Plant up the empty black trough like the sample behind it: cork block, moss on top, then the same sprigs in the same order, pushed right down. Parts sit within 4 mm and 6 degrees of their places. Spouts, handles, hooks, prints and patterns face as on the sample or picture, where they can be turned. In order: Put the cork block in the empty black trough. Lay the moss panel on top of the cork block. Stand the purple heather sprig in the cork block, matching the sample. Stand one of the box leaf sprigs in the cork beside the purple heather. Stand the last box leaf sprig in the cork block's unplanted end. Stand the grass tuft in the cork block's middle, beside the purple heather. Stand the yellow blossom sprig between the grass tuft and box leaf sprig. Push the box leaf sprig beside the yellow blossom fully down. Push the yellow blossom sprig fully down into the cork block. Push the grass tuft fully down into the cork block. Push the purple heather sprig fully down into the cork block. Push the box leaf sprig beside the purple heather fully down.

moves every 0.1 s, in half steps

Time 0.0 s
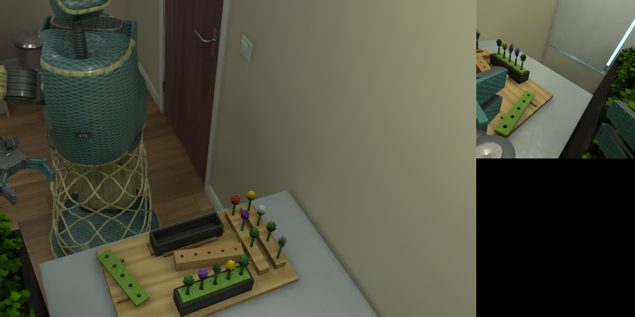C544 R384756472576529442440498420112e227718539

hold
R505498503500498500500
R514494506500496500500
R528488513501490501500
R543482521503484503500
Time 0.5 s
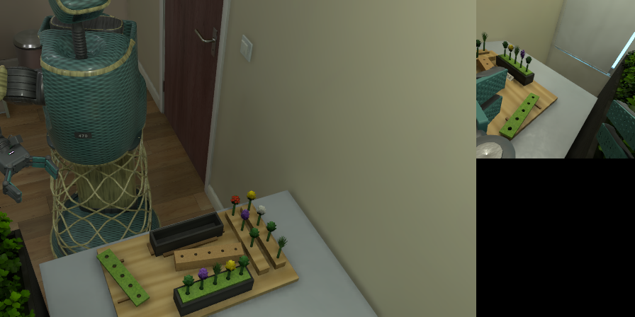C544 R388755474579530446444499417112e229715538

R561476532501478504500
R573470542503472506500
R578464554503468506500
R577462562503466506500
R574462565503466506500
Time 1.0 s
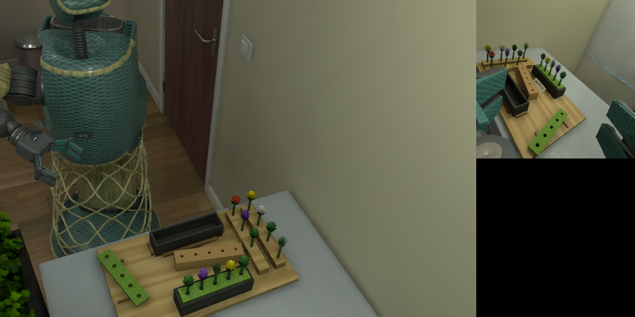C544 R407746488589535470469498405112e244694536

R572462562504466504500
R562466554504470504500
R549472545504474504500
R534478534503480503500
R522486521501488501500
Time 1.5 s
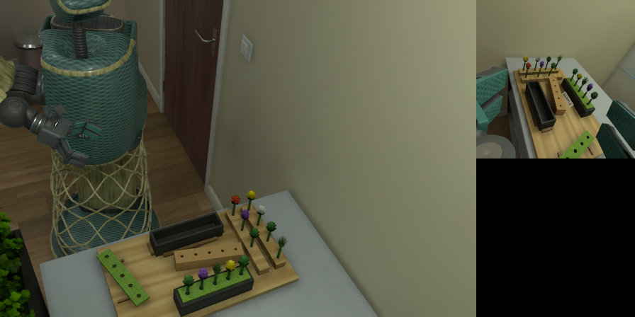C544 R421738500592539492492500400112e263671543

R511494509500494500500
hold
hold
B500500501
R501500501 B498500506
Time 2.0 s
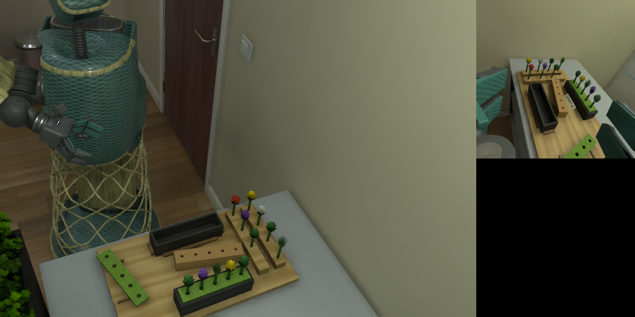C544 R422738501592539494493500400112e264670543

B496500515
B493500525
B490500535
R504500502 B487499545
B485499554
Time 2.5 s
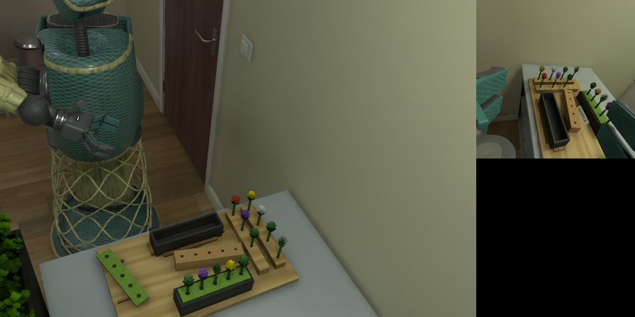C544 R436738512592539506506500400112e273670534

B483499560
B481499566
B479499572
B478498577
B477498580
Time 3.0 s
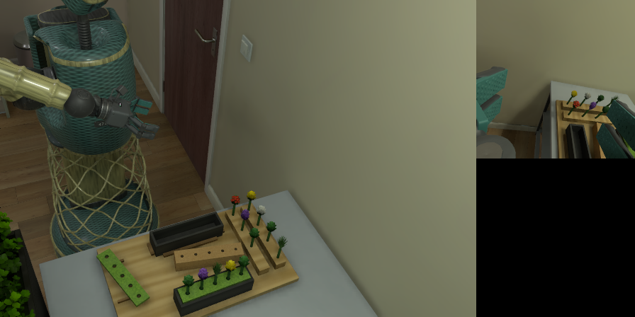C544 R461738540587539530532500405112e297670519

R503500500500498500500 B477498580
B477498579
B477498579
B478498576
B479498573
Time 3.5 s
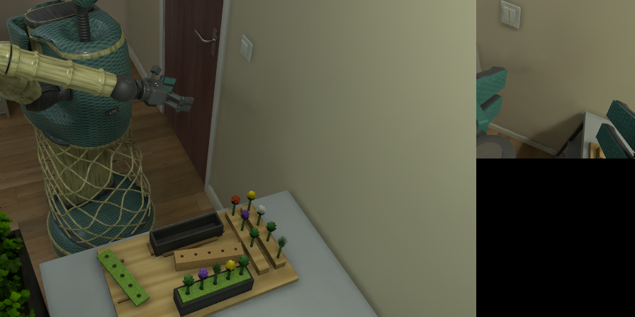C544 R479738577574539555559500419112e329670509

B481499567
B482499561
B484499555
B487499547
R500500500 B490499537
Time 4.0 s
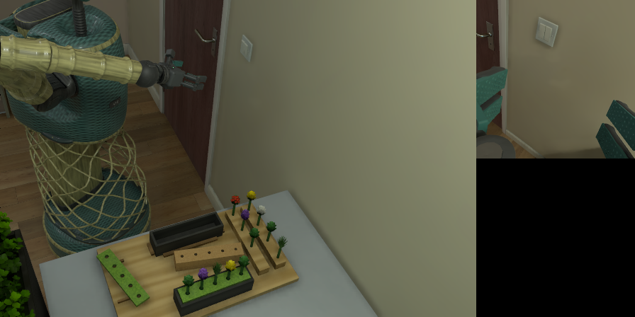C544 R485738606561539569575500433112e353670508

B492499528
R497500497500502500500 B495499518
B498499508
hold
R501500499
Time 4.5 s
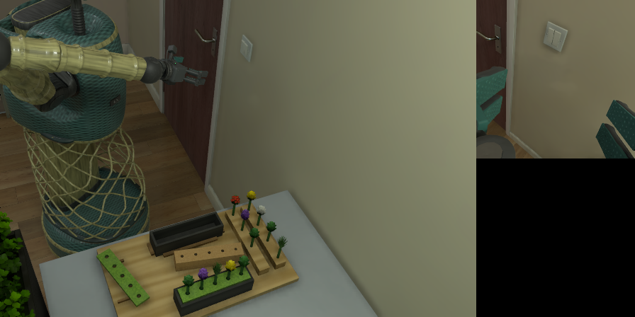C544 R485738612559539571577500436112e359670509

hold
hold
B500500500
R500494500e500494500
R500482500e500482500
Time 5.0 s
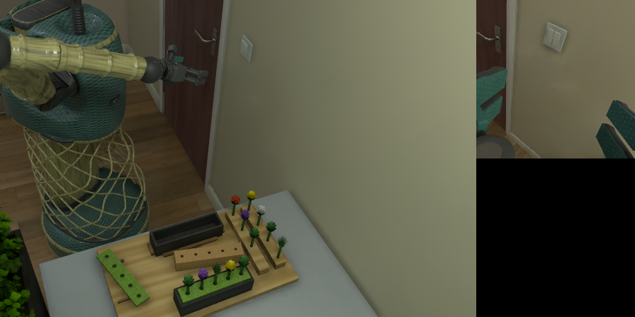C544 R485737612559539571577500436112e359670509

R500468503e500468500
R500458503e498458504
R501448501e492450509
R500450500e494452508
R500458500e499456501
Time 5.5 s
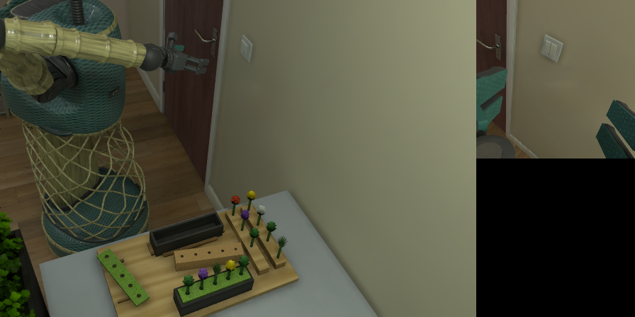C544 R485725612559539571577500436112e358659511

R500462500e503460497
R501458501e500458500
R501460501e501460499
R499458501e500460500
R500460500e500460497
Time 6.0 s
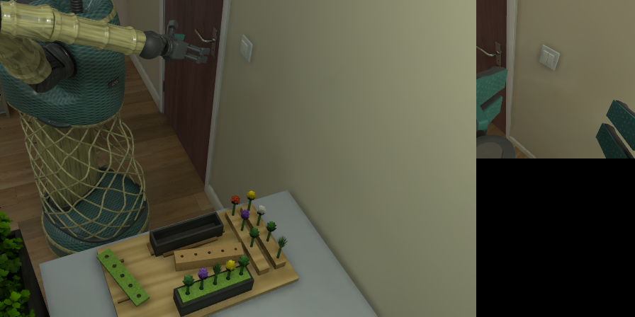C544 R485713612559539571577500436112e358647510

R500458500e500458500
R501460501e501460499
R500460503e500460500
R500466500e503466495
R500476500e508476488
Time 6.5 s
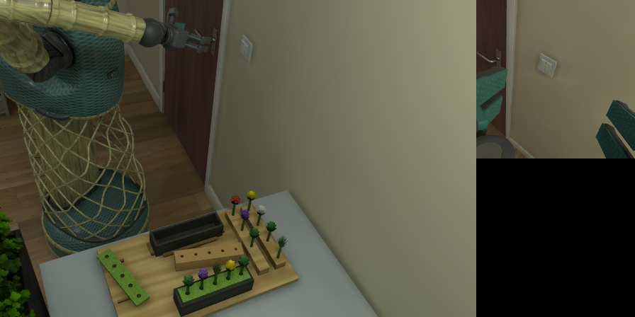C544 R485703612559539571577500436112e358637510

Re508490491
hold
hold
hold
hold
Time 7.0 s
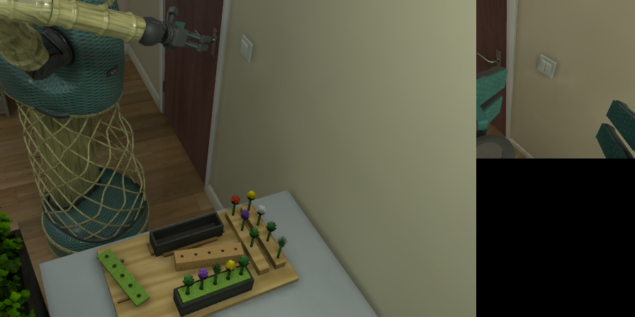C544 R485703612559539571577500436112e359635509

R501498489499502501500
R501498475498504504500
R500496452497508505500
R500494431495512507500
R501492411494516511500
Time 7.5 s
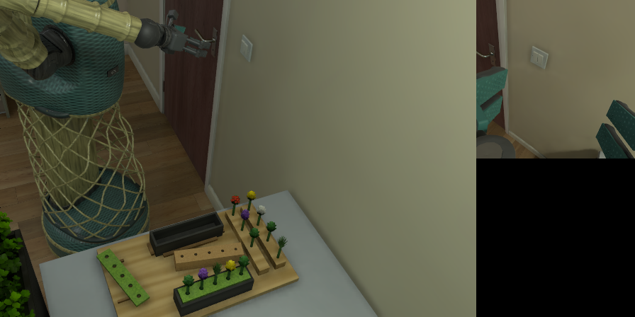C544 R485702599562543566572502431112e351630515

R501494400492518512500
R500492401492518512500e452470546
R500494404491516511500e458506498
R498494402491516511500e459530467
R498496402492516512500e461538457
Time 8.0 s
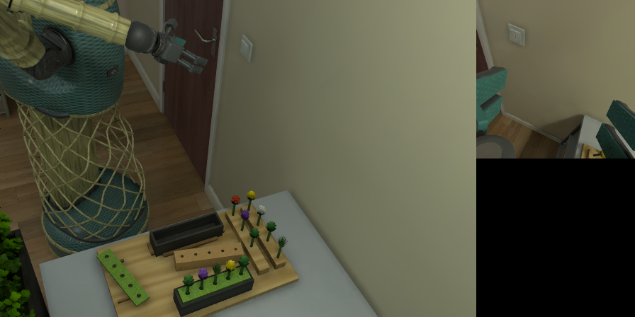C544 R485701573565554553561504421112e338627519

R497492404492518512500e464540457
R495492402492518512500e463542458
R492490395492518512500e465542461
R489492389492518512500e466540466
R489492389491518514500e473538470
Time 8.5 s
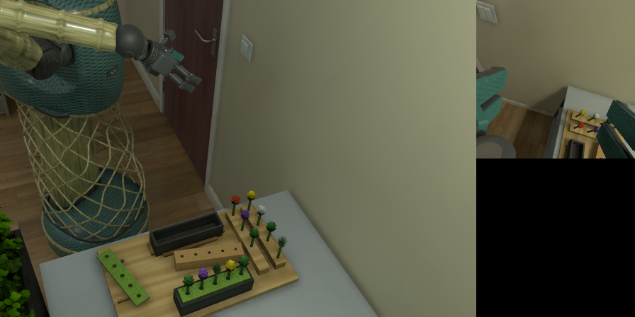C544 R483699544566564539547505412112e329639508

R489492392491518514500e477534475
R487488393492520512500e478530479
R485488393492518512500e481526482
R482488393491518514500e487520485
R482490393491518514500e491516490
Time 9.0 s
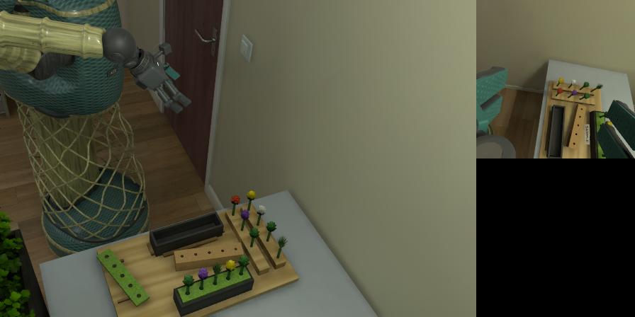C544 R479696515563574523532503405112e323648501

R484488399492518512500e495510494
R485488411494516511500e497504497
R487490428494512508500e500498500
R491494451495508507500e503496503
R496498474497506505500e503496503
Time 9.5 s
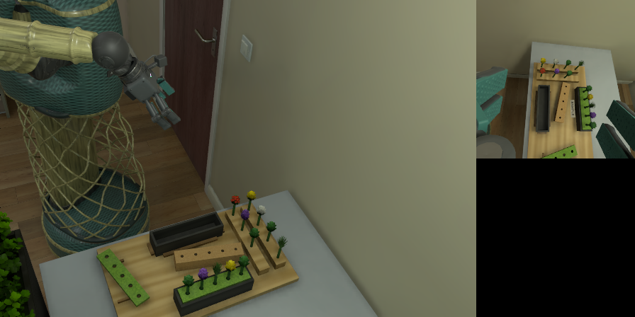C544 R475694495559579513521501402112e322650500

R499498490e501496504
hold
hold
hold
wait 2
R501500504
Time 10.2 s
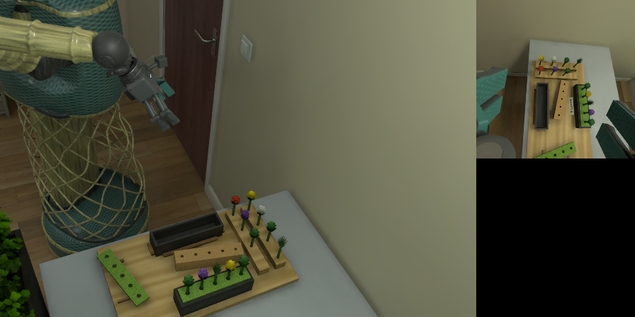C544 R475694494559580512520500402112e322650500

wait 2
R501498501
hold
R501500501500500500460
R506510500500500500460
R509522498500500500460
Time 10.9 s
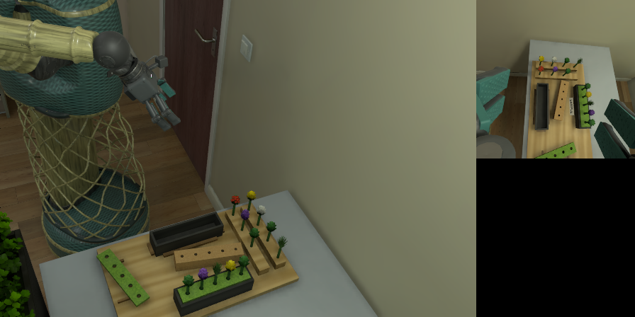C544 R476695495559580512520500402101e323649500

R517544492498500504469
R526566490498498507500e539500489
R535584488497498511500e556496487
R535596485495500518500e571490493
R533600486495500521500e581488495
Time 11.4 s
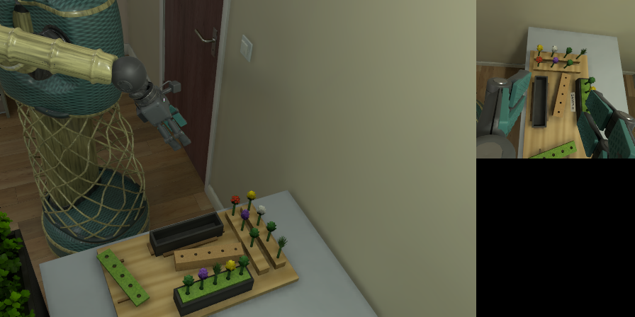C544 R483713491551585511521500402070e335648498

R533600486495498521500e585492496
R533598486495498518500e587494498
R532600485495500518500e588500496
R532600485496500517500e588506496
R531600486496500517500e591512496
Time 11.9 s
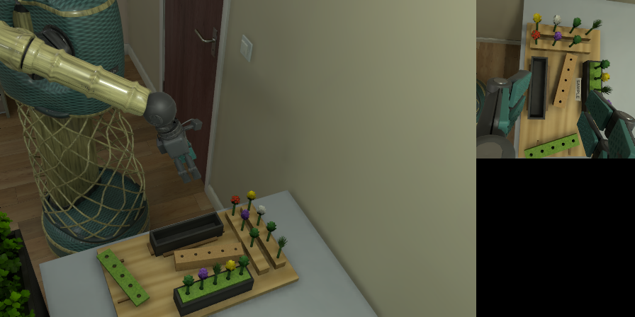C544 R492741487535593508522500402070e359648497

R531600486496500517500e591516496
R532598488495498515500e596512505
R532600488495498515500e605506518
R530598489495500515500e603516516
R529598487495500515500e593532505
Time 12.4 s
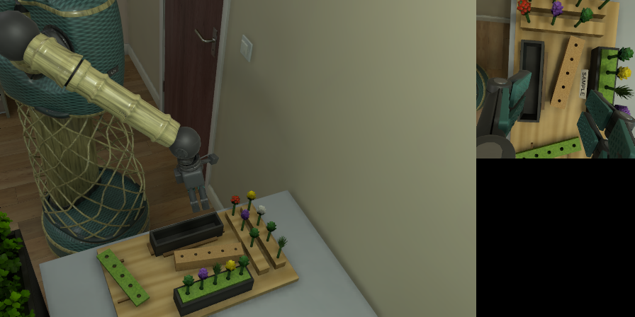C544 R500768483520598505523500403070e386652499

R528600486495498512500e589544501
R529602485495498512500e586550500
R529600487495500512500e585556502
R529598487497500511500e581560503
R528598489497500511500e578566503
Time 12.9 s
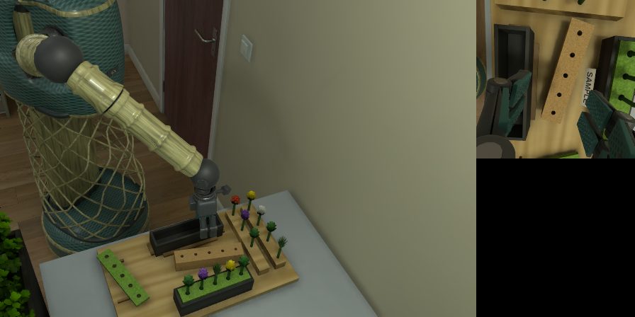C544 R508796479507600502524500403070e409667499

R525594489497500511500
R522586488497498508500
R514564495498498504500
R506540500499500501500e517528498
R501516501
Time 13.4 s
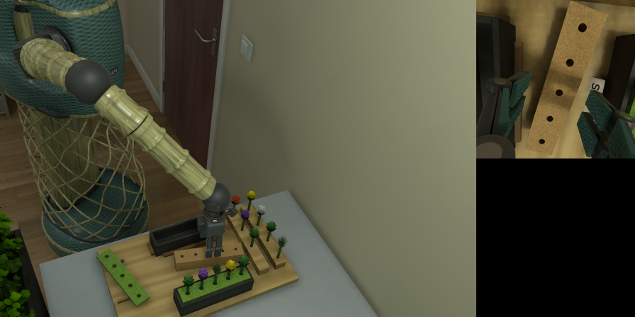C544 R512816477500600500524500403070e423681500

R500504500
hold
hold
R499498501
hold
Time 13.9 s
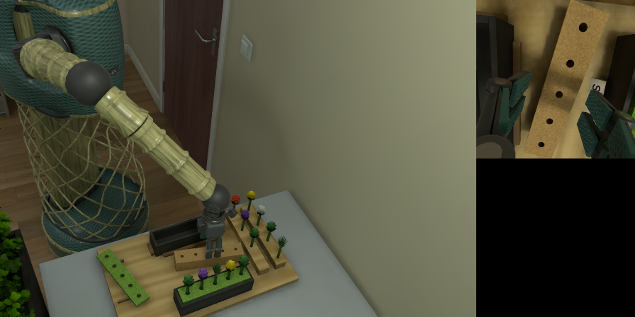C544 R512816477500600500524500403070e423682499

R499498501
R497498500
hold
hold
hold
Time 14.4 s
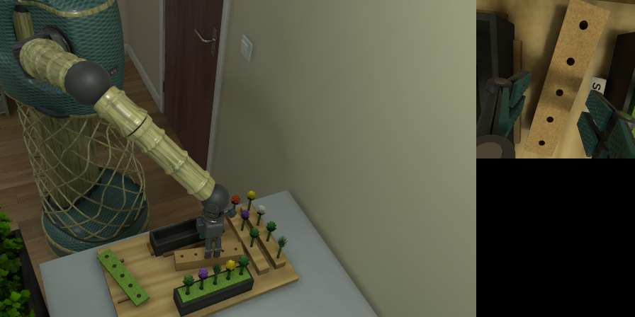C544 R512816476500600500524500403070e423681499

R500504500
R500512497
R500522494501502501500
R502530493
R502526496
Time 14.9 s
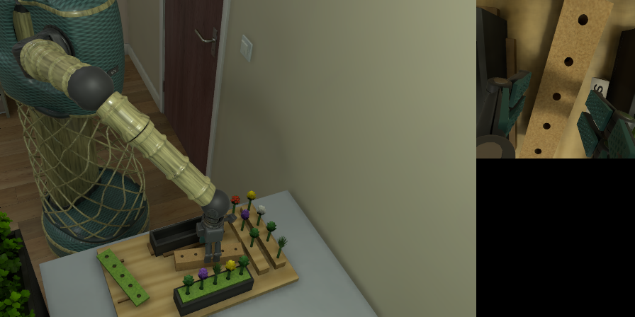C544 R512822475499600501523501403070e424685499

R500518500
hold
R500502503
hold
hold
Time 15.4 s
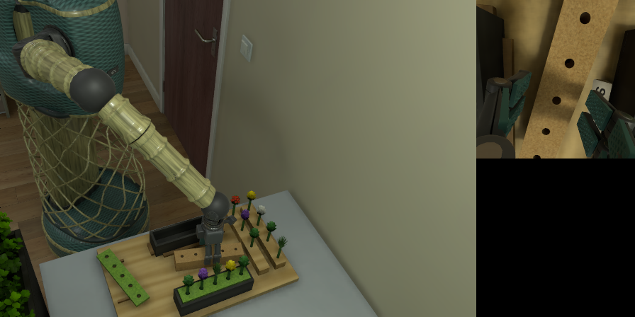C544 R512823475499600500523501403070e425686499

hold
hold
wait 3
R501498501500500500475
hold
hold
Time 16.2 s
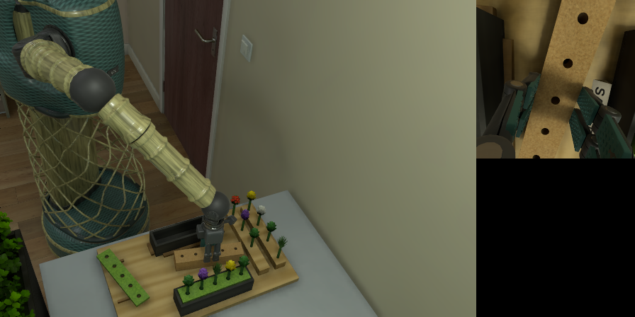C544 R512823475500600500523501403049e425686499

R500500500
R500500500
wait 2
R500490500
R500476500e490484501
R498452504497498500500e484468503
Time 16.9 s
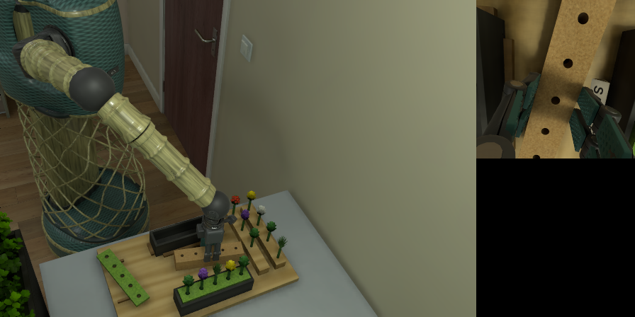C544 R512821475500600500523501403049e425685499

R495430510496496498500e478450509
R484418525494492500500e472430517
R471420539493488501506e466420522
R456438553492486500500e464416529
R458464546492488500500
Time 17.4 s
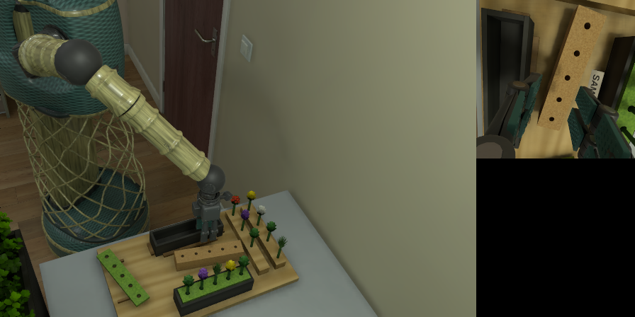C544 R506802483501600494532494405045e417666504

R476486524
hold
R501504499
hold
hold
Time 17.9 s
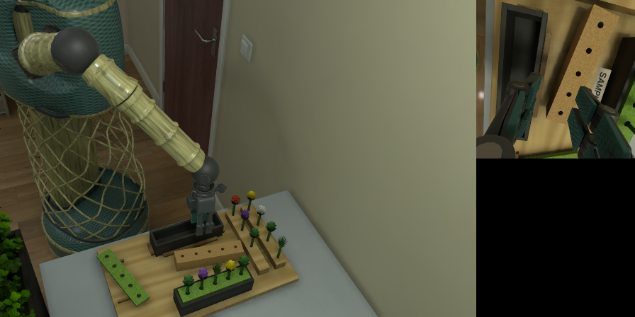C544 R503801486501600493534493406045e416662506

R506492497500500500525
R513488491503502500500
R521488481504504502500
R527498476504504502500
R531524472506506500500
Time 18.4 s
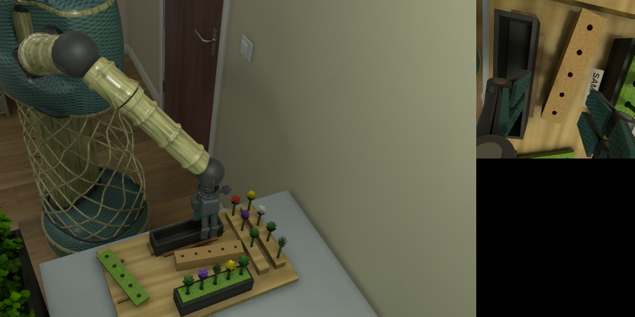C544 R507799482500600495532495405070e417665505

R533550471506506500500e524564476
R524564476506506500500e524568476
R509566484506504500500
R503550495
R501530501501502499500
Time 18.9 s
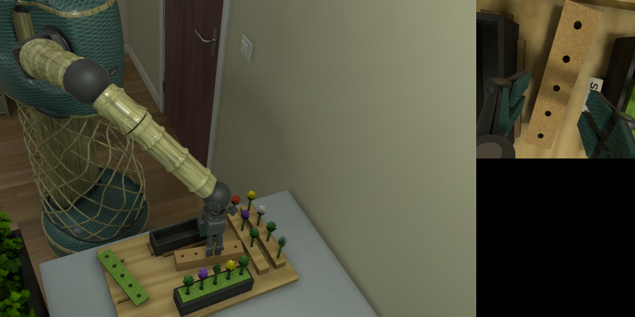C544 R512814476499600500528501404070e423680500

R501514504
hold
hold
hold
R500504500
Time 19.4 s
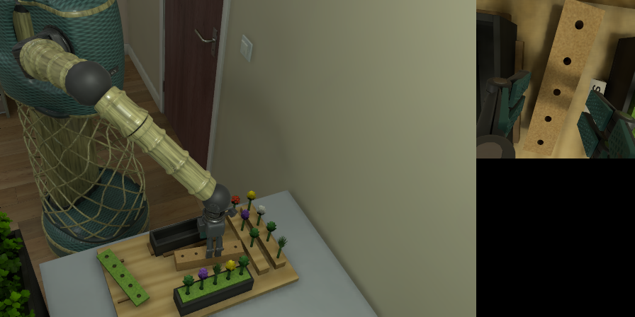C544 R513816477500600501527501404070e423682500

R499512499
R499524499
R499532499e506520495
R499528499e507518496
R500518500e506512497
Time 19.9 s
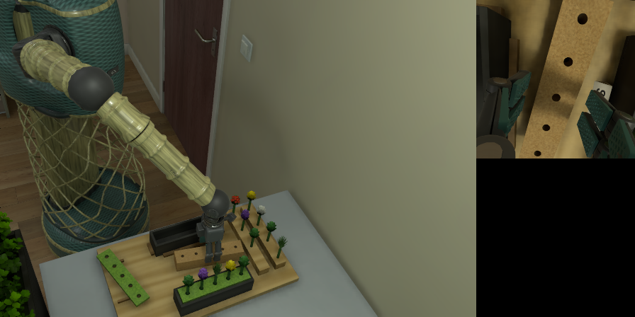C544 R512822476500600501527501404070e425685499

R500508503e503506500
Re500502500
hold
hold
R500500500499500501475
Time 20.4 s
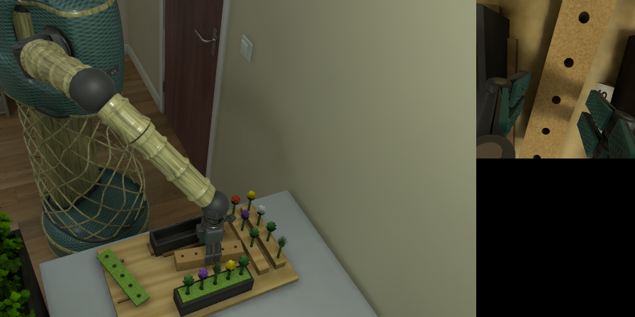C544 R512823476500600501527501404070e425686499

hold
hold
hold
hold
hold
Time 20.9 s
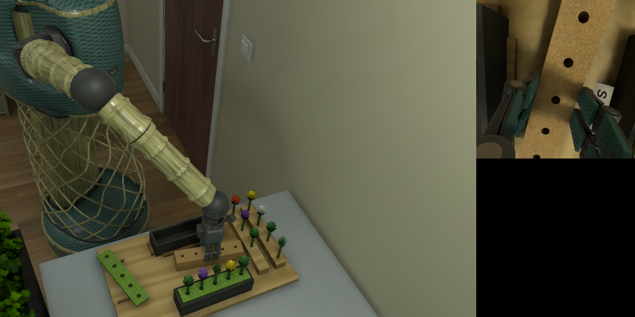C544 R512823476499600500527500404049e426686499

R501488501499498499496
R500474503
R498454504499498499500e483470502
R497438508497496500500e478458506
R485428522494494500500e475438514
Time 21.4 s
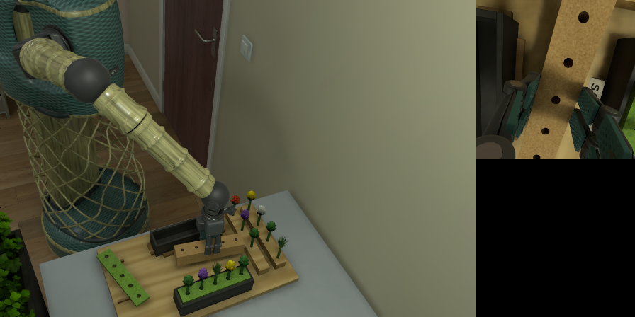C544 R512813477501600498530498405049e423680500

R473422535492492500500e470420524
R456432550492488500500e466414531
R443448559492486500500
R437470562492488500500e495410566
R439486560492490500500e522412593
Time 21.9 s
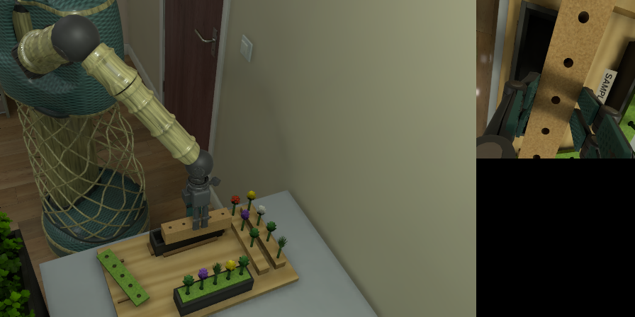C544 R498800492503599490540489409049e416656511

R451496550493492501500e532434590
R467500535494494503500e529458568
R481510517e527484543
R490524507500498500500e526500525
R499526501
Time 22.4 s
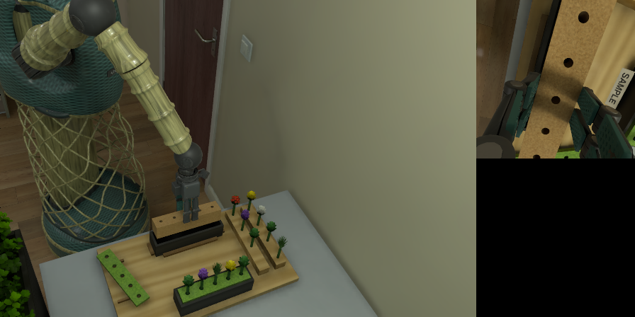C544 R491803498504599487544487411049e423647527

R501522501
hold
R500502500
hold
hold
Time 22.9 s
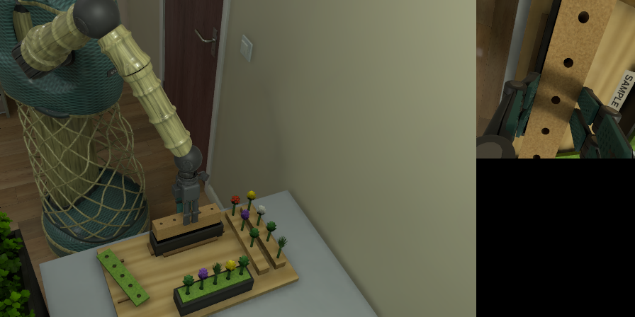C544 R491805498504599487544487411049e425648527

R500502503
R500506503499502501500
R499510501
R501510501
R503506503
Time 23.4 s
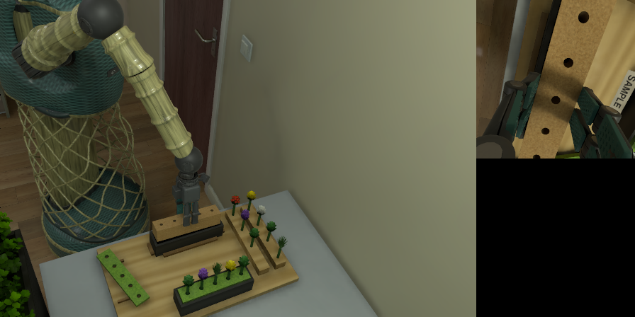C544 R491807498503599486543486411049e427649528

R504504502500500497500
R501502501502500496500
R499504501502500496500
R497504503
R497504503
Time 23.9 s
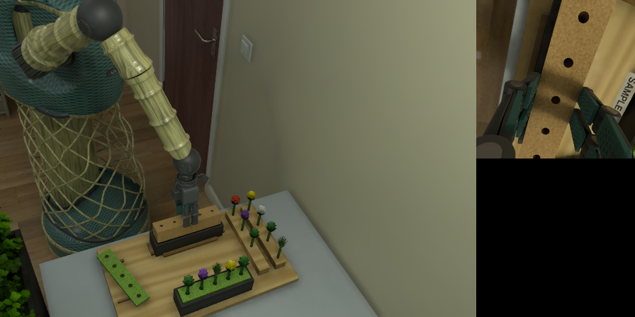C544 R491808499505599487543486411049e427650528

R500506500508500503500
R502510496514500506500
R503514489517500507500
R503514489517500507500
R503506495510500505500
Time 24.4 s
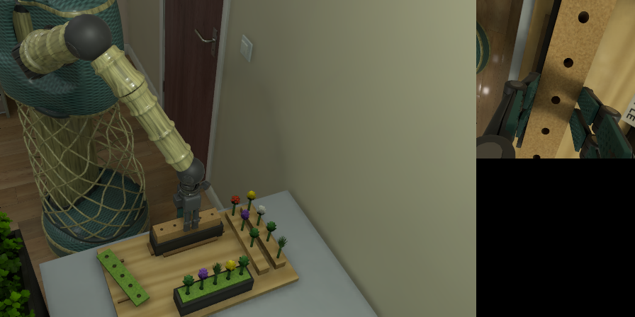C544 R492811497500600499543500410049e422657515

hold
hold
R499506501
R499516499
R500526500
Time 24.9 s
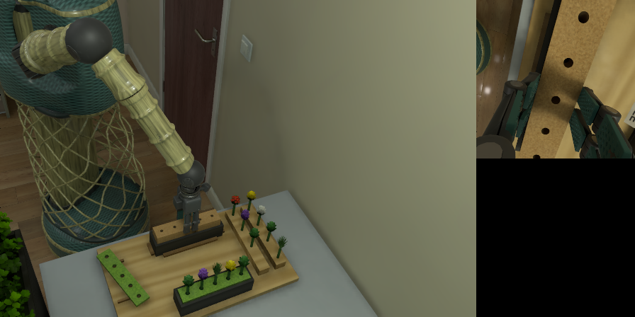C544 R492814497499600499543500410049e423659514

R501528501
R501524501
R500518500
hold
R499502501
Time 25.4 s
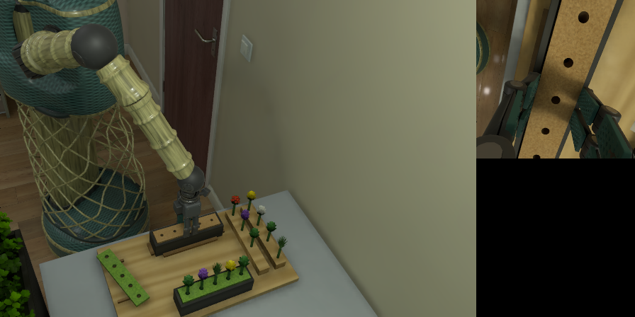C544 R492819497499600499543500410049e426663513

hold
hold
hold
R500500500500500500510
hold
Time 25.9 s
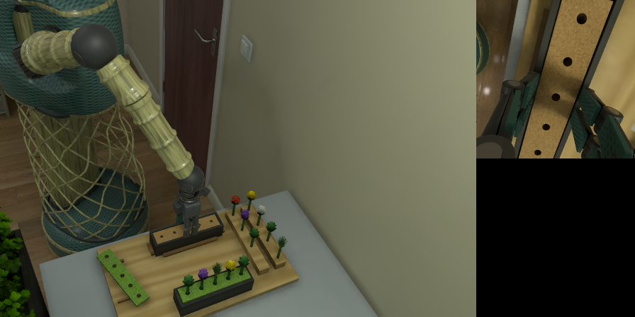C544 R492819497500600499543500410059e426663513

hold
hold
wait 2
R501492501500502500511
R500484500500508500500
R492478494500514500500
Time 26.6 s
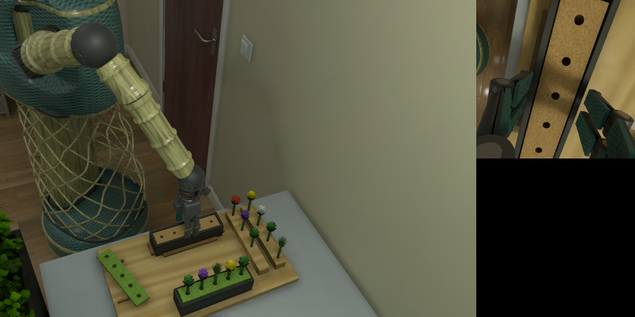C544 R492818497500600499541500409071e425662514

R480476486500518500500e476482494
R461480471500522500500
R444486456500528500500
R435488448500532500500e469478495
R432488448500536500500e477476504
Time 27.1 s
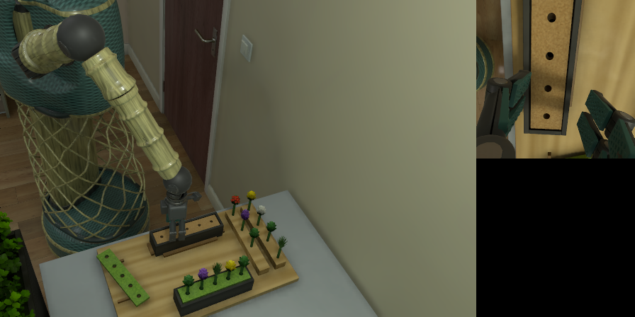C544 R481813488500600500519500402070e418656512

R432488448500536500500e487476512
R434492447500536500500e488482508
R438494446500536500500e493486507
R438498448499536501500e496492504
R442502450499536501500e503496506
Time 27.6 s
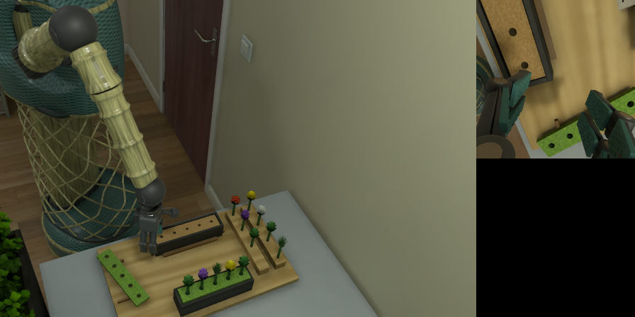C544 R463811473500600500485500401070e414652514

R446504452500536500500e504502502
R450506453500536500500e510506502
R451512455499536501500e511510498
R456516457499536501500e517516498
R460520458500536500500e517520495
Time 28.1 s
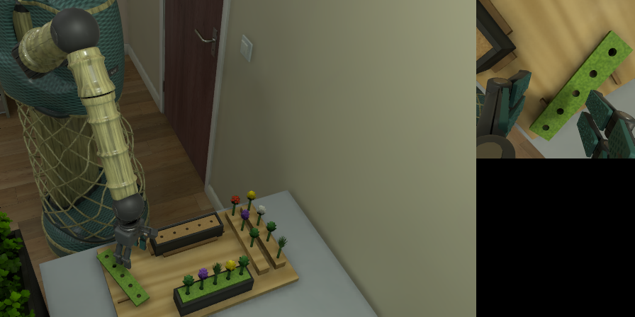C544 R450814460500600500452500412070e416654513

R469522463500534500500e522524494
R475526469499530501500e526526496
R484528479499526501500e526528496
R492528488499522499500e527526500
R499520496499516499500
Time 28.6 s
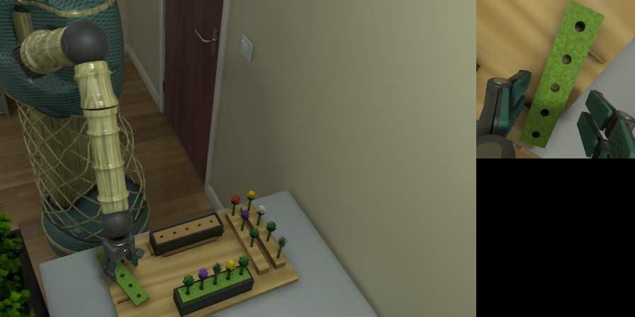C544 R444821453500600501430500428070e421661512

R500514500499510501500
R499506501499506501500
R499502501
hold
hold
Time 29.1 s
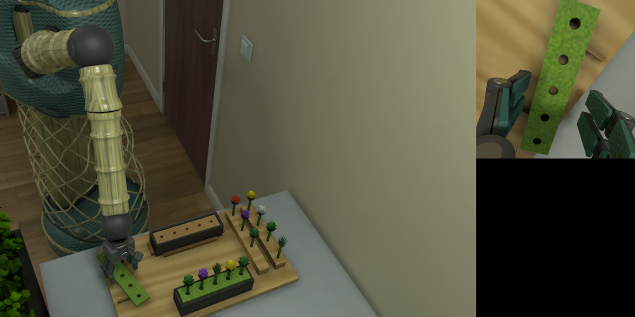C544 R443823453500600500426500432070e424663512

R501506501
R503514503501500499500
R503524503
R501532504
R501528504
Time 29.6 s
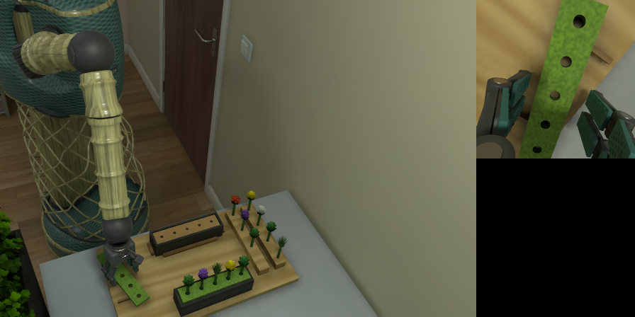C544 R444828453500600501426501432070e425666510

R503518503
R501508501
hold
hold
R500498503501500499477
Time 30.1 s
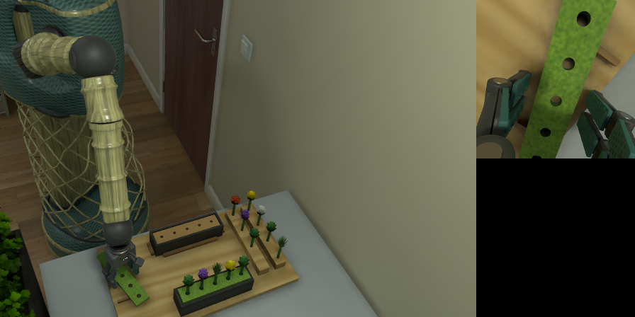C544 R444831453500600500426501432070e425668509

hold
hold
R500500500
hold
hold
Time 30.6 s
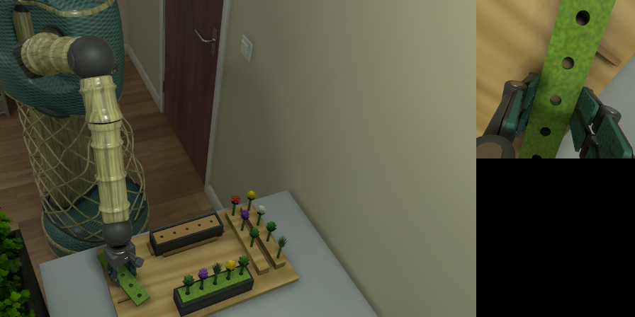C544 R444831453501600501426501432049e424668508

R500492500499496501500
R500482500499490501500
R501468501499480501500
R504456504499472501500
R514450509499468501500
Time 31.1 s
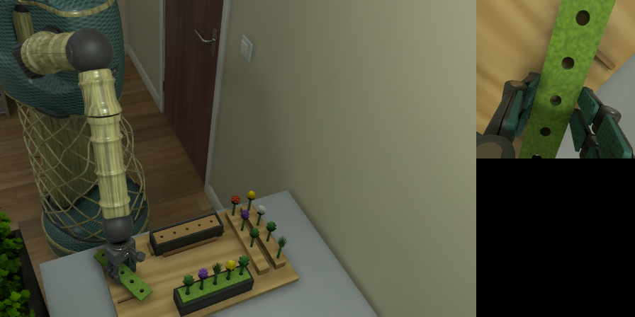C544 R444825454500600500436500423049e423663511

R523454517497464500500
R534460529497462500500
R541466536497462503500
R550472544497462503500
R557478551499462501500
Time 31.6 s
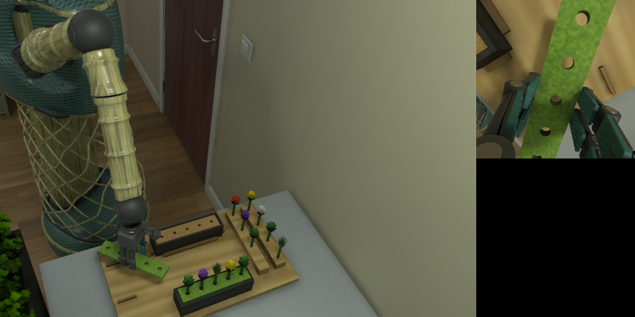C544 R454815461500600497467497406049e424655519

R561480556499462501500
R563484559497462500500e518484535
R567488563497462500500e521488535
R571490568499462501500e526492538
R575492572499462501500
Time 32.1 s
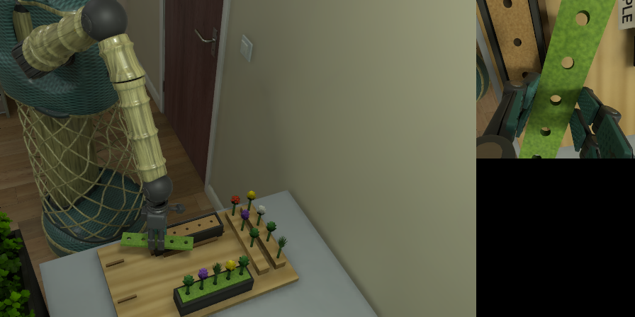C544 R471811478500600495503495400049e431651530

R577494574497462500500
R573496572497464500500
R567498566500468500500
R554504551500472500500
R536508535500478500500
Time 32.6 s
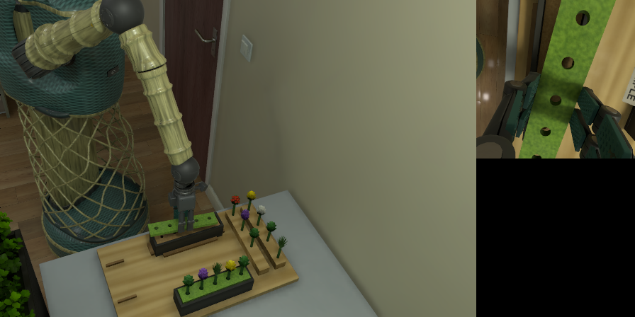C544 R490810495502600493534493406049e439651541

R518512517500482500500
R505514506499486499500
R499520501
R499522501
R500514500
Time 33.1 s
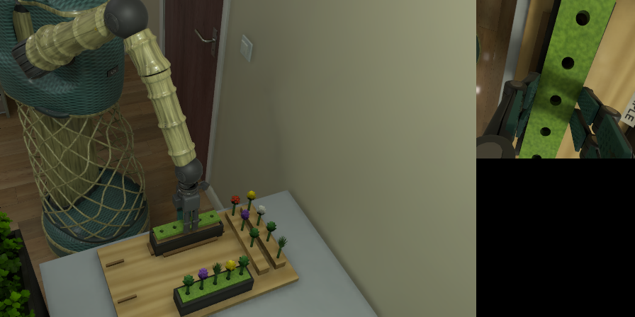C544 R492815498503600493543492410049e442655541

hold
hold
hold
R497502497e497502494
R497506494499500501500e500504494
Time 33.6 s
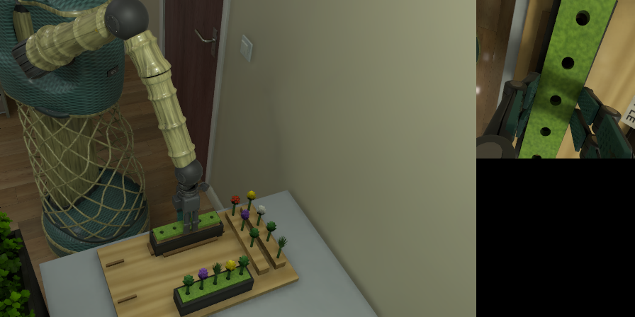C544 R492816497503600493543492410049e442655540

R499506496
R500506500
R503506503501500499500
R505506503503500497500
R501504501504500499500
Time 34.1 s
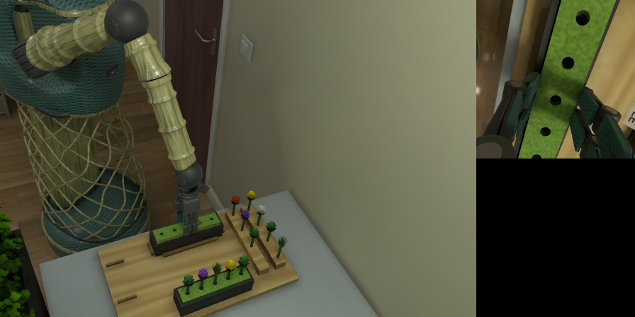C544 R492818497503600493543493410049e442657538

R498502504506500500500
R499502501508500503500
R500502497511500506500
R502502496510500505500
hold
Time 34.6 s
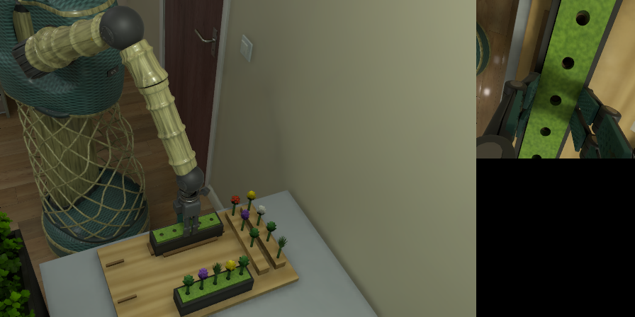C544 R492819497500600501543501410049e440659532

hold
hold
R499498501500500500510
hold
R500500500
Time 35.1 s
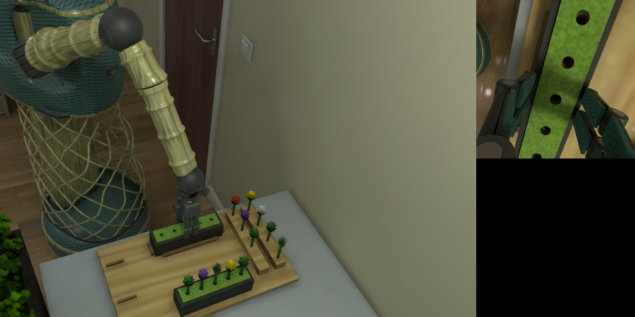C544 R492818497500600501543501410059e439659532

hold
hold
hold
hold
R500492500500504497500
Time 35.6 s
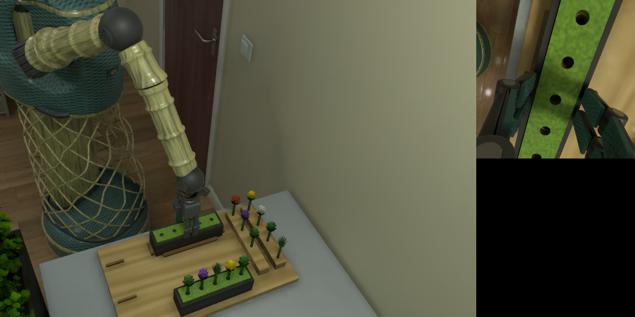C544 R492818497500600501543501410059e439659532

R500484500500506494500
R500470500502510490500
R501462501504514486500
R510464502504514483500
R521472503504514483500
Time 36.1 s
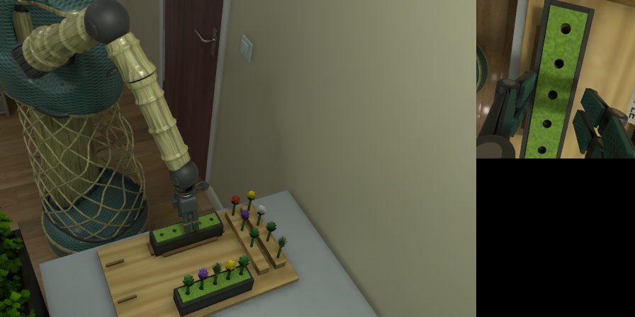C544 R493810497512599503533499405059e432653529

R537474505505518482500
R548474508505520479500
R553474509506522476500
R556476509507524475500
R555484507507524475500
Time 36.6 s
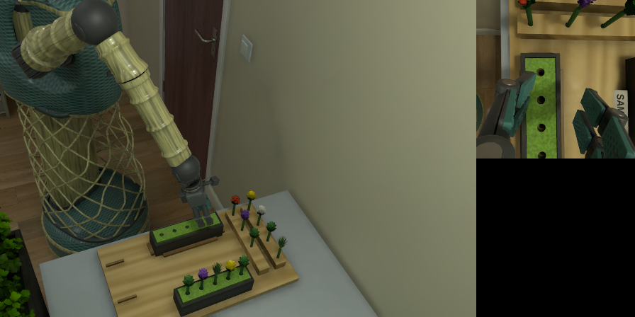C544 R507804499532595504512500401059e425651524

R555490507507524472500
R555500507507524472500
R552512507506524473500
R545526505504522478500
R537532505504518480500
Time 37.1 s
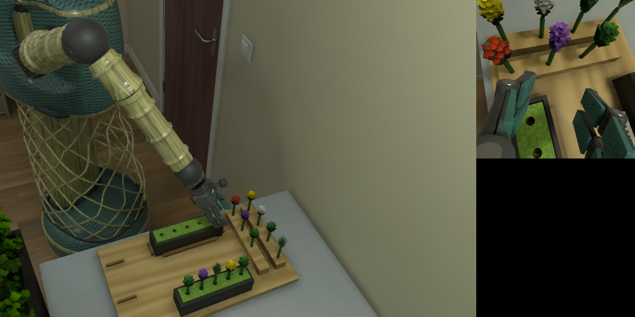C544 R521807500552585499491504400059e421659512

R525528504504512486500
R514520501503506492500
hold
R501504501
R501500501
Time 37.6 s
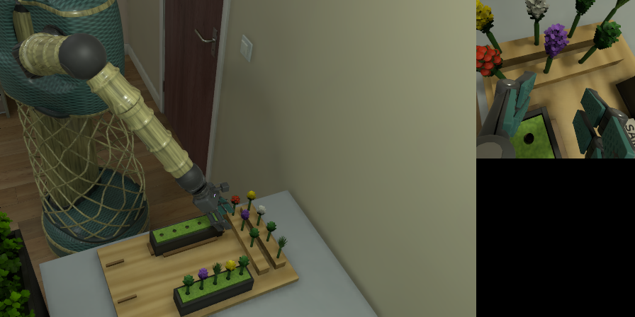C544 R523810500557582498487507401059e420666506

hold
hold
hold
R508506506499500499463
R519512512
R534524517
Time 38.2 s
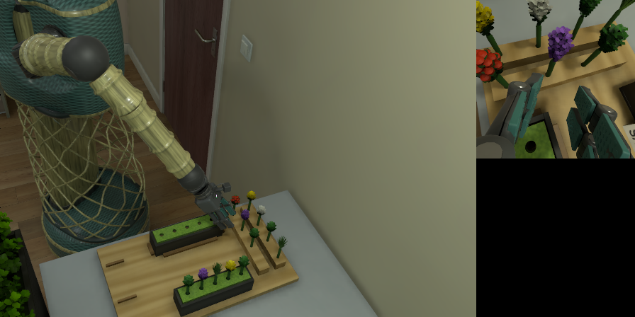C544 R526812502557582498487506401030e421668506

R546532521
R543538521501500499500
R536536510
R524532503
R515524502
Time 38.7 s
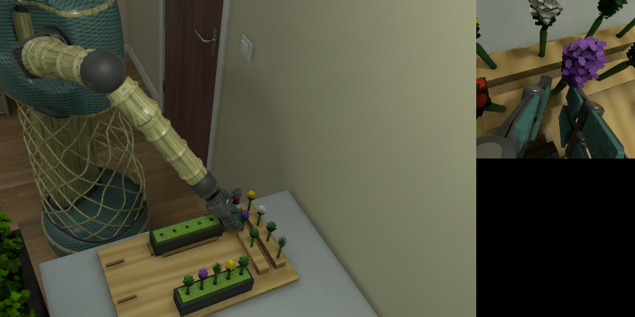C544 R536822505558582499487507401022e431677508

R510510502
hold
hold
hold
R500500500500500500485
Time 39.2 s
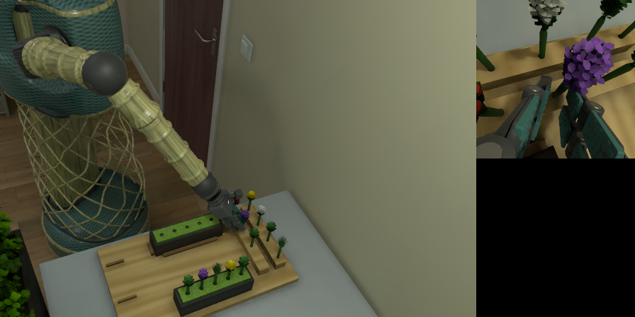C544 R536822505558582499487507401022e432679508

hold
hold
hold
hold
hold
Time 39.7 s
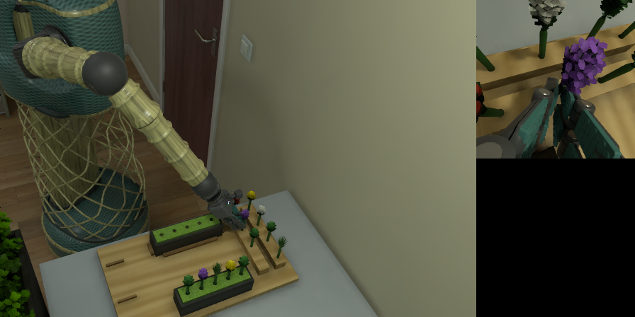C544 R536823505558582499487507401007e432679508

R500488500
R499474499500502500500
R499454499497504500500
R497442497497506500500
R488446495499508501500
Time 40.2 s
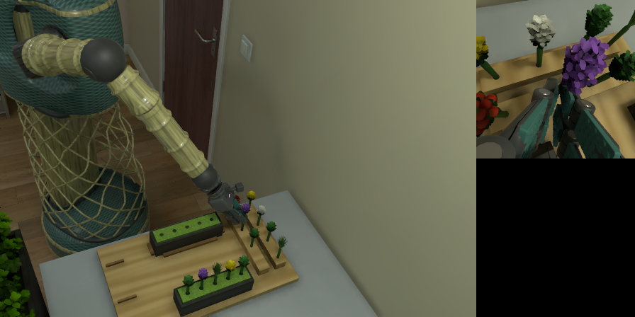C544 R536812504558581496484506401007e431671512

R471462494499510501500
R449470492499516501500
R430468485499520501500e469444520
R417462486499522501500e463438522
R407464484496524501500e461438522
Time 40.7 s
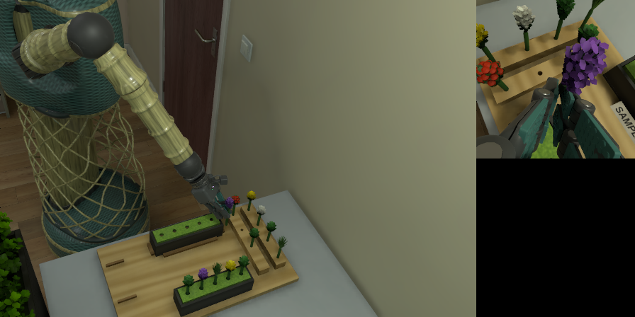C544 R519803501556582485468505405007e423657517

R403470482496526501500e459444520
R402478483497526503500e459450518
R400484482497524503500e460458512
R399490483497522503500e461466505
R403500485497522503500
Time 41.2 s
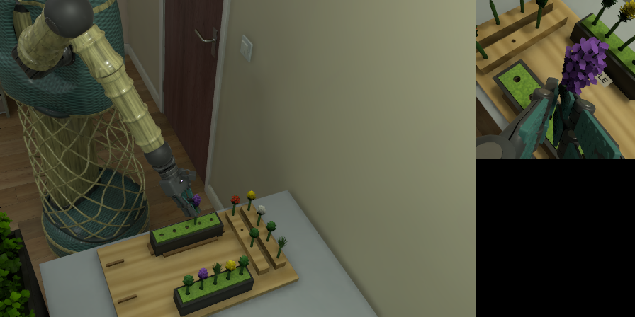C544 R492799496550582471448502415007e411645518

R412510485497520503500
R433514491499514501500
R452514495499510501500
R473516497
R489520499
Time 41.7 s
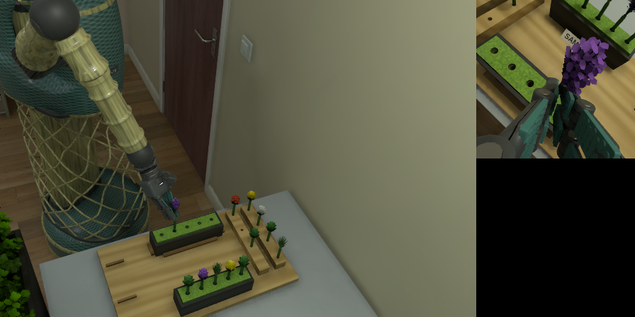C544 R478802494546582465440500420007e404644514

R497514500501502501500
hold
R501498501500500500500
hold
R501500501
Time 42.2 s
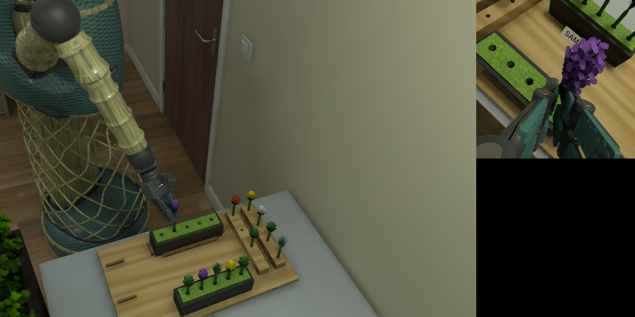C544 R478804494546582465439500421007e404646513

R501504504
R501506507
R501510507500498500500e504506496
R501514504e506514492
R500518500e506516489
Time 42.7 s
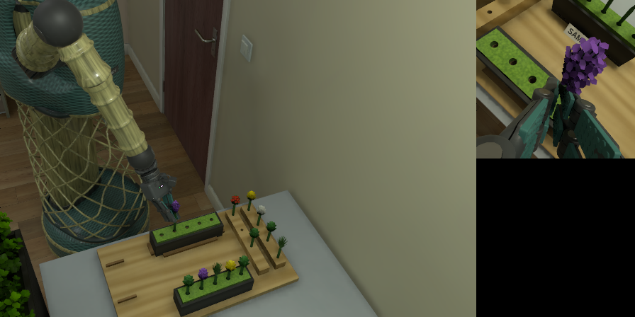C544 R478806495546582466440500420007e406648512

R500518500
R500516500
R501512501
hold
hold
R499502501
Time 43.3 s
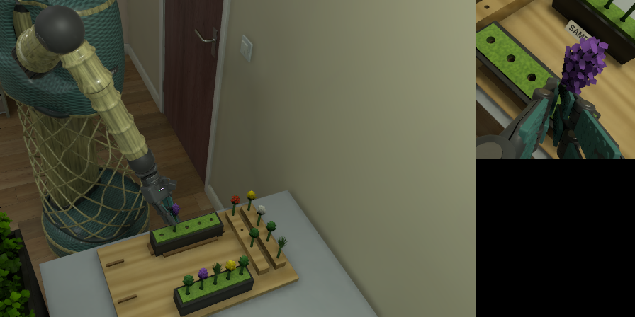C544 R478809495546582466440500420007e407651510

hold
hold
R500510500
R500518500
R500526500
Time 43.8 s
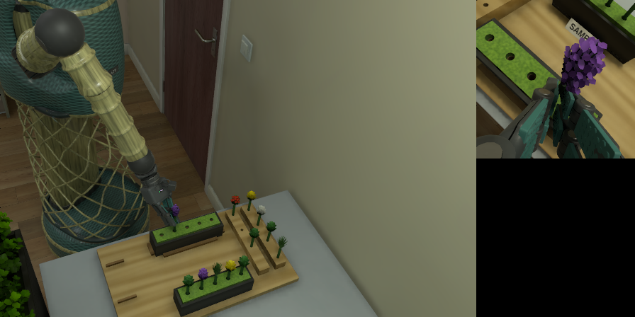C544 R478811495546582465440500420007e407652508

R500530500
hold
hold
R500500503
hold
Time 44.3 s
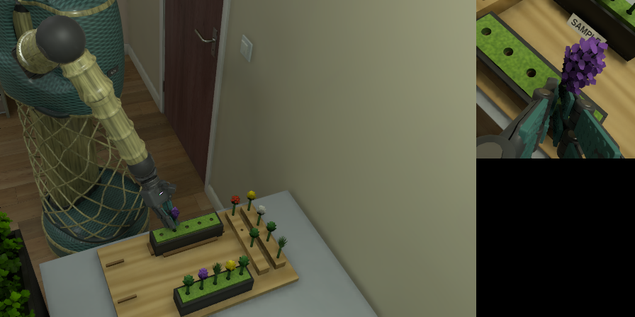C544 R478814495546582466440500420007e408656506

hold
hold
R501500499500500500515
hold
hold
hold
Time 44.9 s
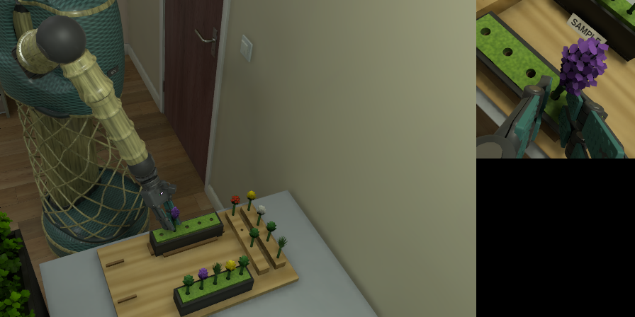C544 R478814495546582466440500420022e408656506

hold
hold
R494490505
R487476512
R475456520e476456524
R467438527e468440537
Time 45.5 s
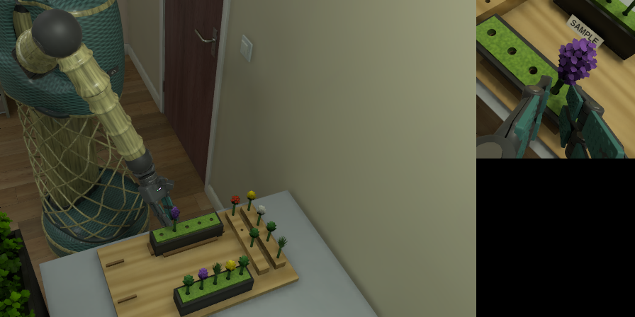C544 R475809497546582466440500420022e405651509

R466426531e459430545
R470424532e455428551
R483430532501498499500e465436553
R501442526e479448551
R530466516503496500500e504472534
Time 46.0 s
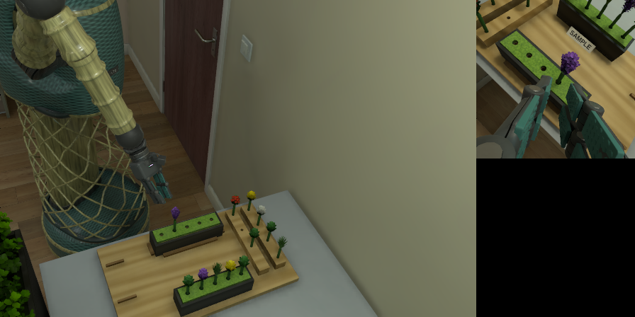C544 R470791505547581467441501419022e395634521

R558488507504494499500e527498518
R582506496503492497500
R595516490503492497500
R600524486503494497500
R600530483503494497500
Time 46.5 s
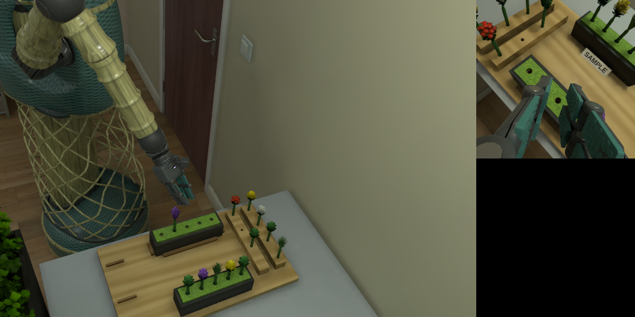C544 R491792504550582472446505416022e407638523

R598536477503494497500e564552488
R595540474503494497500e562556488
R592544471503496497500e559562485
R588544469502496496500e558564483
R581542470e550562484
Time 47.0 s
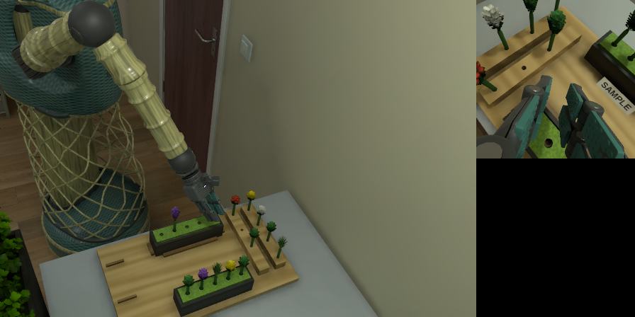C544 R516803497553582477450508414022e425653521

R568540474500498497500e543558485
R545534481
R526524487
R512512495
hold
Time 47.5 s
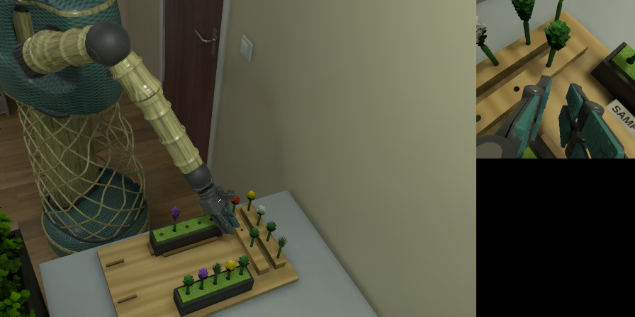C544 R528811493554581477450509414022e433663520

hold
hold
R511504498
R527510497
R547520498501498501500
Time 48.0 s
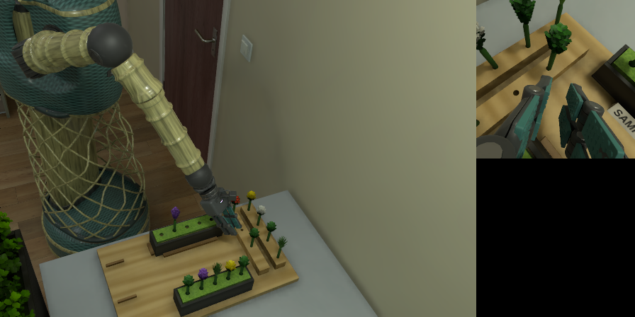C544 R530812492554581477450509414022e435665520

R561528496
R558534493
R546536491
R530532492
R516524494
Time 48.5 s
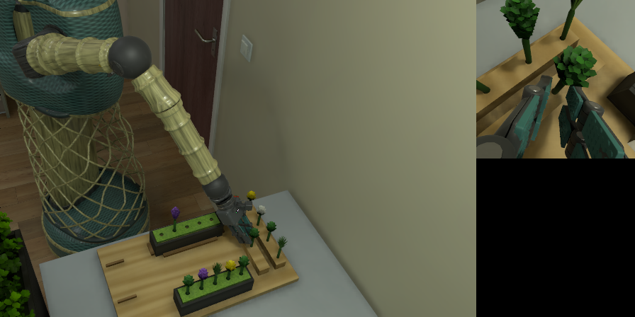C544 R544821490553582478451509413022e446676525

R509512498
hold
hold
hold
R499500499500500500485
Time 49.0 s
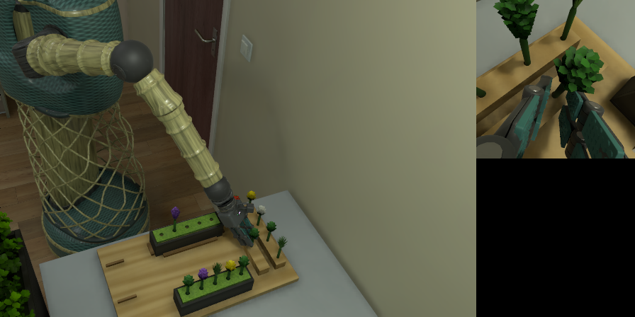C544 R545822490554582478451509413022e447678524

hold
hold
hold
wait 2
R499488501
R499472499
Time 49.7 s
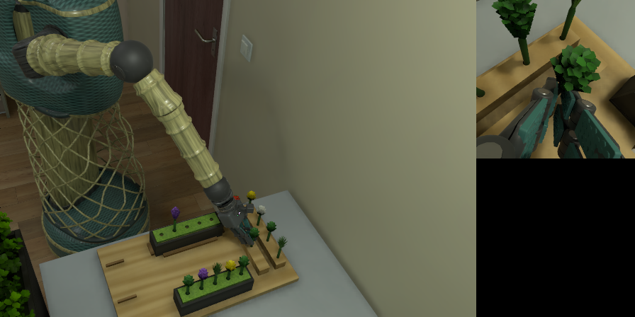C544 R545822489554582478451509413008e447678524

R497448497
R492434497
R475436493
R455446486499498501500
R433452482499496501500
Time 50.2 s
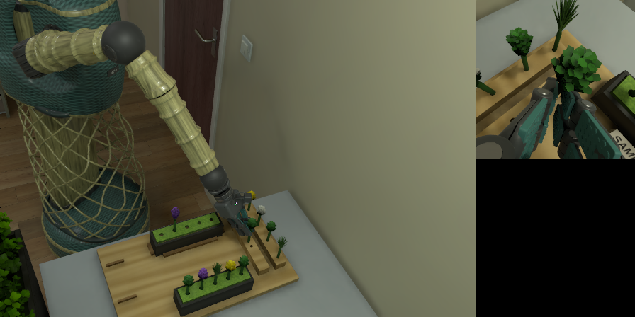C544 R539807488554582478452508413008e440665526

R419450479499494501500
R412450480499494501500
R410452484499494501500
R410454487499492501500
R409456488499492501500
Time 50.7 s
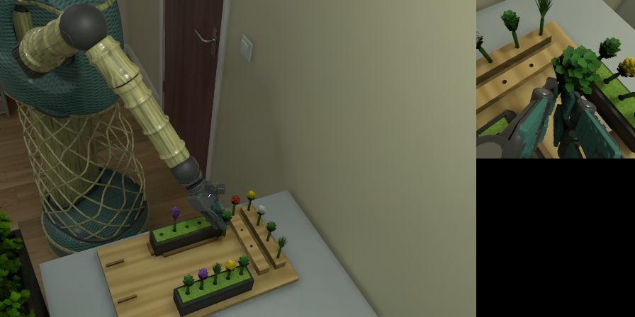C544 R516794483555581480457507410008e416651516

R406458488499492501500
R403462490497492503500
R402466496498492504500
R402472502498490504500
R400482509497490503500
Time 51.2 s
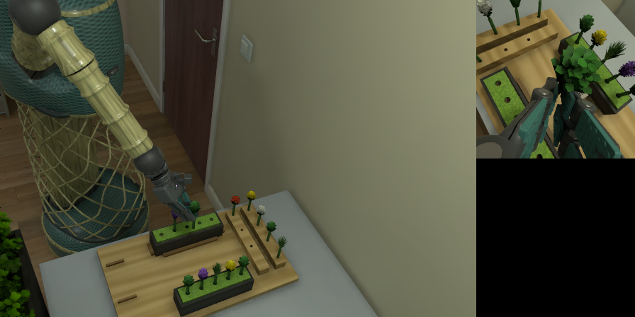C544 R490784481555582483464504407008e390640511

R401492516497490503500e413480490
R414502518497490503500e428488492
R431514522497490503500e443500487
R451538523497492503500e466520471
R467562517499494501500e487540458
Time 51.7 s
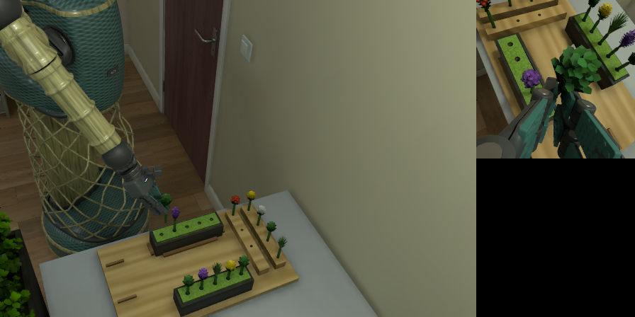C544 R469787486555582485473501404008e372640506

R481574509e501554450
R488574505e508558452
R496554504e509546462
R498534504e506532476
R500514503e503514489
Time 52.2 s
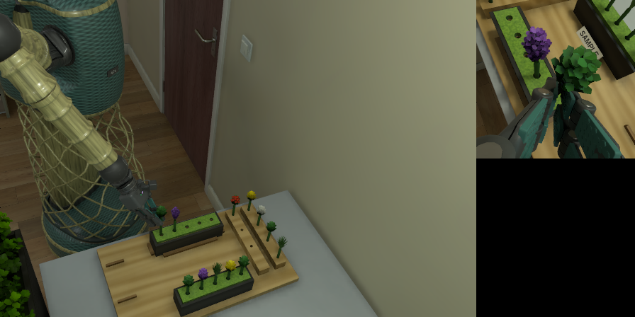C544 R466803488555582486474501404008e373652495

Re500504497
hold
hold
R503502506500498500500
R505506509
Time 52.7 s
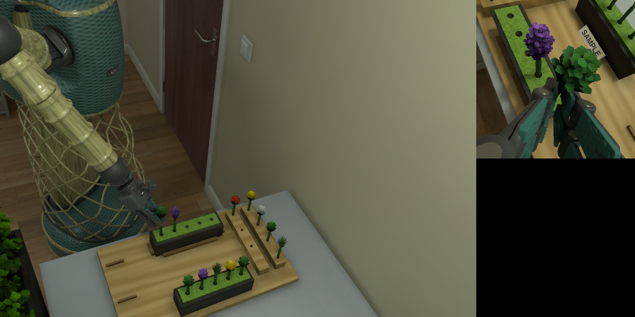C544 R467804488556582486475501403008e373653495

R504510507500498503500
R501514504
R501518501500500500500
R500518500
R500516500
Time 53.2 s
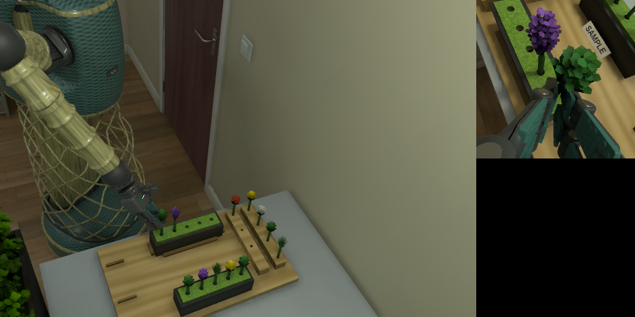C544 R467808489555582486475501403008e375656493

R500512503
R500506503
hold
hold
R500510500
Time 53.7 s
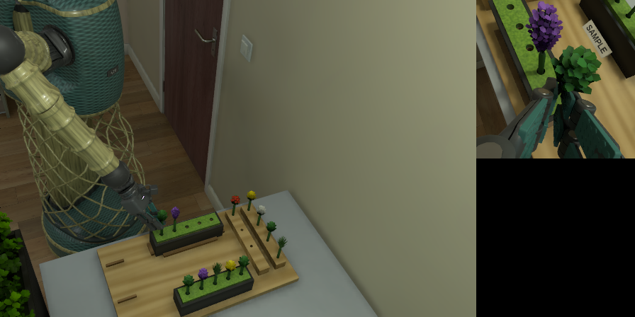C544 R467809489556582486475501403008e375658492

R500518500
R500526500
R500530500
R500524500
hold
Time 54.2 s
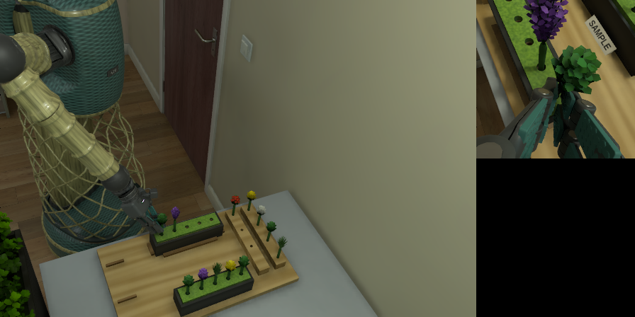C544 R467813489556582486475501403008e375662489

hold
hold
R501506501501500501514
hold
hold
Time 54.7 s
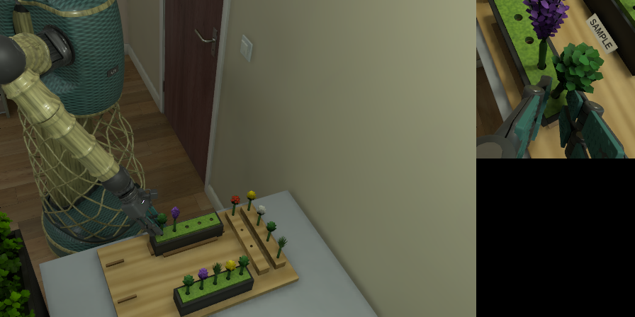C544 R467814489556582486475501403022e376663489

hold
hold
hold
hold
hold
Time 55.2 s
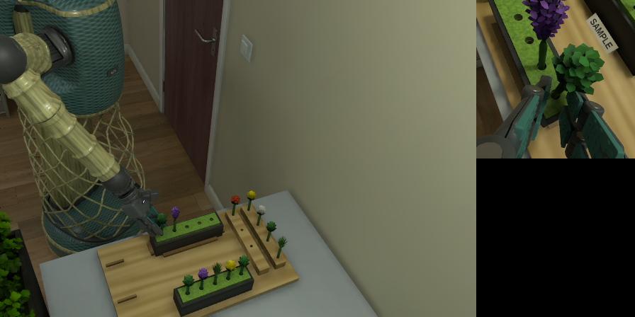C544 R467814489555582486475501403022e376662489

R491488502
R483474505
R470452508
R460436512
R457424515
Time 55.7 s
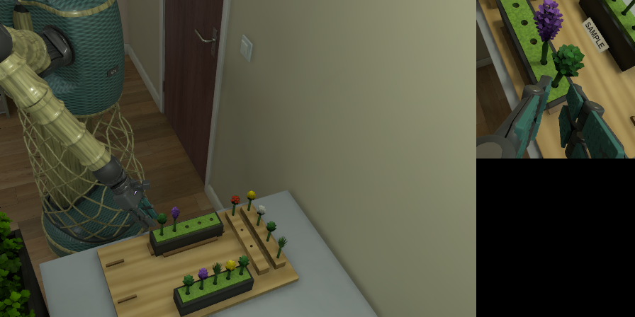C544 R460803491556582487475501403022e368654493

R457418515
R465416515
R479418513
R507436510500498500500
R536460508501496501500
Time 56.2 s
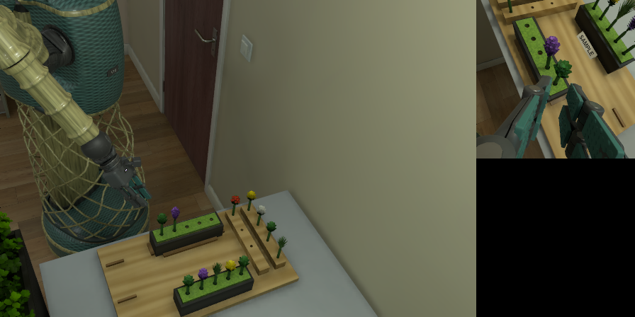C544 R455784494556582487476501403022e357637507

R571478504501496501500
R596486502500496500500
R606492507501494499500
R607498509501494499500
R609506507501494499500
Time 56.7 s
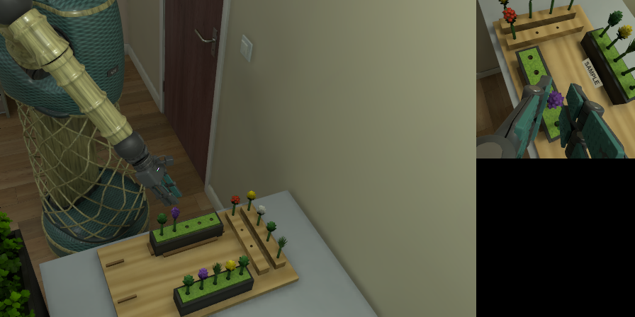C544 R481781495556582491480502402022e377636511

R610512506502494496500
R610514506502496496500
R607516506500496497500
R607520509500494497500
R607524509
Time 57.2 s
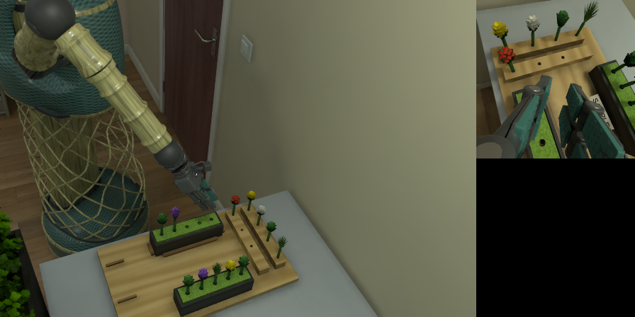C544 R510786497558582495485504401022e401644513

R602534506501496499500
R598544504501496499500
R591558502
R582566499500498497500
R572570497
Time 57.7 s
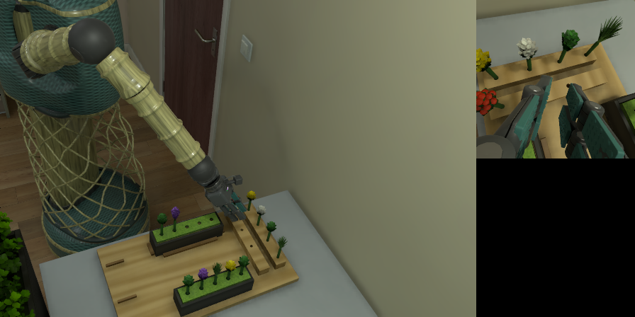C544 R535801498558582497488505401022e424660514

R560568495
R541552498
R524532500
R509512498
R501502499
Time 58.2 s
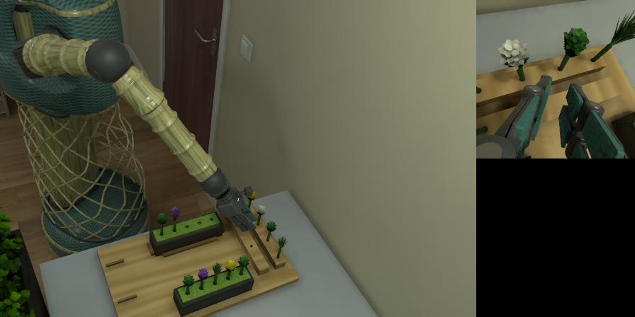C544 R543811497558581497488505401022e433672513

hold
R500500500
hold
hold
R510504499
R524512497
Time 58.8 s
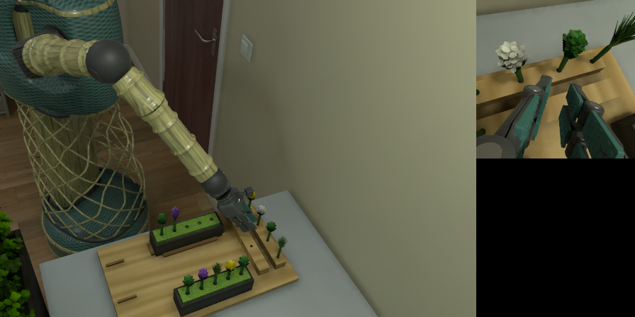C544 R545811497559581497488505401022e434673513

R543524494
R556532493
R554536494
R543536497
R528530499
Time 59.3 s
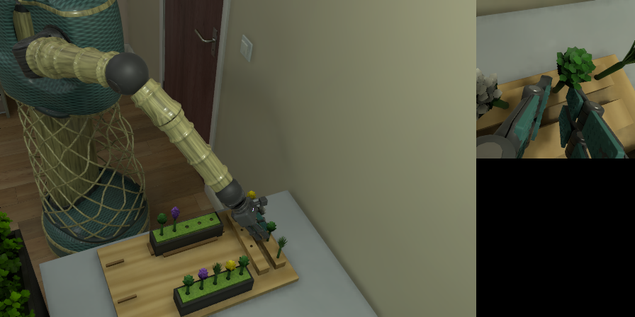C544 R557820495558581497488505401022e444684518

R518522500
R510512499
hold
hold
hold
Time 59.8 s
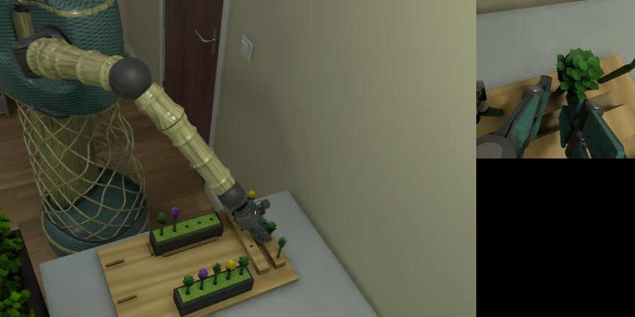C544 R559823495558581497488505401022e447688518

R500498500500500500485
hold
hold
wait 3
R500488500499502499500
R499470499
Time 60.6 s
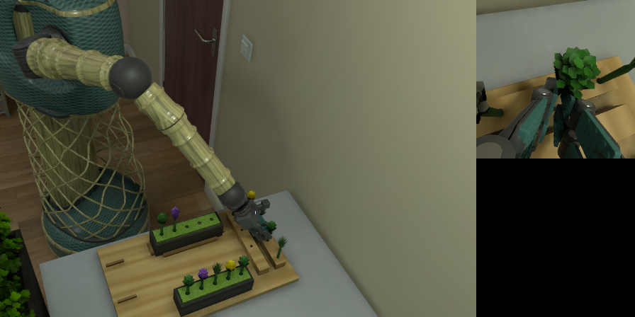C544 R559822495559581496487505401008e446687518

R497448500500504500500
R494436500499508501500
R481446503499510501500
R467464511499512501500
R442474517499516501500
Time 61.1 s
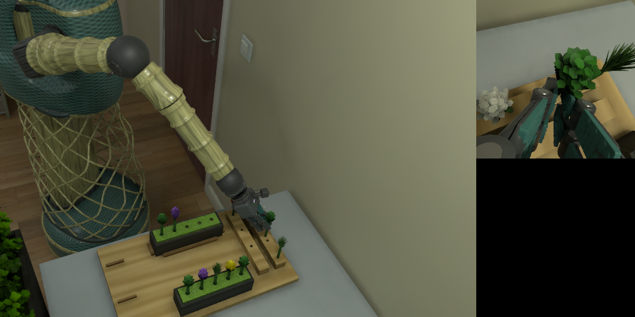C544 R555809496558581491480504402008e444673524

R422472521499520501500
R406470527497522503500
R399470531498522504500
R396476531498520504500e462432523
R395482530499520501500e459442518
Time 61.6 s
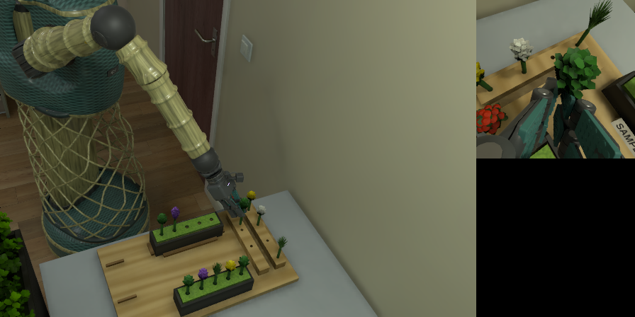C544 R531802503554582479462502408008e434655529

R398490530499518501500e459452508
R403494530500514503500e460464501
R422498524500510503500
R445504517500506503500
R471512510
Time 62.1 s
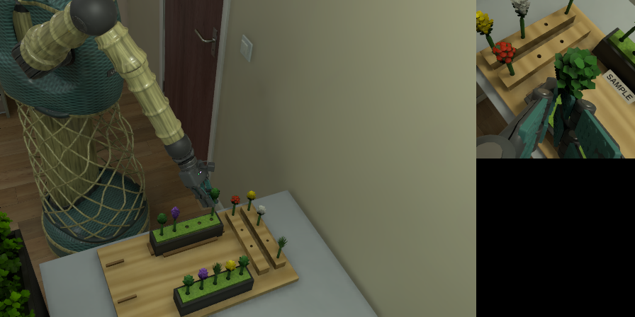C544 R508800509550582472451501413008e423646527

R488520505500502500500
R497516503
hold
hold
R499498501
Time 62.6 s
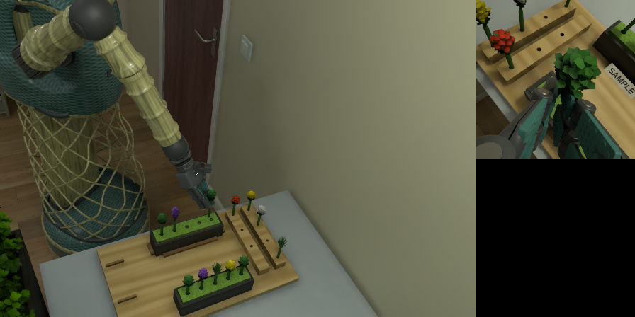C544 R506803510550582472450501413008e423648525

R500500500
R507504499500500503500
R513508499
R514512501
R508516500
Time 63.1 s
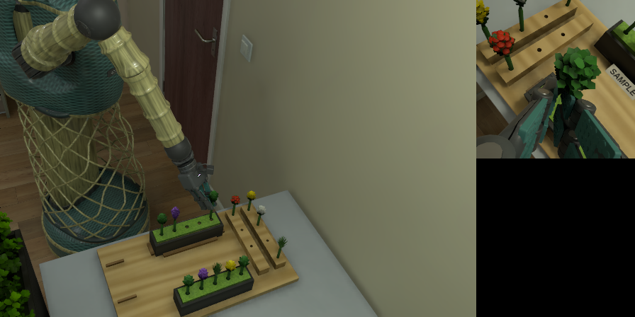C544 R508804510549582472450500413008e426650527

R501518499
R500518500
R501516501
R500514500
R500510500
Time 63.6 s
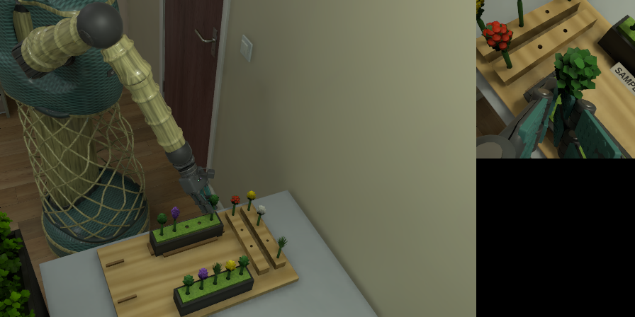C544 R509809510549582472450500413008e428654524

hold
hold
R499500501
R499502501e505498506
R500508500e507504502
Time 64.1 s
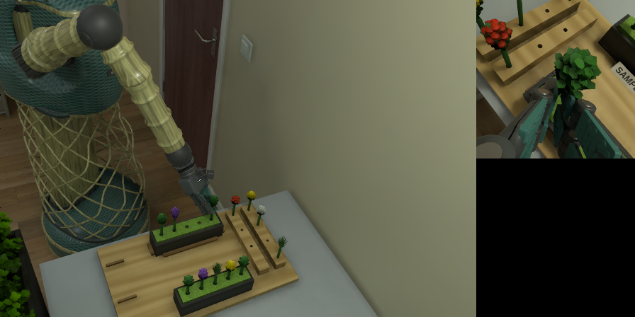C544 R509810510550582472450500413008e428654523

R500516500e507512496
R500526500e509520489
R500528500e511522488
Re507514493
hold
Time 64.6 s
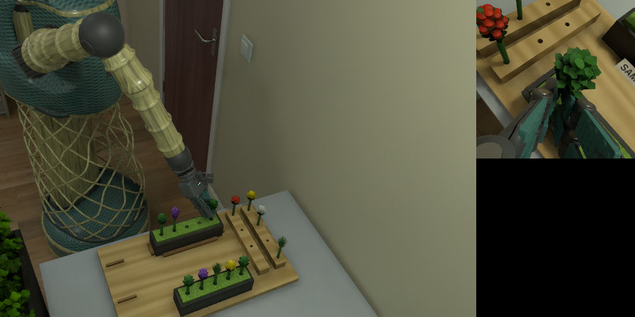C544 R509814509550582472450500413008e429658521

hold
R499502501501500501514
hold
hold
hold
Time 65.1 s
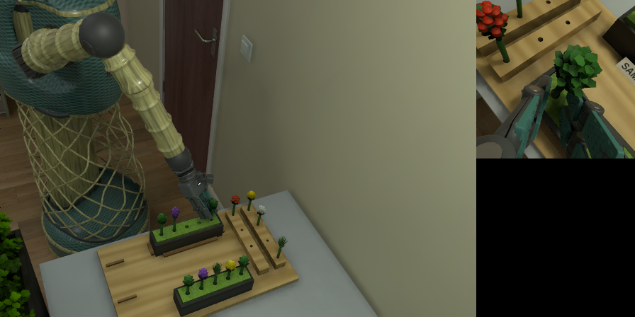C544 R508814510549583472450500413022e429658521

hold
hold
R496488504
R487474509
R474452516
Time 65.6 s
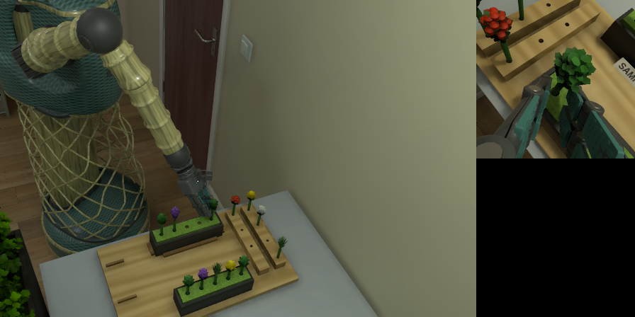C544 R507811511549583472450500413022e428655522

R462436521e462438529
R459422523e452426540
R461418522e449424545
R469418514500500500500e452428548
R486424505500500497500e461438549
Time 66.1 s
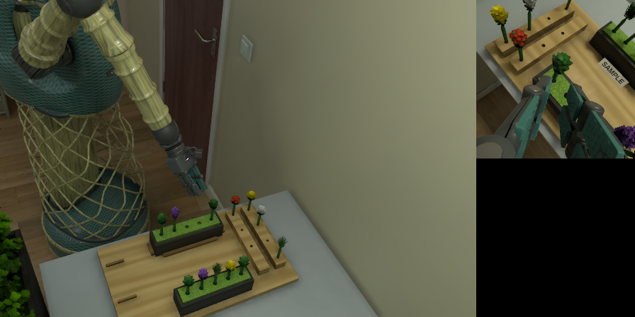C544 R497790516550582472451501413022e415637531

R511444488e480462537
R537466469500502497500e502488520
R565486453502500496500e522512504
R580500442502500496500e535528491
R586510437500500494500e541542480
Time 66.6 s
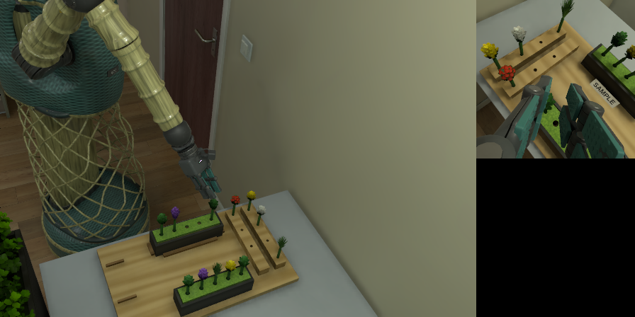C544 R511784505553581473450503413022e416635535

R584522438500500494500
R583532439500500494500
R583538439499500493500
R581544441
R578548441499500496500
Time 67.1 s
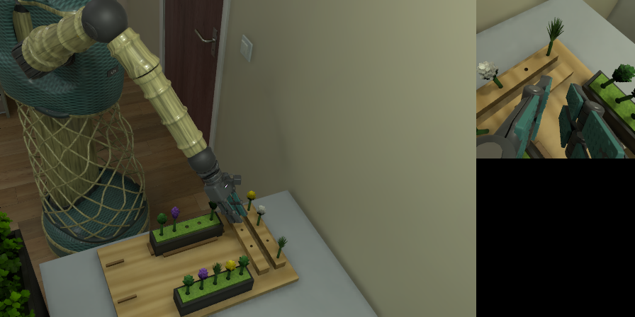C544 R534793488556578473450506413022e430651529

R578554446499500496500
R575558449499500496500
R567562458499500496500
R558562466
R539550478500502497500
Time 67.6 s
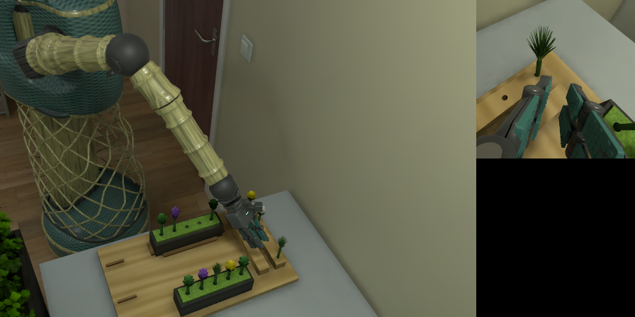C544 R552809477558577473451507413022e444673525

R523532487
R510514496
R503504500
hold
hold
R508504506
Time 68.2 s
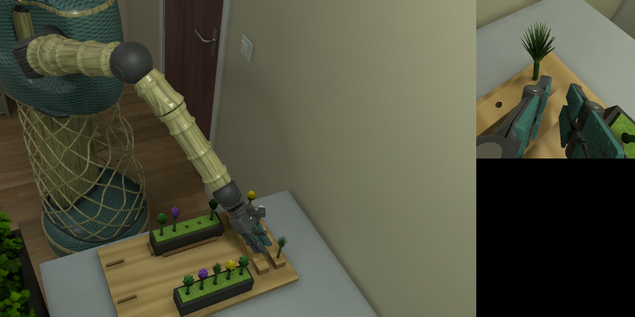C544 R554812476558577473450507414022e447679524

R518510514
R534520523499498499500
R547528528
R546534518
R539534508
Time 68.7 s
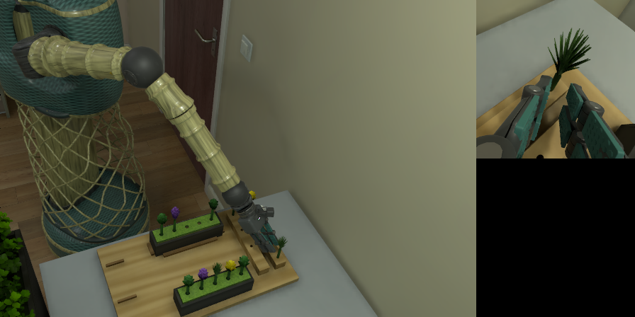C544 R563818480559576473451507413022e454686529

R527528497
R517522495
R507510496
hold
hold
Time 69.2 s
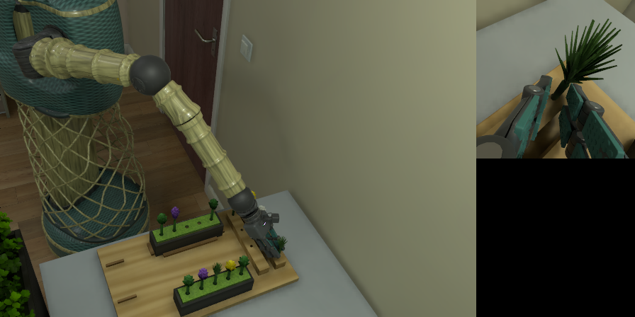C544 R568823480559576473451507413022e458692531

hold
R500500500500500500485
hold
hold
hold
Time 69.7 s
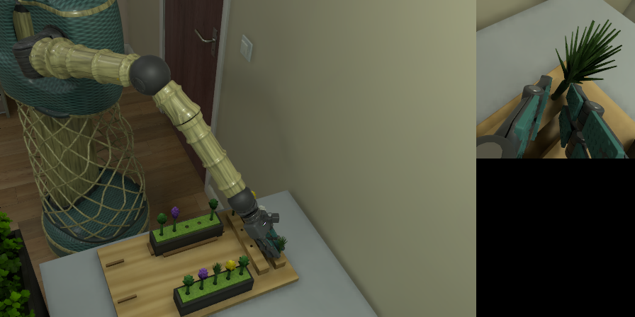C544 R568823480559576473451507413020e458692531

hold
hold
hold
R500498500500500500497
hold
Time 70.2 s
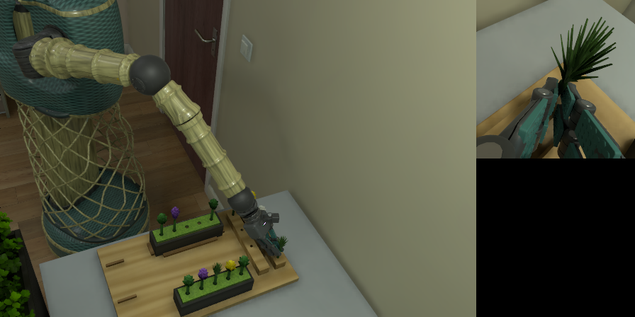C544 R568823480559576473451507413008e458692531

hold
hold
R500486500500502500500
R499470499
R496448498500506500500
R490434498499510501500
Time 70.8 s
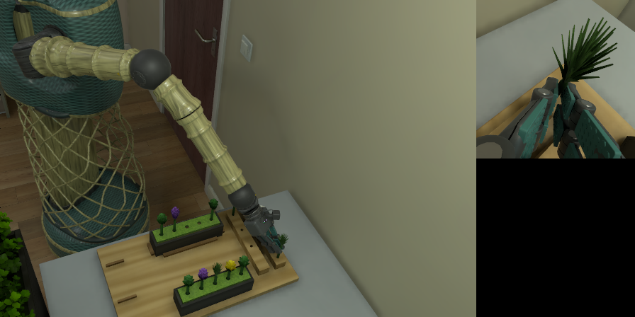C544 R567817479558576472449507414007e458688534

R473436500499512501500
R450448504499516501500
R425458506499520501500
R407460511500522503500e479422543
R400460514498524504500e480424553
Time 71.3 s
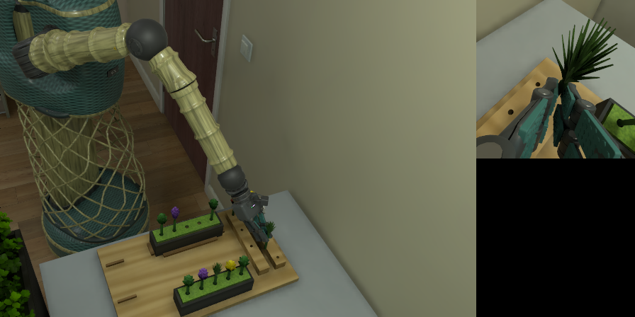C544 R552803480552576462436506423007e454669544

R398462519498526504500e479428554
R395470521498526504500e472434541
R393476521498526504500e472438538
R392484524500524503500e477446540
R395488530500524503500e479454540
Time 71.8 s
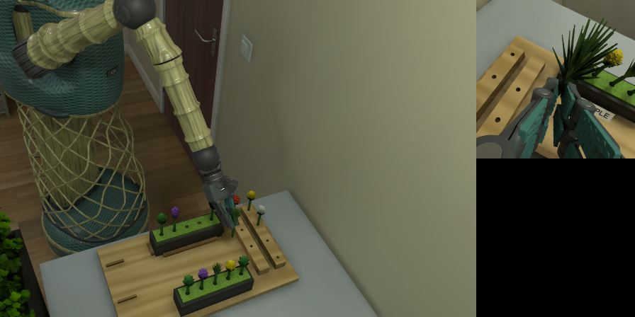C544 R524795486541577451420504440007e445651552

R396498537498524504500e479462527
R397508538498524504500e469468495
R402518540498522504500
R408528542500520503500
R427530539500514503500e478502461
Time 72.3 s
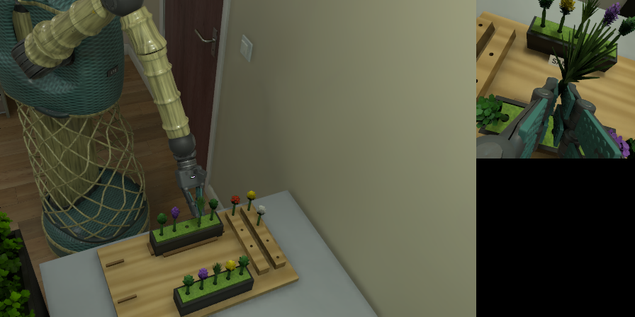C544 R497797496528577443410501457007e437643551

R449528533499510501500e479510452
R468528518e496516469
R485528508e508518485
R500516506501502501500e509512492
R501506504
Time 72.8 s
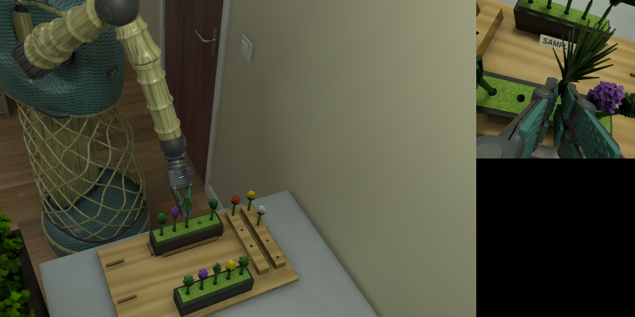C544 R490804501525577441408500461007e436647543

hold
hold
hold
hold
hold
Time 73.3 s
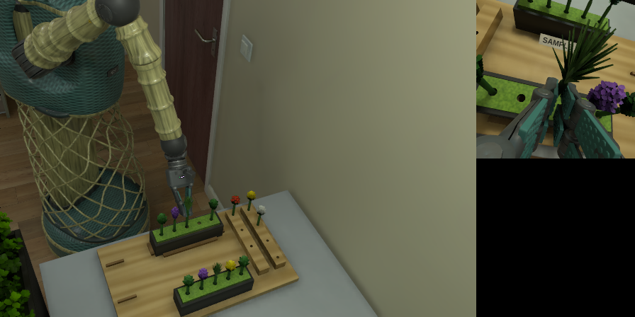C544 R490804501525577441408500462007e436646543

hold
hold
R501502504
R504506507
R503512506e501512486
R500516503e496518471
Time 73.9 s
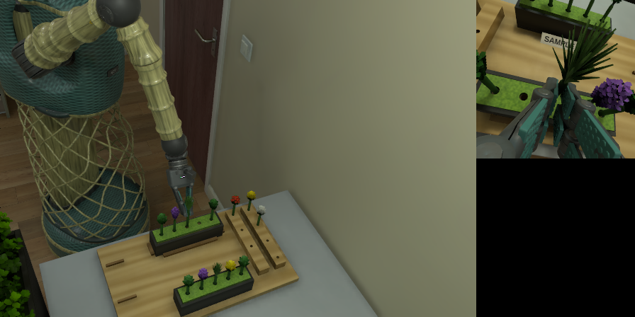C544 R490805502525577441408500462007e436648542

R497518500e494520463
R500518500e495520464
R501514501e497516476
R500512503
hold
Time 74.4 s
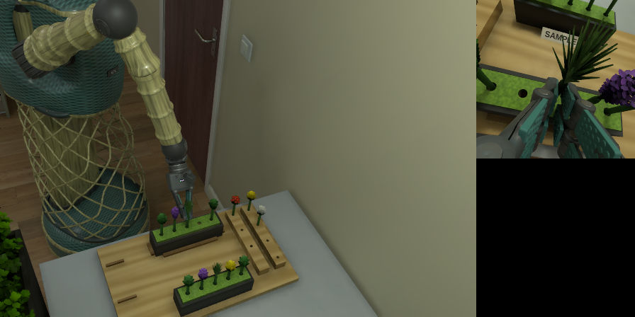C544 R490809502525577441408500462007e436652535

hold
R500502500
hold
hold
R500508500
R500516500
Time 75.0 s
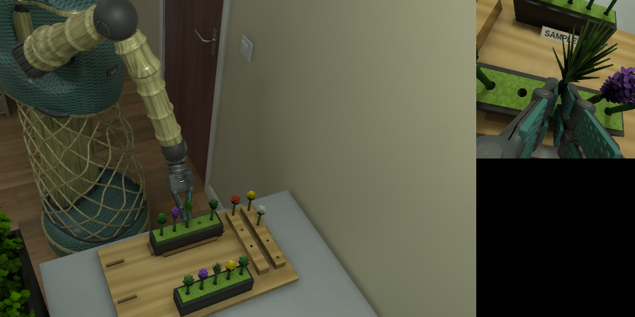C544 R490811502525577441408500462007e436653534

R500522500
R500524500
R501518501
R501508501
hold
R500500500
hold
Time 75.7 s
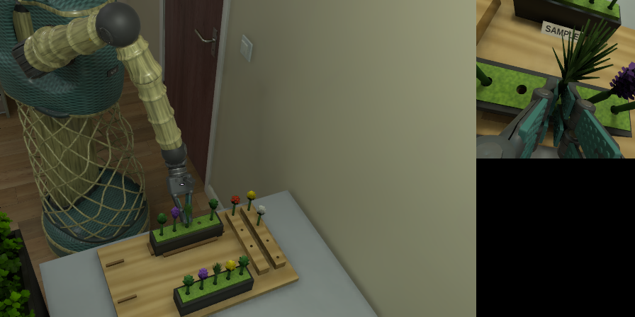C544 R490814502525577441408500462007e438656532

hold
R500500500500500500515
hold
hold
hold
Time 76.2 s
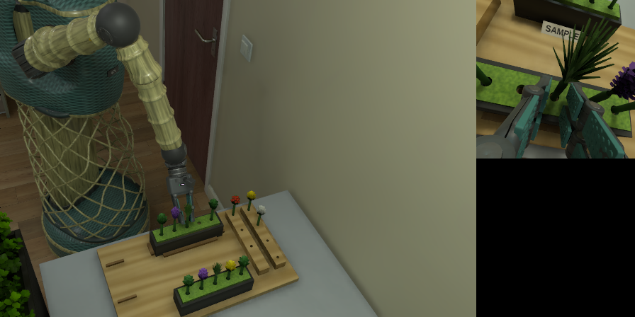C544 R490814502525577441408500462023e438656532

hold
hold
R498490507
R495482515
R493470528500498500500e492472524
R494466535e491468529
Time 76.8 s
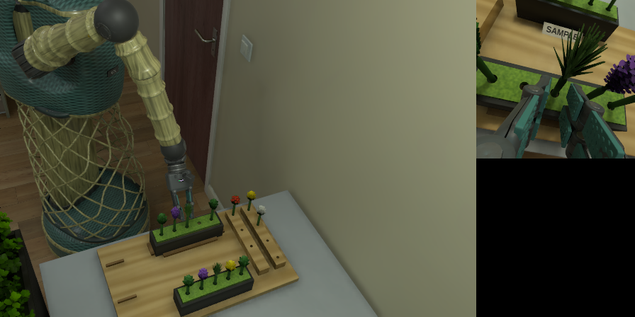C544 R489811505525577441408500461023e436653535

R508476539499496499500e500478527
R523494544499492499500e513496523
R541502552499488499500e523504525
R555502564500484497500e528508531
R564502571500482497500e532510536
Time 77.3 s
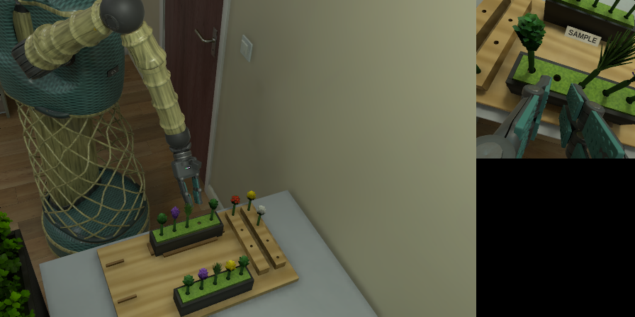C544 R497808518531576443412501453023e440651542

R570504575500482497500e533514537
R574506571499482496500e535516536
R577504565499480496500e534518534
R579502561499480496500e531518531
R580502557499482496500e530522530
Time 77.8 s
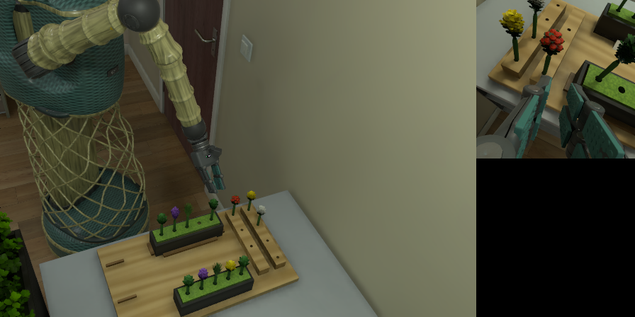C544 R517809536543574448421503439023e449655553

R581504548500484497500e528522528
R576504540500484497500
R562502530500488497500
R543504518499492499500
R528508504
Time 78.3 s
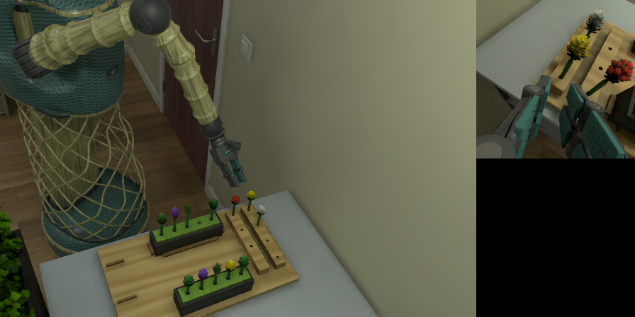C544 R535810546550573453429504430023e455660559

R519512497
R509508495501498499500
hold
hold
hold
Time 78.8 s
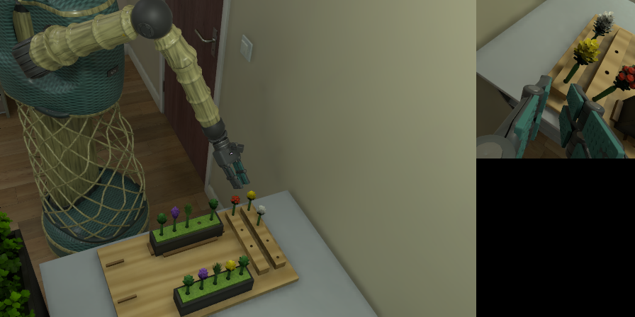C544 R537811545551573454430505429023e456662558

R503506492
R507512478
R511522458501500499500e504522475
R516528448
R518534454501500499500
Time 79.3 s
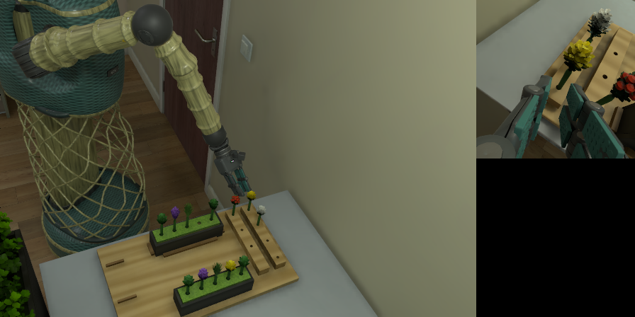C544 R540816537551573455430505429023e457667553

R522534464
R520528477
R515520487
hold
R501502499
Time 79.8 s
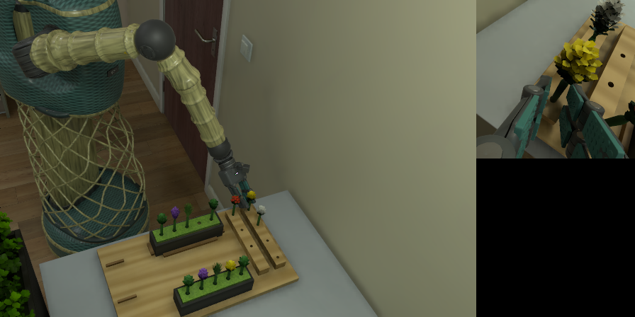C544 R544823531552573455430506429023e460674549

hold
hold
R500500500500500500484
hold
hold
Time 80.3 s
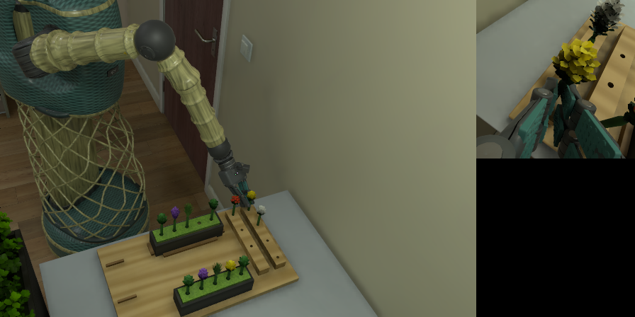C544 R544823531552573455430506429008e460674548

hold
hold
hold
R500486500
R500472500500502500500e492476512
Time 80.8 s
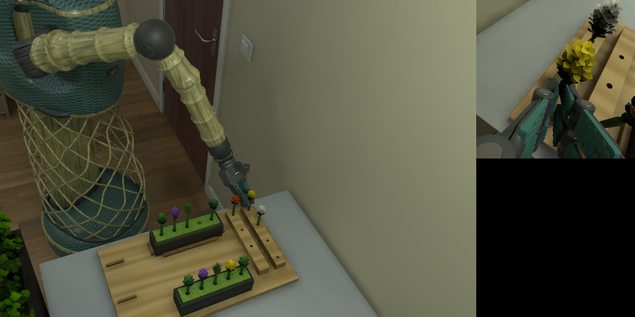C544 R544821531552573455430506429006e459673548

R497448497e483456520
R495430497e476440527
R486414491500502500500
R478408485
R469406480499504501500e451420523
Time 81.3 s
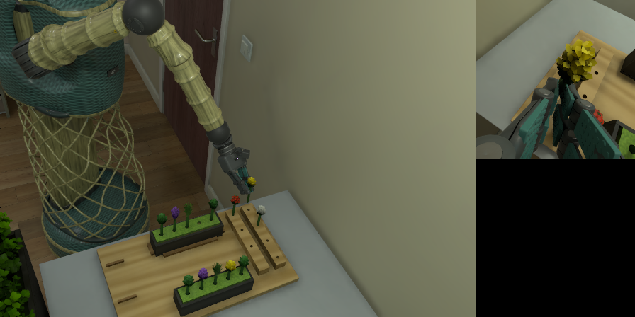C544 R541800529551573454428506430006e451657553

R463406477499506501500e449420533
R457410476499506501500e444424531
R451416472499506501500e443430527
R440424466497510503500e443434524
R431436459497512503500e445442520
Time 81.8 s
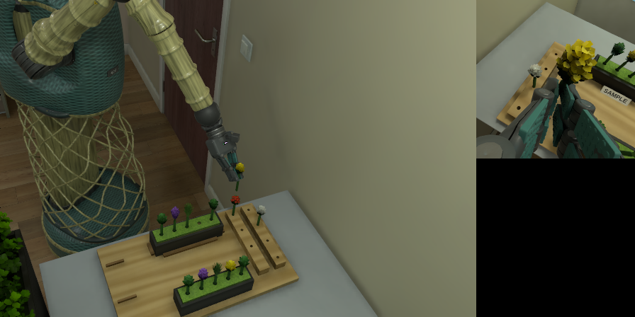C544 R527778521547572449424504435006e436637559

R422456455497514503500e451456509
R416476452497516503500e458468498
R418498453497516503500e470484484
R426518456496516501500e484498476
R441546467496514501500e506520462
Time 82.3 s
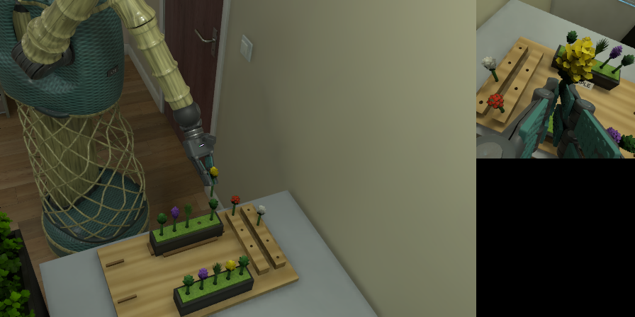C544 R506776509539571442416502446006e425630556

R457570476497510503500e524540452
R473582484499506501500e534552448
R484584491499504501500
R492580497
R494574500
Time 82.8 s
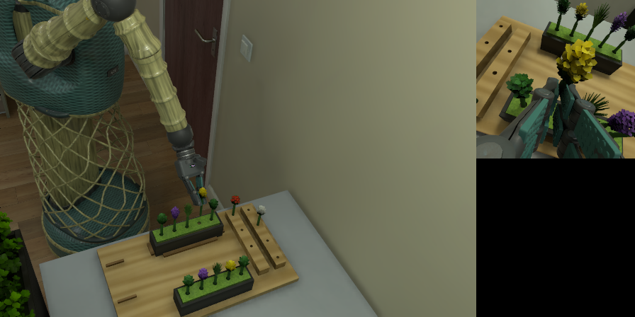C544 R500797506535571439413500450006e433644543

R497556500
R497536500e507532466
R499514501e497518476
hold
hold
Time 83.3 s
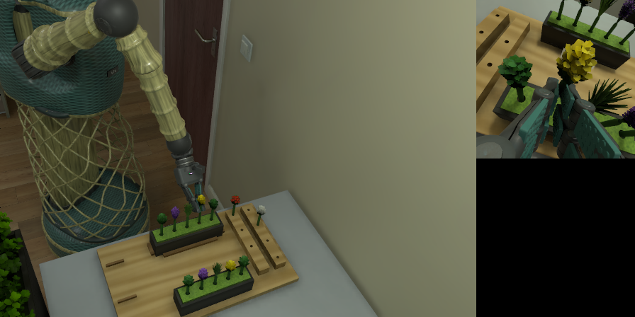C544 R500804505535571439413500450006e436651536

hold
R501504504
R500508506
R501512504
R501516501
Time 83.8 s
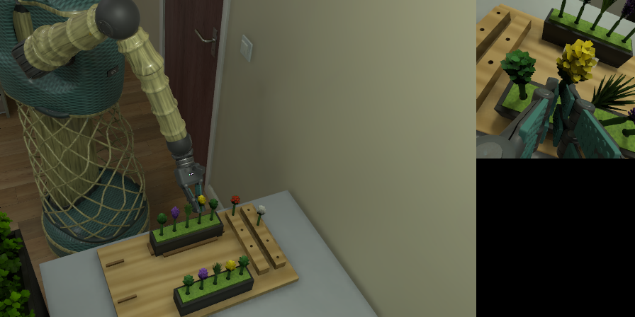C544 R500806506535571439414500450006e437652536

R501518501
R500516500
R500514500e501514483
R499510501e494514476
R500506500
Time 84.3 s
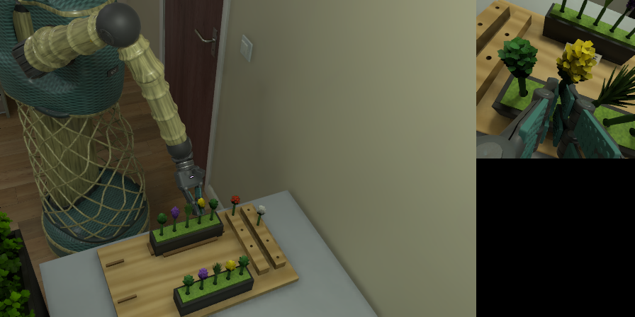C544 R500809506535571439413500450006e438656532

R500504500501500499500
hold
hold
R501508501
R501514501
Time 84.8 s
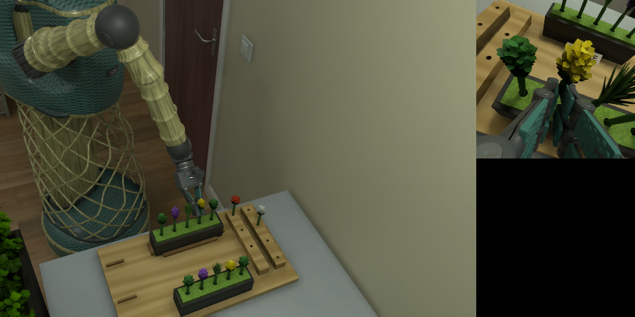C544 R500810506536571439413501450006e437657531

R500522500
R500526500
R500522500
hold
hold
hold
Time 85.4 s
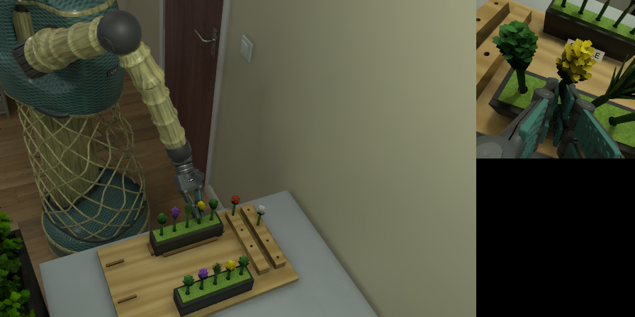C544 R500813506536570439413501450006e439660530

R500506500501500501516
hold
hold
R501498501
hold
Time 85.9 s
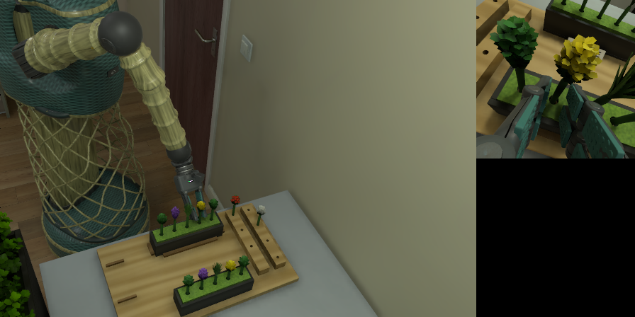C544 R500814506536571439413500450023e439661530

hold
hold
R495492507
R491482516
R483466529
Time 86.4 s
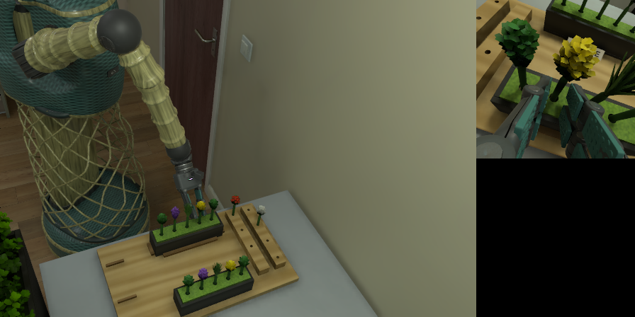C544 R499812508536571439413500450023e438659530

R478452538e481452530
R478446541501498501500e477446534
R481448536503498503500e473448533
R492456521504498502500e472456523
R505464503505496503500e474466516
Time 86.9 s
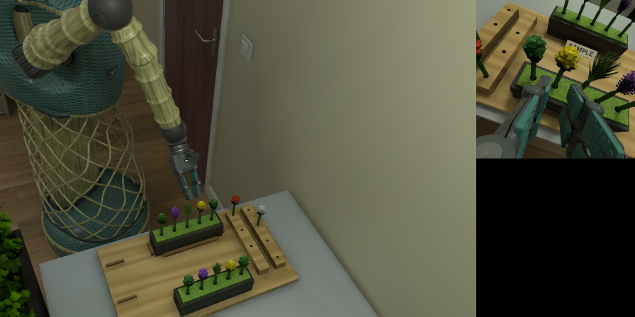C544 R495799517536572441414501448023e432646538

R522462488508492506500
R536454481509490508500
R553448472511488509500
R563452465512486511500e499470547
R564462467512488508500e514480552
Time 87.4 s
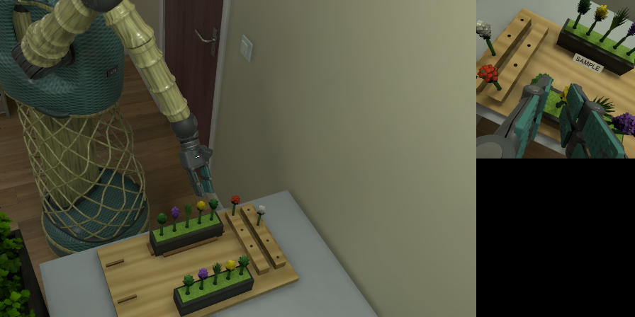C544 R505787511536580451420500440023e426637545

R557472471511492506500e520492546
R539486478507494505500e518502529
R525494486503494503500e514506512
R510508493501496501500e510508496
R503514497501498501500e508510491
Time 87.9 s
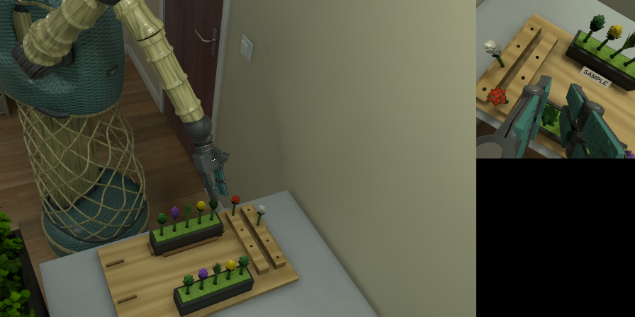C544 R515784506535584458424500435023e431637551

R500512500e505508493
Re500502497
hold
hold
hold
hold
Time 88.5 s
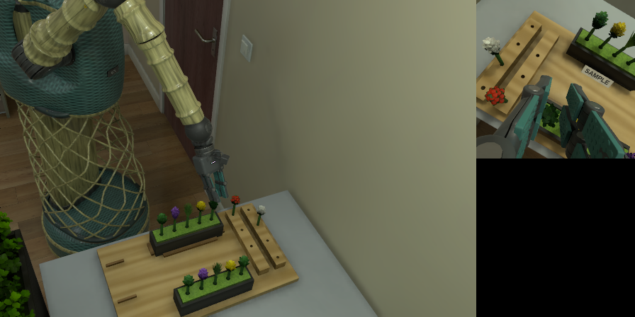C544 R515786505535584459424500435023e431638550

R500500500500500500478
hold
hold
hold
hold
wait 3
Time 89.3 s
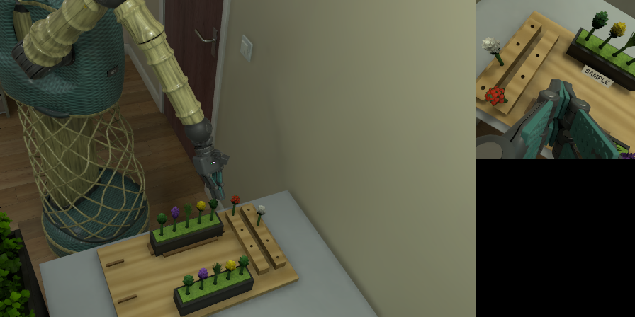C544 R515786505535584459424500435000e431638550

hold
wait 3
R499510501501498499500
R499520501
R496526498
R496526498e511516488
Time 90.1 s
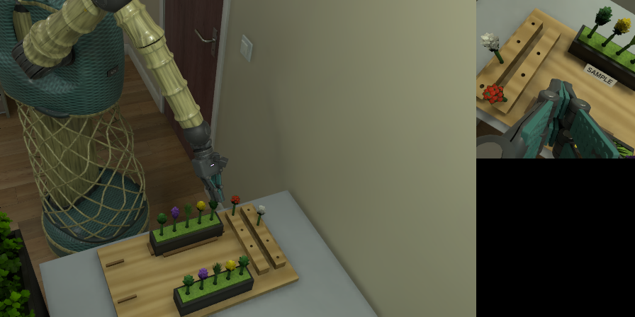C544 R515789505536584460424501435000e432640547

R497526500e511516488
R500524500e508518485
R501518499e505512488
Re505508493
hold
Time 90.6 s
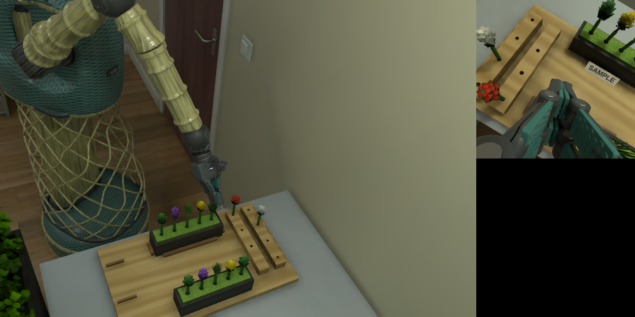C544 R515793505536584460424501435000e433642545

R500510500
R500506500
R500496500
R499484499
R489466494
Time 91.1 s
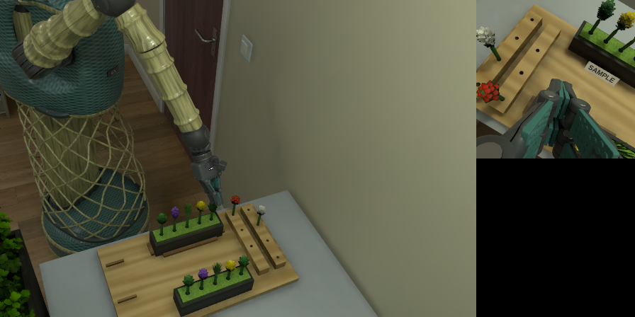C544 R514792505536584460424501435000e433641546

R474454489
R460458482
R452474479
R466494483
R482508489
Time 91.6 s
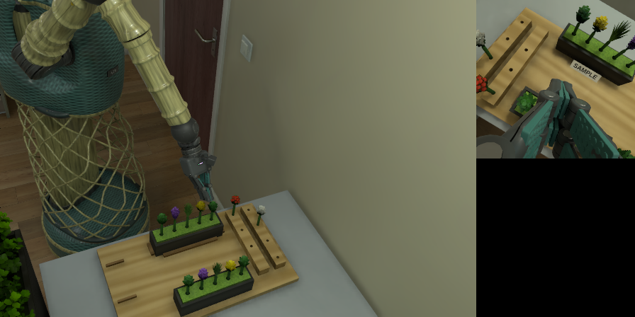C544 R505784501536584460424501434000e423634545

R493520498
R499530501
R500532500
R501532499
R500532500
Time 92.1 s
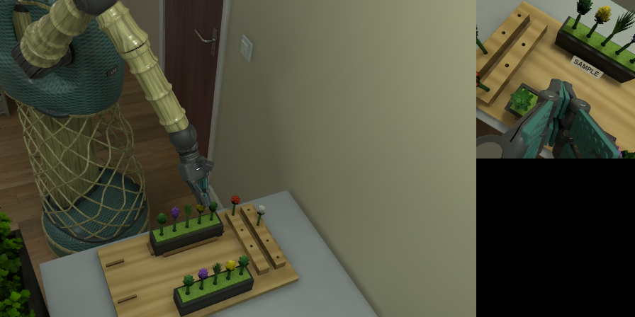C544 R504790500536584460424501435000e423639537

R501532499e511522482
R501524499e510514491
Re506510492
hold
hold
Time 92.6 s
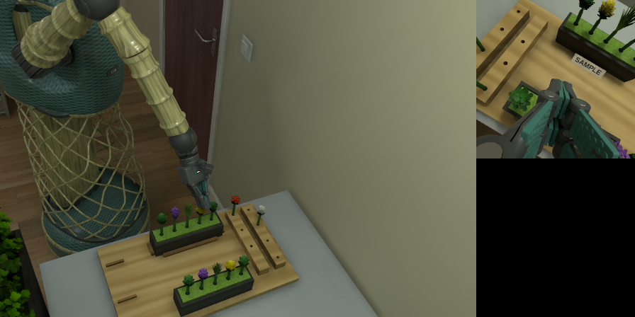C544 R504793500536584460424501435000e424641536

R501500499
R499484499
R492464494
R479448492
R464448487
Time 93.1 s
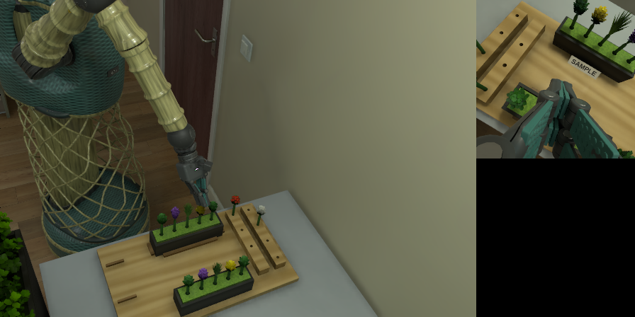C544 R502786499536584460424501435000e421636540

R454458482
R461476481
R475492487
R488514495
R499526499
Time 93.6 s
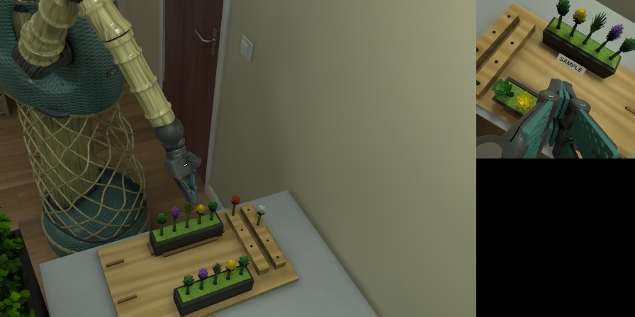C544 R494782495536584460425501434000e412631538

R501532499
R500530500
R499526501
R500524500
R501518499
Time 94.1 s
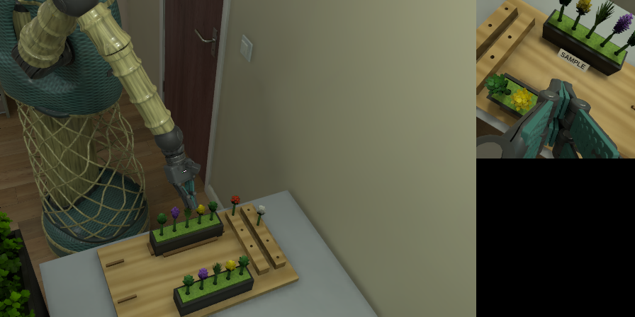C544 R494788495536584460424501434000e413636530

hold
hold
hold
R501502499
R499490499
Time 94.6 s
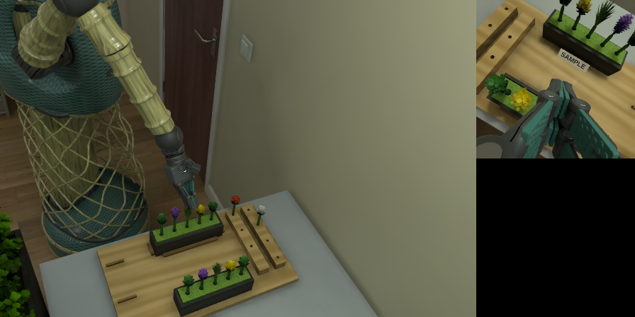C544 R494788495536584460424501434000e413636530

R493478495e497480527
R482468495e488472529
R464472490e468476507
R453480483e454482488
R459494481e461492481
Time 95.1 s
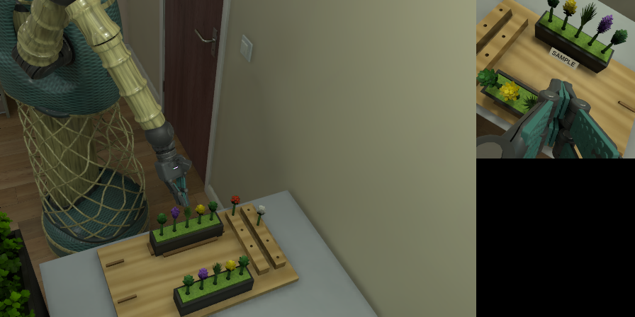C544 R486782492536584460424501434000e406631532

R477502489e478500482
R490518498e491514475
R499528501e500524467
R499532496e502526466
R499526493e500524470
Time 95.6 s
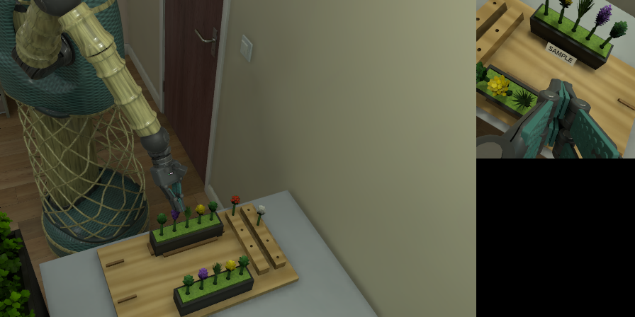C544 R484787490536584460424501435000e403634525

R499526496e502522472
R500524500e501522475
R501518499e501514483
Re503510492
hold
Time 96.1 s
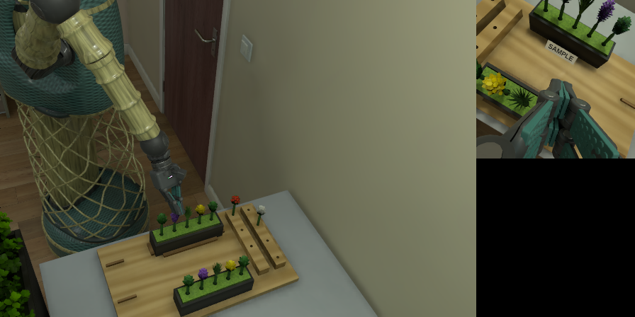C544 R484790490536584460424501434000e403638521

hold
hold
R500494500
R497482500
R492474497
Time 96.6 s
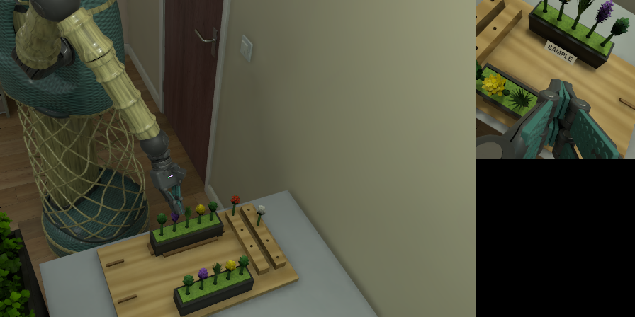C544 R483788490536584460425501434000e403636523

R481472493
R463480485
R453488478
R460496479
R477504489
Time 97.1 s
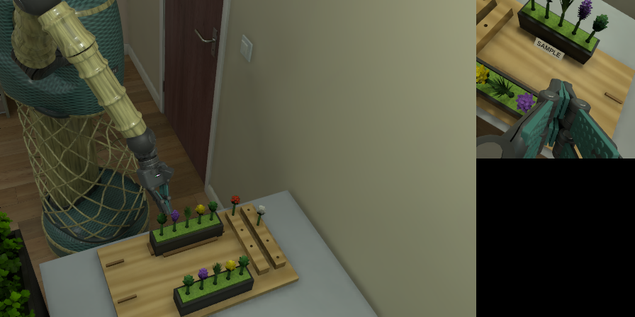C544 R474784485536584460425502434000e393633521

R492518497
R499530501
R500534500
R499530499
R500530500
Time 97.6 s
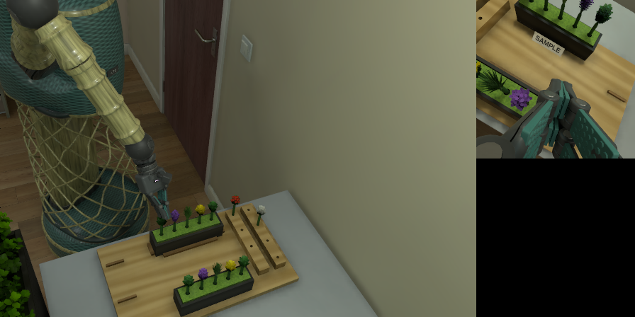C544 R473791485536584460425501434000e392638514

R503528500
R501522499
hold
hold
hold
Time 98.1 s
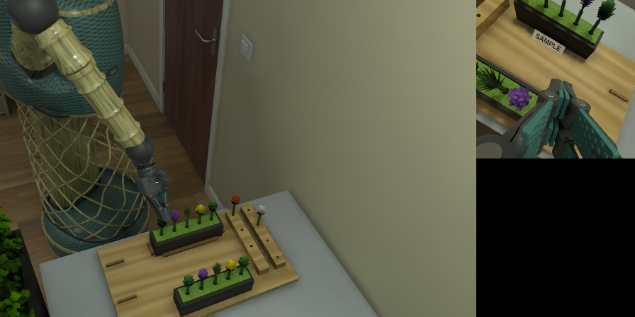C544 R473793485536584460424501434000e392641512

R501502499
R501492499
R501472499
R501454501e504456550
R500456503e507458550
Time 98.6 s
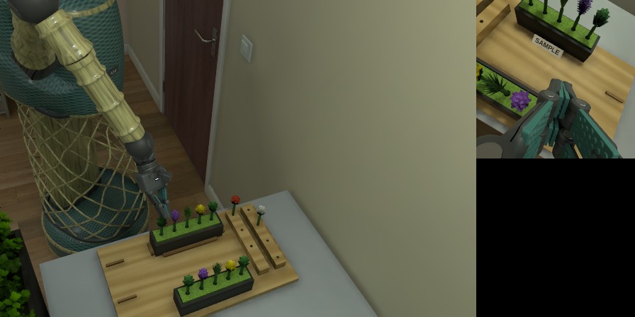C544 R473786485536584460425501434000e392636517

R501470504e505474533
R500488500e503488516
Re503496506
Re501500501
Re500500500
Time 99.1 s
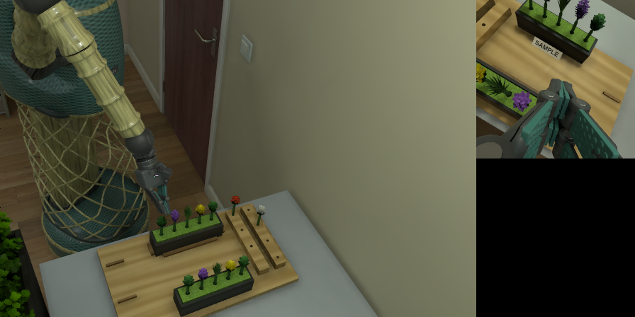C544 R473784485536584460425501434000e392632522

hold
hold
R497492505500500500540
R493482517500500500540
R497476535495500497540
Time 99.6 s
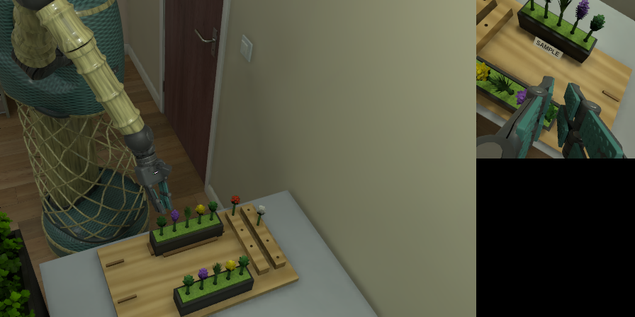C544 R473782487536584460424501434030e392631523

R506478554491500492540
R519490569485500486540
R530502578482500483540
R533506575482500483535
R529504568484500485500e546528488
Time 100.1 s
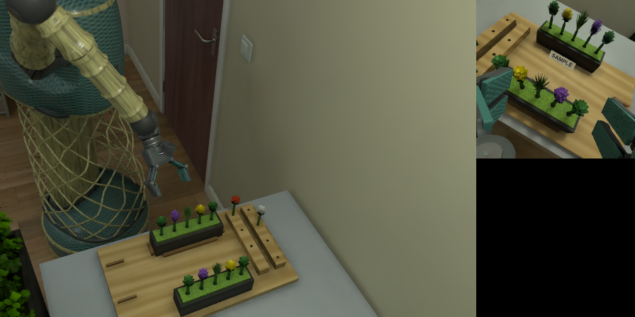C544 R478780506546572448424501435112e390636516

R520502549488500489500
R511502530493500493500
R504502513
hold
hold
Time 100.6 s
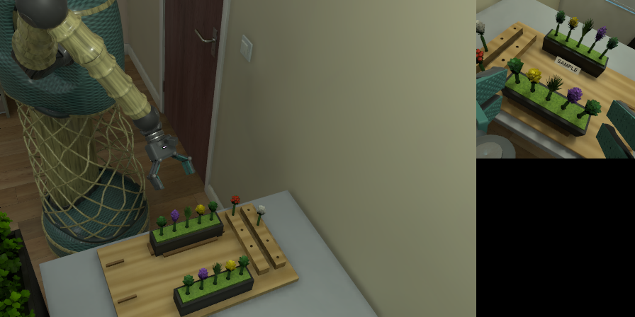C544 R480780511549568445424502435112e396638516

hold
R501500501
hold
hold
hold
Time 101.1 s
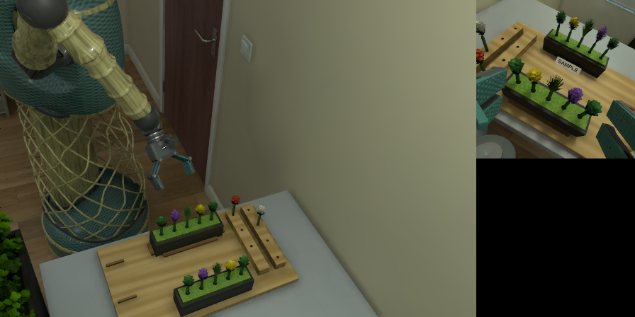C544 R480781511549568445424502435112e397639516

hold
hold
hold
hold
hold
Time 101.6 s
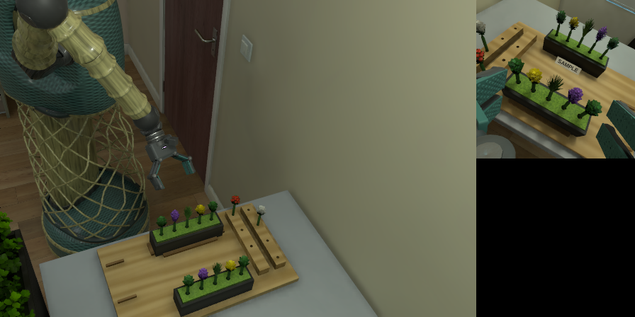C544 R480780511549568445424502435112e397639516

done
